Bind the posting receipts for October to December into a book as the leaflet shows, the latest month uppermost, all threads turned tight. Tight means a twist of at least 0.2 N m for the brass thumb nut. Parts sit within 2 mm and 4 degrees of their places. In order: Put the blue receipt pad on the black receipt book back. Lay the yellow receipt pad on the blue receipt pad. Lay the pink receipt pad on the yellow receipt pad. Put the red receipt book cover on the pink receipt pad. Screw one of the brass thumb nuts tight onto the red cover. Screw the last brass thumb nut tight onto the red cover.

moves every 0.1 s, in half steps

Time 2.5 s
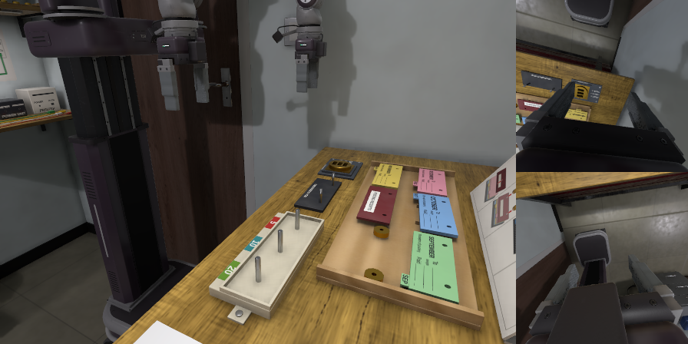C522 R460527413500600500458500409094e444402419 L534528472500600500541500591094e498413490

R497498501 L497498501
B503498496
B510494485
B519489471
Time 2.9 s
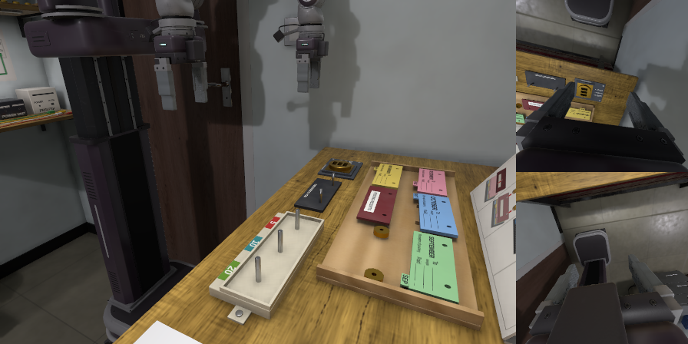C522 R460526410500600500455500411094e444402416 L535528466500600499544501590094e500413486

B527483457
B534477445
B539474437
B543472431
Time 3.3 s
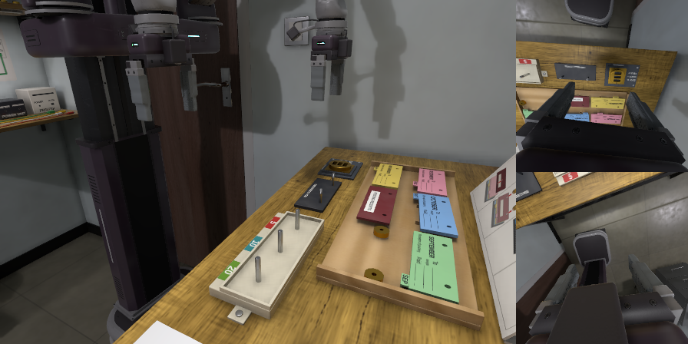C522 R456527384500600500440500420094e442402396 L540528427500600500559500581094e508413457

B544470428
B543471430
R495498502 B541473434
B536476442
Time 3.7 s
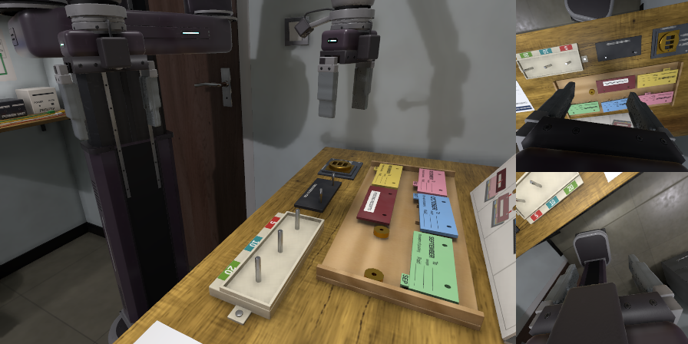C522 R446527356500600500425500434094e434402371 L536528380500600500575500566094e511413416

B530480452
B522486465
B514492478
hold
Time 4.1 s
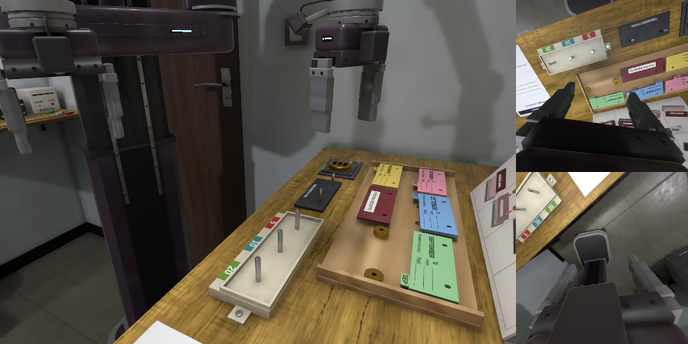C522 R438527344500600501419500442094e427402358 L531528360500600500581500559094e509412395

hold
hold
hold
hold
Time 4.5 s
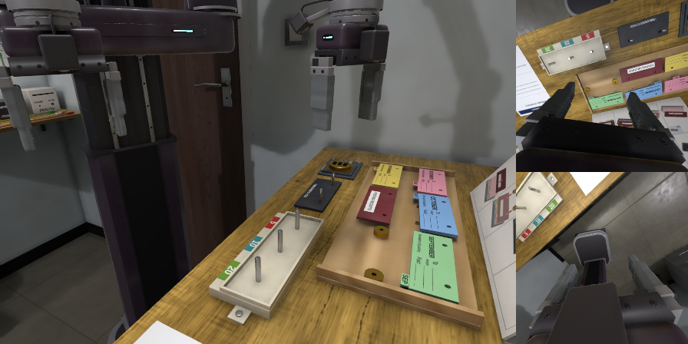C522 R439526346500600500419500442094e428402358 L532528361500600500581500559094e510413394

hold
hold
hold
hold
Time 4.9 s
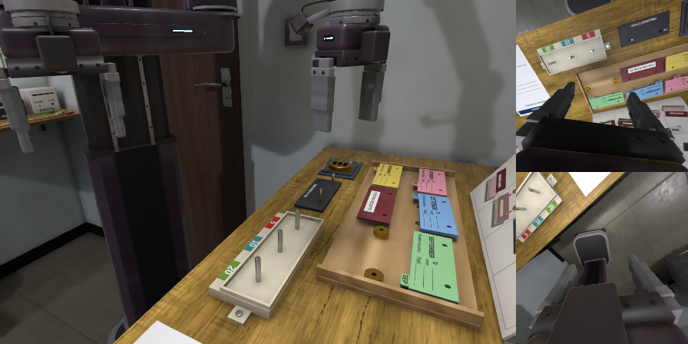C522 R439527345500600500419500442094e428402358 L532528361500600500581500559094e510413394

hold
L515500505500480500480
L536504511500456500500
L557506519500432500500
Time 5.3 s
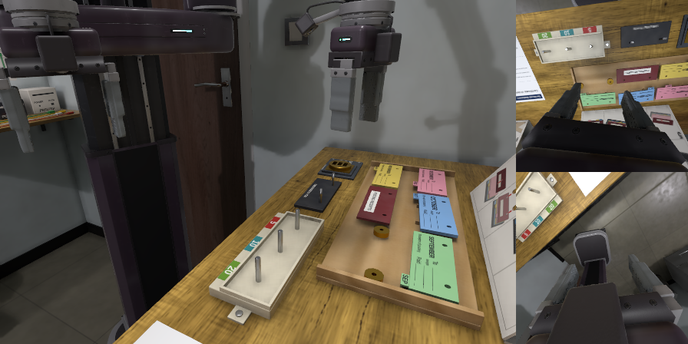C522 R439527345500600500419500442094e428402358 L537529362500600500565500576074e512414395

L573508522500414500500
L582510526501404498500
L586510527501400498500
L584508526499400497500
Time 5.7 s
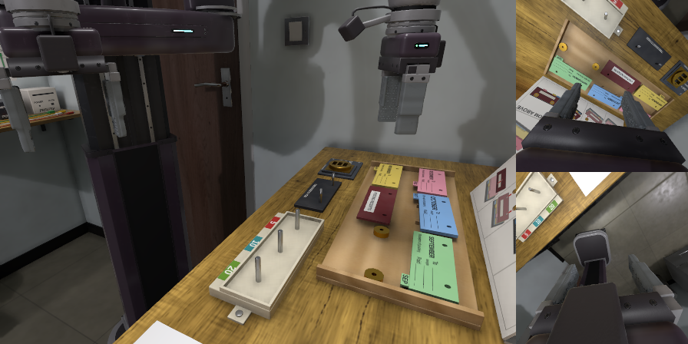C522 R439526345500600500419500442094e428402358 L555531368499600500496500600074e522419399

L584508526499400497500
L584510526501400498500
L582510526501400498500
L572510524501412498500
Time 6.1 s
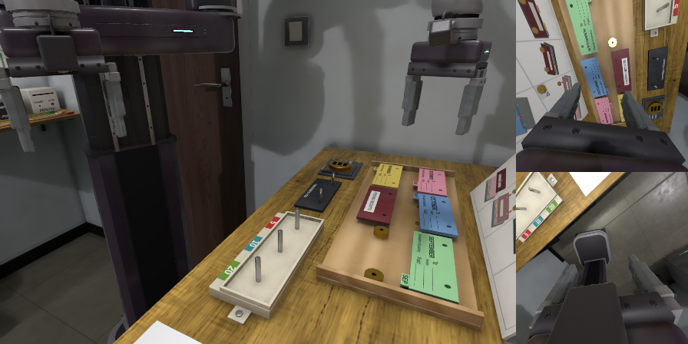C522 R439526345500600500419500442094e428402358 L574534373499600500429499570074e532427403

L563510521501424498500
L542510513499448496500
L521510507499472496500
L508504503499488497500
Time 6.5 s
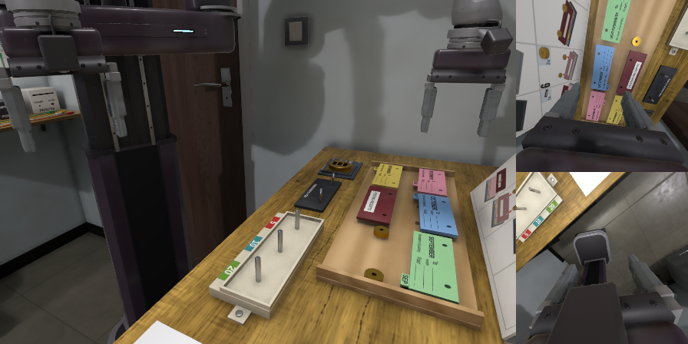C522 R439526345500600500419500442094e428402358 L582537376500600500409500542074e537434406

hold
hold
hold
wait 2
L496496501
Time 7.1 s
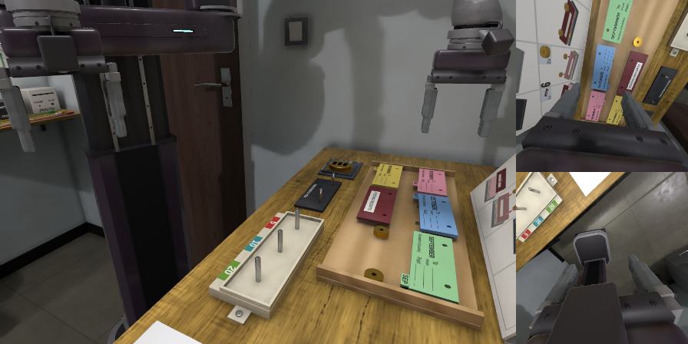C522 R439526345500600500419500442094e428402358 L582537376500600500409500542074e537434406

hold
L496496501
hold
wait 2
R497508501e501510498 L497506501e501512498
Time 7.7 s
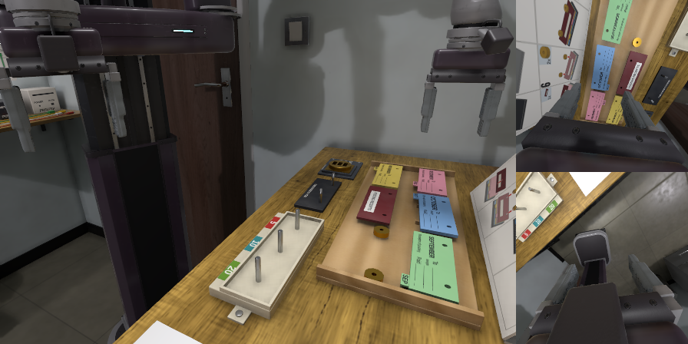C522 R439526345500600500419500442094e428402358 L582536376500600500409500542074e537434406

R497522501e501524498 L497520501e501526498
R497536501e501538498 L497536501e503540499
R498546499e504548495 L497546501e503548497
R498550499e505550493 L497548501e503550497
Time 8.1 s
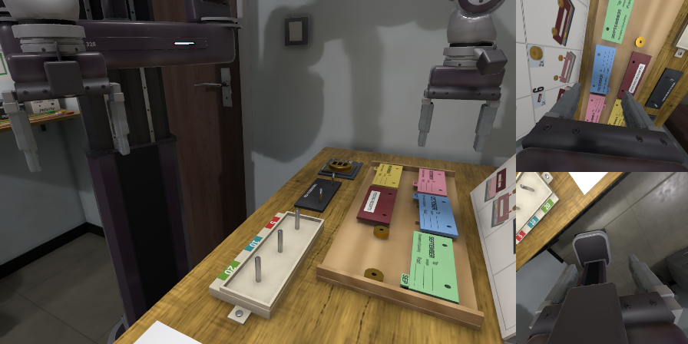C522 R439534345500600500419500442094e428410357 L582544376500600500409500542074e537441406

R497542501e503544499 L500540500e501546498
R497538501e500540500 L497538501e501544498
R497538501e500540500 L497538503e501542498
R497538501e500540500 L497536501e501542498
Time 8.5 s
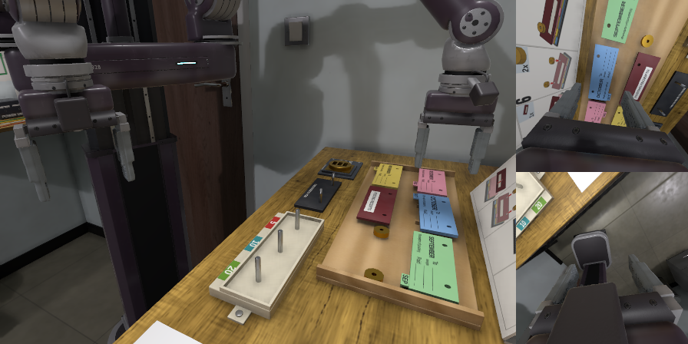C522 R439544345500600500419500442094e429420357 L582554376500600500409500542074e537451406

R497536501e500538500 L498534499e501542498
R497534501e499536502 L497532501e501538498
R497524501e495528507 L497522501e498530499
L497508501
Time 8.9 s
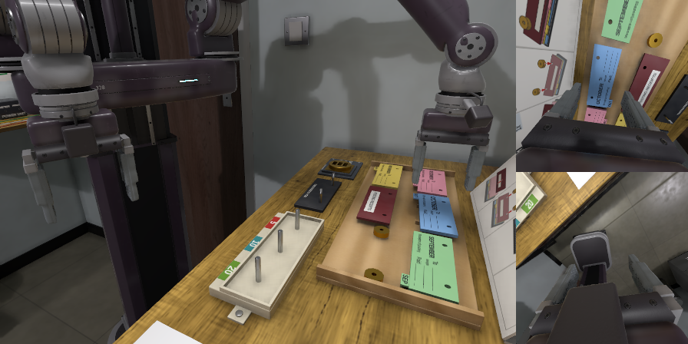C522 R439551345500600500419500442094e428427358 L582561376500600500409500542074e537458406

hold
hold
hold
hold
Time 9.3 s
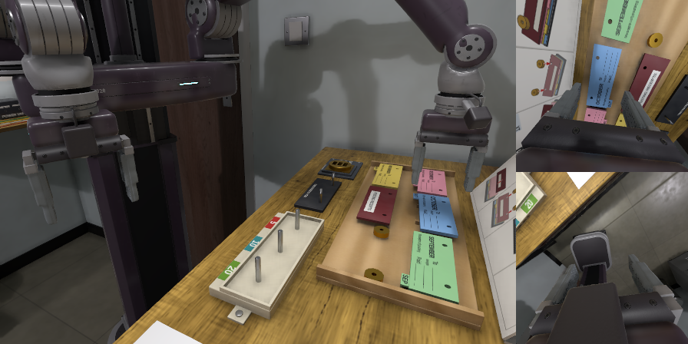C522 R439551345500600500419500442094e428427358 L582561376500600500409500542074e537459406

L499512497
L499528496
L499540496
L498544499
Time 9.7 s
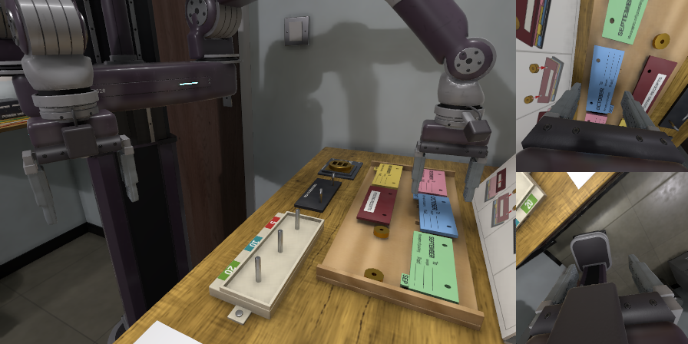C522 R439551345500600500419500442094e428427358 L582567375500600500409500542074e538464405

L498540499
L498532499
L497522501
L497512501
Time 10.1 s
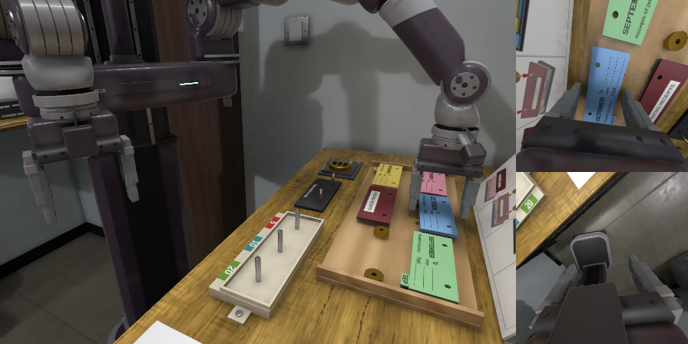C522 R439551345500600500419500442094e428427358 L582575375500600500409500542074e539470404

L497506501
hold
hold
L497498501500500500460
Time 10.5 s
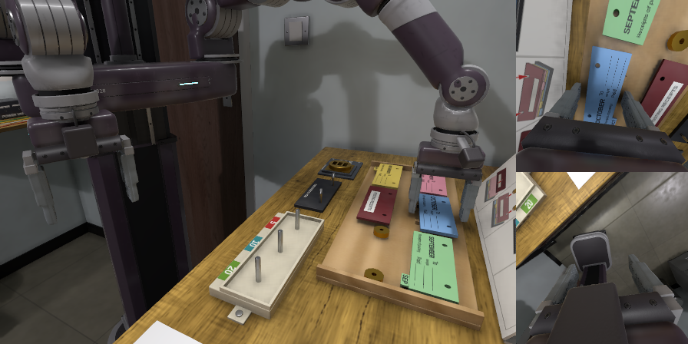C522 R439551345500600500419500442094e428427358 L582576375500600500409500542074e539471404

L497498501500500500460
L497498501498500499460
L497496501499500497490
L497494501500500500490
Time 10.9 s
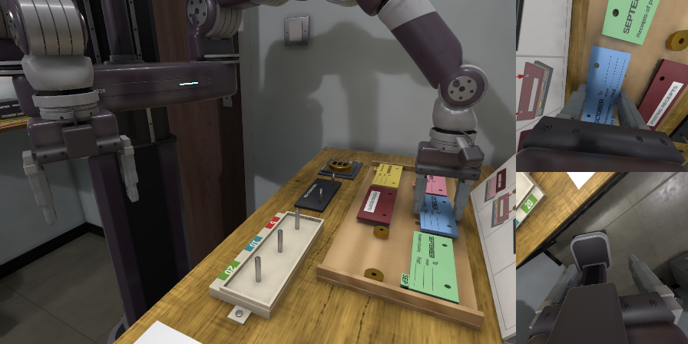C522 R439551345500600500419500442094e428427358 L582576375501600499409501542055e539471404

L498482499500500500490
L495466502
L478446513500502500500
L461438526
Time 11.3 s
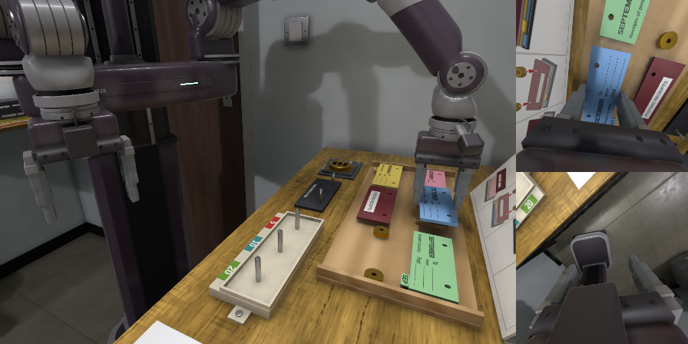C522 R439551345500600500419500442094e428427358 L580569376501600499409501542055e537463405

L440454538502504501500
L424476547
L418490551501504503500
L420496552
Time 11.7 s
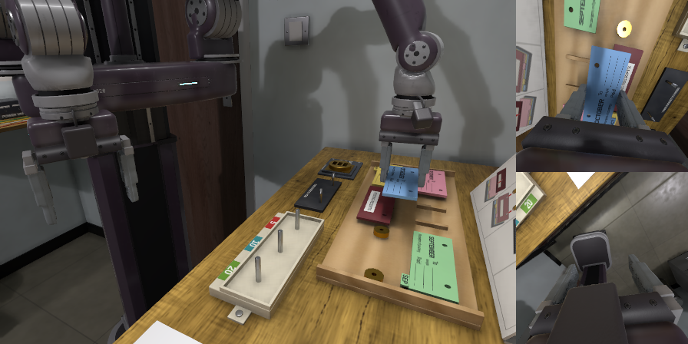C522 R439551345500600500419500442094e428427358 L565563385501600499411502545055e531448409

L431498545503502503500
L442500536503504503500
L462504522
L478508513
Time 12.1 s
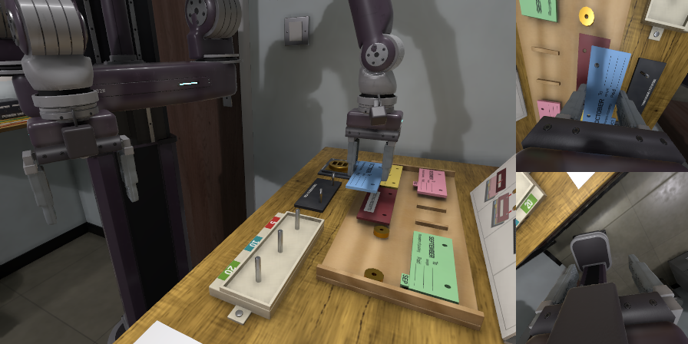C522 R439551345500600500419500442094e428427358 L554563393500600500412500547055e528443411

L489506507500500500500
hold
hold
hold
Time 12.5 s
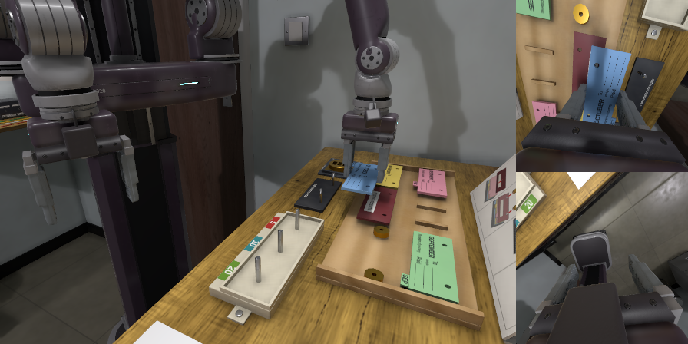C522 R439551345500600500419500442094e428427358 L552564394500600500411500547055e528443411

L483498511501500503500
L467500522
L447500536502500505500
L430502547505500510500
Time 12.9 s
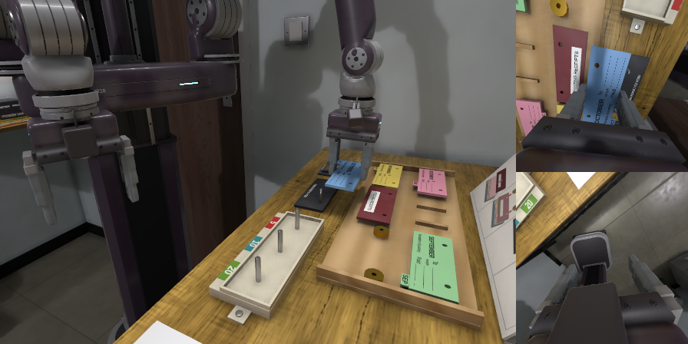C522 R439551345500600500419500442094e428427358 L544564400497600502412496547055e526441412

L432504546505500510500
L441508540504500508500
L461512526502498505500
L481514512
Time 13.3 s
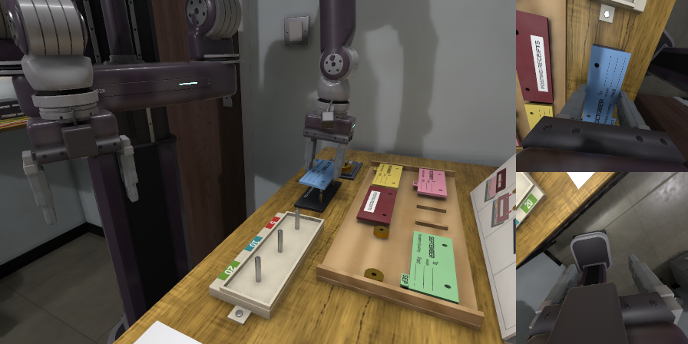C522 R439551345500600500419500442094e428427358 L533567407492600504412491546055e525441413

L492508505501500503500
hold
hold
L499502502
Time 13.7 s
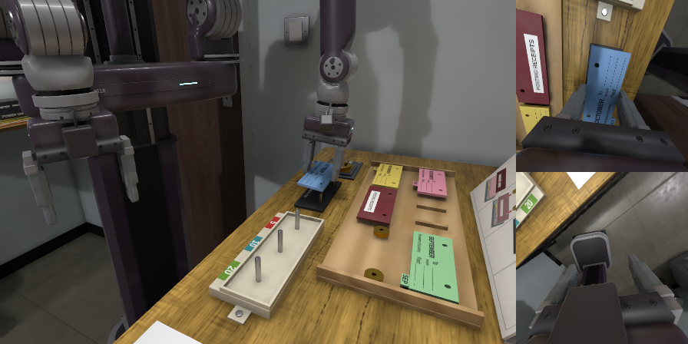C522 R439551345500600500419500442094e428427358 L533568407491599504412490546055e526442413

L501506503
L501508503
L499508502
L498508499
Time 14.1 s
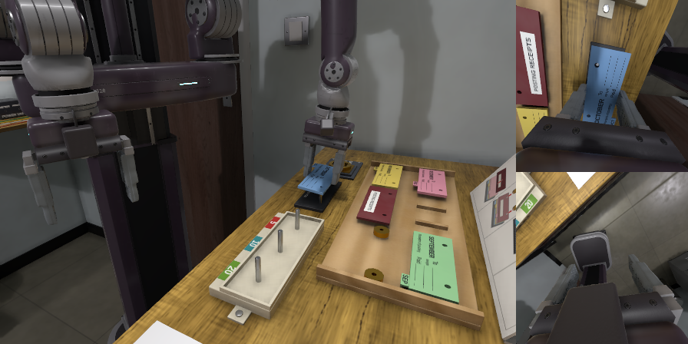C522 R439551345500600500419500442094e428427358 L533570407491599504412490546055e527444413

L498510499
L500512500
L500514500499500497500
L501516498496500494500
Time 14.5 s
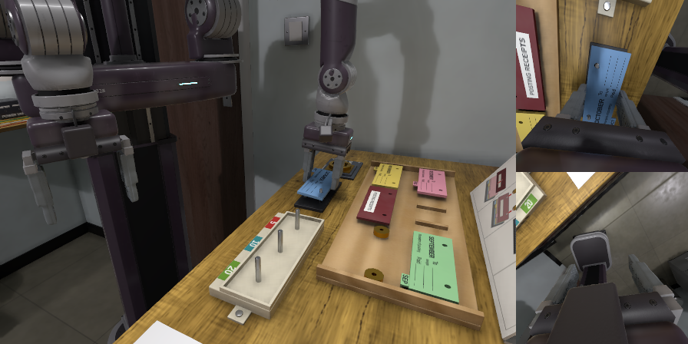C522 R439551345500600500419500442094e428427358 L533573407492600504412491546055e528447412

L500518500493500489500
L500518500494500487500
Re501500498 L499514502496500488500e480516510
Re501500496 L497510501496500492500e481512512
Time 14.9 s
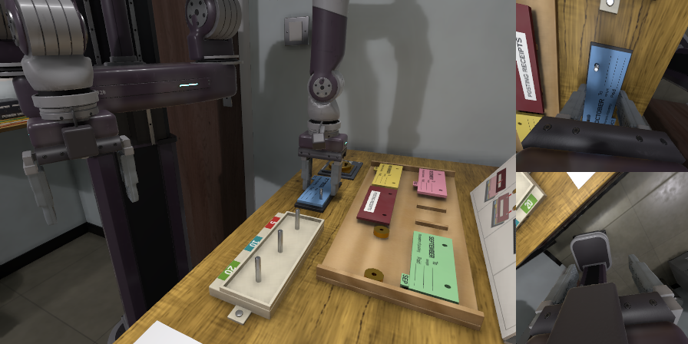C522 R439552345500600500419500442094e428427358 L533578407501600500411501546055e526450413

L498506499
hold
R500500500
hold
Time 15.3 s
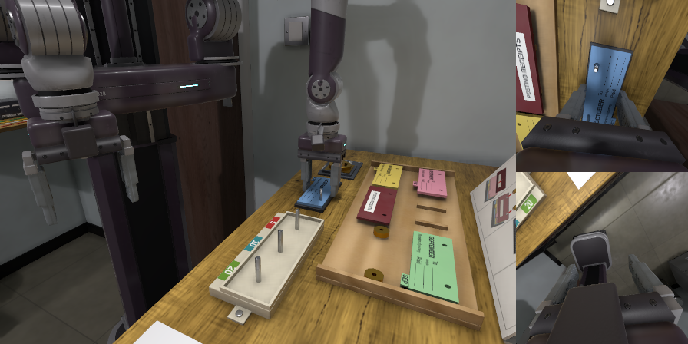C522 R439551345500600500419500442094e428427358 L533578407501600500411501546055e525451413

hold
L499500502500500500519
hold
L497500501
hold
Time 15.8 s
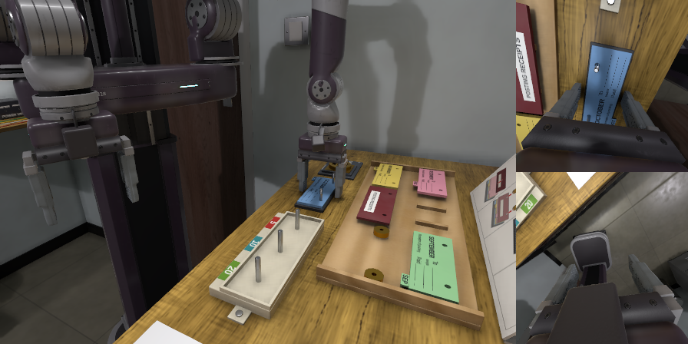C522 R439551345500600500419500442094e428427358 L533578407501600500411501546074e525451413

L497496501
L499480502
L501462503
Re499500502 L519442507e511446510
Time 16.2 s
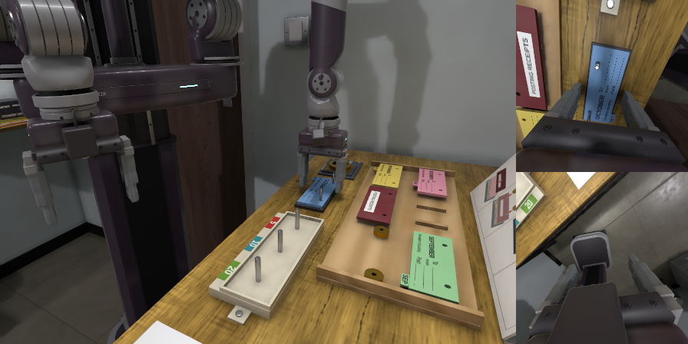C522 R439551345500600500419500442094e428427358 L534574407501600499411501546074e525447413

L539434514
L564452523
L585476531
L595490532
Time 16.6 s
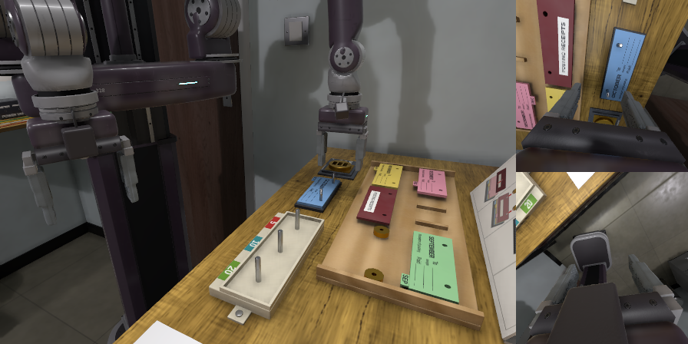C522 R439551345500600500419500442094e428427358 L547564411501600499411501546074e530439420

L596496535502500501500
L596500535
L593500532
L581506529
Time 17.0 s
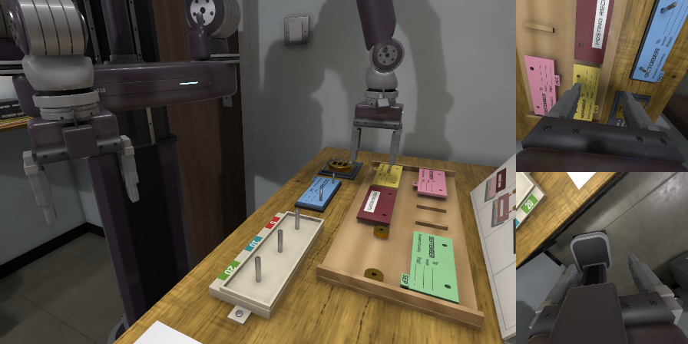C522 R439551345500600500419500442094e428427358 L568564418499600500411500546074e538444428

L564514523
L539520514
L517518506
L503510503
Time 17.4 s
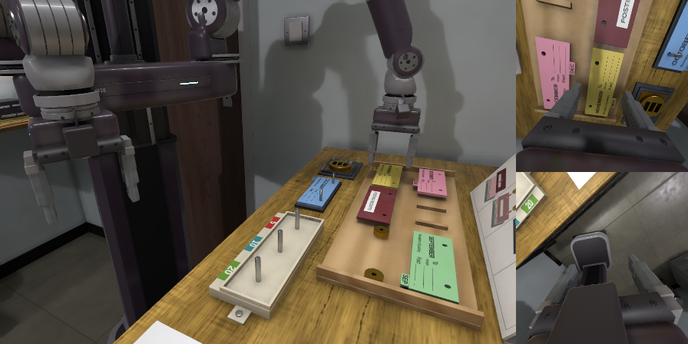C522 R439551345500600500419500442094e428427358 L578568422500600500411500546074e542450431

hold
hold
L500510500
L500522500
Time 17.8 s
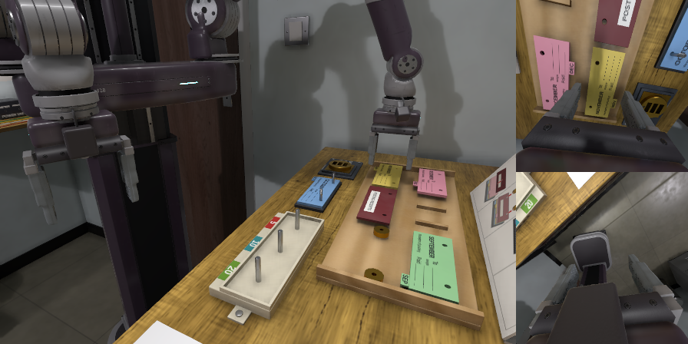C522 R439551345500600500419500442094e428427358 L578569422500600500411500546074e543452431

L499526502
L497524501
L497516501
L498508499
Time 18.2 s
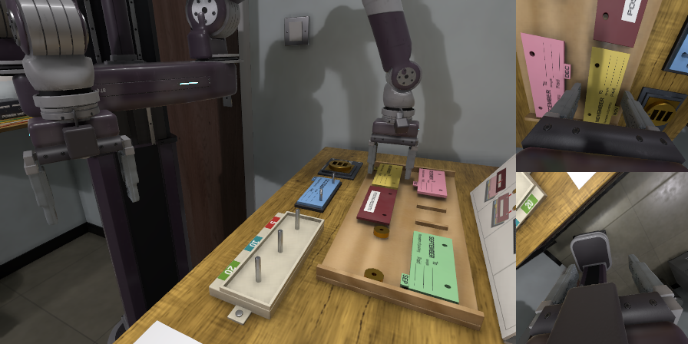C522 R439551345500600500419500442094e428427358 L578574422500600500411500546074e544456430

L497504501
L497500501498500499460
L498498499498500499460
L498498499500500500460
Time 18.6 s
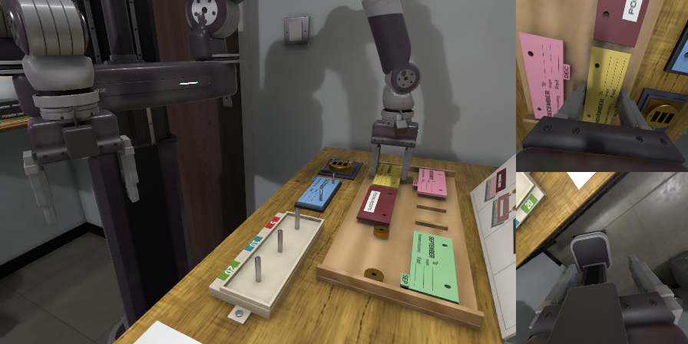C522 R439551345500600500419500442094e428427358 L578576422500600499411501546055e545457431

L497498501500500500490
L497494501500500500490
L496478501500500500490
L490458498
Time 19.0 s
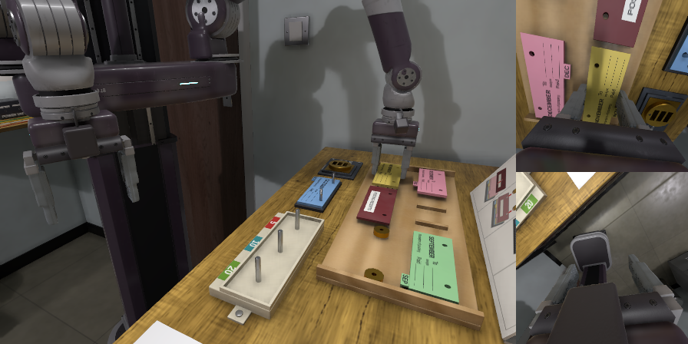C522 R439551345500600500419500442094e428427358 L578574422500600499411500546055e544455431

L462444488502500501500
L427442478502500505500
L399462468504500508500
L380484461504500508500
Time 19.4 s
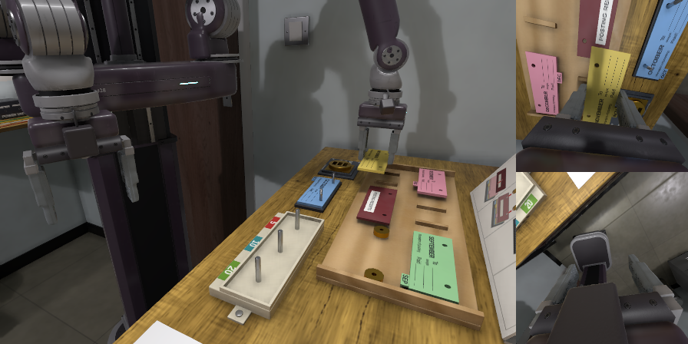C522 R439551345500600500419500442094e428427358 L564563417498600501411498546055e537443427

L375496459504502508500
L381500463501502509500
L396506469502500507500
L419512477502500507500
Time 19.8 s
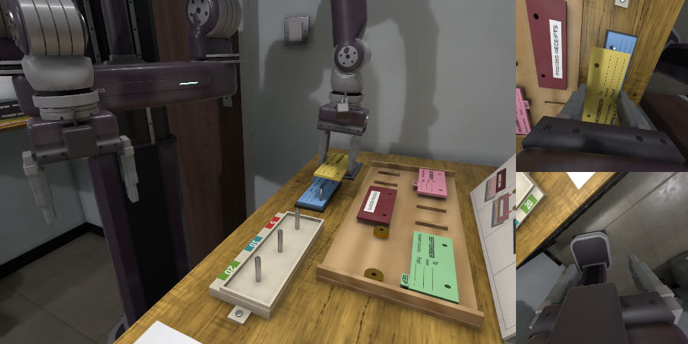C522 R439551345500600500419500442094e428427358 L540564409494600504412493547055e527439416

L450518486
L477520494
L492512499
L497504501
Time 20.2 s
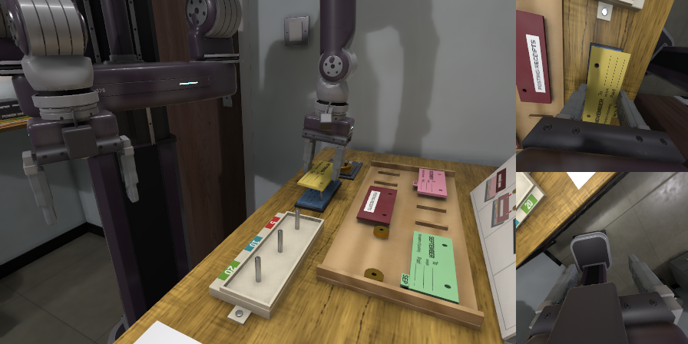C522 R439551345500600500419500441094e428427358 L533567407492600504412491547055e526441413

hold
hold
L496500501500498500500
L496504501
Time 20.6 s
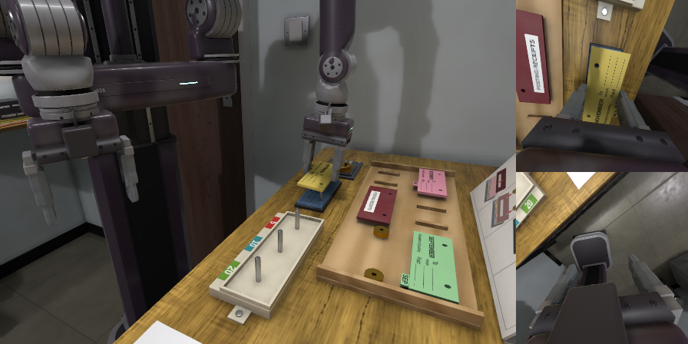C522 R439551345500600500419500442094e428427358 L533568407492600504412491546055e526442413

L498508499500498500500
L500508500
L500508500
L500510500
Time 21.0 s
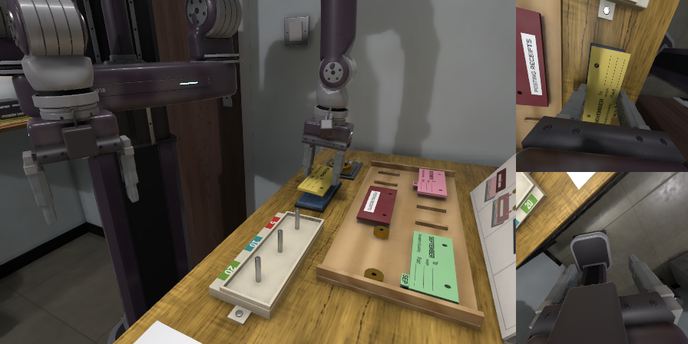C522 R439551345500600500419500442094e428427358 L533570407491600504411491546055e527444412

Re499500502 L500512500e512512491
L498514499499500497500
L498516499496500492500
L498520499494500487500
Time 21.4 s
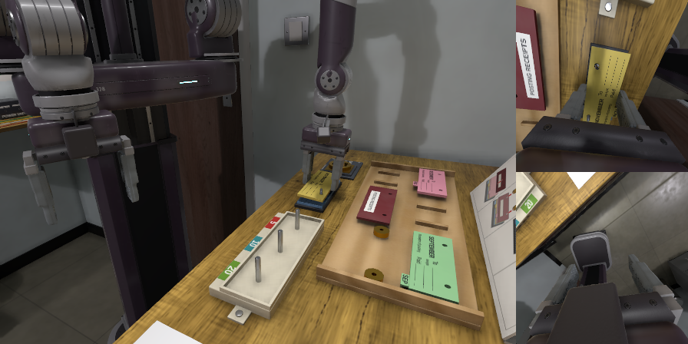C522 R439551345500600500419500442094e428427358 L533574407495600502411495546055e529447411

L498516499493500489500
L497508501495500492500
hold
hold
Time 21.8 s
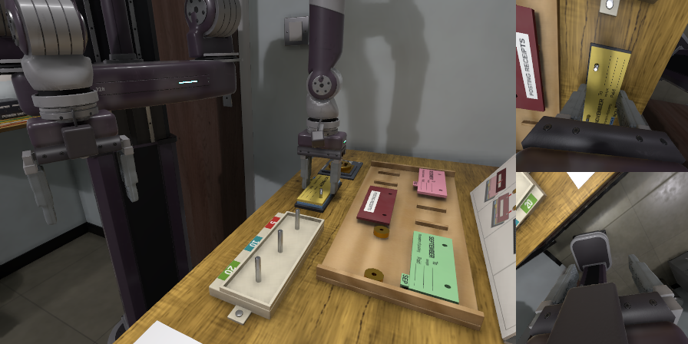C522 R439551345500600500419500442094e428427358 L533576407501600499411501546055e524449413

hold
L498500499500500500519
hold
hold
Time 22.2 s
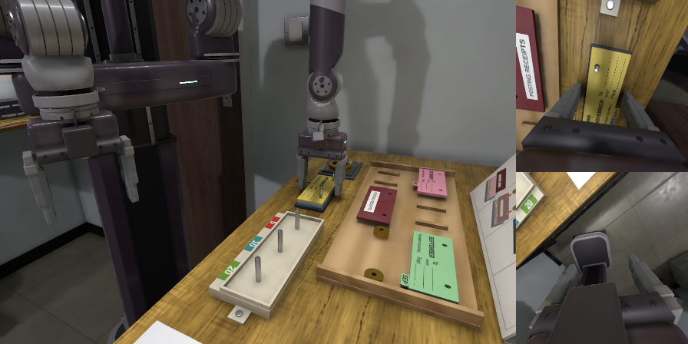C522 R439551345500600500419500442094e428427358 L533576407500600499411501546074e524449413

hold
L499496502
L499480502
L504464501
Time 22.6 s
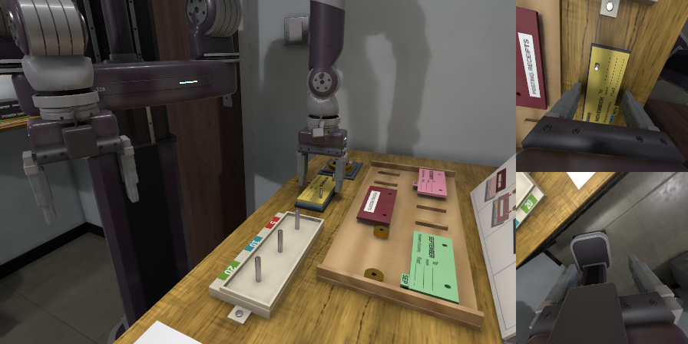C522 R439551345500600500419500442094e428427358 L533573407500600499411501546074e524448413

L525448503
L547440504
L576458506
L605480508
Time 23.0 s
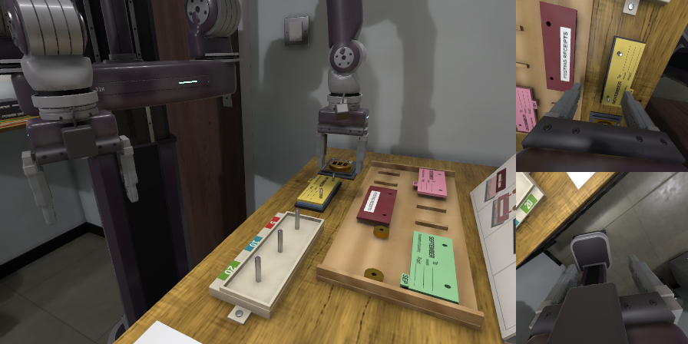C522 R439551345500600500419500442094e428427358 L546564407500600499411501546074e527439417

L617494511502502501500
L622498510
L620498509
L620496509
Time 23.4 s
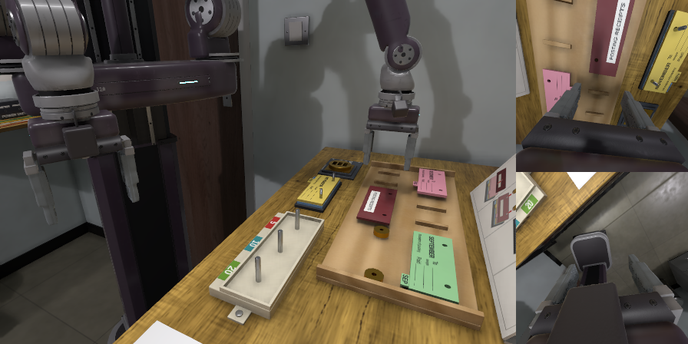C522 R439551345500600500419500442094e428427358 L573563409499600499411499546074e537446423

L614498509
L606500507
L590506505
L568514506501500498500
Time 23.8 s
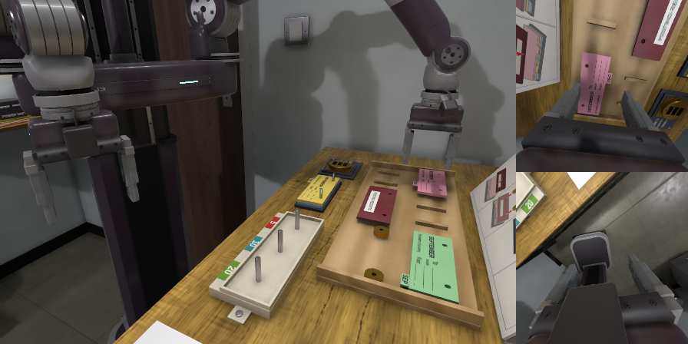C522 R439551345500600500419500442094e428427358 L593564410499600500412499547074e545458426

L541518504
L516518502
L502512501
L498502499
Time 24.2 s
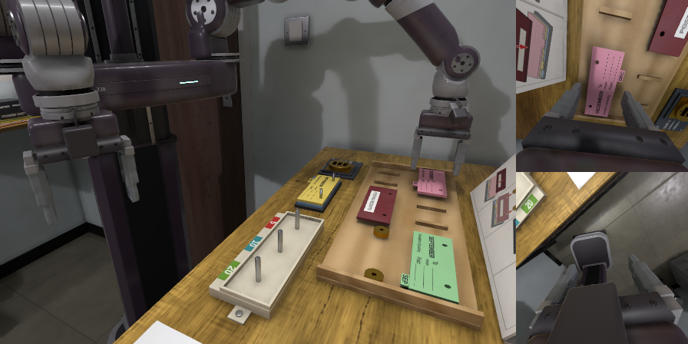C522 R439551345500600500419500442094e428427358 L599568411499600500412499547074e548466426

L498498499501500498500
hold
hold
L499508502
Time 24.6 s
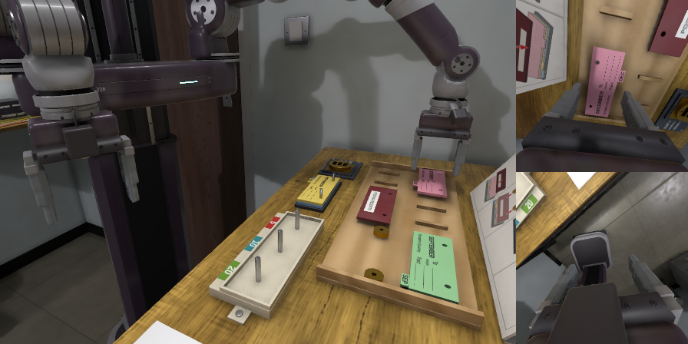C522 R439551345500600500419500442094e428427358 L599568411500600500412500547074e548466426

L501520504499500497500
L501524504
L499522502
L497518501
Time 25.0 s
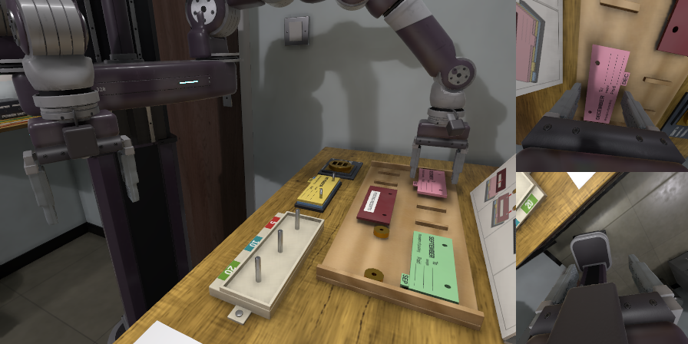C522 R439551345500600500419500442094e428427358 L599574412500600500412501547074e548470426

L498510499
L497504501
L497500501
hold
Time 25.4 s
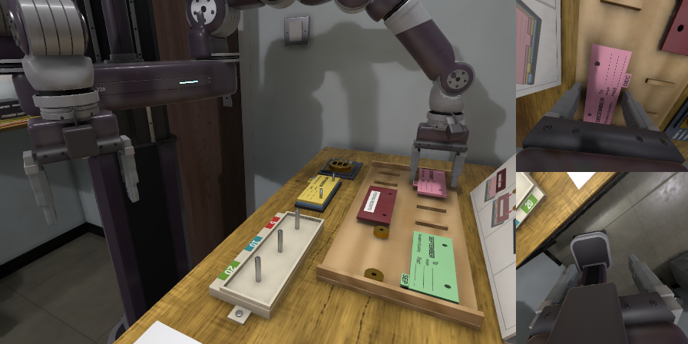C522 R439551345500600500419500442094e428427358 L599576412501600500412501547074e549472426

L498498499500500500460
L498496499500500500460
L497496501500500500460
L497498501500500500490
L497496501500500500490
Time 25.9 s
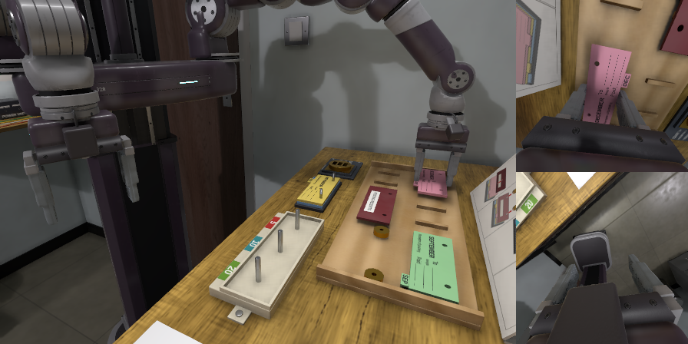C522 R439551345500600500419500442094e428427358 L599576412500600500412500547055e549472426

L496478501498500499490
L492460499
L467446499501500503500
L435440498
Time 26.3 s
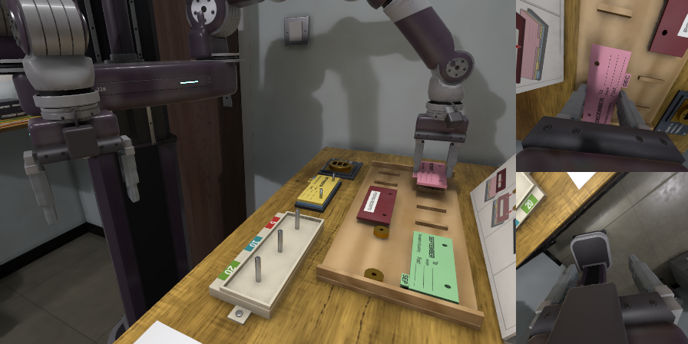C522 R439551345500600500419500442094e428427358 L597569411500600499412501547055e547463426

L410458495502500505500
L396482494
L389494494502500505500
L387498495504500508500
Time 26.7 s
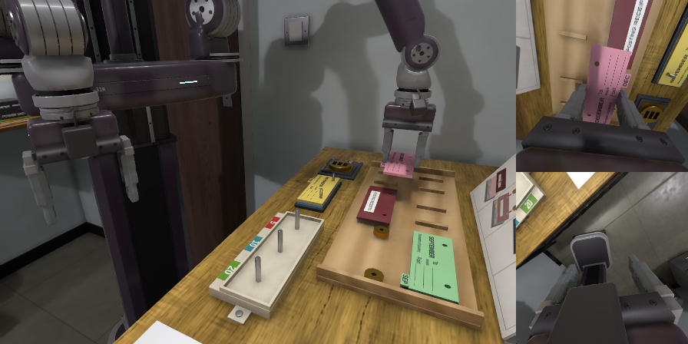C522 R439551345500600500419500442094e428427358 L576563410499600501411499546055e539448424

L387500495
L387498495502500507500
L389498496502500507500
L391500495502500505500
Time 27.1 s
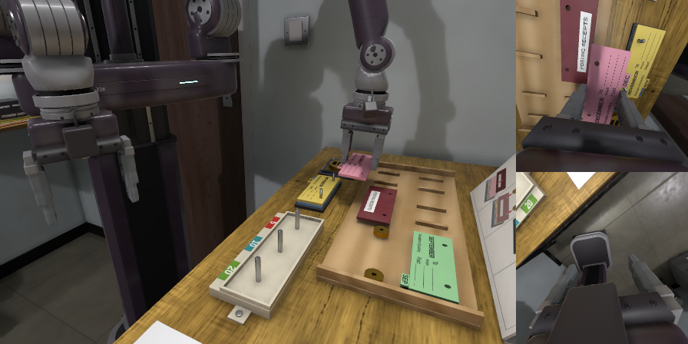C522 R439551345500600500419500442094e428427358 L552563409495600503412494546055e531441419

L400506494502500505500
L416512497
L445516499501500504500
L473520499
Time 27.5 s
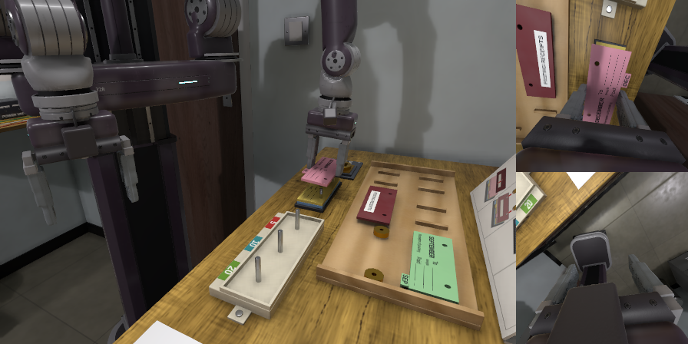C522 R439551345500600500419500442094e428427358 L535566408492600504412491546055e525440414

L489514500
hold
hold
hold
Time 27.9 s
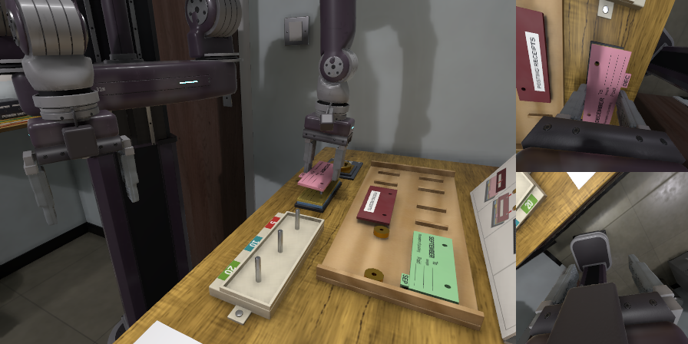C522 R439551345500600500419500442094e428427358 L533568408492600504412491546055e526442414

L497502501
L497506501
L498508499
L500508500
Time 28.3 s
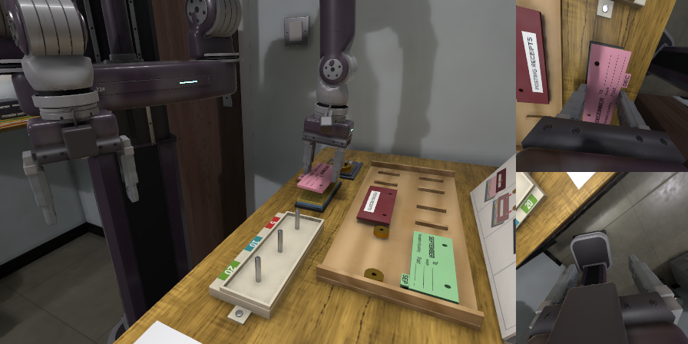C522 R439551345500600500419500442094e428427358 L533569408491600504412491546055e526443413

L500508500
L500510500
L499512502
L500512500499500497500
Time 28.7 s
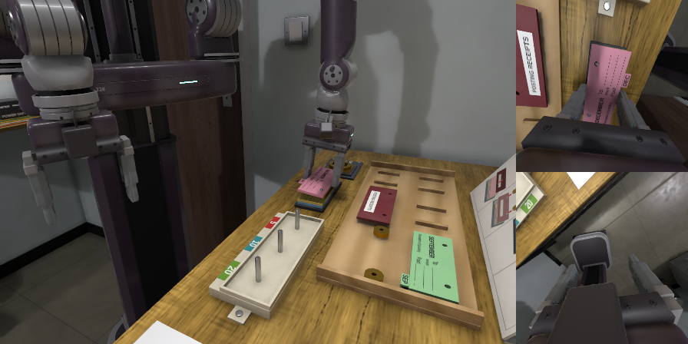C522 R439551345500600500419500442094e428427358 L533572408491600504412491546055e527446413

L498512499496500492500
L498510499493500489500
L497508501493500489500
L497504501495500490500
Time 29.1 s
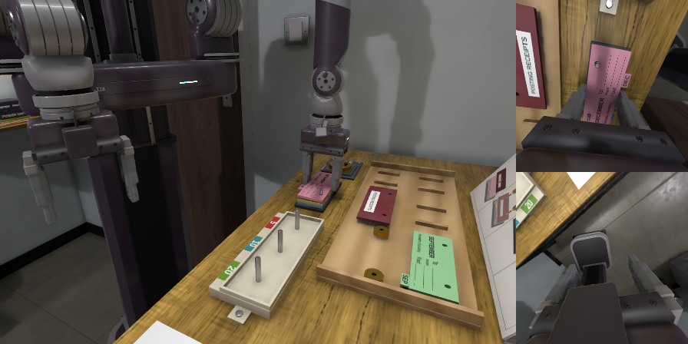C522 R439551345500600500419500442094e428427358 L533575408499600500411498546055e526448413

L497500501
L497500501498500499500
hold
hold
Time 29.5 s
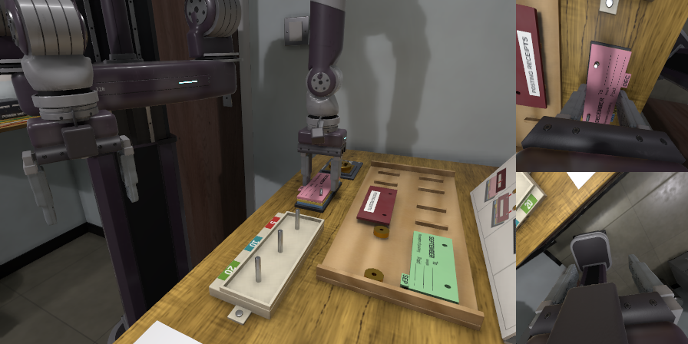C522 R439551345500600500419500442094e428427358 L533575408501600499411501546055e525448413

hold
L500500500500500500519
hold
L500498500
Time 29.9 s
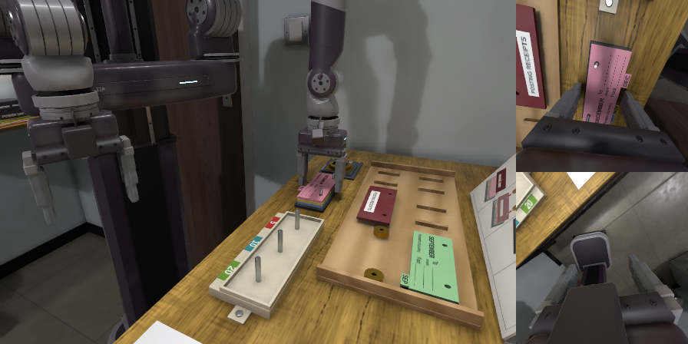C522 R439551345500600500419500442094e428427358 L533575408501600500411501546074e525448413

hold
L497494501
L500478500
L504460495
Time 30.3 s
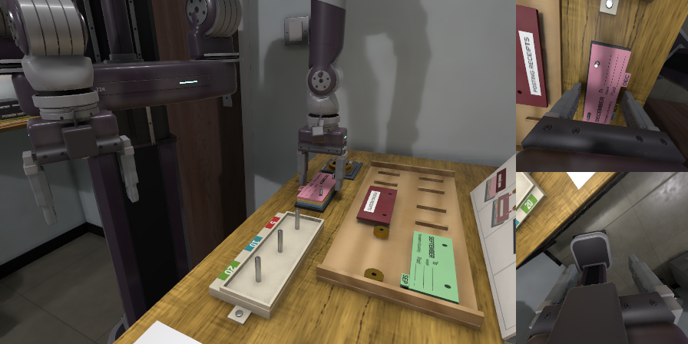C522 R439551345500600500419500442094e428427358 L534573407501600499411501546074e525446413

L524452481
L545452463
L566466447
L581484434502500501500
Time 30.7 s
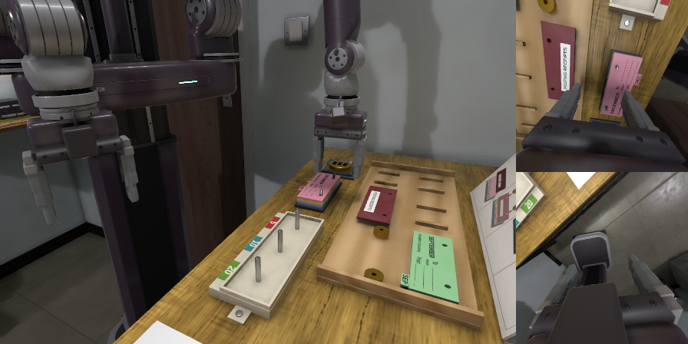C522 R439551345500600500419500442094e428427358 L543564400501600499411501546074e526439412

L582500432
L569510444
L545516463
L521520482
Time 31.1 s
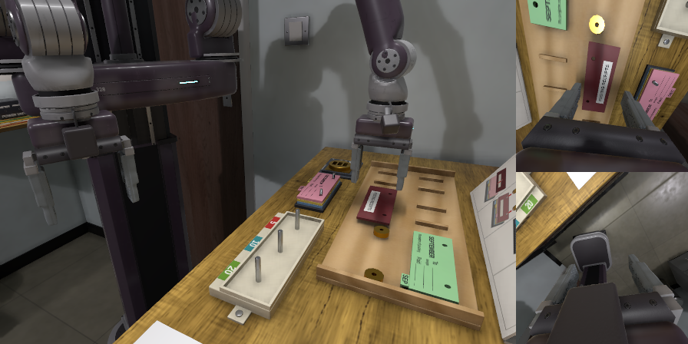C522 R439551345500600500419500442094e428427358 L558566387500600501411500546074e530447407

L506516494
hold
L497498501500500500500
hold
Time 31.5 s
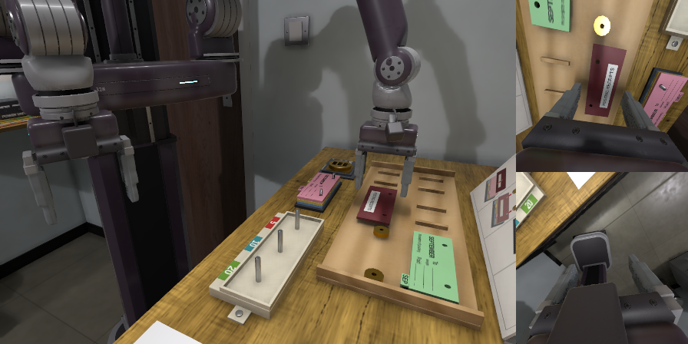C522 R439551345500600500419500442094e428427358 L559568387500600500411500546074e531449407

hold
L499500502
L499510502498500499500
L500522500
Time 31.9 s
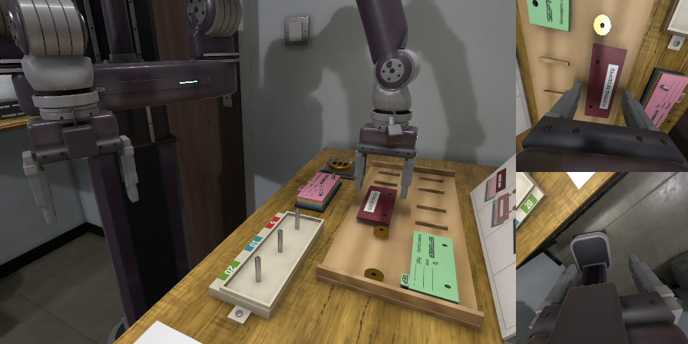C522 R439551345500600500419500442094e428427358 L559570387500600500411500546074e531450407

L500526500498500499500
L497522501
L497516501
L498510499
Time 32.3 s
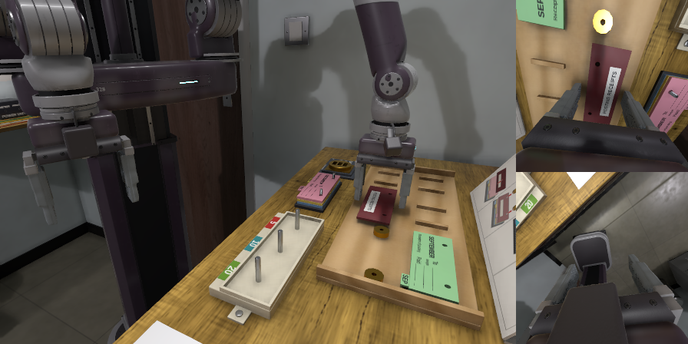C522 R439551345500600500419500442094e428427358 L559575387500600499411500546074e533455406

L497504501
L497500501500500500460
L497498501500500500460
L497498501500500500460
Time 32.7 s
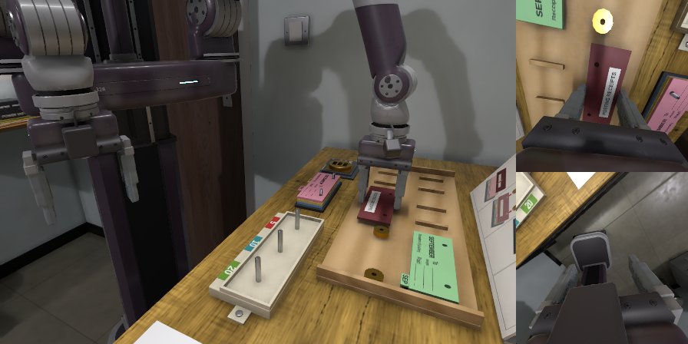C522 R439551345500600500419500442094e428427358 L559575387500600499411500546057e533455406

L499498502500500500490
L499496502500500500490
L497478501500500500490
L492458505
L468446524501500503500
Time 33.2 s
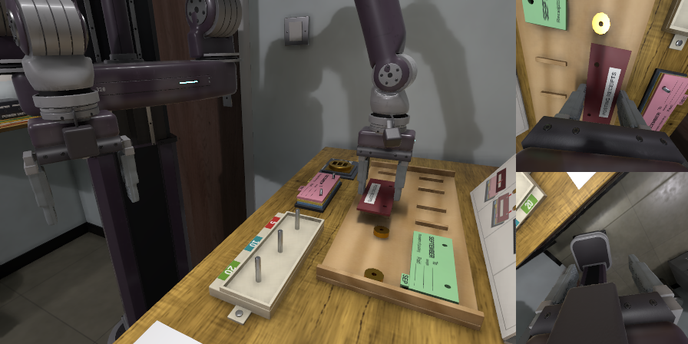C522 R439551345500600500419500442094e428427358 L558569388500600499411500546057e532451407

L441444547504500508500
L419464564505500508500
L408488573505500508500
L417504566505500508500
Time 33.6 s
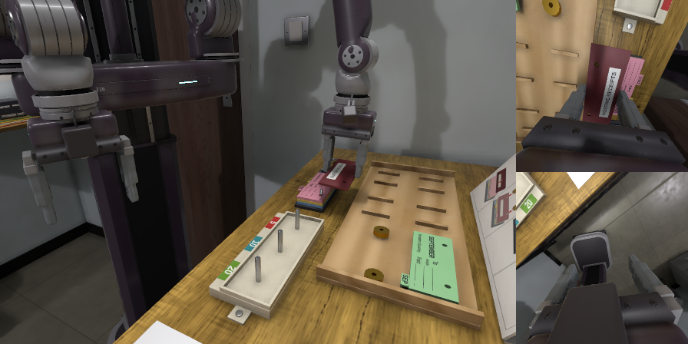C522 R439551345500600500419500442094e428427358 L541564402495600502412495546057e526440412

L434512553504500508500
L459518532502500505500
L482518515501500503500
L492512505
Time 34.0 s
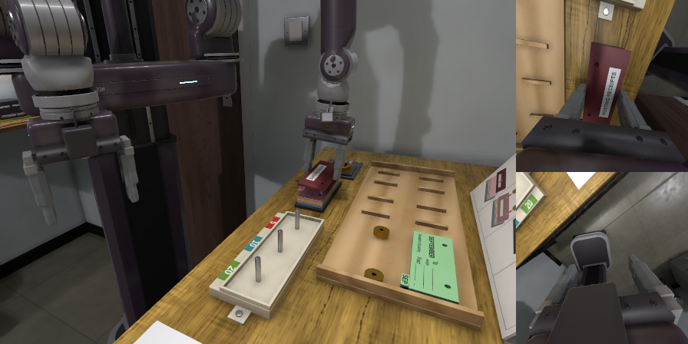C522 R439551345500600500419500442094e428427358 L534567407492600503412491546057e527441413

hold
hold
hold
L497500501
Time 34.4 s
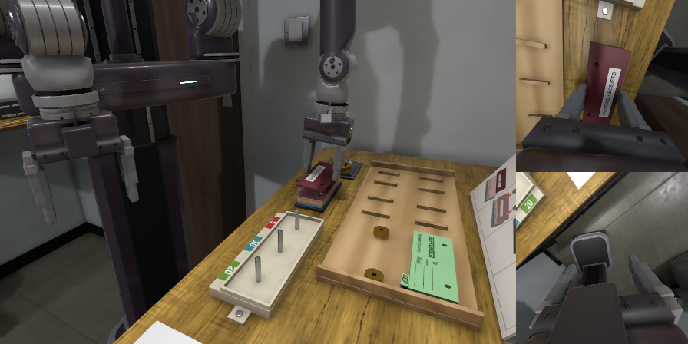C522 R439551345500600500419500442094e428427358 L533568407492600503412491546057e527441413

L498502499
L498504499
L499506502
L500510500
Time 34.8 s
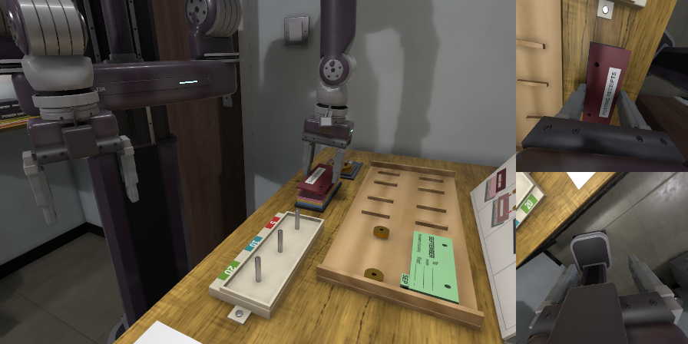C522 R439551345500600500419500442094e428427358 L533569407492600504412491546057e527443413

L500510500
L500510500
L500510500
L498510499495500490500
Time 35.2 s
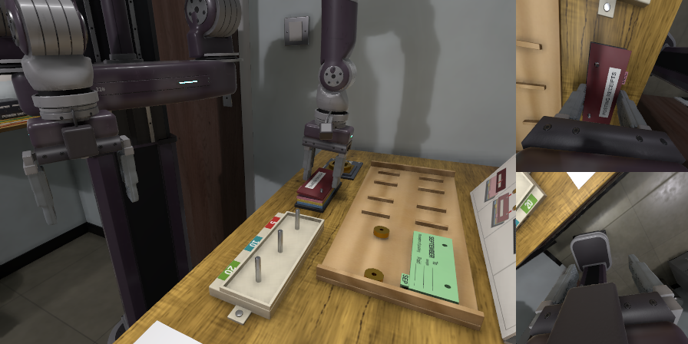C522 R439551345500600500419500442094e428427358 L533572407492600504412491546057e528445412

L498508499490500481500
L497502501492500487500
hold
hold
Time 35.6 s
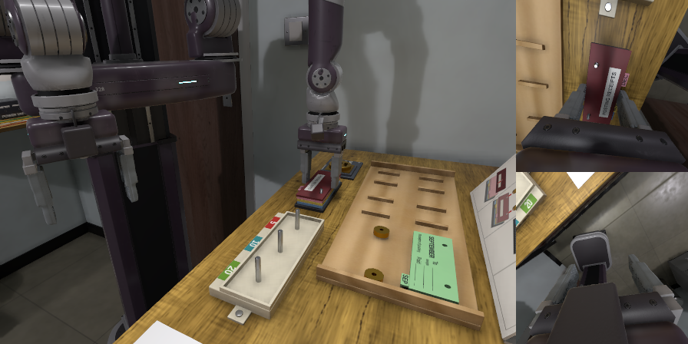C522 R439551345500600500419500442094e428427358 L533573407501600499412501547057e523446414

hold
hold
L497498501500500500517
hold
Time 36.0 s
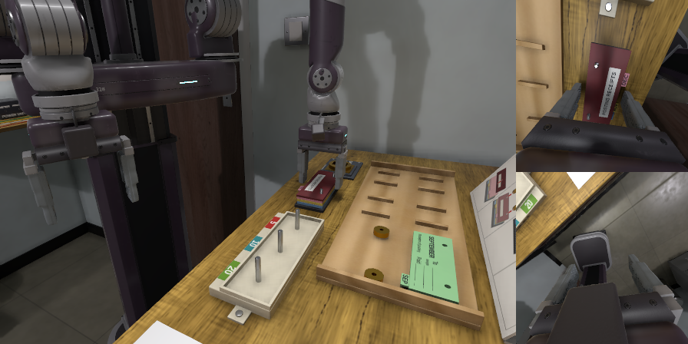C522 R439551345500600500419500442094e428427358 L533573407500600499412501547074e524446414

hold
hold
L499496502
L498480499
L498462493
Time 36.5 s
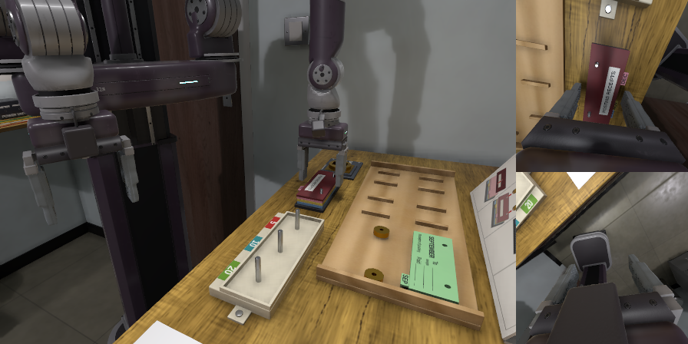C522 R439551345500600500419500442094e428427358 L533570407500600499412501547074e523445414

L501458467
L502464441
L503474420500500500493
L508486396500500500500
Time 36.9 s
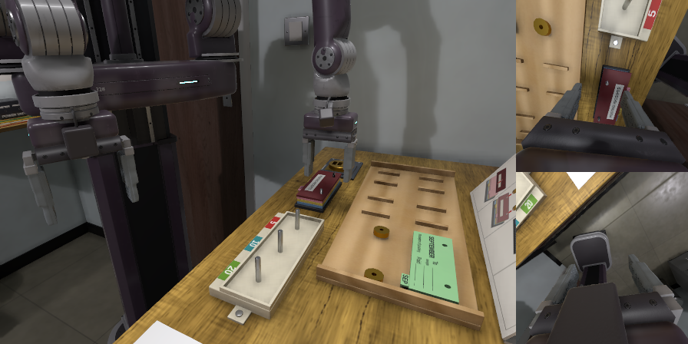C522 R439551345500600500419500442094e428427358 L534563392501600499412501547067e520438407

L508494379
L508498373500500500493
L508498373
L508498373498500499493
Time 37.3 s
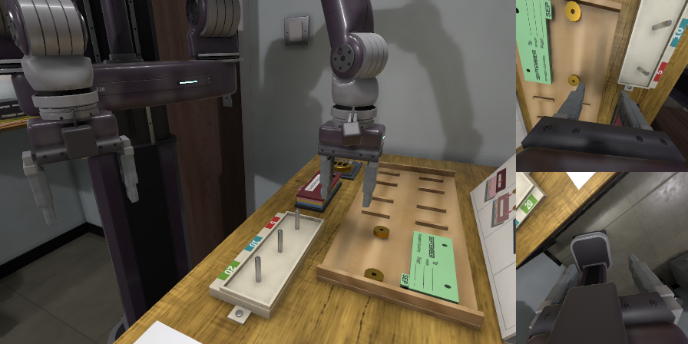C522 R439551345500600500419500442094e428427358 L536563365500600501411500546053e515444394

L507498375
L507500375497500501493
L507506388
L506516413498500499495
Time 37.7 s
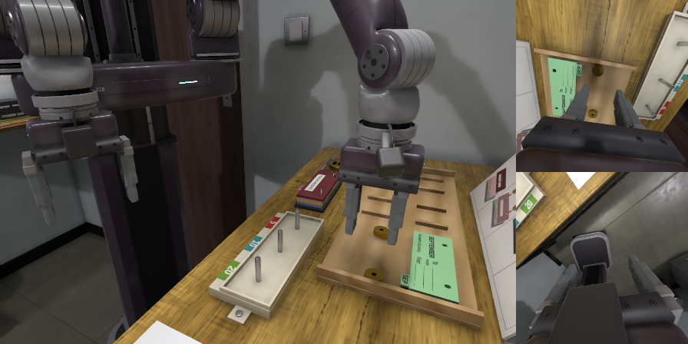C522 R439551345500600500419500442094e428427358 L538564339500600501411499546041e513457383

L504524442
L500526470
L499522491
hold
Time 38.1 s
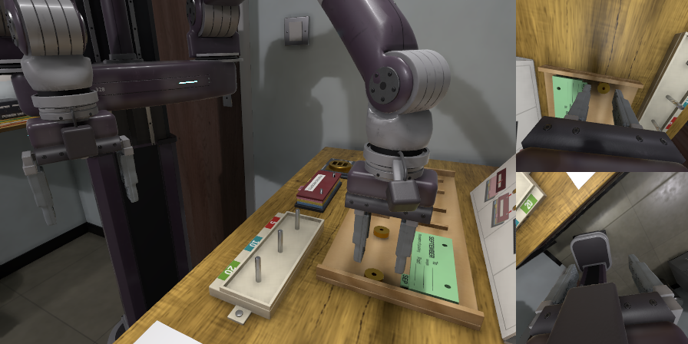C522 R439551345500600500419500442094e428427358 L538570333500600501411500546041e512467380

L500500500
Le508494490
Le508494490
Le508494490
Le508494490
L501500503
hold
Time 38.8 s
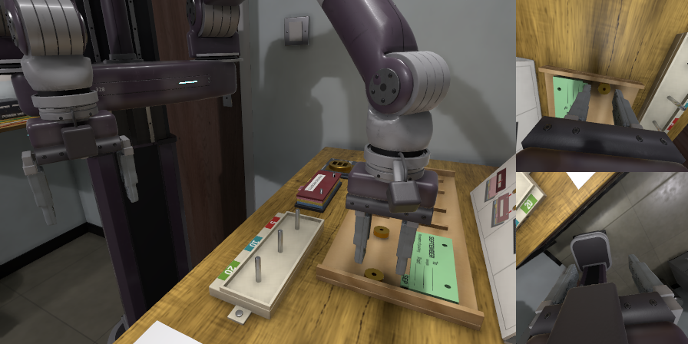C522 R439551345500600500419500442094e428427358 L539570333500600500411500546041e512467380

hold
hold
L497508509500500500495
L495518515
L496524511
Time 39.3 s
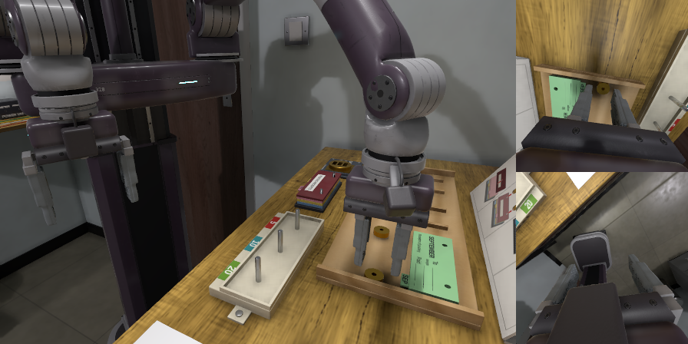C522 R439551345500600500419500442094e428427358 L538572335500600500411500546036e512468380

L499524504
L499518502
L499510502
L499504502
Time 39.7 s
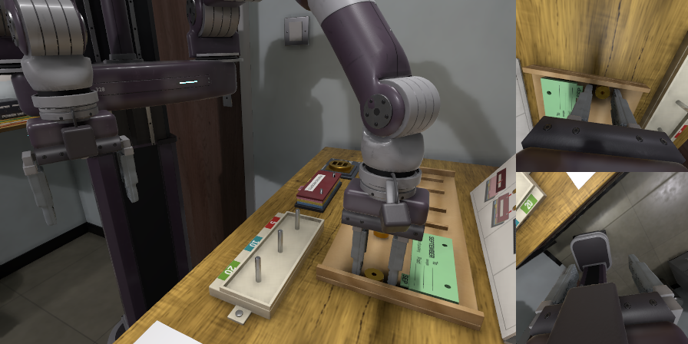C522 R439551345500600500419500442094e428427358 L538576335500600500411500546036e513471380

L499500502500500500493
hold
L499498502500500500493
hold
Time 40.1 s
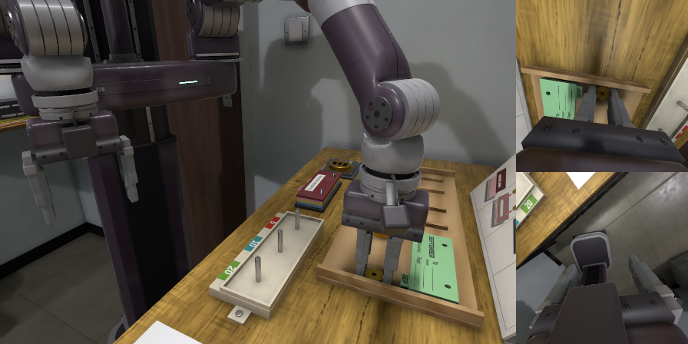C522 R439551345500600500419500442094e428427358 L538577335500600501411500546024e513472379

L497498501500500500493
hold
L499494502
L499478502
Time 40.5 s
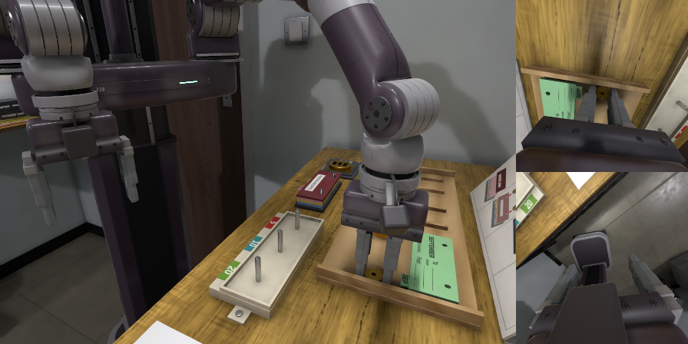C522 R439551345500600500419500442094e428427358 L538577335500600501411500546024e513472379

L499458508500496500500
L493440536500476500500
L490434569500456500500
L485454601500444500500
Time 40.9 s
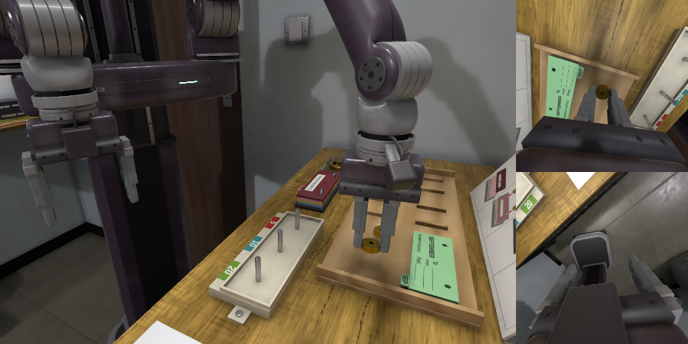C522 R439552345500600500419500442094e428427358 L537565342501600499405501530024e512456384

L483480624501440503500
L483496630501438503500
L482500632502436501500
L483500630504438501500
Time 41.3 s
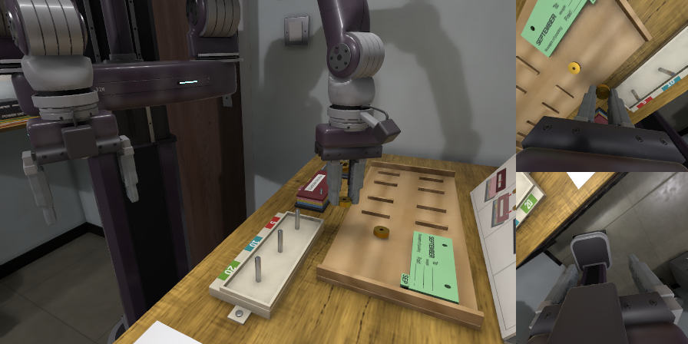C522 R439551345500600500419500442094e428427358 L534563369500600499401500484024e514443395

L483500624504442501500
L483504605502450501500
L486510584502460501500
L492516550502474501500
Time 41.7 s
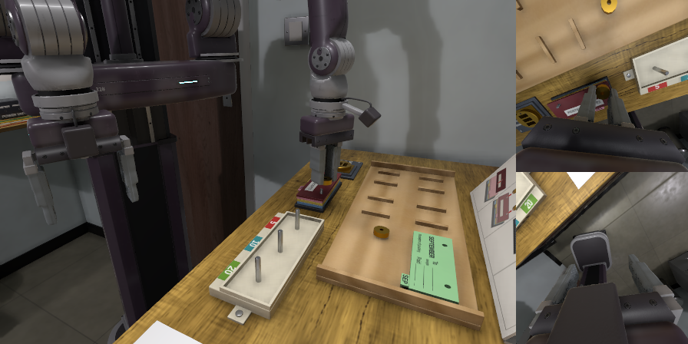C522 R439551345500600500419500442094e428427358 L531564392500600500415499448024e518439405

L496518524503486499500
L497512509501494498500
hold
hold
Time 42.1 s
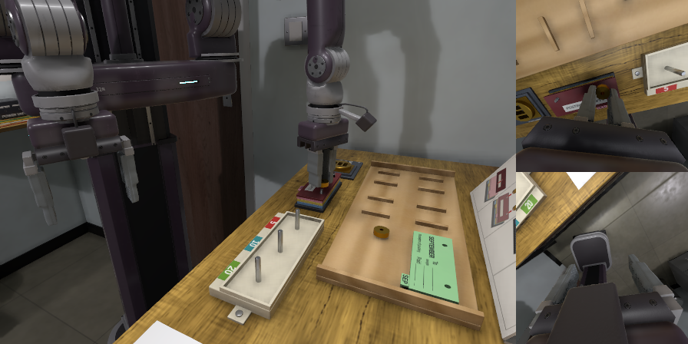C522 R439551345500600500419500442094e428427358 L531567395500600500418500442024e519441406

hold
L499502502
L497506501
L497508501
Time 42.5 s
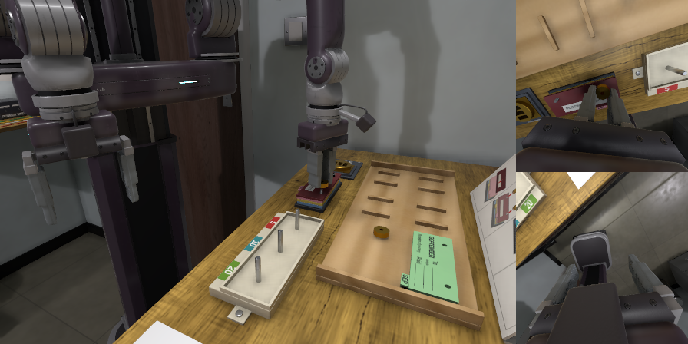C522 R439551345500600500419500442094e428427358 L530568395500600500418500442024e520442405

L497508501
L499508502
L500508500
L500504500
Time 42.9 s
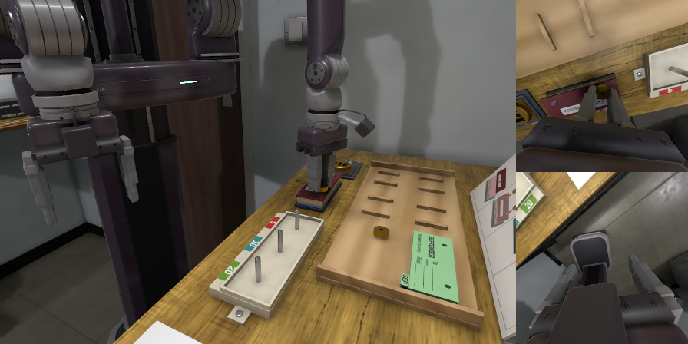C522 R439551345500600500419500442094e428427358 L530570395500600500418500442024e521444405

hold
hold
L501500503500546500500
L503502503500592500500
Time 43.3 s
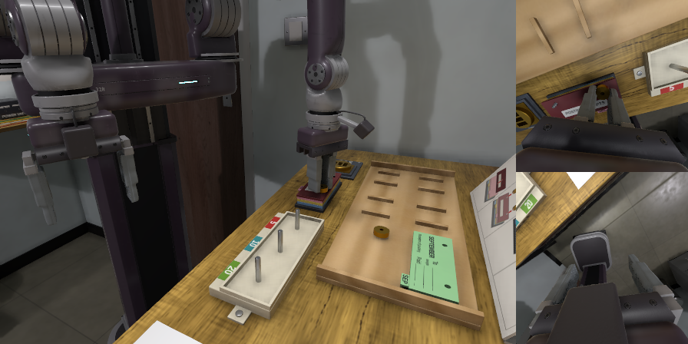C522 R439551345500600500419500442094e428427358 L531570395500600500411500455023e521444404

L502502505500608500500e506504500
L503502503500610500500
Re501500498 L503502503502610501500e501504503
L504502501502610501500
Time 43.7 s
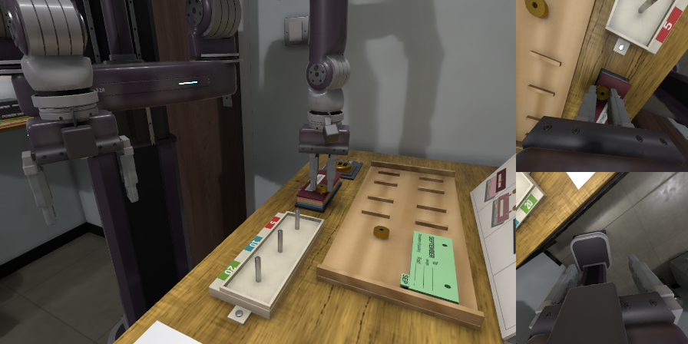C522 R439551345500600500419500442094e428427358 L531570395500600500403500526023e522444404

Re501500498 L502502501500610500500e501504503
L502502501499610502500
L501500498501610503500
L501500498500610500500
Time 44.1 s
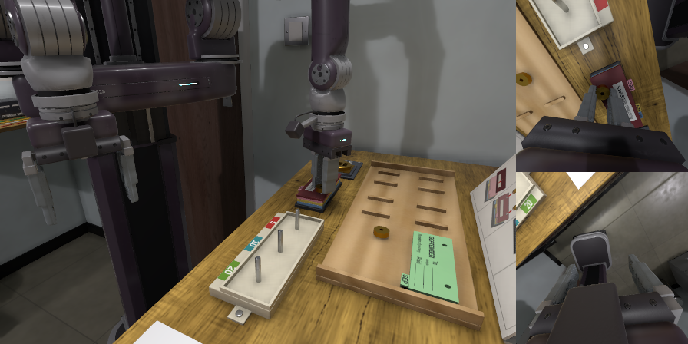C522 R439551345500600500419500442094e428427358 L532570395500600500464500593023e522444404

L501500498500610500500
L499500497500610500500
L498500499500610500500
L496500499499610502500
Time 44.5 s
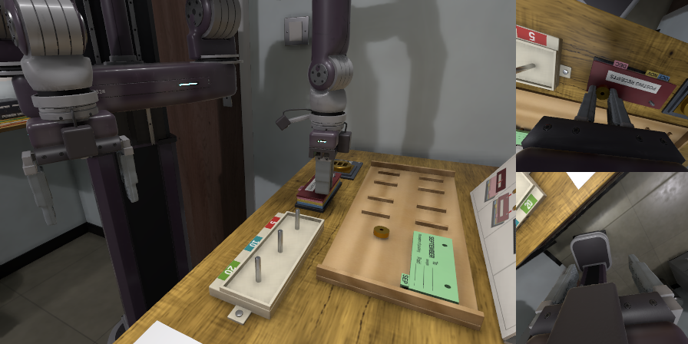C522 R439551345500600500419500442094e428427358 L532570394501600500546500589023e523444402

L496500499499610502500
L496500499499610502500
L494500500500610500500
L494500500500610500500
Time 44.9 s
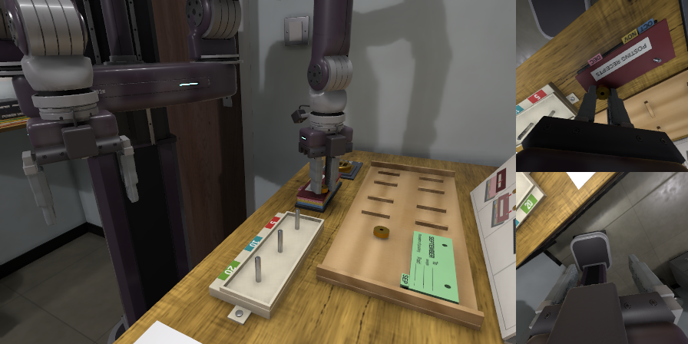C522 R439551345500600500419500442094e428427358 L531570393500600500597500524023e525443400

L493500502500608500500
L495500502500608500500
L494500504500608500500
L494500504500608500500e501500498
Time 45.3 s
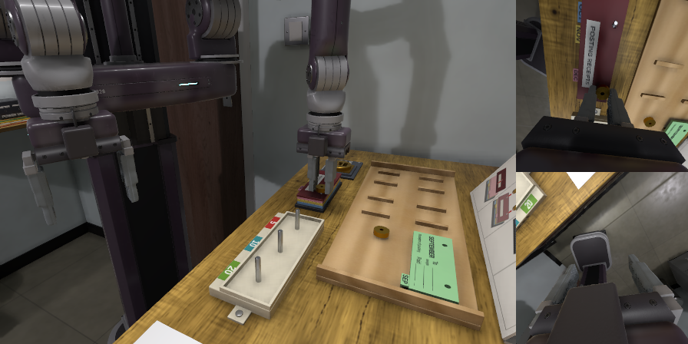C522 R439551345500600500419500442094e428427358 L531570393500600500583500444023e524443400

L494500504502610501500e501500498
L495500507500608500500
L495500507500608500500e501500503
L497500508500606500500e502500501
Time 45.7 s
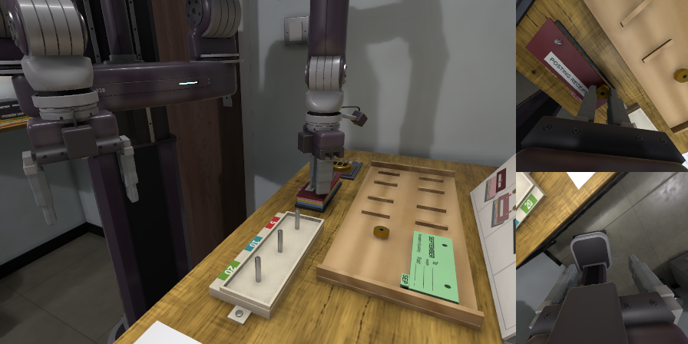C522 R439551345500600500419500442094e428427357 L530570394500600500513500401023e523443401

L497500508500608500500
L498500506500600500500
L498500506500560500500
L499500504500520500500
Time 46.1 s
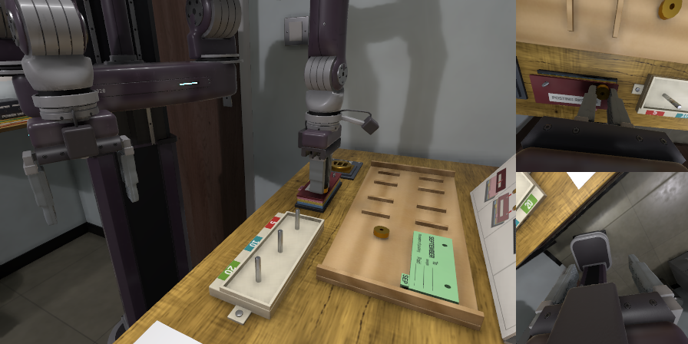C522 R439551345500600500419500442094e428427358 L530570395500600500447500415023e523443402

hold
hold
L497500503500498500511
hold
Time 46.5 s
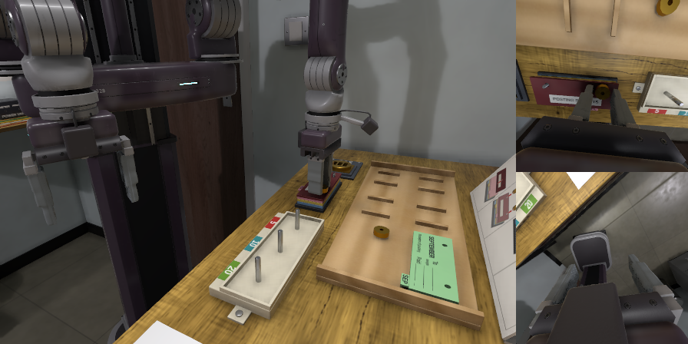C522 R439551345500600500419500442094e428427358 L530571395500600500446500416034e523443402

hold
hold
L500498500500492500500
L503496499500452500500
L505496498500410500500
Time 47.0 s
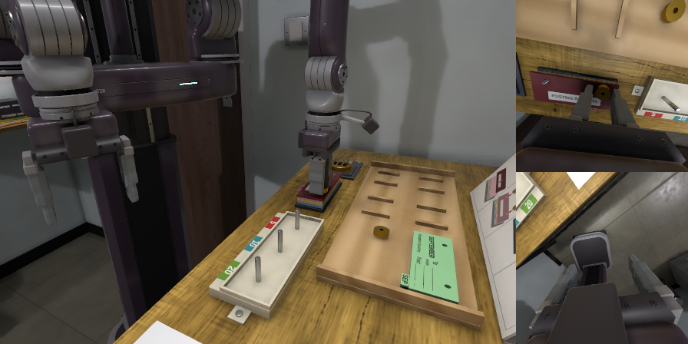C522 R439551345500600500419500442094e428427358 L530570395500600500460500408034e524443401

L503496497500394500500
L500498500500390500500
L497498501500390500500
L497498501500390500500
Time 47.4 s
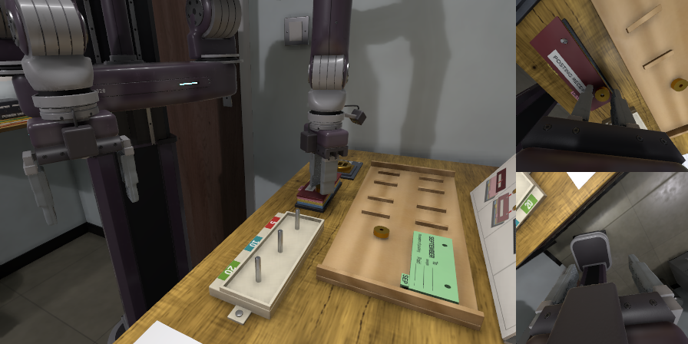C522 R439551345500600500419500442094e428427358 L531570394500600500542500409034e525443401

L497500501502390501500
L497500501502390501500
L497500501500392500500
L499498502501392498500
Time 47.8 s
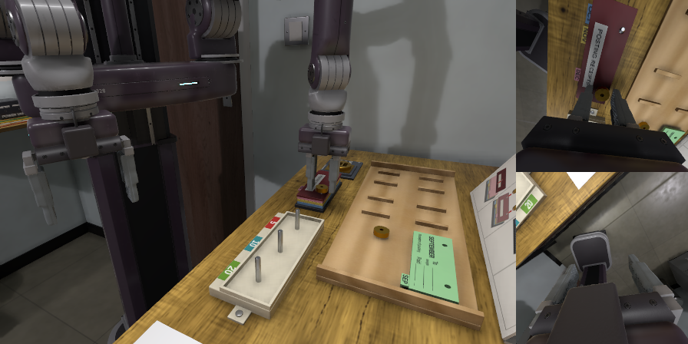C522 R439551345500600500419500442094e428427358 L531570394499600500596501472034e525443400

L499498504501388498500
L497498503500388500500
L497498501500392500500
L497500501500390500500
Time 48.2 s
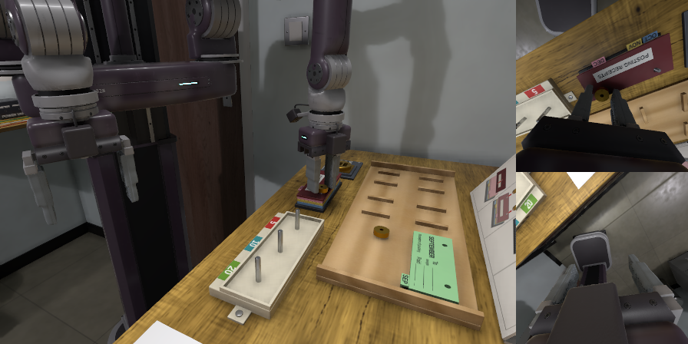C522 R439551345500600500419500442094e428427358 L531570394500600500584500555034e525443401

L497500501500392500500
L497500503500392500500
L497498503500390500500
L498496499500390500500
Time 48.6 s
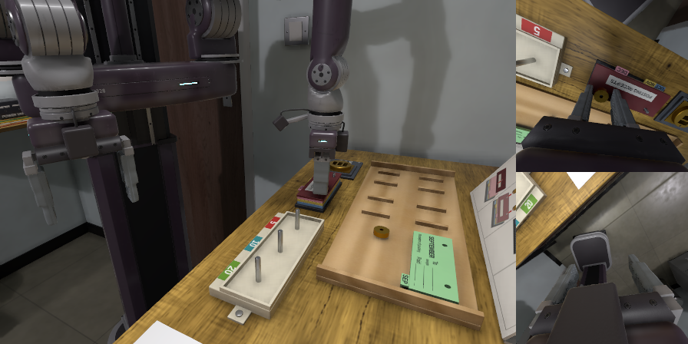C522 R439551345500600500419500442094e428427358 L531570395499600500514500599034e525443401

L500498500500390500500
L500500500500392500500
L500498500501388498500
L498496499501396498493
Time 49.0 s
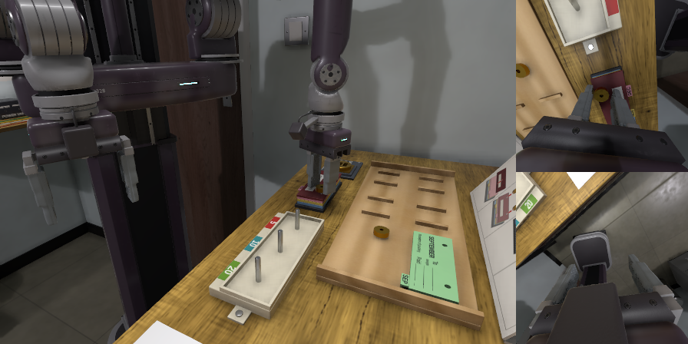C522 R439551345500600500419500442094e428427358 L531570395500600501433499575034e525443400

L498498499500440500500
L499498502500480500493
L499498502
L497498501500502500493
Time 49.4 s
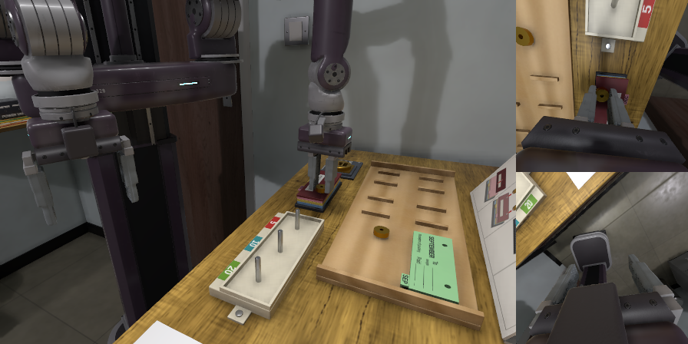C522 R439551345500600500419500442094e428427358 L531570394500600501415499553023e525443400

hold
L497498501498508499500
L497498503498548499500
L499498504500590500500
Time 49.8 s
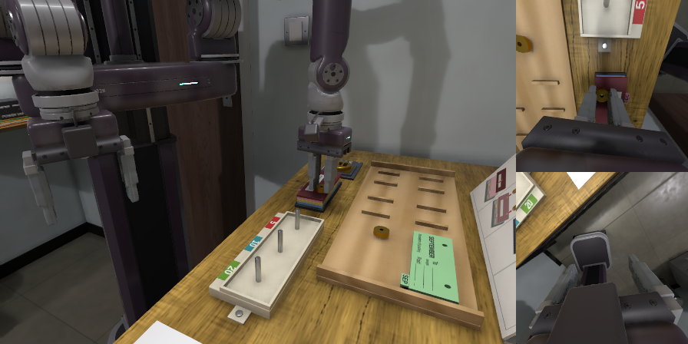C522 R439551345500600500419500442094e428427358 L531570394500600500425500567023e524443401

L499498502500608500500
L499498502500612500500
L497498503500612500500
L497498503500610500500
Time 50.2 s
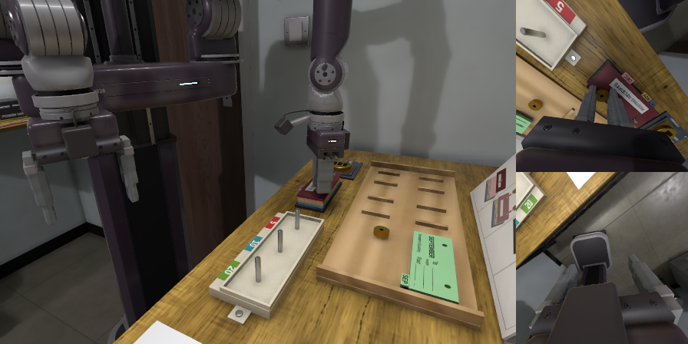C522 R439551345500600500419500442094e428427358 L531570394500600500501500600023e525443401

L497498501500610500500
L497498501500612500500
L497498501500610500500
L497498501500610500500
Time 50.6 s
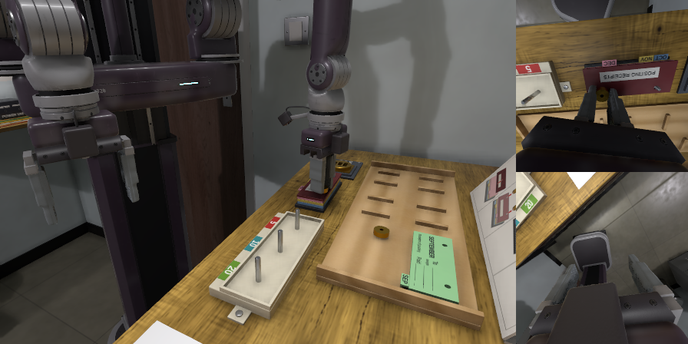C522 R439551345500600500419500442094e428427358 L531570395500600500576500565023e525443401

L497498501500612500500
L497498501500610500500
L497498501500610500500
L497498501500610500500
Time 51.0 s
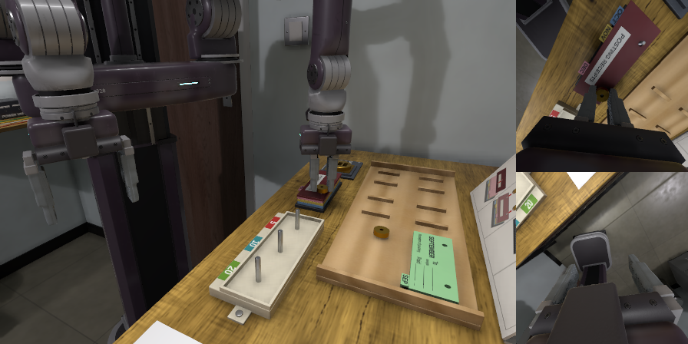C522 R439551345500600500419500442094e428427358 L531570395500600500599500485023e524443401

L496498501499608502500
L496498501499610502500
L497498501500610500500
L497498501500612500500
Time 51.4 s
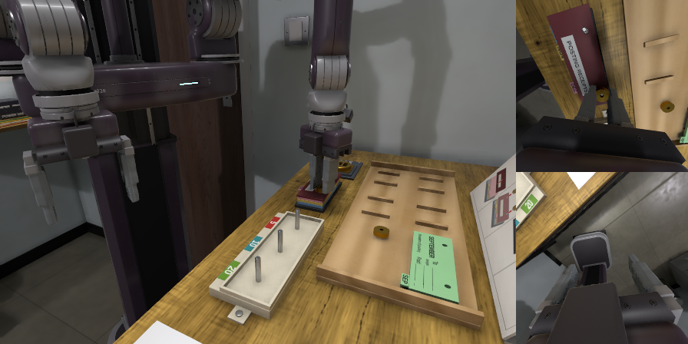C522 R439551345500600500419500442094e428427358 L531570394500600501554501416023e525443400

L497498503500612500500
L497498503499610502500
L497498503499610502500
L497498501498602499500
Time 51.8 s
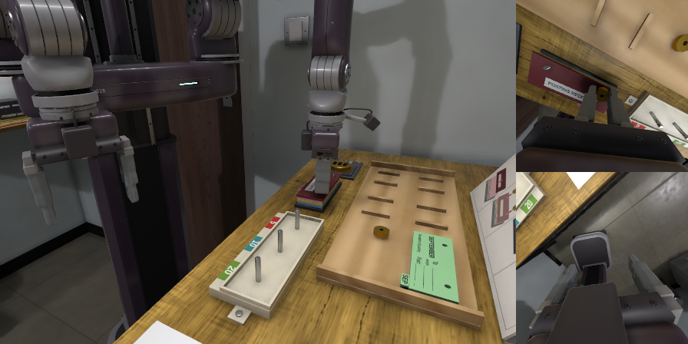C522 R439551345500600500419500442094e428427358 L531570394499600501471500404023e525443400

L497498503498562499500
L497498503500522500500
hold
hold
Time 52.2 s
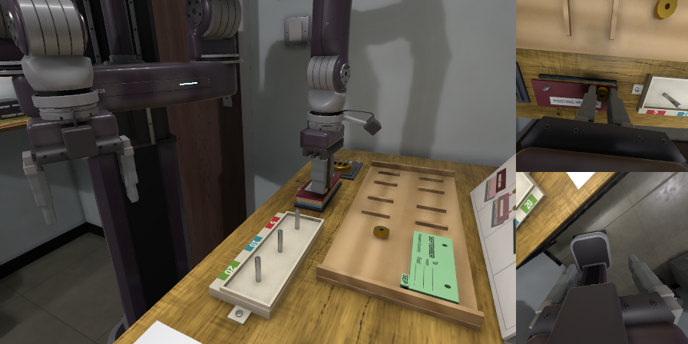C522 R439551345500600500419500442094e428427358 L531570394500600500445500416023e525443401

L499498502500498500511
hold
hold
hold
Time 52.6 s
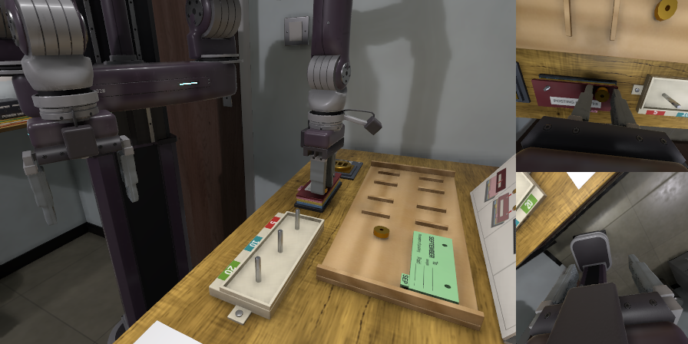C522 R439551345500600500419500442094e428427358 L531570394500600500446500416034e525443401

L497500503500492500500
L497500503500452500500
L497498501500410500500
L497498501500394500500
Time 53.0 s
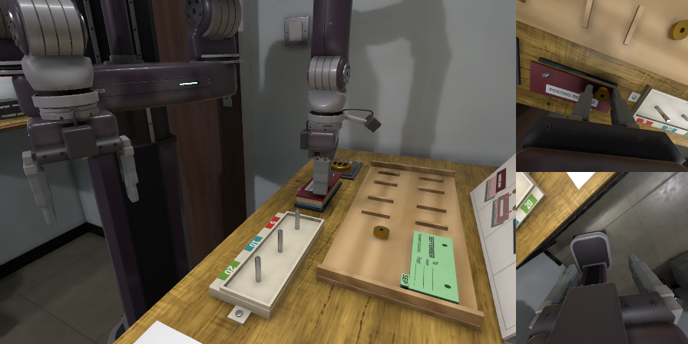C522 R439551345500600500419500442094e428427358 L531570395499600500479500402034e525443401

L497498501500388500500
L497498501501388498500
L497500501501390498500
L499498502500390500500
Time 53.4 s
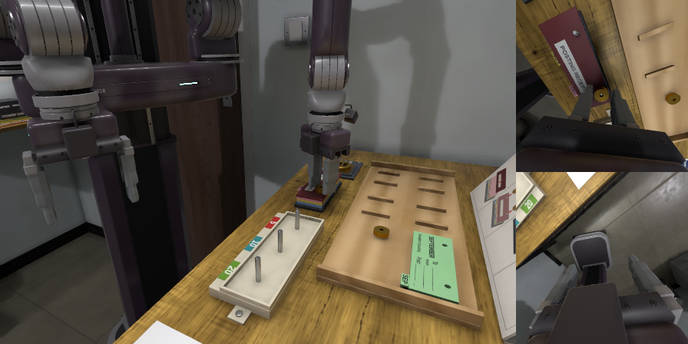C522 R439551345500600500419500442094e428427358 L531570394500600500560500420034e524443401

L497498503500390500500
L497500501500390500500
L497500501500390500500
L497500503500392500500
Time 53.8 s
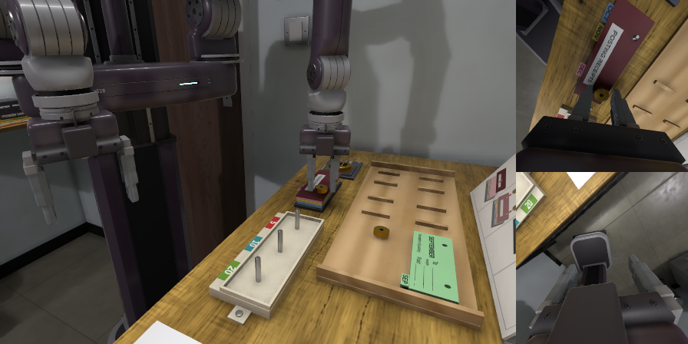C522 R439551345500600500419500442094e428427358 L531570394500600500600500494034e525443401

L497498501500392500500
L497498501500390500500
L497500503500390500500
L499500502500390500500
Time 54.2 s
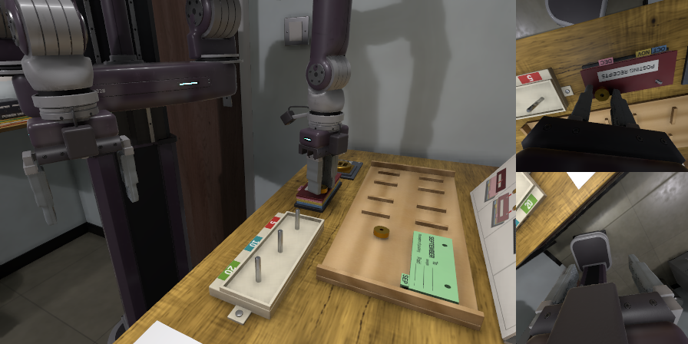C522 R439551345500600500419500442094e428427358 L531570394500600500570500571034e525443401

L499498502500392500500
L497498501500390500500
L498498499500390500500
L500498500500390500500
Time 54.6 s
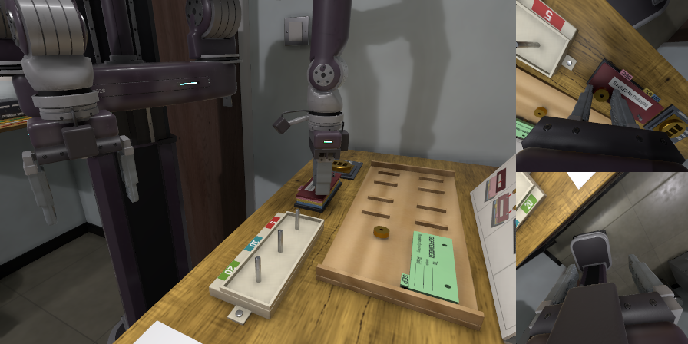C522 R439551345500600500419500442094e428427358 L531570395500600500493500600034e525443401

L500498500500390500500
L497498501500390500500
L497498501500398500493
L500496500500438500500
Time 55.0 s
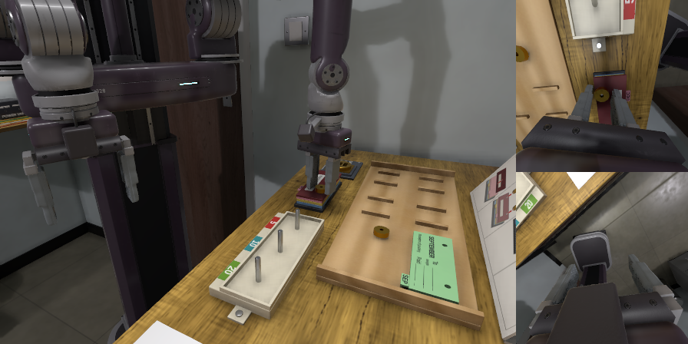C522 R439551345500600500419500442094e428427358 L531570395499600500421499562028e525443401

L499498502500478500493
hold
L499500502500502500493
hold
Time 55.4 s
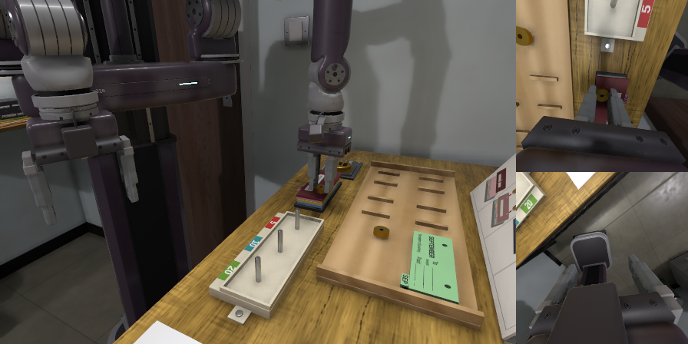C522 R439551345500600500419500442094e428427358 L531570395499600500416499553023e525443401

L499500502501510498500
L499500502500548500500
L499500502498590499500
L499500502498608499500
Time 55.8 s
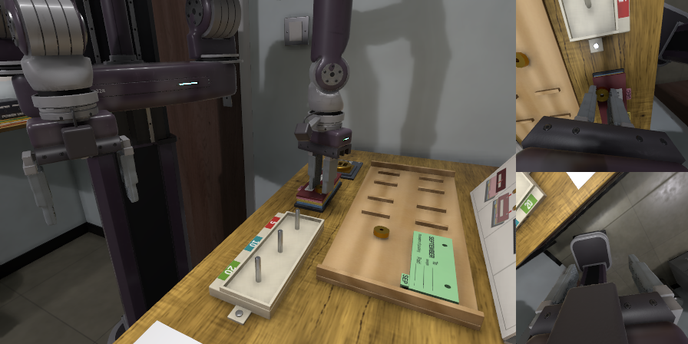C522 R439551345500600500419500442094e428427358 L531570395499600500440500580023e525443401

L499500502500610500500
L499500502500612500500
L499500502500610500500
L499500502500610500500
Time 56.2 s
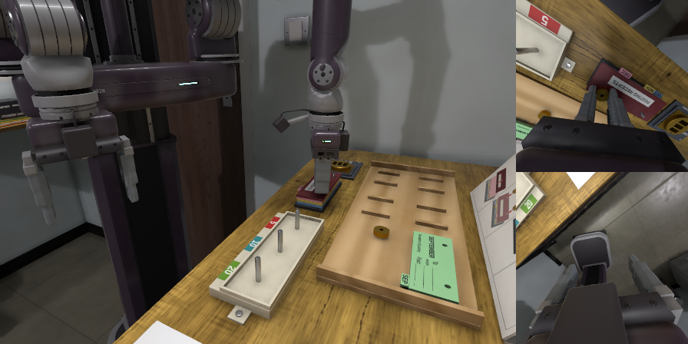C522 R439551345500600500419500442094e428427358 L531570394500600500521500598023e525443401

L499500502500610500500
L499500502500612500500
L499500502500612500500
L499500502500610500500
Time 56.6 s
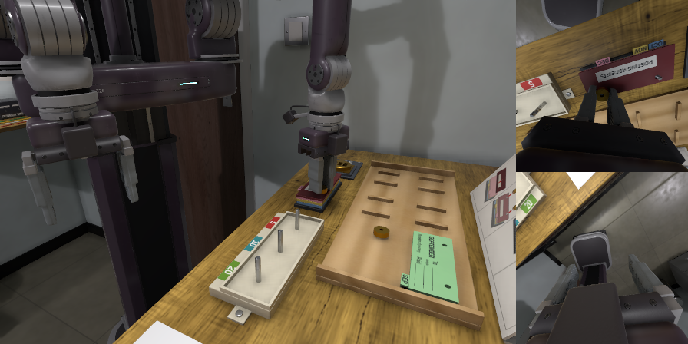C522 R439551345500600500419500442094e428427358 L531570394500600501588500548023e524443401

L499500502499612502500
L499500502499610502500
L499500502500608500500
L499500502498610499500
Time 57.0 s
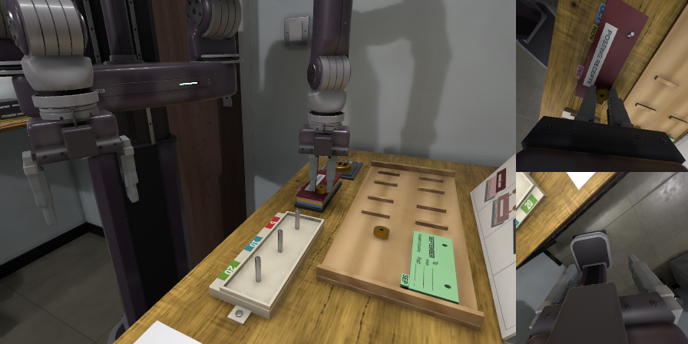C522 R439551345500600500419500442094e428427358 L531570394500600501593501464023e525443400

L499500502500610500500
L499500502500610500500
L499500502500610500500
L499500502500608500500
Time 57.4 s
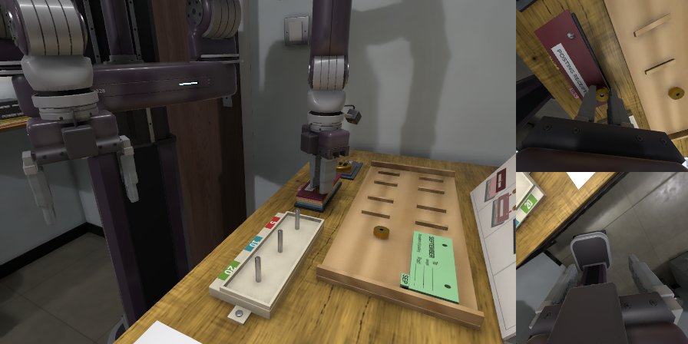C522 R439551345500600500419500442094e428427358 L531570394500600500534500406023e525443401

L499500502500610500500
L499500502500610500500
L499500502500600500500
L499500502500562500500
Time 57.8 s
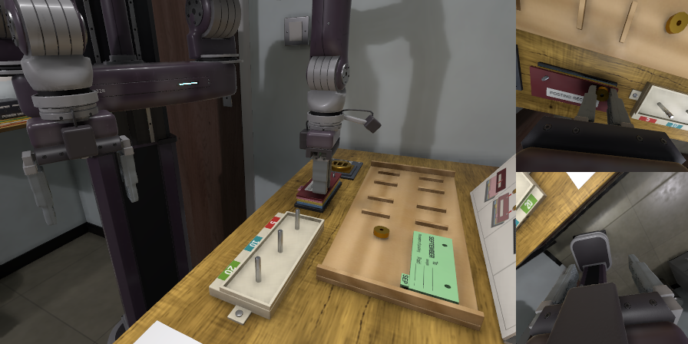C522 R439551345500600500419500442094e428427358 L531570394500600500454500411023e524443401

L499500502500520500500
hold
hold
L499500502500500500511
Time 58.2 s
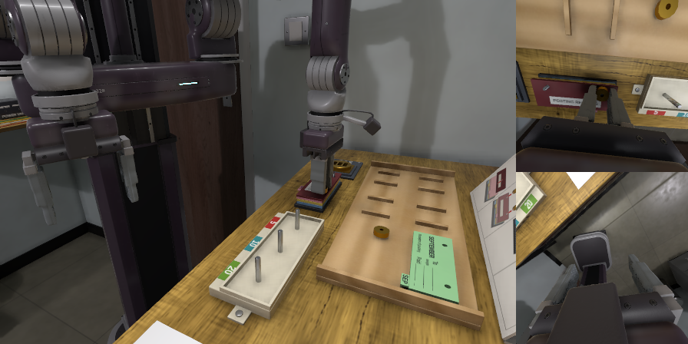C522 R439551345500600500419500442094e428427358 L531570394500600500446500416023e524443401

hold
hold
hold
L497498501500474500500
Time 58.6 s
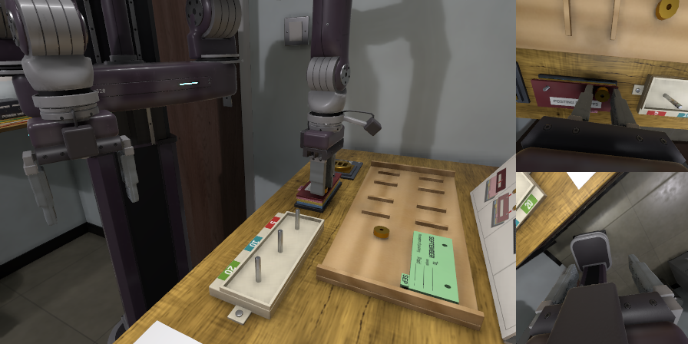C522 R439551345500600500419500442094e428427358 L531571394500600500446500416034e525443401

L497498501500426500500
L497498501500396500500
L499498502500388500500
L499498502500388500500
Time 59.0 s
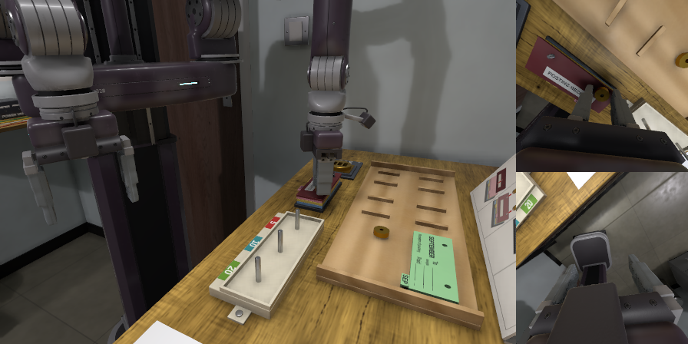C522 R439551345500600500419500442094e428427358 L531570394499600500513500401034e525443401

L497500501500388500500
L497500503501386498500
L497498503501390498500
L497498501500390500500
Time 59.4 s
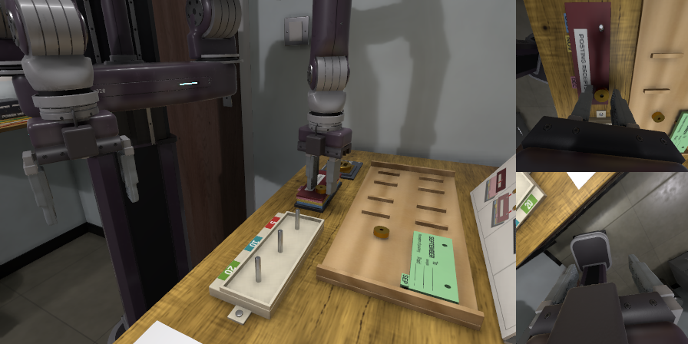C522 R439551345500600500419500442094e428427358 L531571395500600500584500446034e524443401

L497498501500388500500
L497500501500388500500
L497498501500390500500
L497498503500388500500
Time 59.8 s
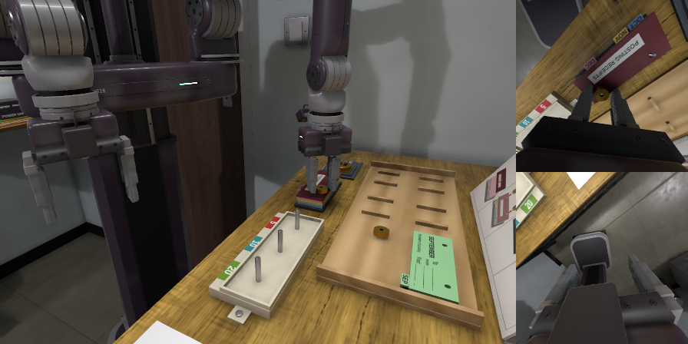C522 R439551345500600500419500442094e428427358 L531570394500600500595500530034e525443401

L497500503500390500500
L497500501500388500500
L497498501500388500500
L499498502500388500500
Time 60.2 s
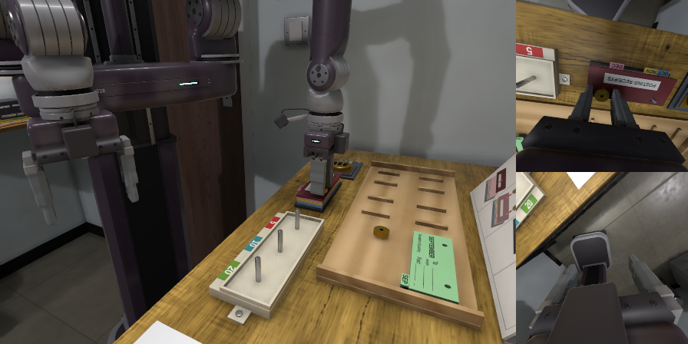C522 R439551345500600500419500442094e428427358 L531571395500600500539500592034e525443401

L500498500500388500500
L498498499500414500493
L498498499500460500500
L499498502500492500493
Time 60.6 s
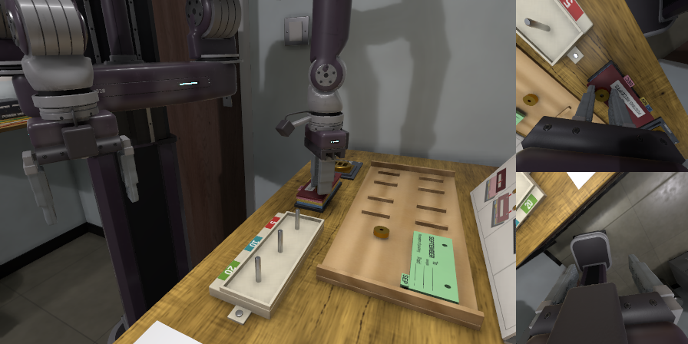C522 R439551345500600500419500442094e428427358 L531571394500600500478500598027e525443401

L499498502
L499498502500502500493
hold
L499498502500526500500
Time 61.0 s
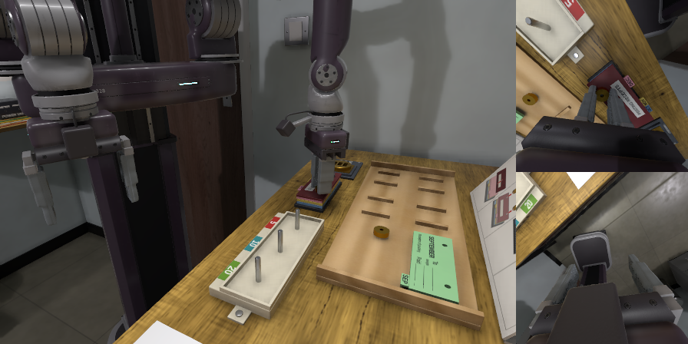C522 R439551345500600500419500442094e428427358 L531571394499600500479499598023e525443401

L499498502500572500500
L499498502498598499500
L499498502498598499500
L499498502500594500500
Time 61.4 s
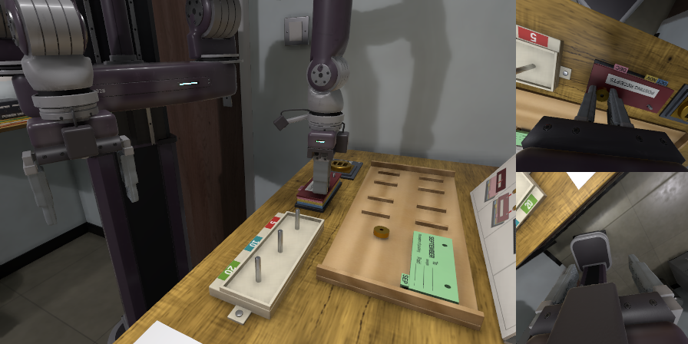C522 R439551345500600500419500442094e428427358 L531571394500600500542500591023e525443400

L497498501500600500500
L497498501500608500500
L497498501500612500500
L497498501500612500500
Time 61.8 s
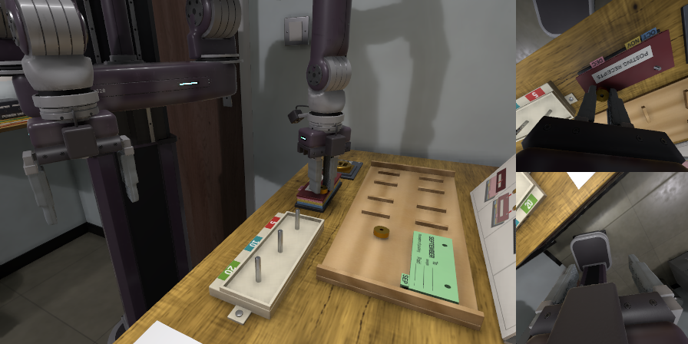C522 R439551345500600500419500442094e428427358 L531571394500600500595500531023e524444401

L497498501499610502500
L497498501499612502500
L497498503500612500500
L497498503498610499500
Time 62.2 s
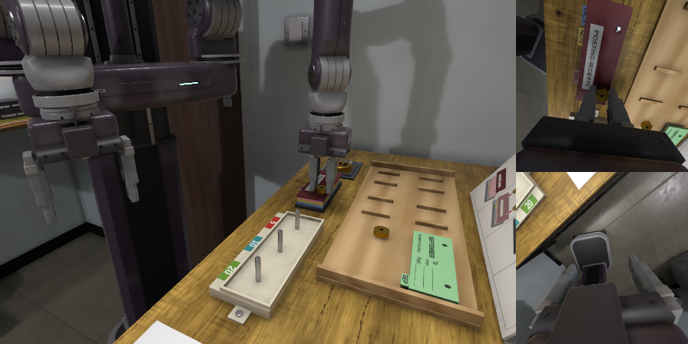C522 R439551345500600500419500442094e428427358 L531571394500600501585501448023e525443401

L497498503500612500500
L497498503500612500500
L497498503500612500500
L497498503500612500500
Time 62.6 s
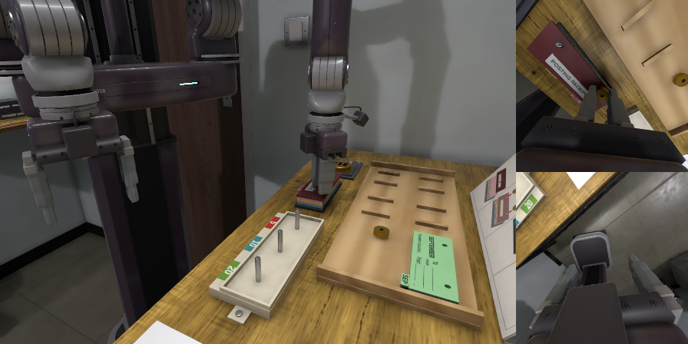C522 R439551345500600500419500442094e428427358 L531571394500600500514500401023e524443401

L497498503499610502500
L497498503499602502500
L499498504500562500500
L499498502500522500500
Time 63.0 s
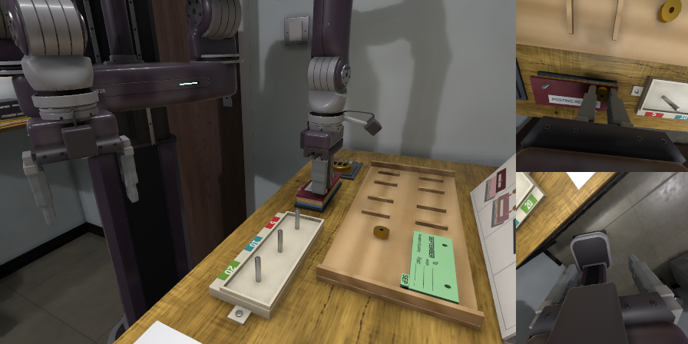C522 R439551345500600500419500442094e428427358 L531571394499600500447500415023e525443400

hold
hold
L499498504500498500511
hold
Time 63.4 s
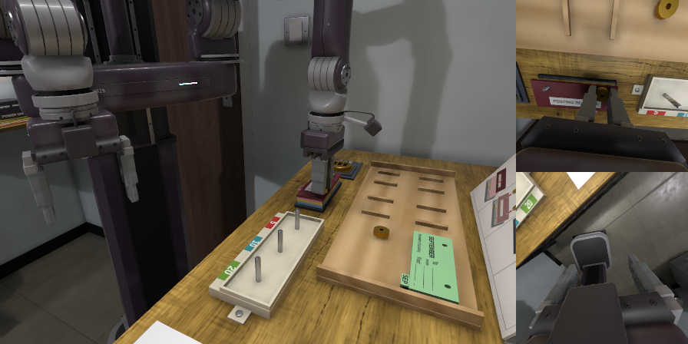C522 R439551345500600500419500442094e428427358 L531571394499600501445500416032e525443400

hold
hold
L497500501500492500500
L497500501500452500500
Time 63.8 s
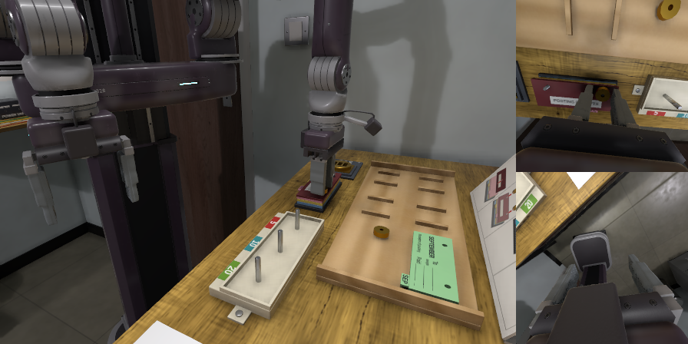C522 R439551345500600500419500442094e428427358 L531571395499600501448500415034e525444400

L497498501501408498500
L497498501501388498500
L497498501500386500500
L497498501500388500500
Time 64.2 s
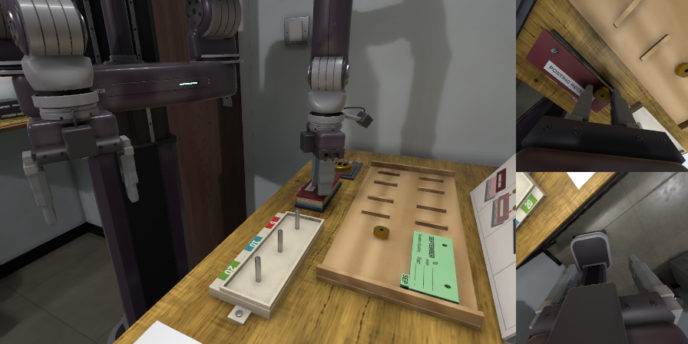C522 R439551345500600500419500442094e428427358 L531570394499600500524500403034e525443400

L497500503500390500500
L499500502501390498500
L497498501501388498500
L497498501500388500500
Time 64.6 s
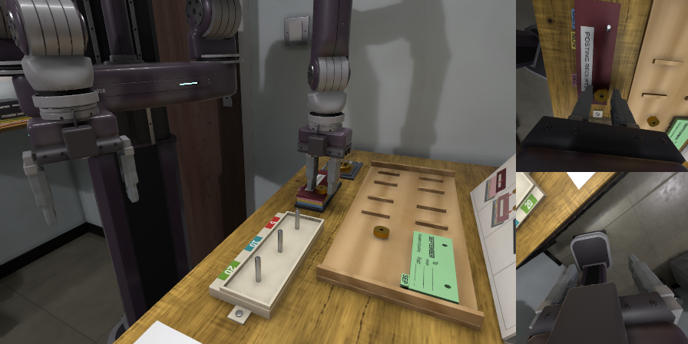C522 R439551345500600500419500442094e428427358 L531571394500600500589500455034e524443401

L497500503500388500500
L497500503500386500500
L497498501500390500500
L497498501500388500500
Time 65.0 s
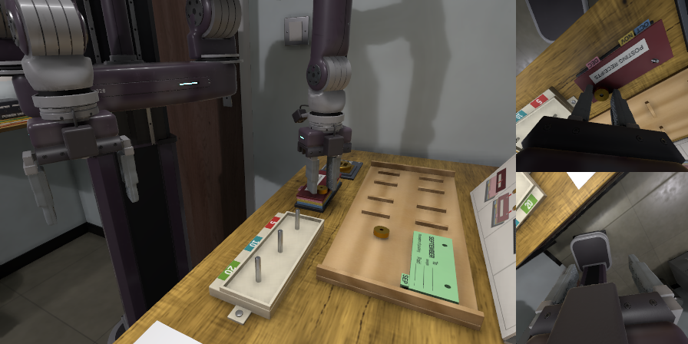C522 R439551345500600500419500442094e428427358 L531571394500600500592500540034e525443401

L497500501500388500500
L497500503500388500500
L497498501500390500500
L500498500500390500500
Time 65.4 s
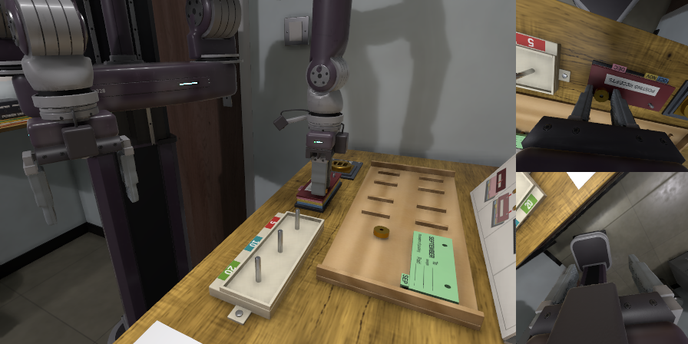C522 R439551345500600500419500442094e428427358 L531571395500600500529500596034e525444401

L500498500500396500493
L497498501500436500500
L497498501500478500500
L500498500500498500493
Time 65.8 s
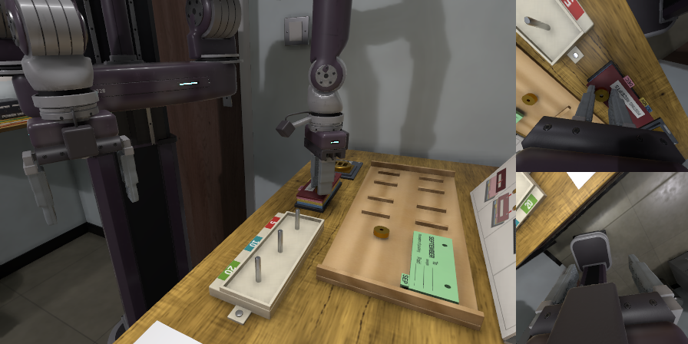C522 R439551345500600500419500442094e428427358 L531571395500600500478500598027e525444401

hold
L499498502500502500493
hold
hold
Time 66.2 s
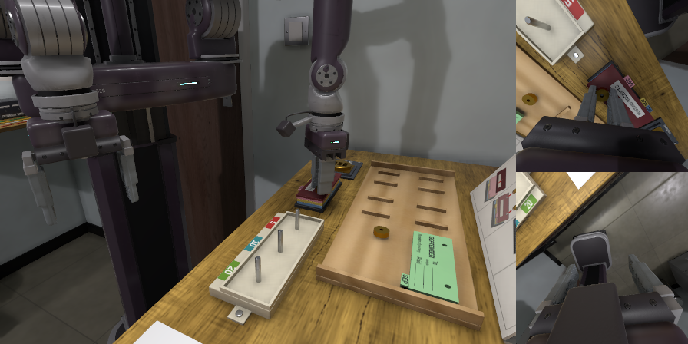C522 R439551345500600500419500442094e428427358 L531571394499600501479499598023e525444400

L499498502500508500504
L497498501500548500500
L497498501498592499500
L497498501498610499500
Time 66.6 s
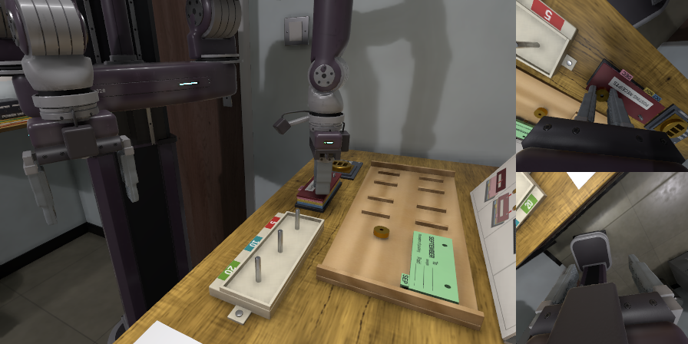C522 R439551345500600500419500442094e428427358 L531571394500600500515500599023e525444400

L497498501500612500500
L497498501499604502500
L497498503500594500500
L497498501500594500500
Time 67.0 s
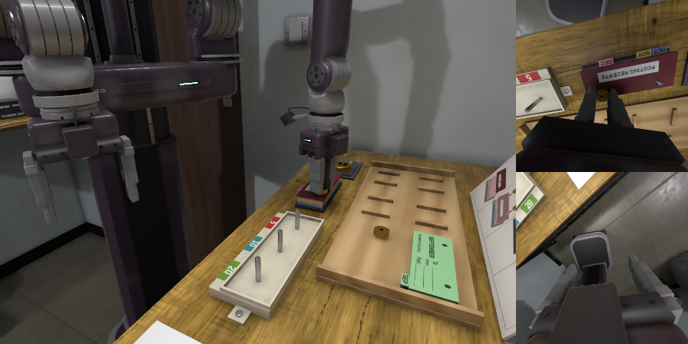C522 R439551345500600500419500442094e428427358 L531571394500600500582500558023e525444401

L497498501500604500500
L497498501500610500500
L497498501500610500500
L497498501499612502500
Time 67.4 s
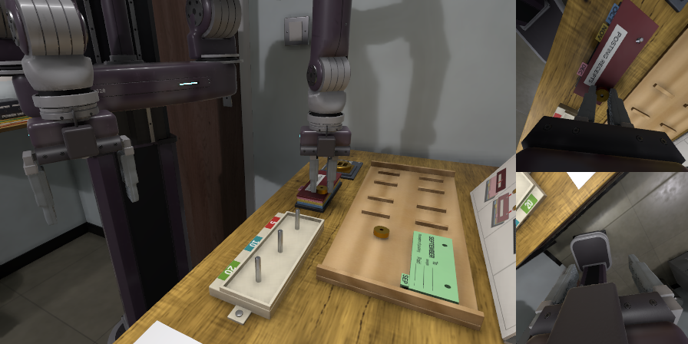C522 R439551345500600500419500442094e428427358 L531571394500600500598500478023e524444401

L497498501499612502500
L497498503500614500500
L497498503500612500500
L497498503500612500500
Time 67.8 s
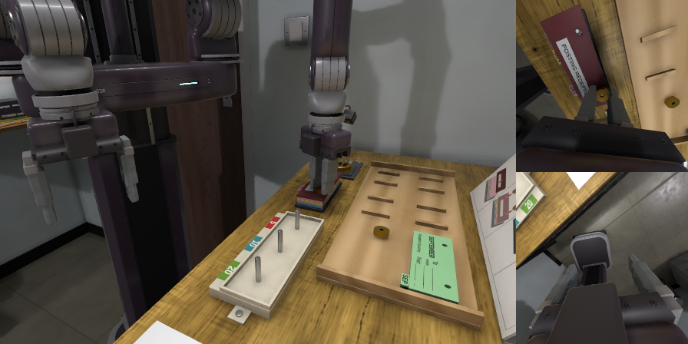C522 R439551345500600500419500442094e428427358 L531571394500600501546501411023e525444400

L497498501499612502500
L497498503499612502500
L497498501498610499500
L499498502498586499500
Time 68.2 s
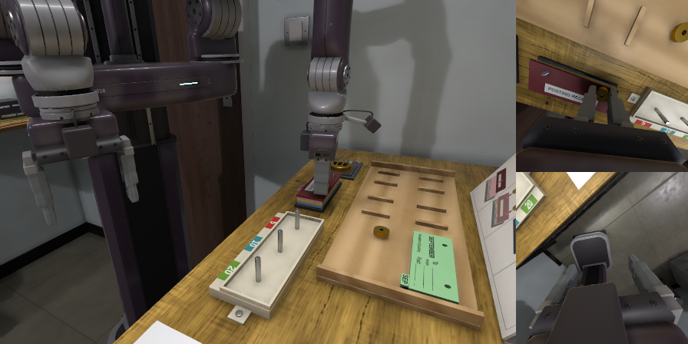C522 R439551345500600500419500442094e428427358 L531571394500600501461500408023e525444400

L499498504500540500500
hold
hold
hold
L499498504500498500511
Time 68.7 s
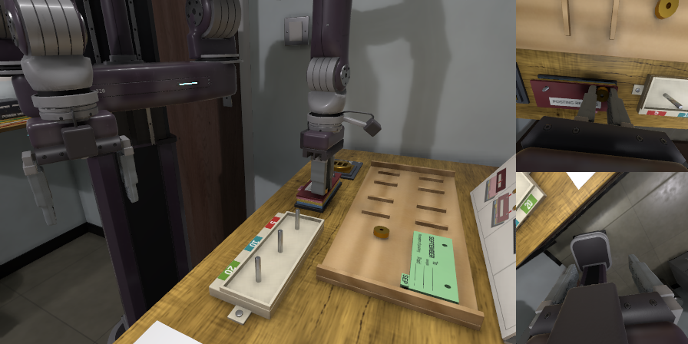C522 R439551345500600500419500442094e428427358 L531571394500600500445500416023e525444400

hold
hold
L497498501
L497498501500472500500
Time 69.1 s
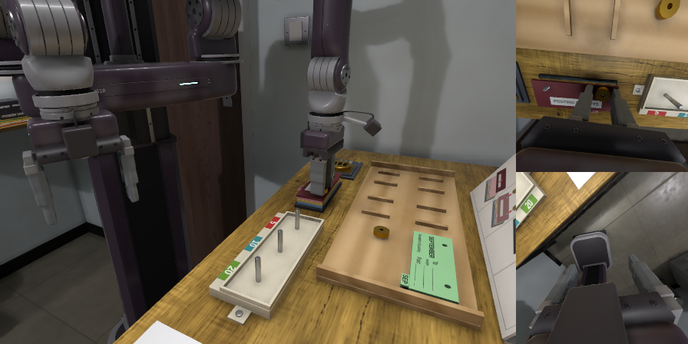C522 R439551345500600500419500442094e428427358 L531571395500600500446500416034e525444401

L497496501500426500500
L497496501500396500500
L497498501500388500500
L497500501500386500500
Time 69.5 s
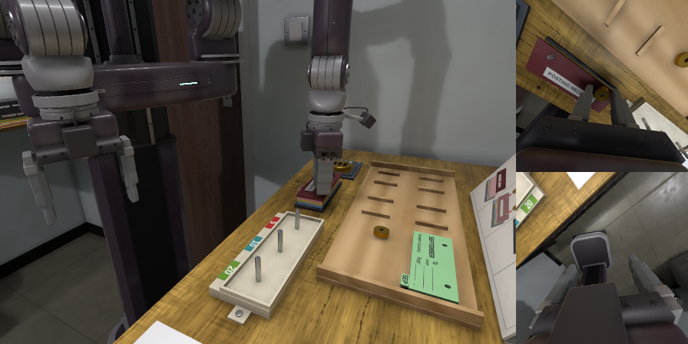C522 R439551345500600500419500442094e428427358 L531570394499600500512500401034e525443401

L497500501501386498500
L497498503501386498500
L497498501500390500500
L499498502500388500500
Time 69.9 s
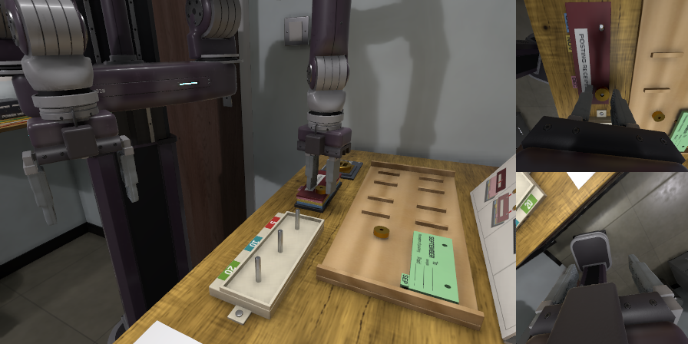C522 R439551345500600500419500442094e428427358 L531570395500600500578500437034e525443401

L499500502500388500500
L497498501500388500500
L497498503500388500500
L497500503500390500500
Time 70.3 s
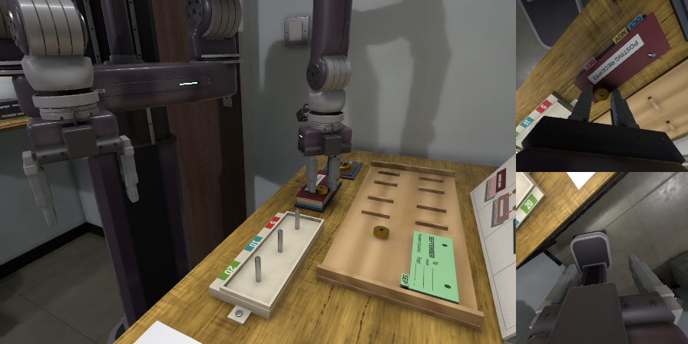C522 R439551345500600500419500442094e428427358 L531570394500600500596500529034e525443401

L497500501500386500500
L497498501500388500500
L497498501500388500500
L497498501500388500500
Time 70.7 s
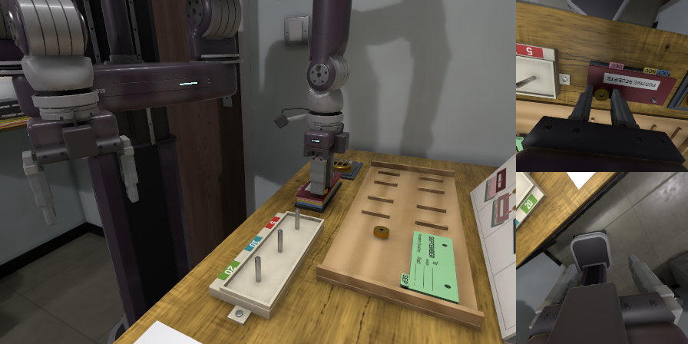C522 R439551345500600500419500442094e428427358 L531570395500600500539500592034e525443401

L500498500500388500500
L500498500500414500493
L499498502500460500500
L500498500500492500493
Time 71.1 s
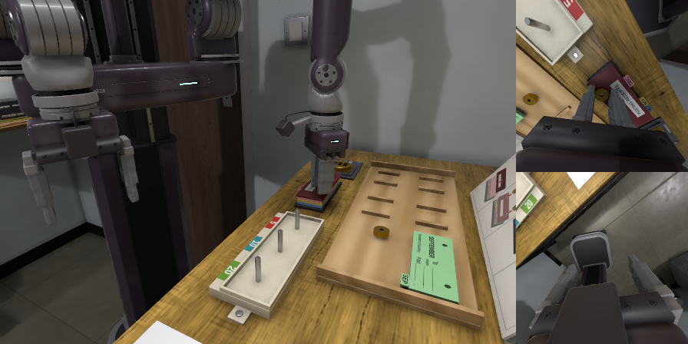C522 R439551345500600500419500442094e428427358 L531570395500600500478500598027e525443401

hold
L497498501500502500493
hold
L497500501500526500500
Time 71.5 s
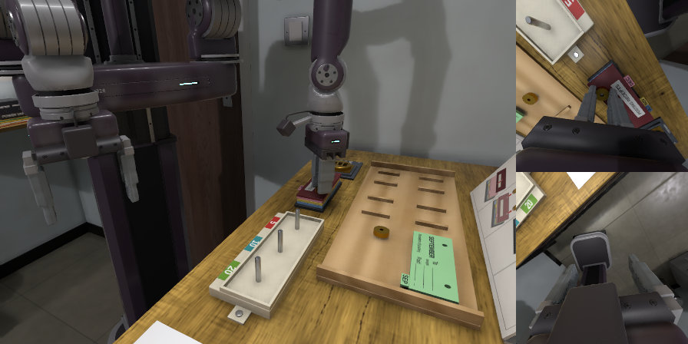C522 R439551345500600500419500442094e428427358 L531570395499600500478499598023e525443401

L497500501500572500500
L497500501500604500500
L497502501499614502500
L497502501499614502500
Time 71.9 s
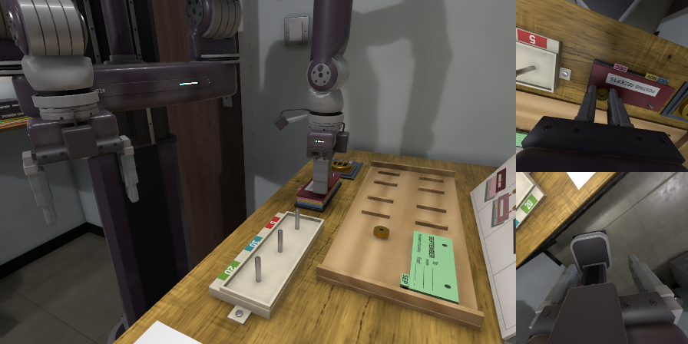C522 R439551345500600500419500442094e428427358 L531570394500600500546500589023e525443400

L497504501500614500500
L497504501500614500500
L497504501500612500500
L499504502499612502500
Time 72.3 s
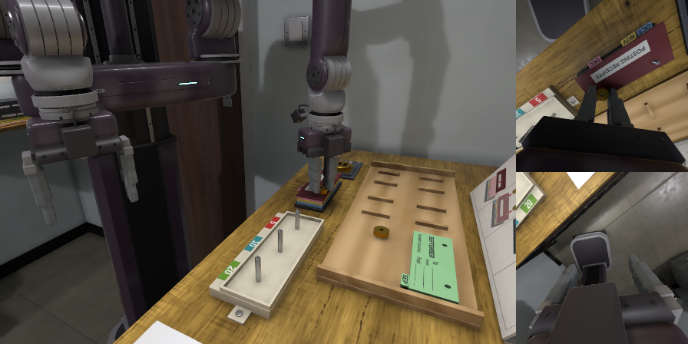C522 R439551345500600500419500442094e428427358 L531571394500600501597500522023e524444401

L499504502499606502500
L499504502500602500500
L499506502498596499500
L499506502500590500500
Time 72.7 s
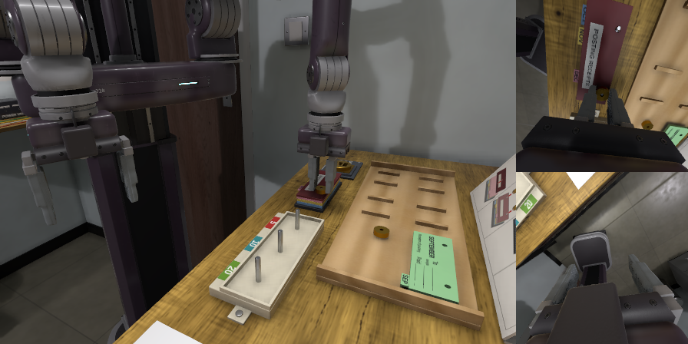C522 R439551345500600500419500442094e428427358 L531571394500600500586500449023e525444401

L499506502500588500500
L499506502499582502500
L499506502500576500504
L499504502500572500504
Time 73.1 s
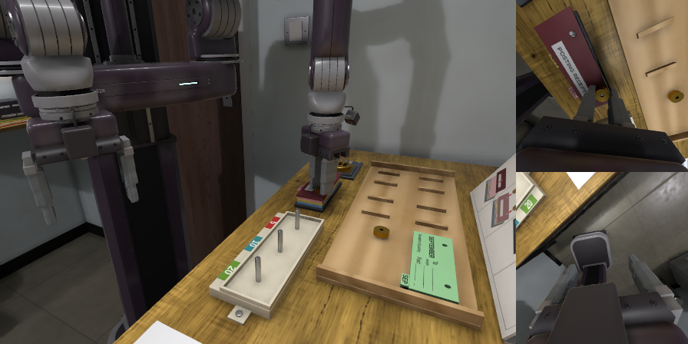C522 R439552345500600500419500442094e428427358 L531571395500600500541500409025e525444401

L499504502500566500500
L499504502500562500500
L497502501500558500500
L497502501500542500500
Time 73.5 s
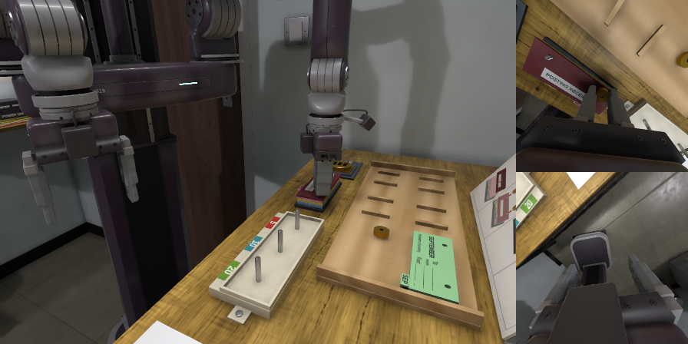C522 R439551345500600500419500442094e428427358 L531571394500600500495500400024e525444401

L499502502500520500504
hold
hold
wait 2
L499500502500502500517
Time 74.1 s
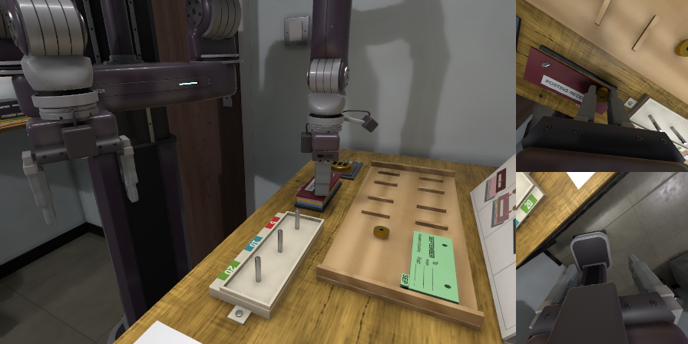C522 R439551345500600500419500442094e428427358 L531572394500600500487500401024e525444401

hold
hold
L497500501
hold
hold
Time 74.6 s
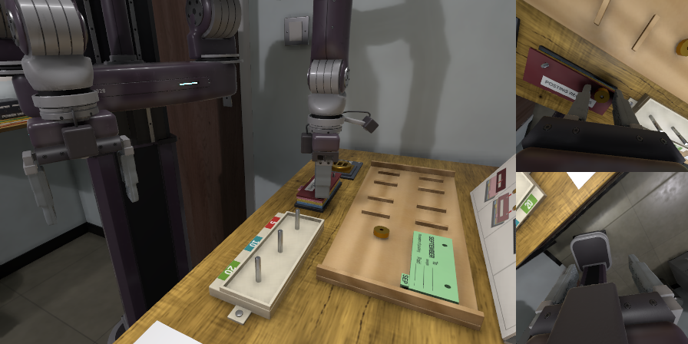C522 R439551345500600500419500442094e428427358 L531572394499600500487500401041e525445401

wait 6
L497498501
L497496501
L500480500
L501464496500490500500
L507464488500452500500
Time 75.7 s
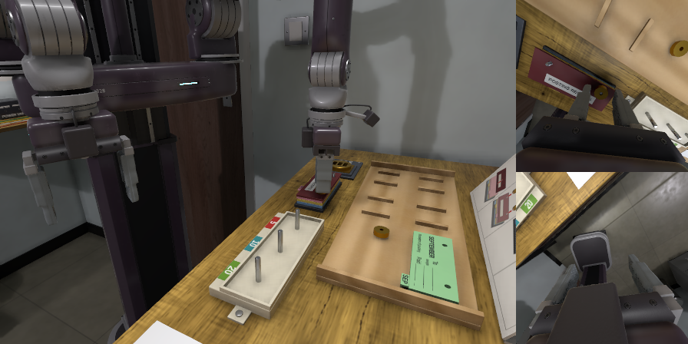C522 R439551345500600500419500442094e428427358 L531568394500600500489500401041e525441400

Re500500500 L511474481502412501500e489482500
L516484474502396501500e489494502
L510476467499372504500e486490503
L511474457497356503500e490488498
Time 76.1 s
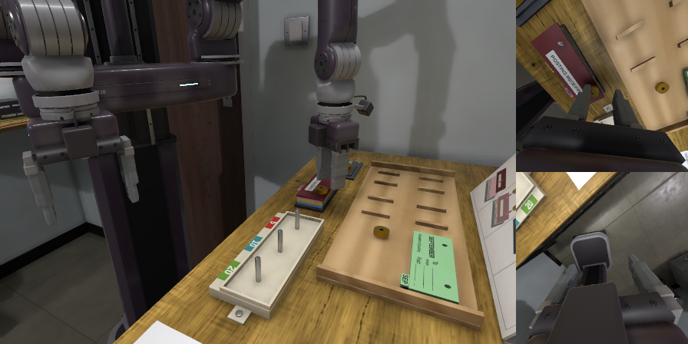C522 R439551345500600500419500442094e427427358 L535564390501600501552501414041e523438400

L514490461497372501500e496504492
L518498468500390500500e501510492
L520498469500394500500e501510492
L517498470500392500500
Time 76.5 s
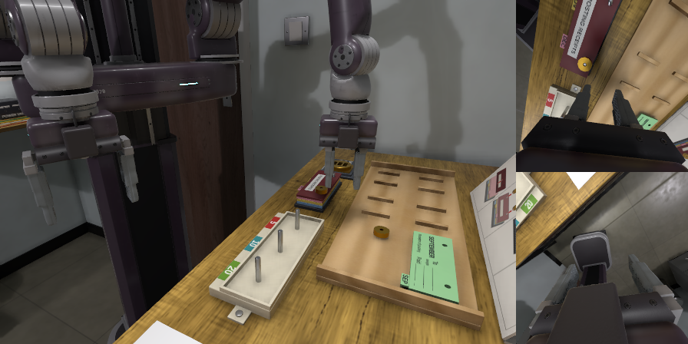C522 R439551345500600500419500442094e428427358 L539563382499600501599501489041e523439398

L517498472501392498500
L517498472501392498500
L517498470498394499500
L520498469498394499500
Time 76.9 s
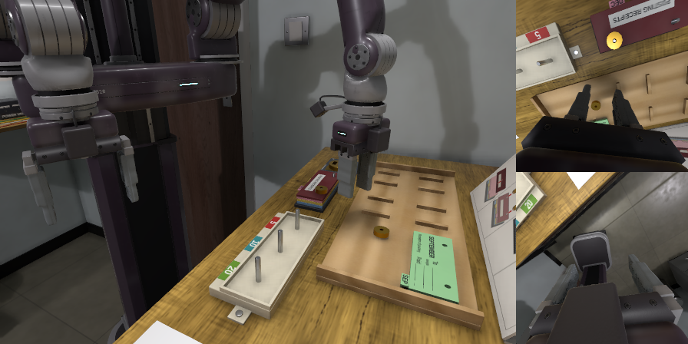C522 R439551345500600500419500442094e427427358 L543563375499600500576500566041e523442396

L519498471500392500500
L517500472501392498500
L517500472501392498500
L517504470499392497500
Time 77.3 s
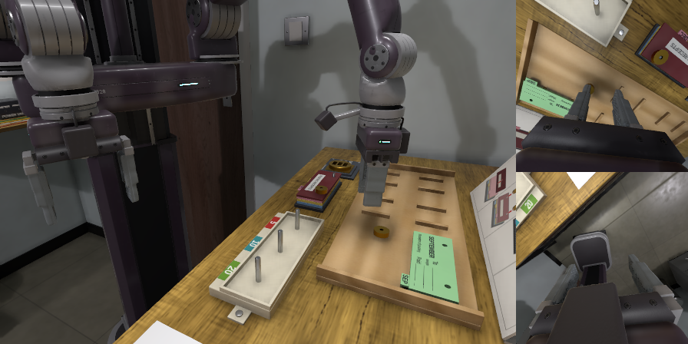C522 R439551345500600500419500442094e428427358 L547564368499600501502499600041e523446394

L517506470499392497500
L514512473498392499500
L512516479498396499500
L509522488500414500500
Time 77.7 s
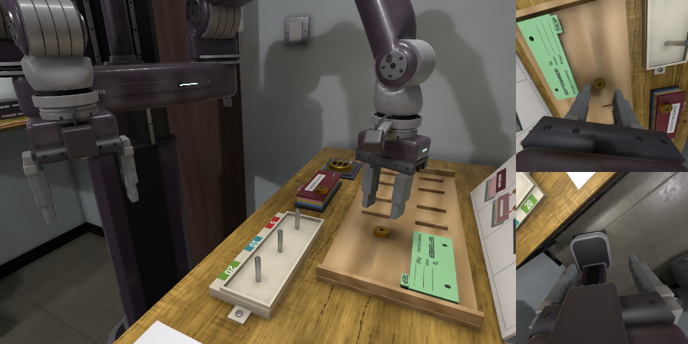C522 R439551345500600500419500442094e427427358 L551567362499600500428499570041e524451392

L504520495501440498500
L501512498499468497500
L497502501498490499500
hold
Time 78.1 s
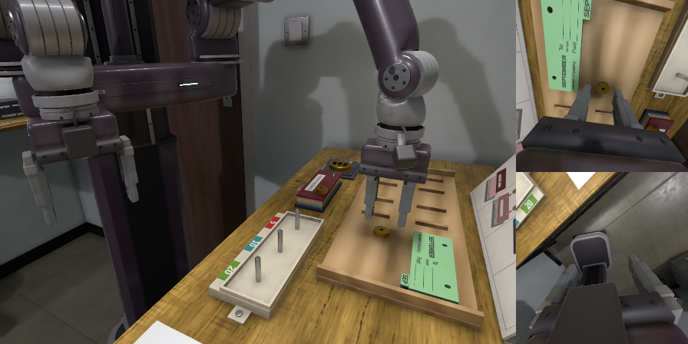C522 R439551345500600500419500442094e427427358 L552570361499600500411499546041e525454391

hold
L497510503
L495522502
L495526502
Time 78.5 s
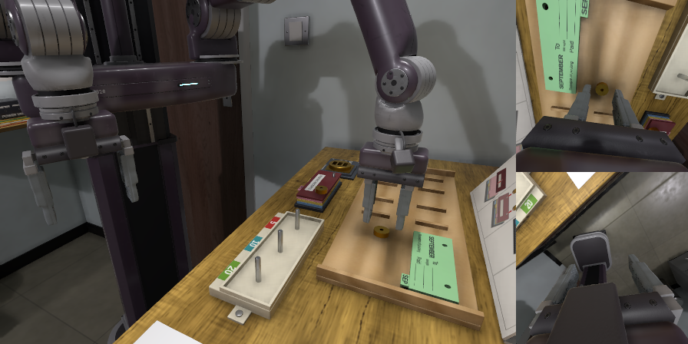C522 R439551345500600500419500442094e427427358 L551572362499600500411499546041e525456390

L497522501
L499516502
L499510502
L499506502
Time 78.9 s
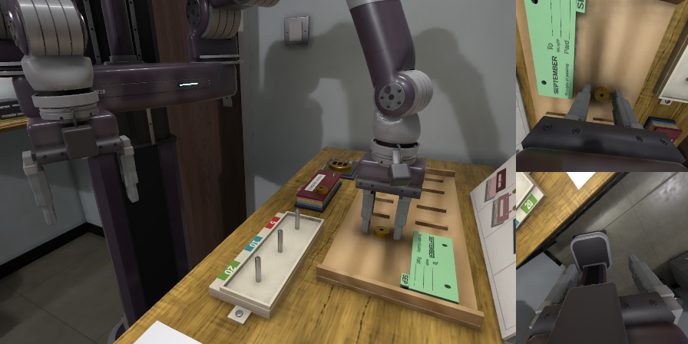C522 R439551345500600500419500442094e427427358 L551577362499600500411499546041e526460390

L500502500501500498493
hold
L497496501500500500493
L497496501
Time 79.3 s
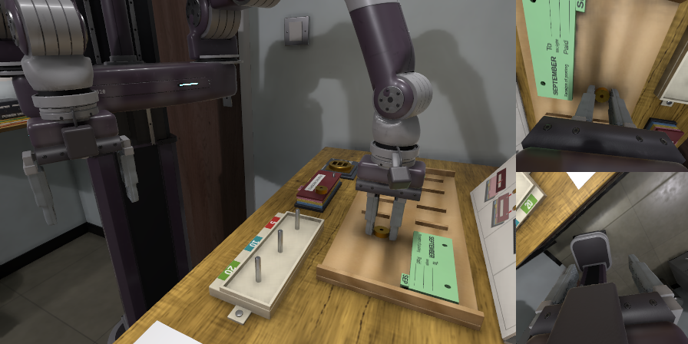C522 R439551345500600500419500442094e428427358 L551577362500600501411499546027e526460390

L499498502498502499493
hold
L499496502500500500500
L497480501
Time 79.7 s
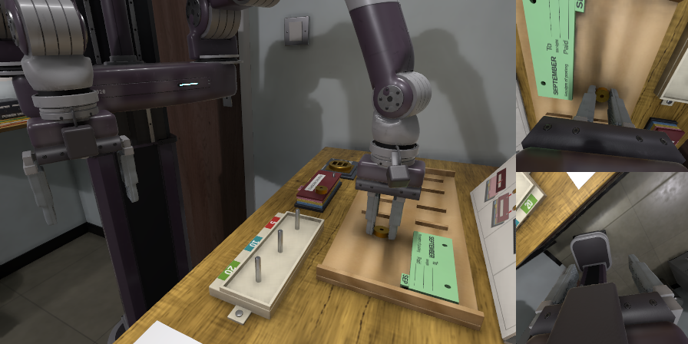C522 R439551345500600500419500442094e427427358 L551577362500600500412500547025e526460390

L498460506500494500493
L494442530500470500504
L490434558500444500500
L484454590502428501500
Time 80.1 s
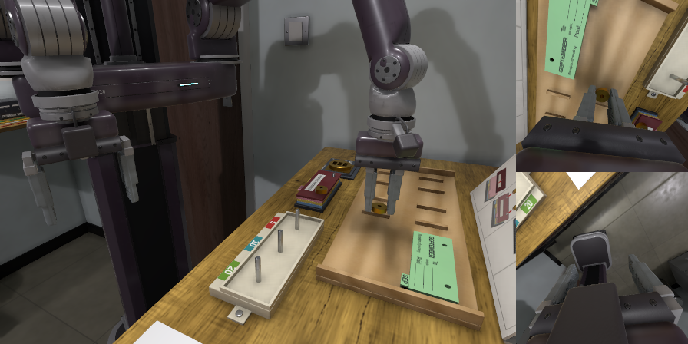C522 R439552345500600500419500442094e427427358 L550566368500600499404500526025e525448394

L482478615502418501500
L481494623502416501500
L481498623502416501500
L480500620502418501500
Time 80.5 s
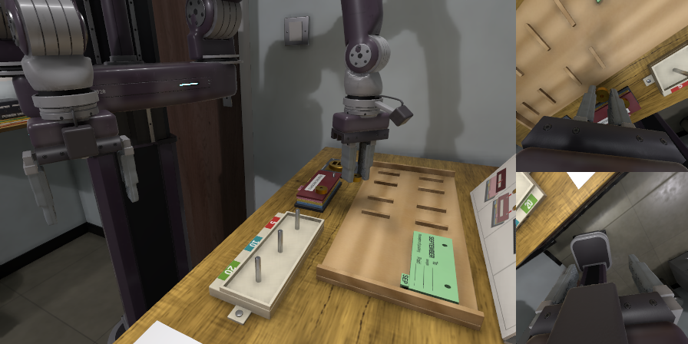C522 R439551345500600500419500442094e428427358 L547563394500600499407500464025e529439407

L480500614502424501500
L483506594502436501500
L486512574502448501500
L492516546502466501500
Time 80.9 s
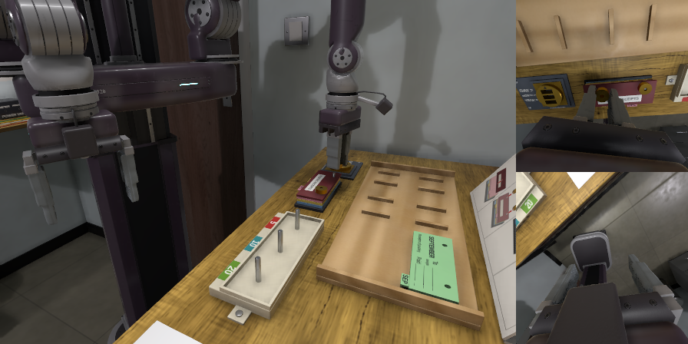C522 R439551345500600500419500442094e428427358 L543565414500600500435500424025e534438419

L496516522500482500500
L497510508500492500500
hold
hold
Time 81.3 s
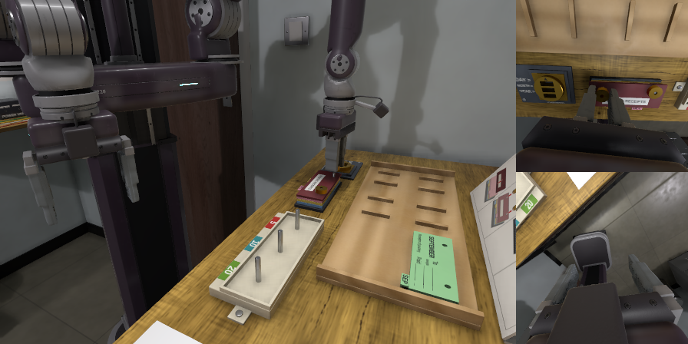C522 R439551345500600500419500442094e428427358 L543567417500600500441500419025e536440420

hold
hold
L499502497
L499504496
L501502498
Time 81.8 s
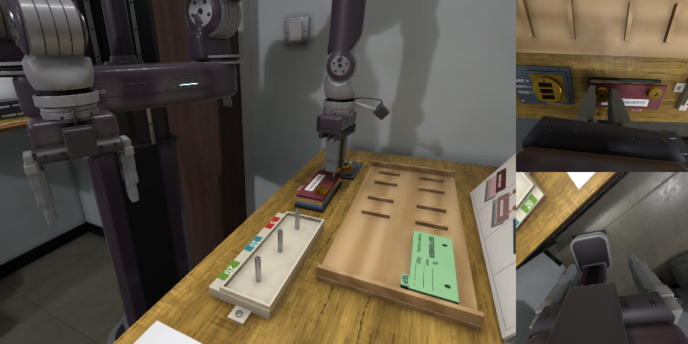C522 R439551345500600500419500442094e428427358 L543568416499600500441500419025e537441420

L500502500
L497504501
L497506501
L497508501
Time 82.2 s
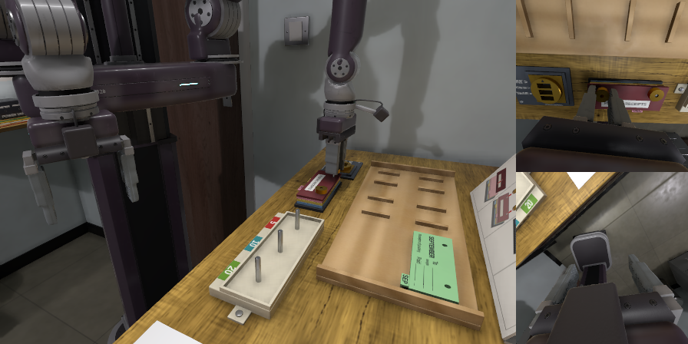C522 R439551345500600500419500442094e428427358 L543569417499600500441500419025e537442420

L497510501
L497508501
hold
hold
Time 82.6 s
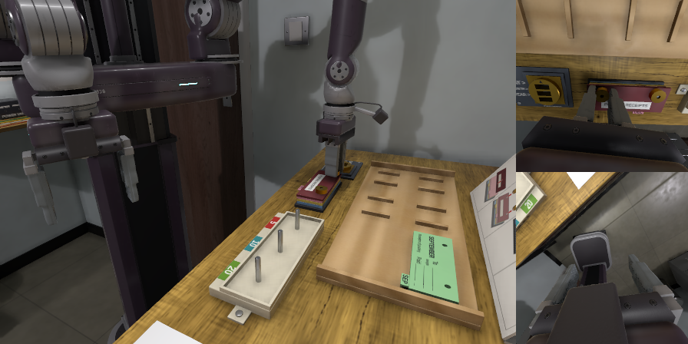C522 R439551345500600500419500442094e428427358 L543570417500600500441500419025e538443419

L498502499500546500500
L497502501500592500500
L497502501500608500500
L497502501500612500500
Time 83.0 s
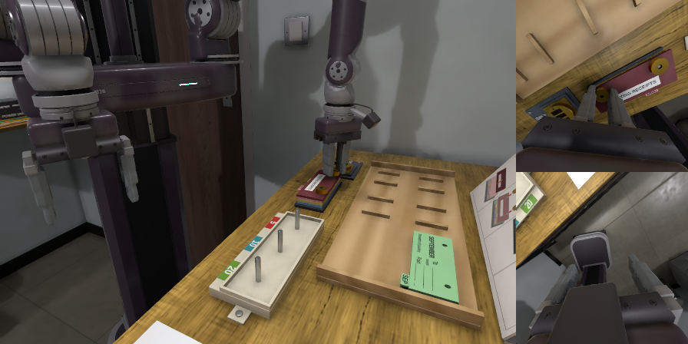C522 R439551345500600500419500442094e428427358 L543570416499600500404499472025e537443420

L497502501499610497500
L496502501499610497500
L496502501500610500500
L496502501500610500500
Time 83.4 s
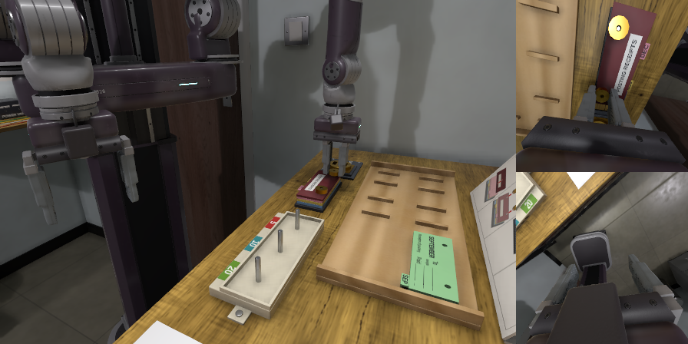C522 R439551345500600500419500442094e428427358 L543570416500600500415500553025e534444420

L497502501500610500500
L497502501500610500500e506504500
L497502501499610502500
L497502501500610500500e505502498
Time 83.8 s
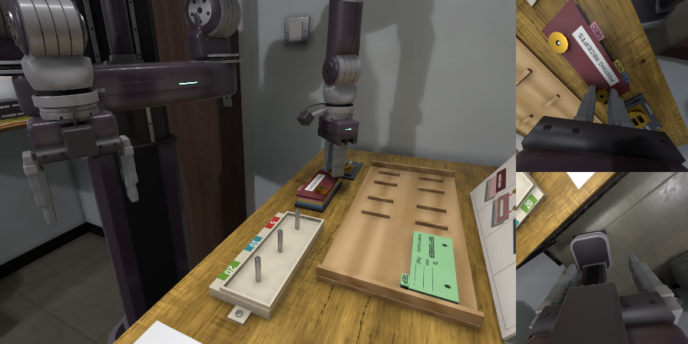C522 R439551345500600500419500442094e428427358 L543571416500600500483500599025e535443420

L497502501500612500500e500502500
L497502501500610500500e503502499
L497502501500610500500e503502499
L497502501500610500500e503502499
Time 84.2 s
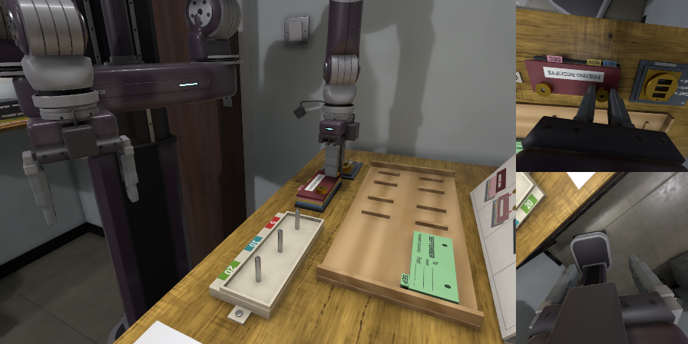C522 R439551345500600500419500442094e427427358 L543571417500600500563500578025e535443421

L497502501500610500500e503502499
L497502501500610500500e503502499
L497502501500610500500e503502499
L497502501500610500500e503502499
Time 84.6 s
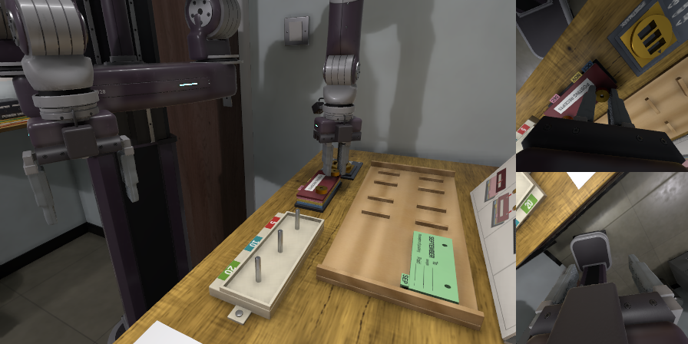C522 R439551345500600500419500442094e428427358 L543571417500600500600500506025e535443421

L497502501500610500500e502502501
L497502501500610500500e503502499
L497502501500610500500e503502499
L497502501500612500500e503502499
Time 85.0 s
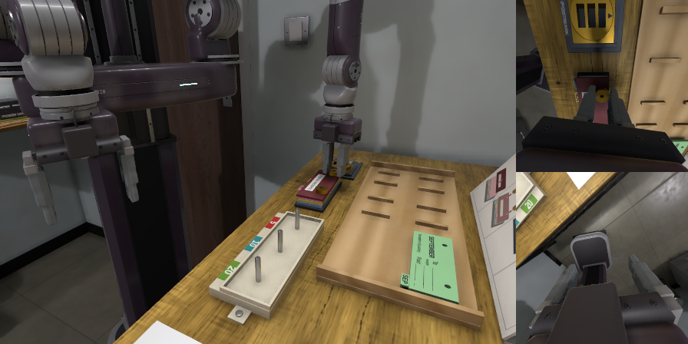C522 R439551345500600500419500442094e428427358 L543571417500600500571500429025e535444420

L497502501500612500500e503502499
L498502499500610500500e503502499
L498502499500610500500e503502499
L498502499500604500500e503504499
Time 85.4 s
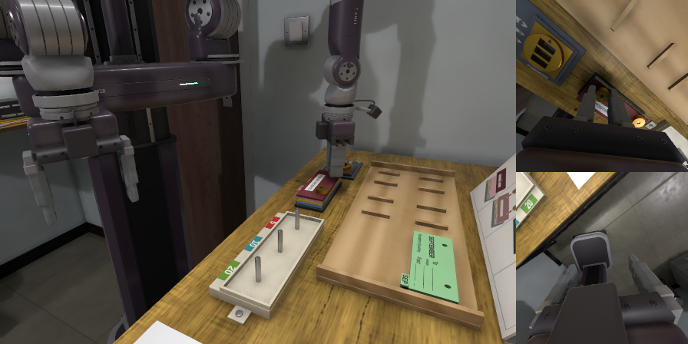C522 R439551345500600500419500442094e428427358 L543571417500600500495500400025e535444420

L497500501500564500500e503504499
Le530500487
Le528500487
Le528500487
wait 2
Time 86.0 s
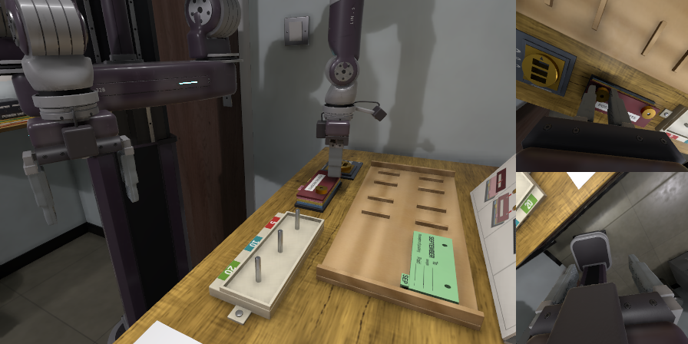C522 R439551345500600500419500442094e428427358 L543571417500600500477500403025e535444420

L497502501500500500510
L497502501500500500509
hold
hold
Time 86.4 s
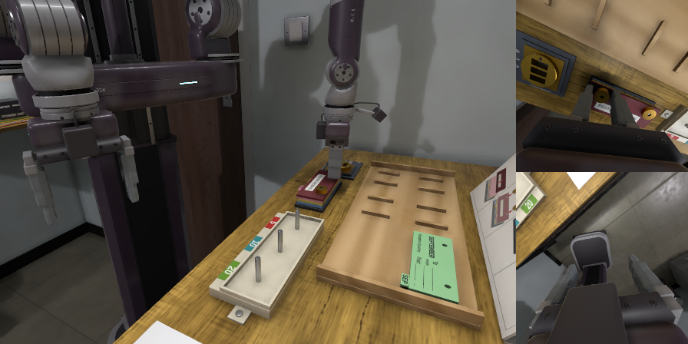C522 R439551345500600500419500442094e428427358 L543571417500600500477500403034e535444420

L497496501500492500500
L497494501500454500500
L497494501500412500500
L497496501500392500500
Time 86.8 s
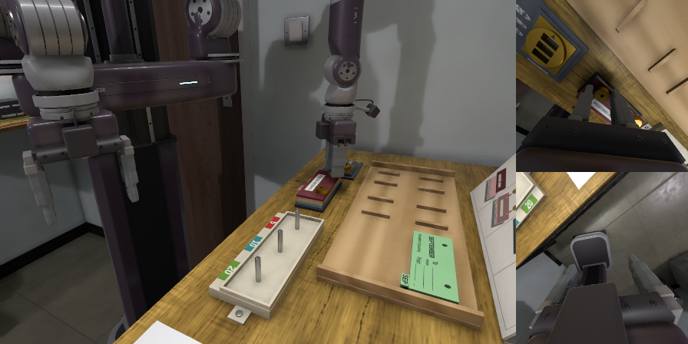C522 R439551345500600500419500442094e428427358 L543570417499600500523500403034e535443420

L497498501500390500500
L497500501500390500500
L497500501502390501500
L497498501503390499500
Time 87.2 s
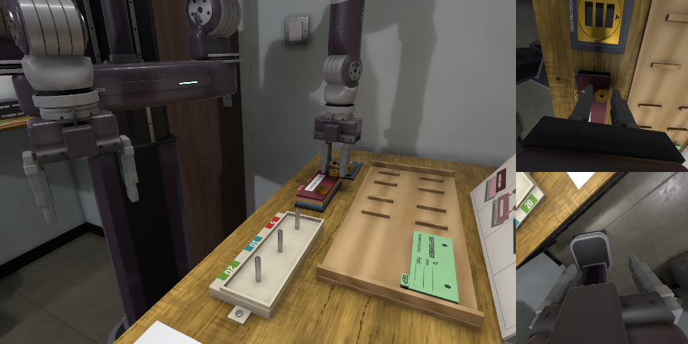C522 R439551345500600500419500442094e428427358 L543570417499600500588501453034e535443420

L497498501501392498500
L497498501500390500500
L496498501500388500500
L497500501500390500500
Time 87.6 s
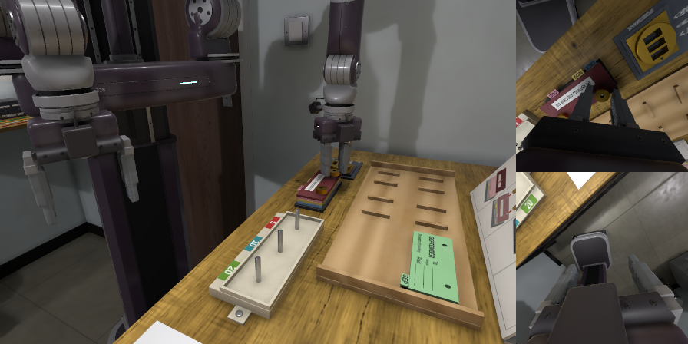C522 R439551345500600500419500442094e428427358 L543570417499600500593500536034e535443420

L497498501500390500500
L497498501500390500500
L497500501501390498500
L497498501501390498500
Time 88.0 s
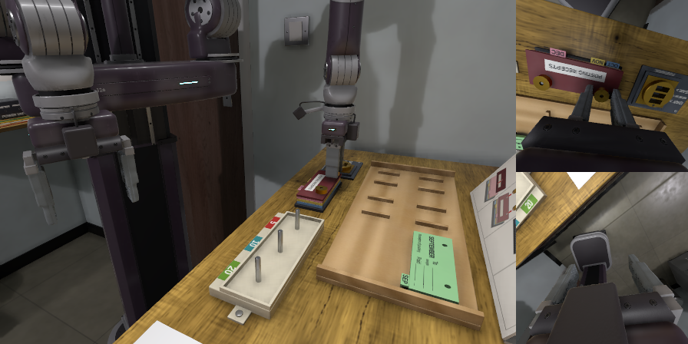C522 R439551345500600500419500442094e428427358 L543571417500600501533500594034e535443420

L497498501500392500500
L497498501500390500500
L497500501500390500500
L498498499500390500500
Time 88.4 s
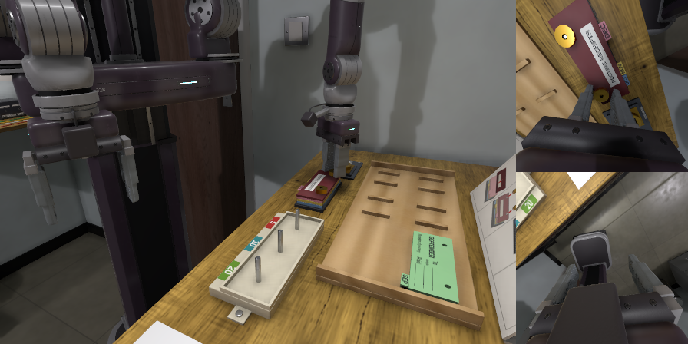C522 R439551345500600500419500442094e428427358 L543571417499600500450499587034e535443420

L497498501500390500500
L497498501501392498500
L497498501501398498493
L496498501500438500500
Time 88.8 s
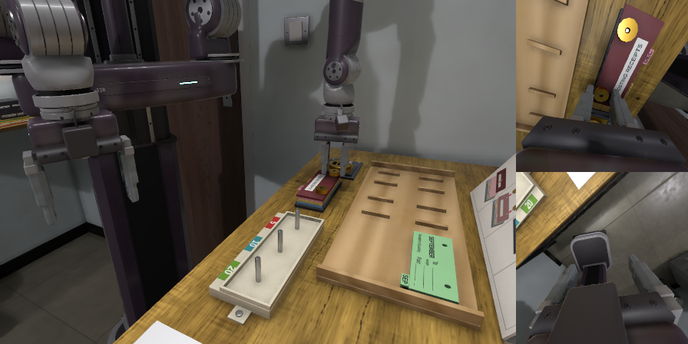C522 R439551345500600500419500442094e428427358 L543570417499600500404499527027e535443420

L498498499500480500500
L497498501500498500493
hold
hold
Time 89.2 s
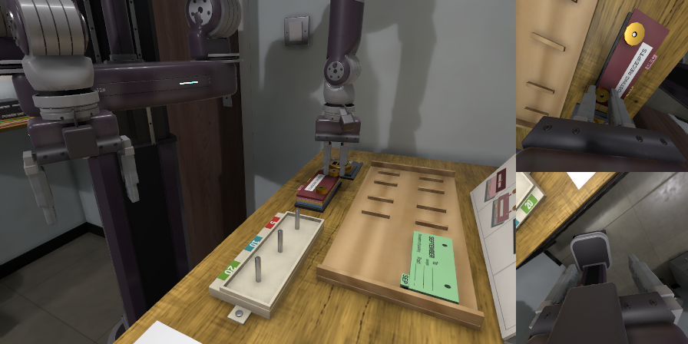C522 R439551345500600500419500442094e428427358 L543570417499600500403499523025e535443420

L497498501500510500500
L497498501500548500493
L497498501500590500504
L497498501500608500500
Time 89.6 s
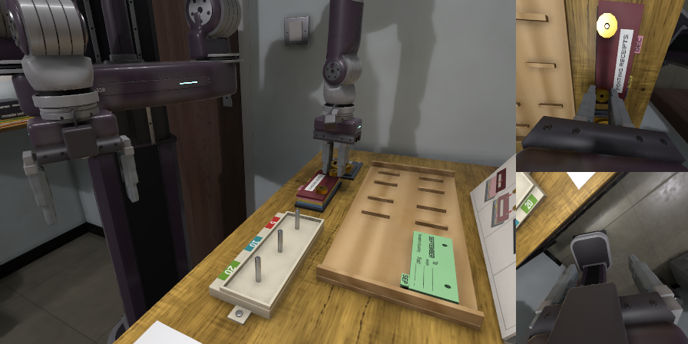C522 R439551345500600500419500442094e428427358 L543570417500600501424499565025e535443420

L497498501500610500500
L497498501499612502500
L497498501499612502500
L497498501498610499500
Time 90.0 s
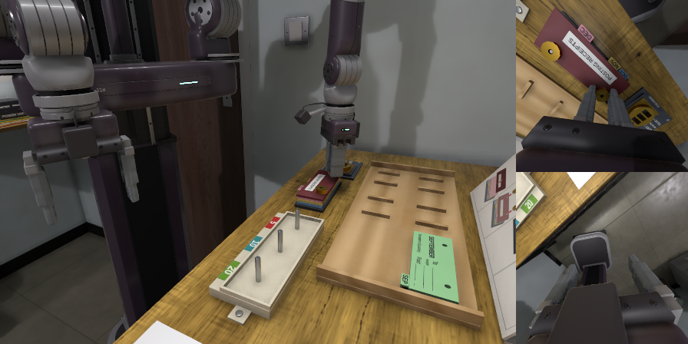C522 R439551345500600500419500442094e428427358 L543571417499600500500500600025e535443420

L497498501498610499500
L497498501500610500500
L497498501500610500500
L497498501500610500500
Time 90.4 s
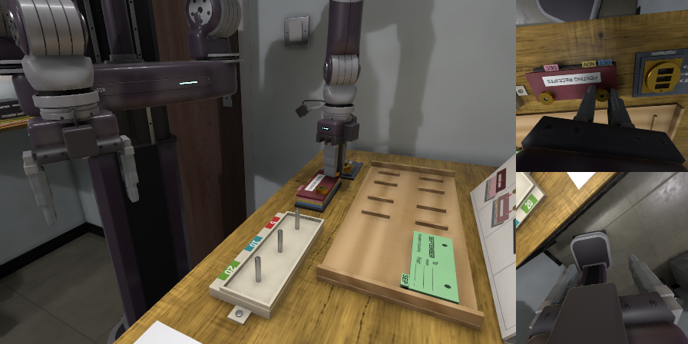C522 R439551345500600500419500442094e428427358 L543571417500600500576500566025e535443420

L497498501500608500500
L497498501499610502500
L497498501500610500500
L497498501500608500500
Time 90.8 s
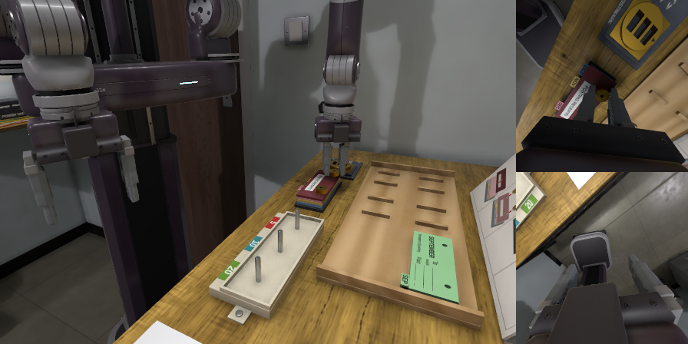C522 R439551345500600500419500442094e428427358 L543571417500600500599500486025e535443420

L497498501500610500500
L497498501500610500500
L497498501500610500500
L497498501500610500500
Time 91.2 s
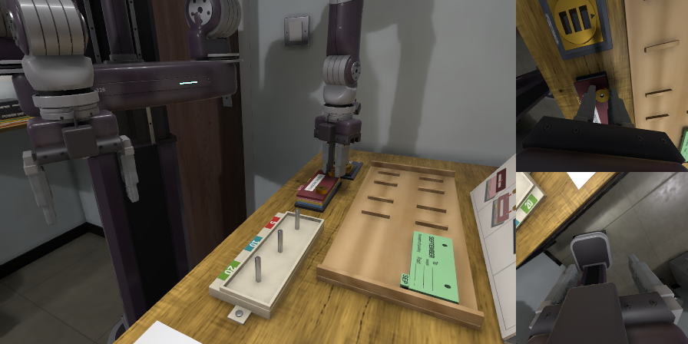C522 R439551345500600500419500442094e428427358 L543571417500600500554500416025e535443420

L497498501500610500500
L497498501499608502500
L497498501499602502500
L497498501500564500500
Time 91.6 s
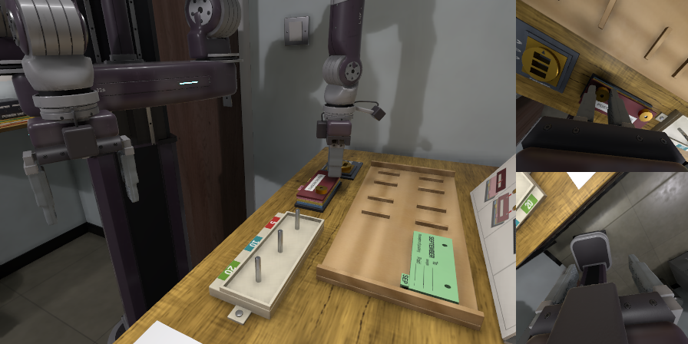C522 R439551345500600500419500442094e428427358 L543571417499600500480500402025e535443420

hold
hold
hold
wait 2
L496498501
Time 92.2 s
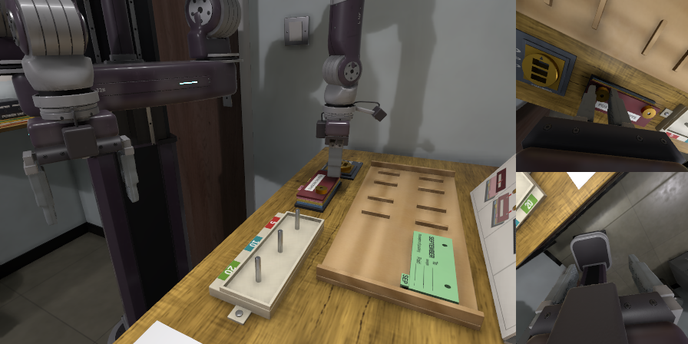C522 R439551345500600500419500442094e428427358 L543571417499600500476500403025e535443420

hold
hold
L496498501500500500510
L496498501500500500509
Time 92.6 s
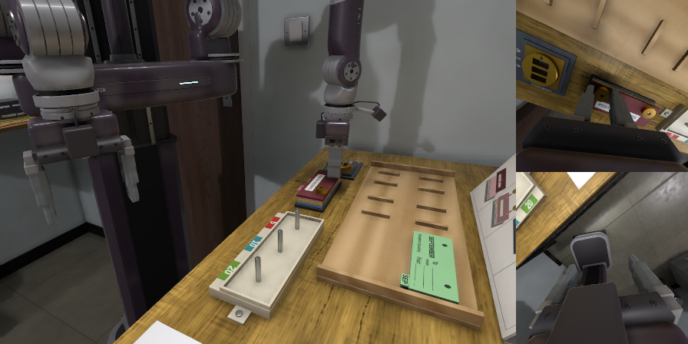C522 R439551345500600500419500442094e428427358 L542571417499600500476500403035e535443420

hold
hold
L497498501500492500500
L497498501500452500500
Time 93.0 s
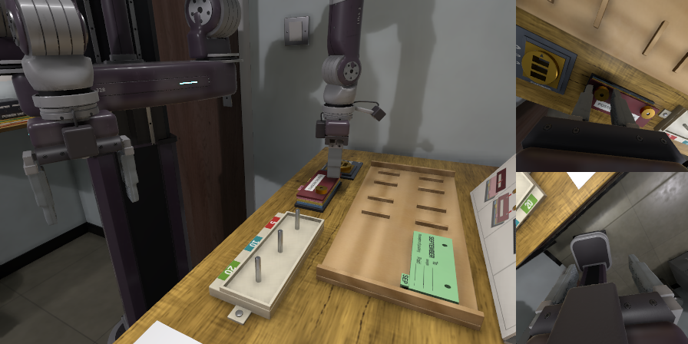C522 R439551345500600500419500442094e428427358 L542571417499600500484500401034e535443420

L499498502500412500500
L499498502501392498500
L497500501501390498500
L496498501500388500500
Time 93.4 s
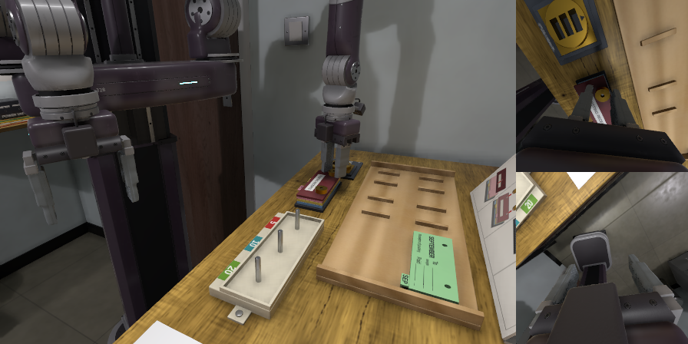C522 R439551345500600500419500442094e428427358 L542571417500600500561500421034e535444420

L497498501500390500500
L497500501500392500500
L497498501500392500500
L497498501501390498500
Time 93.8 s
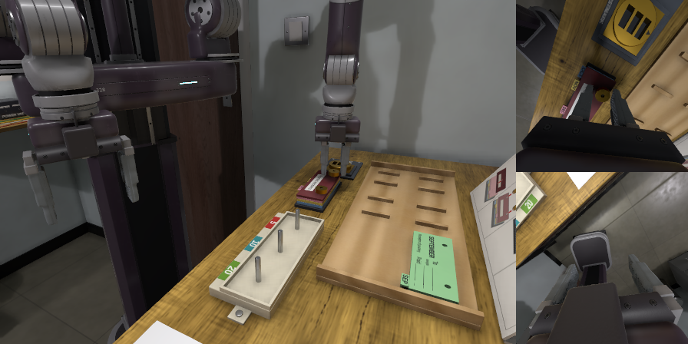C522 R439551345500600500419500442094e428427358 L542571417499600500600501495034e535443421

L497498501501392498500
L497498501500392500500
L497498501500390500500
L497500501500388500500
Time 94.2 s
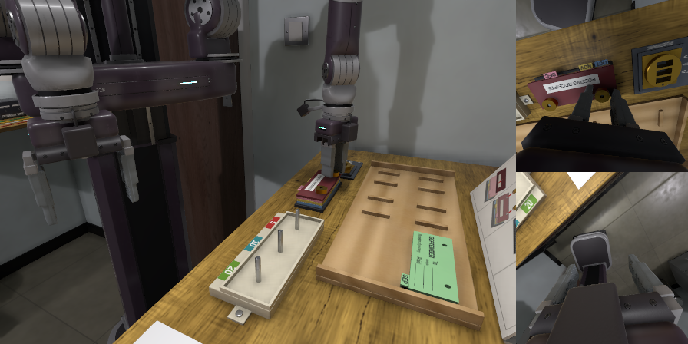C522 R439551345500600500419500442094e428427358 L543571417500600500570500572034e534443421

L498498499500390500500
L497498501500390500500
L497498501500390500500
L497498501500392500500
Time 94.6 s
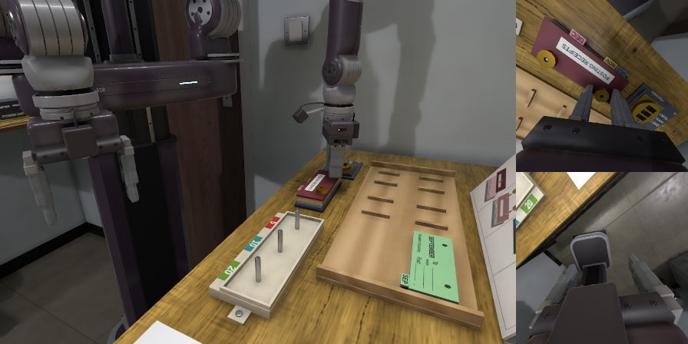C522 R439551345500600500419500442094e428427358 L543570417499600501491499600034e535443420

L497500501500390500500
L496500501500392500500
L497498501501390498500
L497498501501390498500
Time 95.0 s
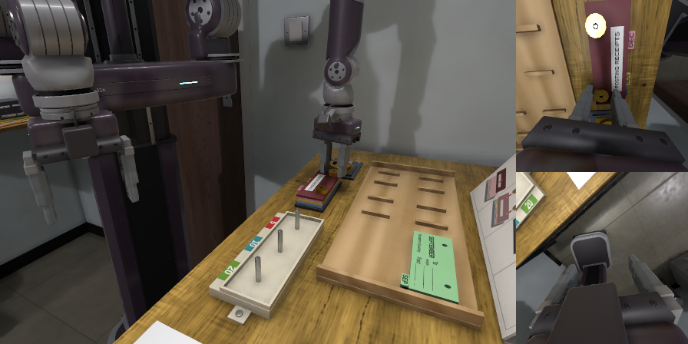C522 R439551345500600500419500442094e428427358 L543571417499600500419499559034e535443420

L497498501501398498493
L497498501500436500500
L497498501500480500493
Le485502505
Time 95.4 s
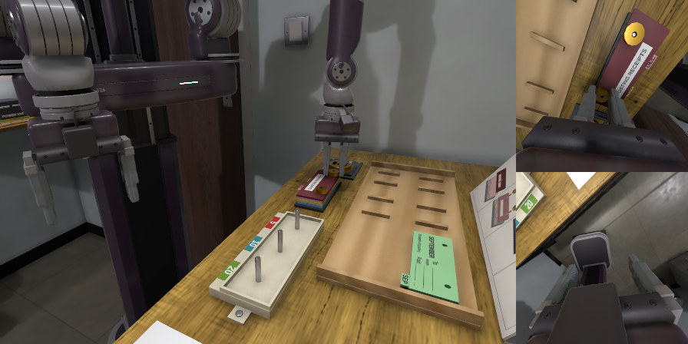C522 R439551345500600500419500442094e428427358 L543571417500600500403500523025e535443420

Re501500498 L496498501500510500500e488502504
L496498501500550500500e496502501
L496498501500590500493
L498498499500610500504
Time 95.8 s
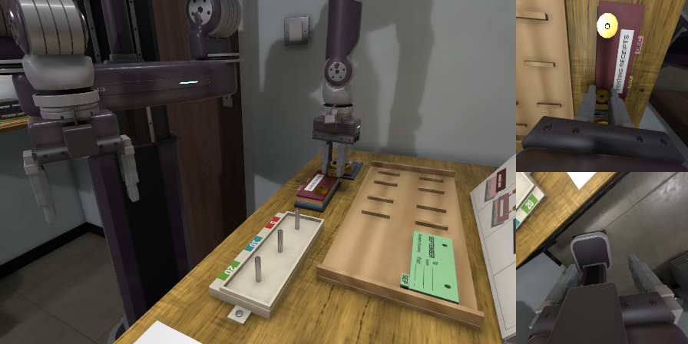C522 R439551345500600500419500442094e428427357 L542571417499600500423499564025e534444421

L498498499500614500500
L498498499500612500500
L498498499499614502500
L498498499499612502500
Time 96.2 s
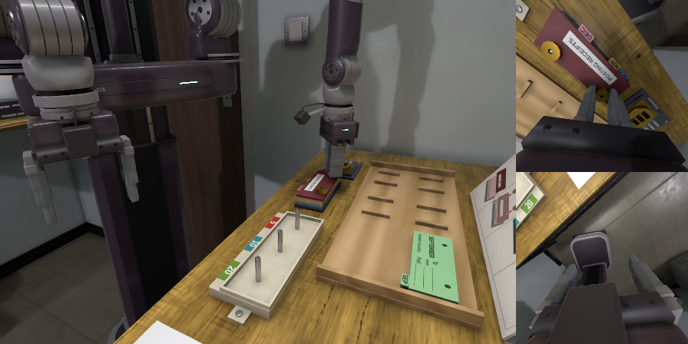C522 R439551345500600500419500442094e428427357 L542571417499600501498499600025e535444420

L498498499498614499500
L498498499498614499500
L498498499498612499500
L498498499500612500500
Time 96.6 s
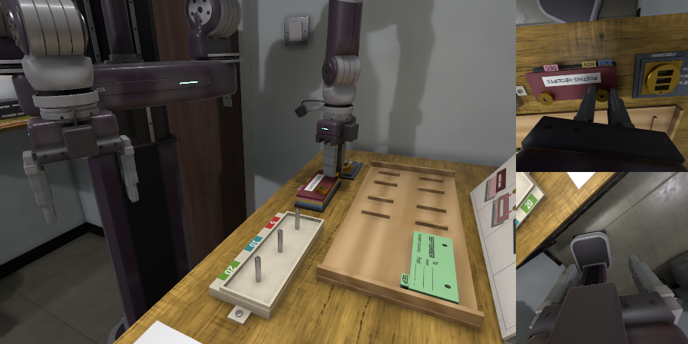C522 R439551345500600500419500442094e428427357 L542571417500600501575500567025e534444420

L498498499500612500500
L498498499499612502500
L498498499497612501500
L498498499498612499500
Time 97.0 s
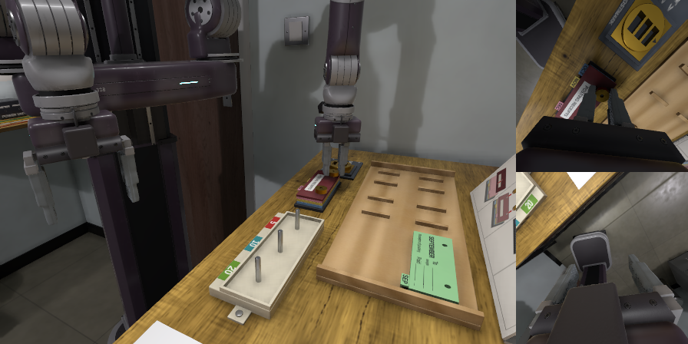C522 R439551345500600500419500442094e428427357 L542571417499600500599501486025e535444420

L498498499498612499500
L498498499500610500500
L498498499500610500500
L498498499500610500500
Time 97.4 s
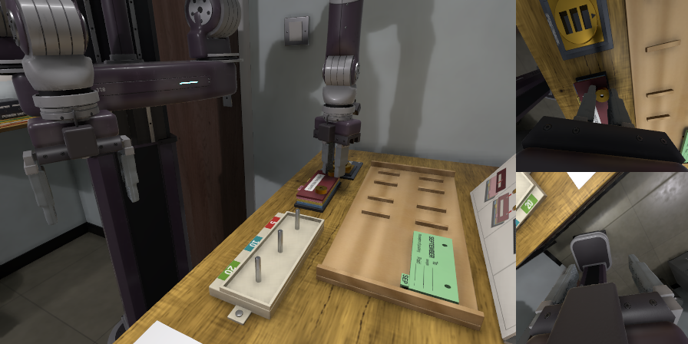C522 R439551345500600500419500442094e428427357 L542571417500600501555501416025e535444420

L498498499499610502500
L498498499499610502500
L497498501498604499500
L497498501498564499500
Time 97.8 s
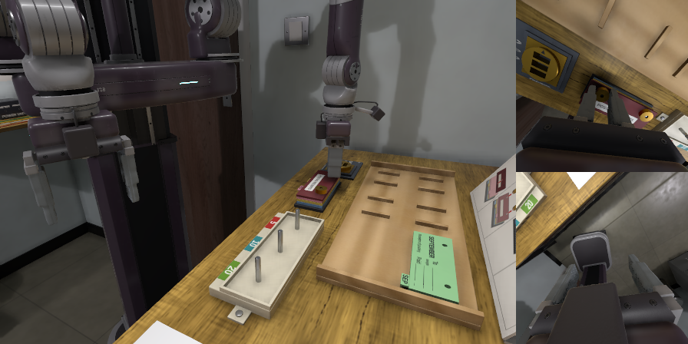C522 R439551345500600500419500442094e428427357 L542571417500600500479500402025e535444420

L497498501500520500500
hold
hold
L497498501500498500510
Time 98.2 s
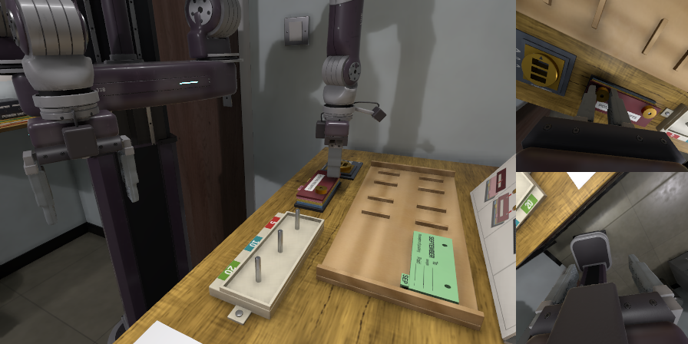C522 R439551345500600500419500442094e428427357 L542571417499600500476500403024e535444420

hold
hold
hold
L498498499500492500500
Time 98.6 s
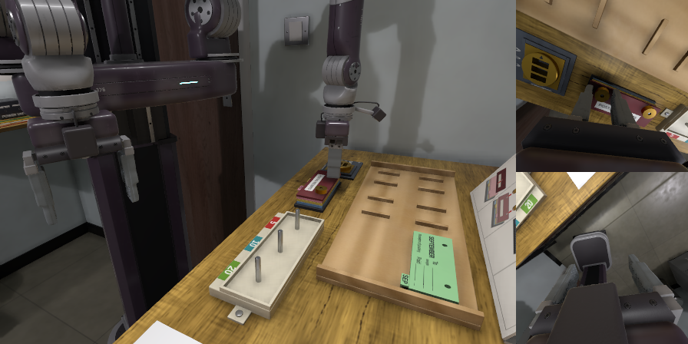C522 R439551345500600500419500442094e428427357 L542571417499600500477500403034e535444420

L498498499500452500500
L497498501501410498500
L497498501501390498500
L497498501500386500500
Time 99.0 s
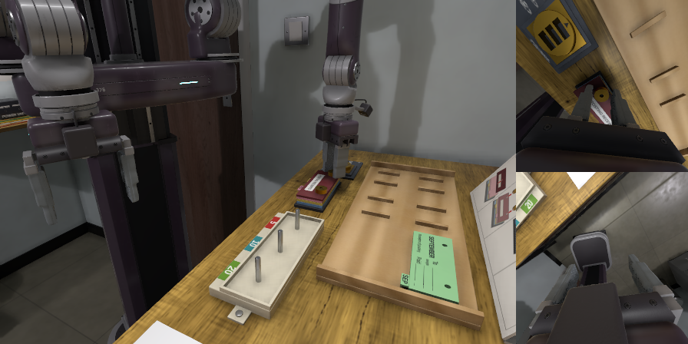C522 R439551345500600500419500442094e428427357 L543571417500600500544500410034e535444420

L497498501500388500500
L497500501500388500500
L497500501500388500500
L497498501501390498500
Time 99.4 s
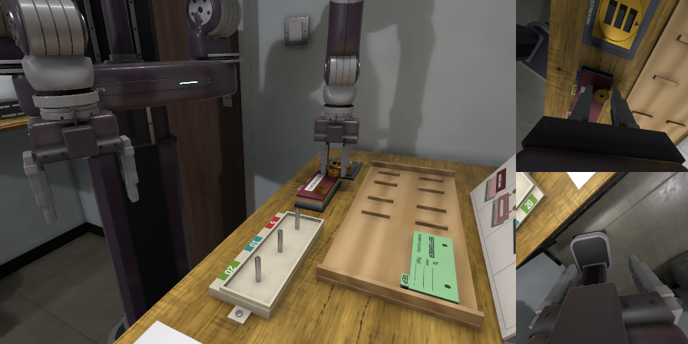C522 R439551345500600500419500442094e428427357 L543571417499600500597501476034e535444421

L497498501503390499500
L496498501500388500500
L496498501500388500500
L497498501500386500500
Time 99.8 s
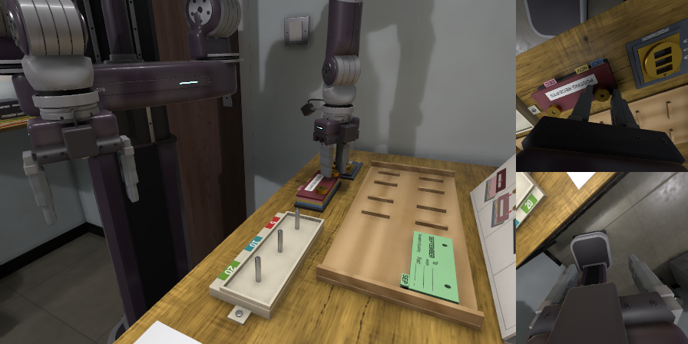C522 R439551345500600500419500442094e428427357 L542571417500600501581500559034e534444420

L497498501500388500500
L497500501500388500500
L497500501500390500500
L497498501501388498500
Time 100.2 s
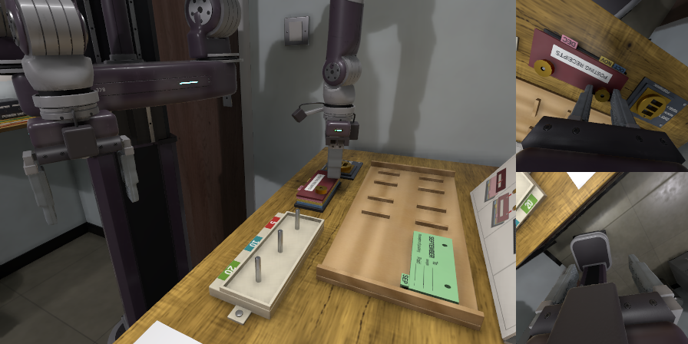C522 R439551345500600500419500442094e428427357 L543571417499600500506500600034e535444420

L497498501501388498500
L496498501500396500493
L497498501500438500500
L497498501500480500500
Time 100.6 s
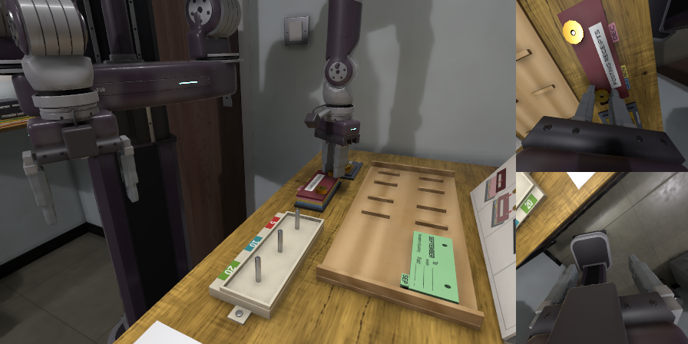C522 R439551345500600500419500442094e428427357 L542571417499600500448499585027e534444421

L497498501500498500493
hold
L497498501500502500493
L497498501500510500500
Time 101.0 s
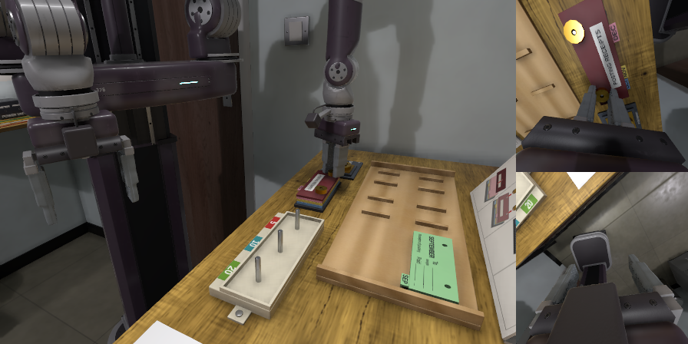C522 R439551345500600500419500442094e428427357 L542571417499600500449499586024e534444421

L497498501500550500500
L497498501500592500500
L497498501498608499500
L497498501498612499500
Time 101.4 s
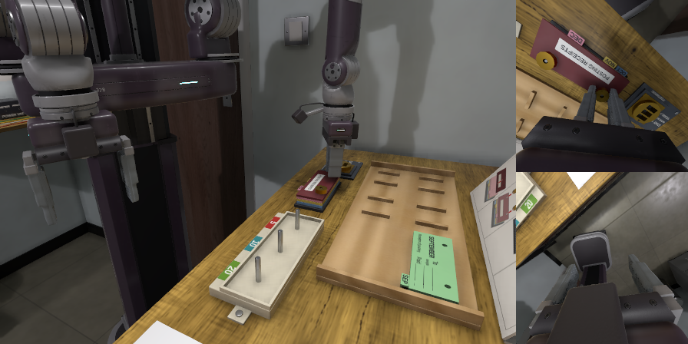C522 R439551345500600500419500442094e428427357 L542571417500600500515500599024e534444421

L498498499500612500500
L498498499500612500500
L498498499500612500500
L498498499500612500500
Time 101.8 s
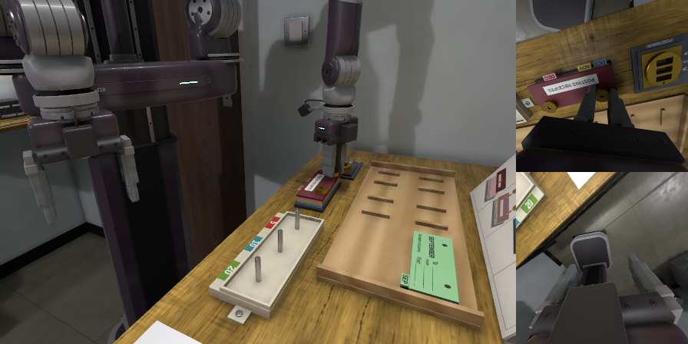C522 R439551345500600500419500442094e428427357 L542571417500600500585500552024e534444421

L498498499500612500500
L498498499499612502500
L498498499499612502500
L498498499498614499500
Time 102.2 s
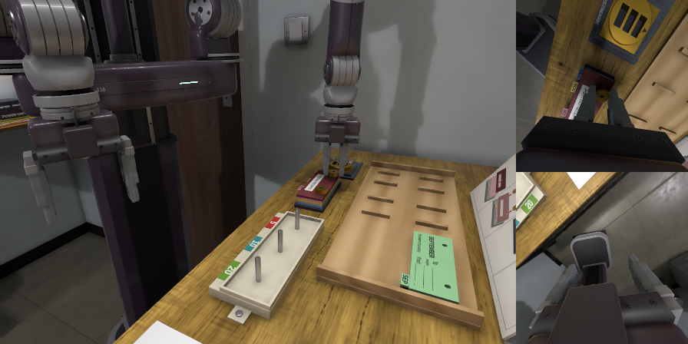C522 R439551345500600500419500442094e428427357 L543571417499600501595501468024e535444420

L498498499498612499500
L497498501500612500500
L497500501500612500500
L496500501499612502500
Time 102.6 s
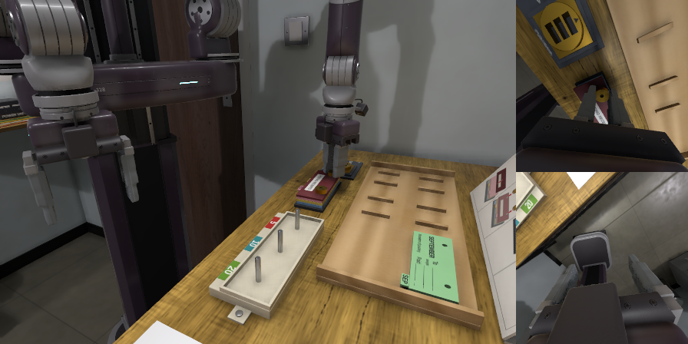C522 R439551345500600500419500442094e428427357 L543571417500600500537501407024e534444420

L496498501499612502500
L497498501500606500500
L497498501498562499500
L498498499498520499500
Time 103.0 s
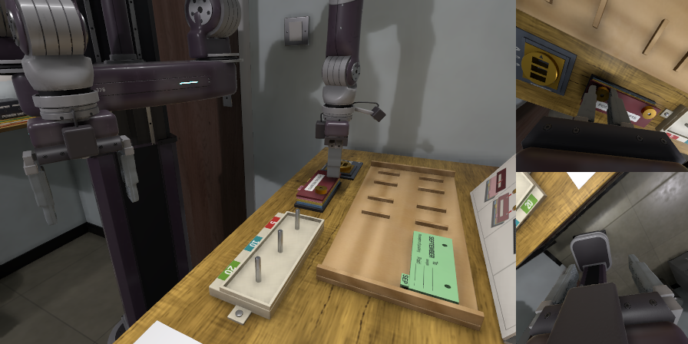C522 R439551345500600500419500442094e428427357 L542571417500600500476500403023e535444420

hold
hold
L497498501500498500511
hold
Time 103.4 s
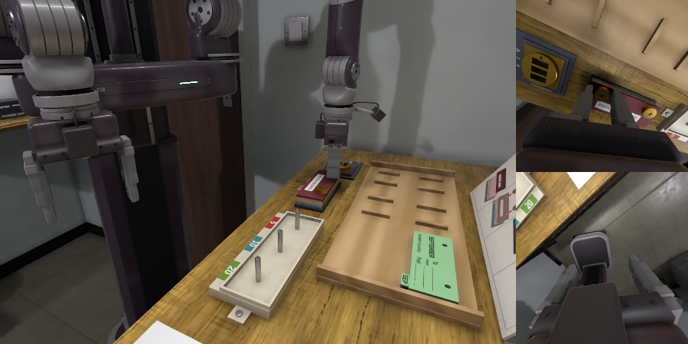C522 R439551345500600500419500442094e428427357 L542571417500600501476500403034e534444420

hold
hold
L500498500500474500500
L500498500500428500500
L497500501500396500500
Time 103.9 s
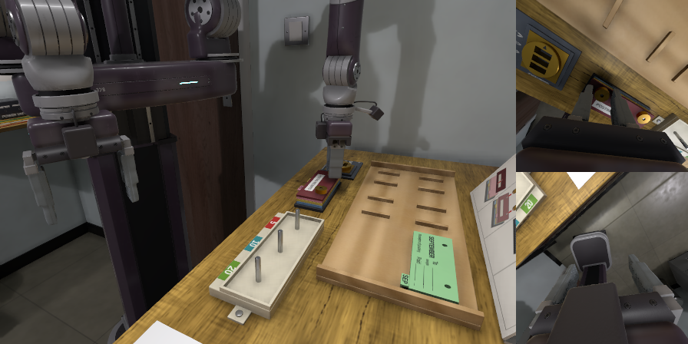C522 R439551345500600500419500442094e428427357 L543571417499600500502500400034e535444420

L497500501501388498500
L497498501501388498500
L496498501500386500500
L497498501500388500500
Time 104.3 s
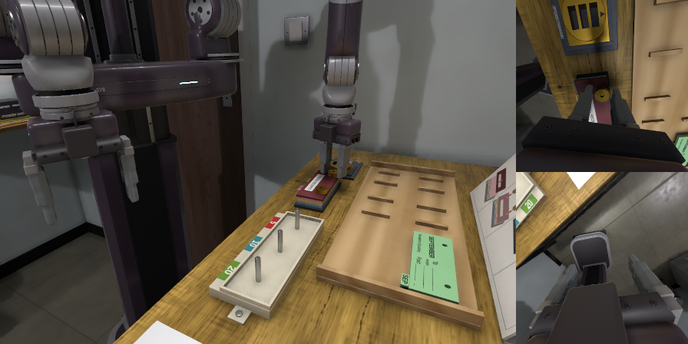C522 R439551345500600500419500442094e428427357 L542571417500600500578500438034e535444420

L497498501500390500500
L497498501500390500500
L497498501500390500500
L497500501500388500500
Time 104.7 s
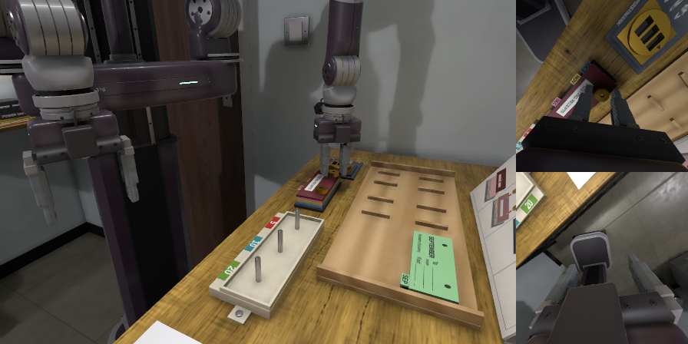C522 R439551345500600500419500442094e428427357 L543571417500600500598500519034e535444421

L497500501502388501500
L496498501502388501500
L496498501501388498500
L497498501501390498500
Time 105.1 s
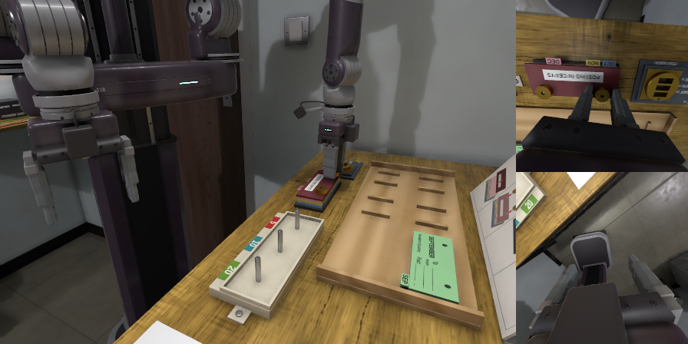C522 R439551345500600500419500442094e428427357 L542571417499600501548500588034e534444420

L497498501500388500500
L497498501500388500500
Re501500498 L497500501500388500500e492502504
L497500501501414498493
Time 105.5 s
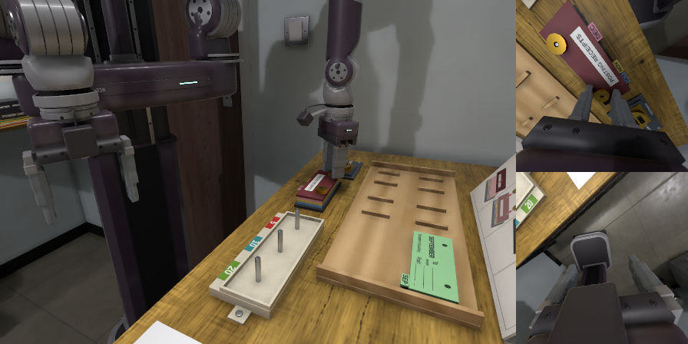C522 R439551345500600500419500442094e429427357 L542571417499600500464499593034e533444421

L497498501501460498500
hold
L500498500500502500493
hold
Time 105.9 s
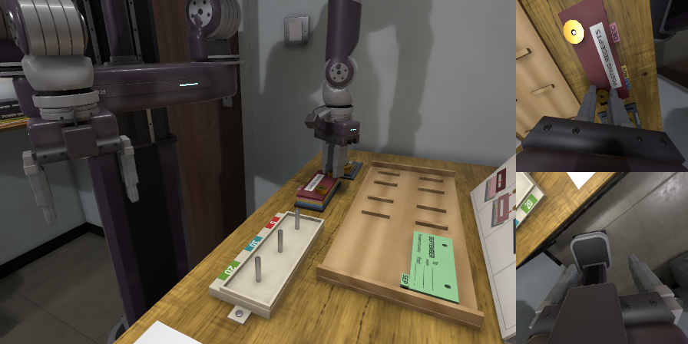C522 R439551345500600500419500442094e429427357 L542571417499600500448499585023e534444421

L498498499500500500493
hold
hold
L498498499500528500504
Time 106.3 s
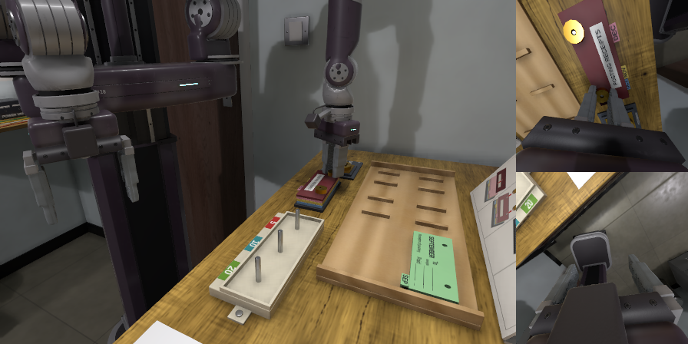C522 R439551345500600500419500442094e429427357 L542571417499600500447499585023e534444421

L498498499500574500500
L500498500500604500500
L500498500498612499500
L498498499498616499500
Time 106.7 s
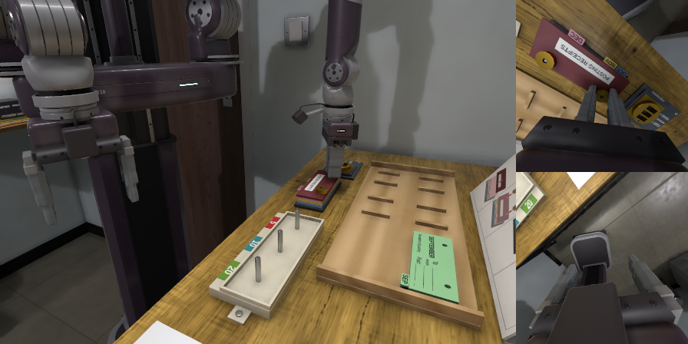C522 R439551345500600500419500442094e429427357 L542571417499600500514500599023e534444421

L498498499500614500500
L498498499500614500500
L497498501499614502500
L496498499499614502500
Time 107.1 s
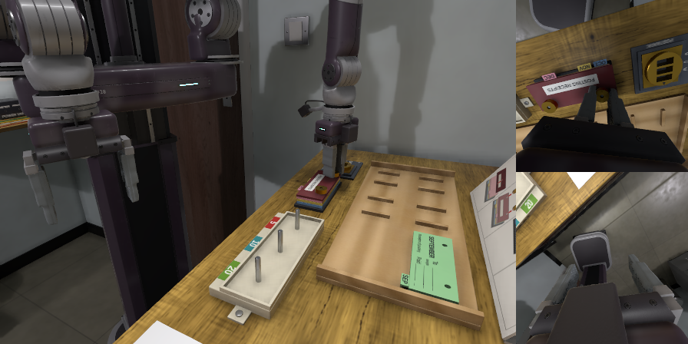C522 R439551345500600500419500442094e429427357 L543571417499600501585500552023e535444420

L496498501498612499500
L496498501498614499500
L496498501499612502500
L496498501499614502500
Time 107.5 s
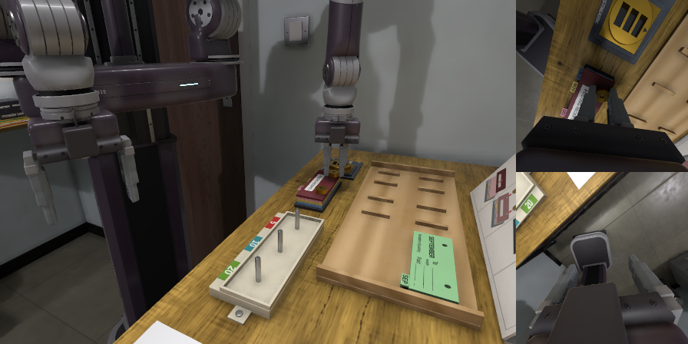C522 R439551345500600500419500442094e429427357 L543571417500600500595501469023e535444420

L496498501500614500500
L496498501500612500500
L496498501500612500500
L496498501499612502500
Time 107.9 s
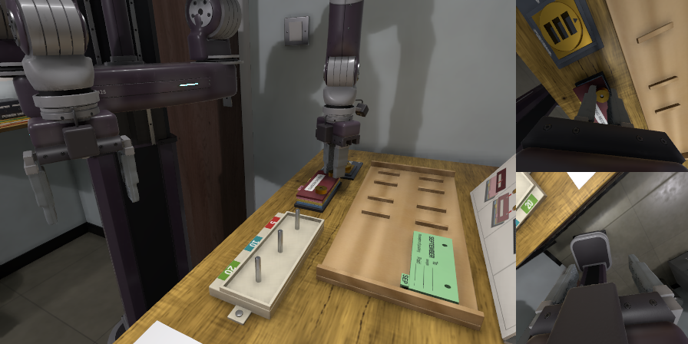C522 R439551345500600500419500442094e429427357 L543571417500600500536500407023e534444420

L495498502499612502500
L495498502500586500500
L495498502500540500500
hold
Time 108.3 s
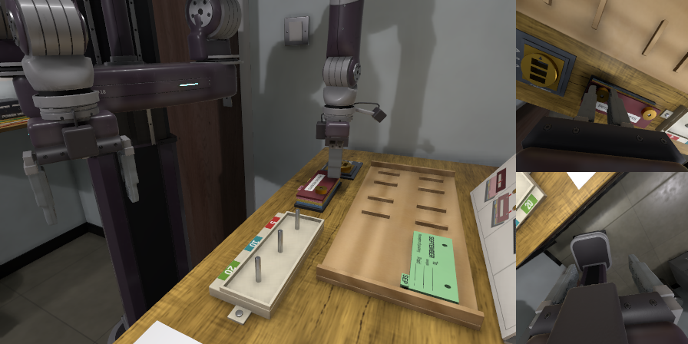C522 R439551345500600500419500442094e429427357 L543571416500600501476500403023e535444420

hold
L495498502500498500511
hold
hold
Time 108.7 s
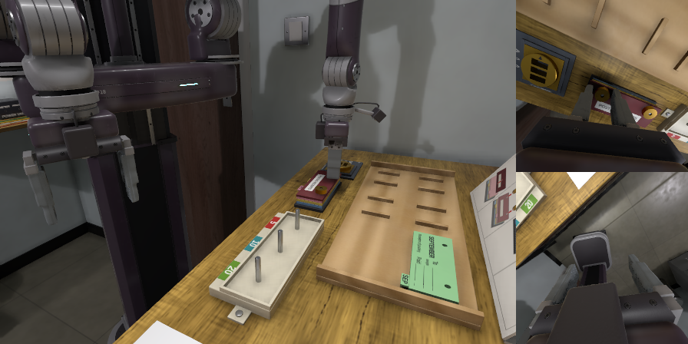C522 R439551345500600500419500442094e429427357 L542571417500600501476500403034e535444420

hold
L498498499500492500500
L497496501500452500500
L497496501500408500500
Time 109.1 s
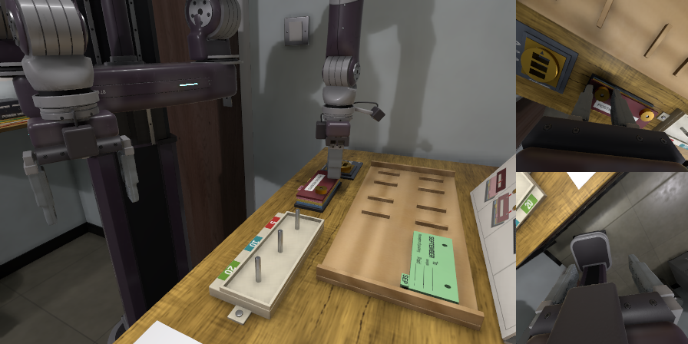C522 R439551345500600500419500442094e429427357 L542571417499600501492500400034e535444420

L497496501500388500500
L497498501500386500500
L497498501501388498500
L497498501501388498500
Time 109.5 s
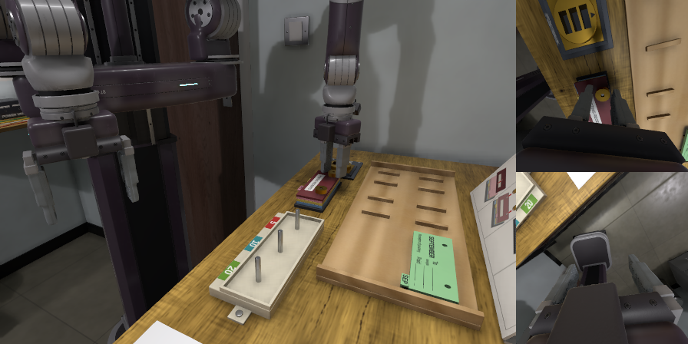C522 R439551345500600500419500442094e429427357 L542571417499600500563501422034e534444421

L497498501500388500500
L500498500500388500500
L497500501500388500500
L496500501500388500500
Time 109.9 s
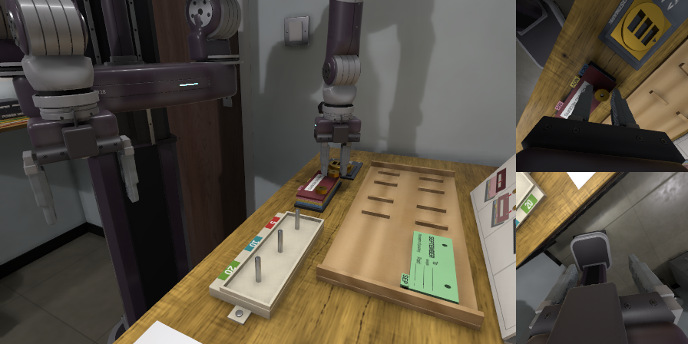C522 R439551345500600500419500442094e429427357 L543571417500600500600500508034e535444421

L497498501502388501500
L497498501502388501500
L497500501500390500500
L497498501501390498500
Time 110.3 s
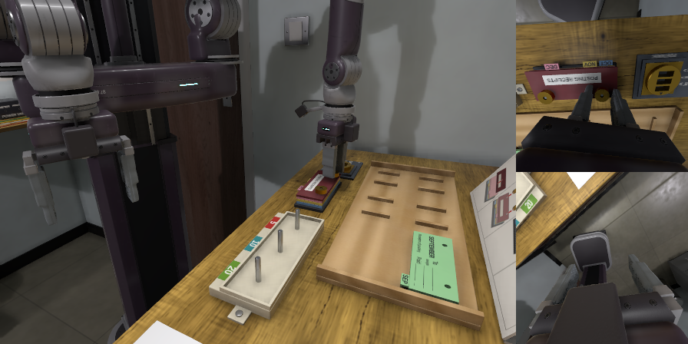C522 R439551345500600500419500442094e429427357 L543571417499600500557500582034e535444420

L497498501501388498500
L496498501501388498500
L497498501500388500500
L497498501500398500493
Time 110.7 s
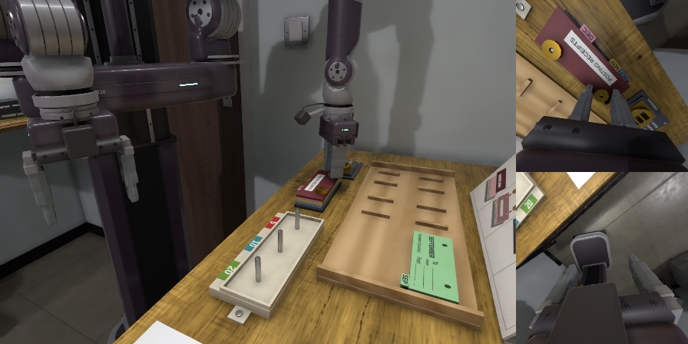C522 R439551345500600500419500442094e429427357 L542571417499600500474499597034e534444421

L497498501500436500500
L498498499500478500500
L500498500501498498493
Le480504508
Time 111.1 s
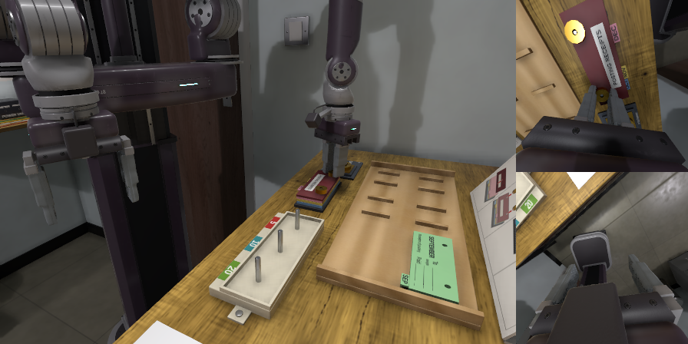C522 R439551345500600500419500442094e429427357 L542571417499600500447500585024e534444421

L497498501500502500493
Le478504509
Le478504509
L497498501500508500500
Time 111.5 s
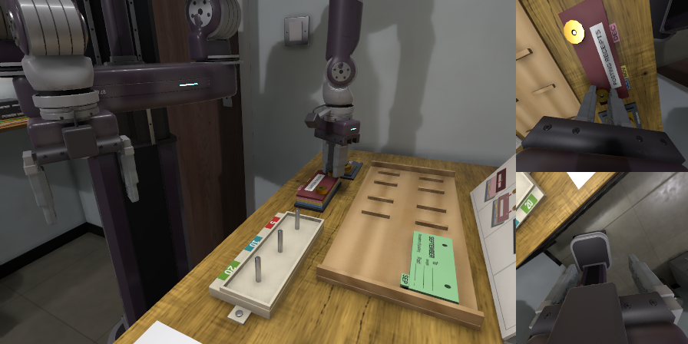C522 R439551345500600500419500442094e429427357 L542571417499600500449500586023e535444420

L497500501500548500500
L497500501500592500500
L497502501500610500500
L497502501500614500500
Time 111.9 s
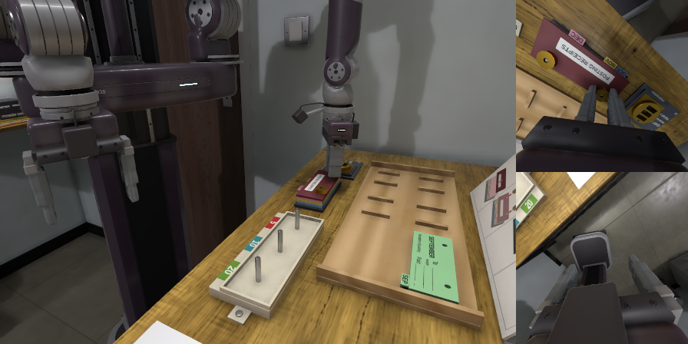C522 R439551345500600500419500442094e429427357 L542571417500600500514500599023e534444421

L497504501500614500500
L497504501499614502500
L498504499499614502500
L498504499500612500500
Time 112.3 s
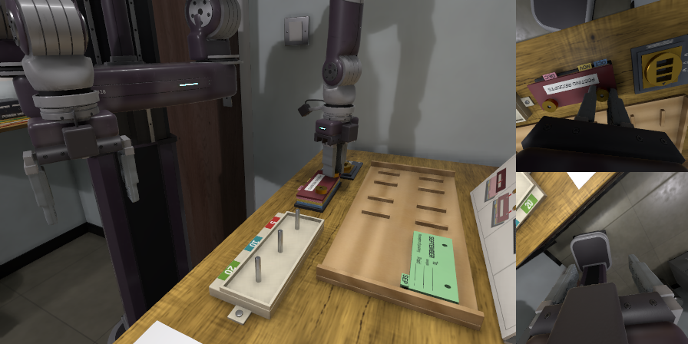C522 R439551345500600500419500442094e429427357 L543571417499600501585500553023e535444420

L498504499498608499500
L498504499497604501500
L496504499499598502500
L496506499500592500500
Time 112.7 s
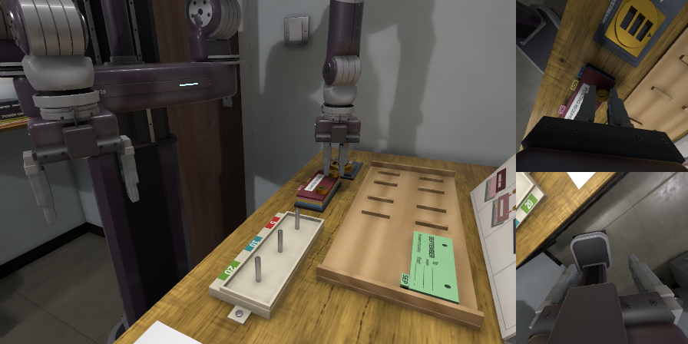C522 R439551345500600500419500442094e429427357 L543571417499600500598501479023e535444420

L496506499500588500500
L496506499500584500500
L496506501499578502500
L496506501499572502500
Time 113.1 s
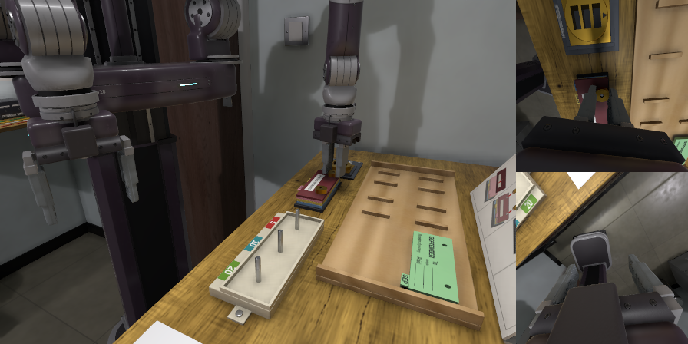C522 R439551345500600500419500442094e429427357 L543571417500600501569501427024e535444420

L496506501499568502504
L496506501500564500504
L497504501500560500500
L497504501499552502504
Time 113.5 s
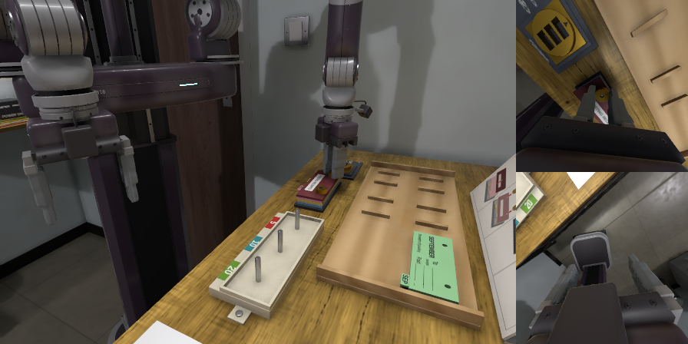C522 R439551345500600500419500442094e429427357 L542572417500600501529501404025e534444420

L497502501499532502500
L497502501500510500500
L499502502500502500504
hold
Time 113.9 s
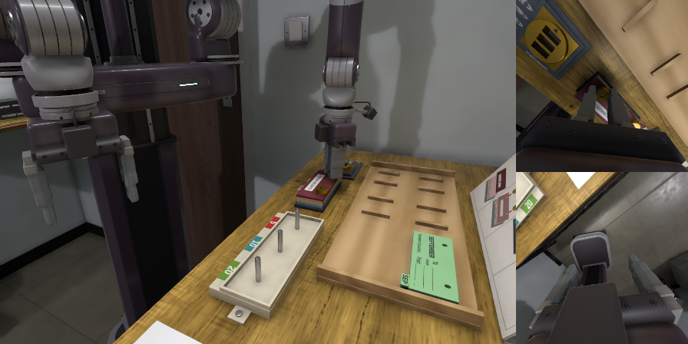C522 R439551345500600500419500442094e429427357 L542572417499600500519501402024e535445420

hold
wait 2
L499502502500500500522
hold
hold
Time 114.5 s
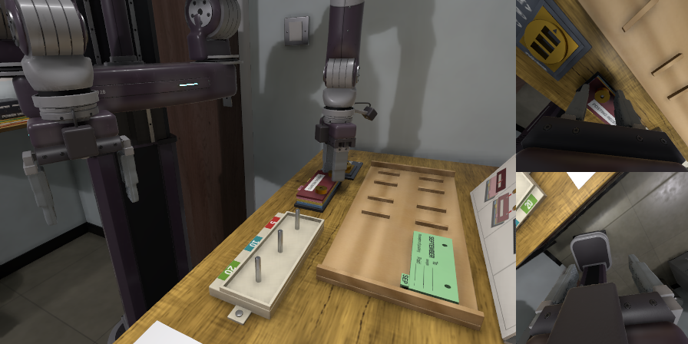C522 R439551345500600500419500442094e429427357 L542572417499600500519501402046e535445420

hold
L497488501
L497474501
L497474501
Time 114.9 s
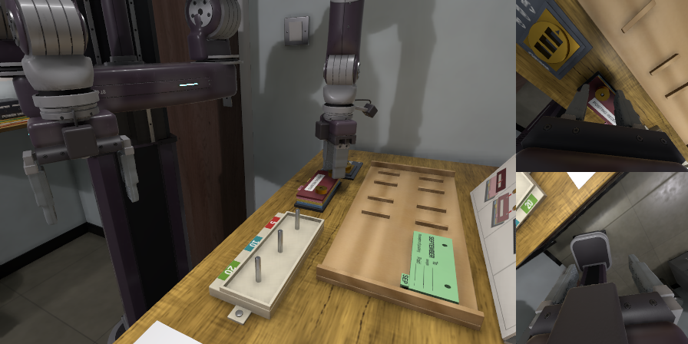C522 R439551345500600500419500442094e429427357 L543569417499600500519501402046e535442420

hold
hold
hold
L496498499
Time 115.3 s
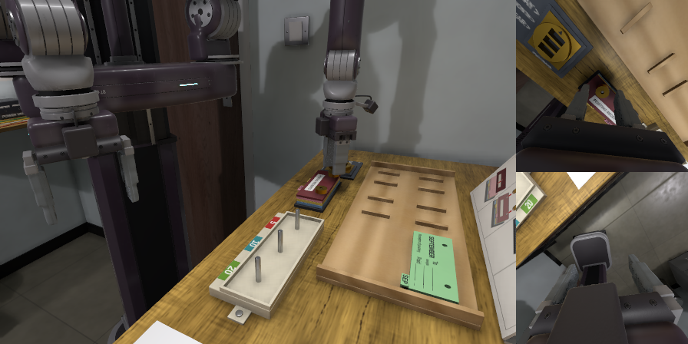C522 R439551345500600500419500442094e429427357 L543568417499600500519501402046e535441420

hold
L497498501
hold
hold
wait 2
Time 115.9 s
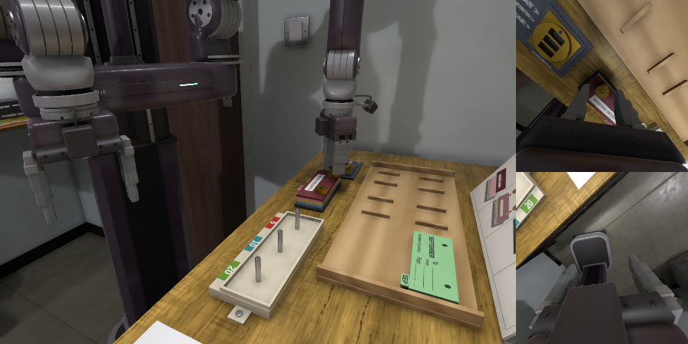C522 R439551345500600500419500442094e429427357 L542568417499600500519501402046e535441420

L497486501500500500524
L497458501e478464509
L497438501500500500539
Re499502502 L497434501e458448517
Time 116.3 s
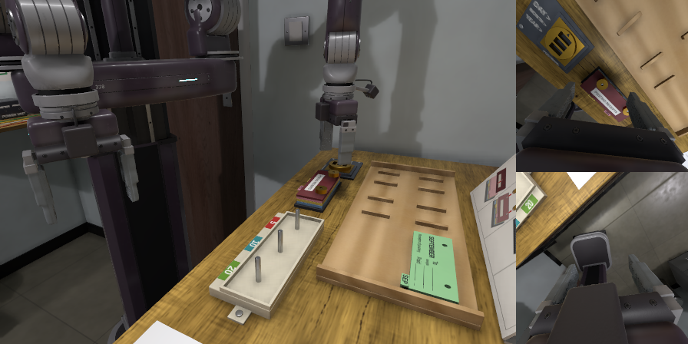C522 R439551345500600500419500442094e430426356 L543558417500600500519500402094e534433421

L497446501
L494444500e451456523
Re500498500 L491448497
L488468493
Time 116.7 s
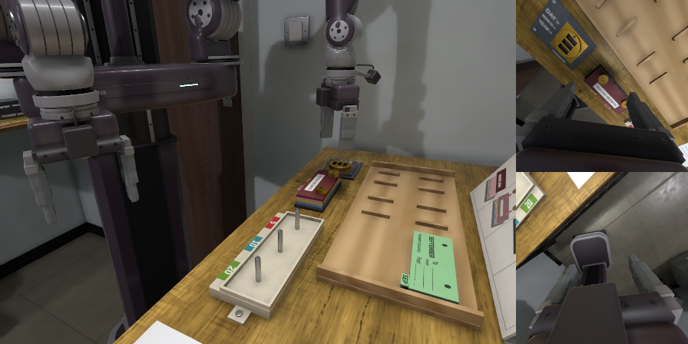C522 R439551345500600500419500442094e428427358 L543550417500600500519500402094e528426423

L497490497
hold
hold
hold
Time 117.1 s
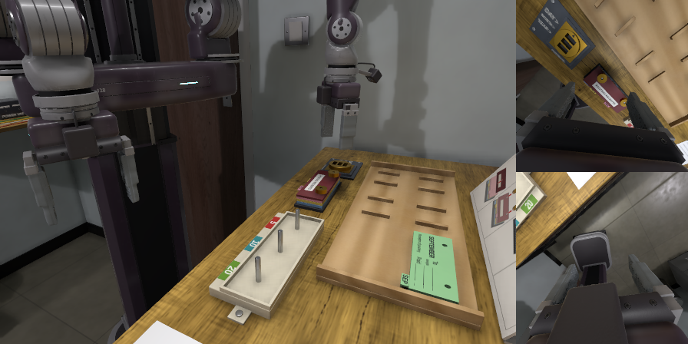C522 R439551345500600500419500442094e429427357 L543551416499600501519501402094e528425423

hold
hold
hold
hold
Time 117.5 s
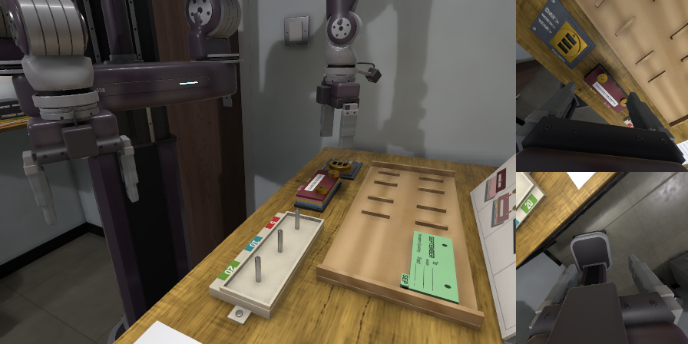C522 R439551345500600500419500442094e429427357 L542551417499600501519501402094e528425423

hold
hold
hold
hold
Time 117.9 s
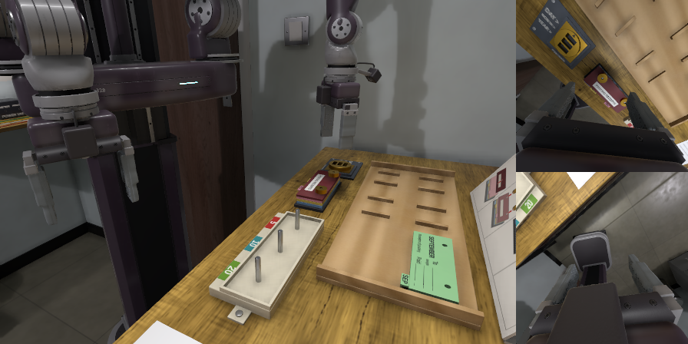C522 R439551345500600500419500442094e429427357 L542551417499600501519501402094e528425423

done
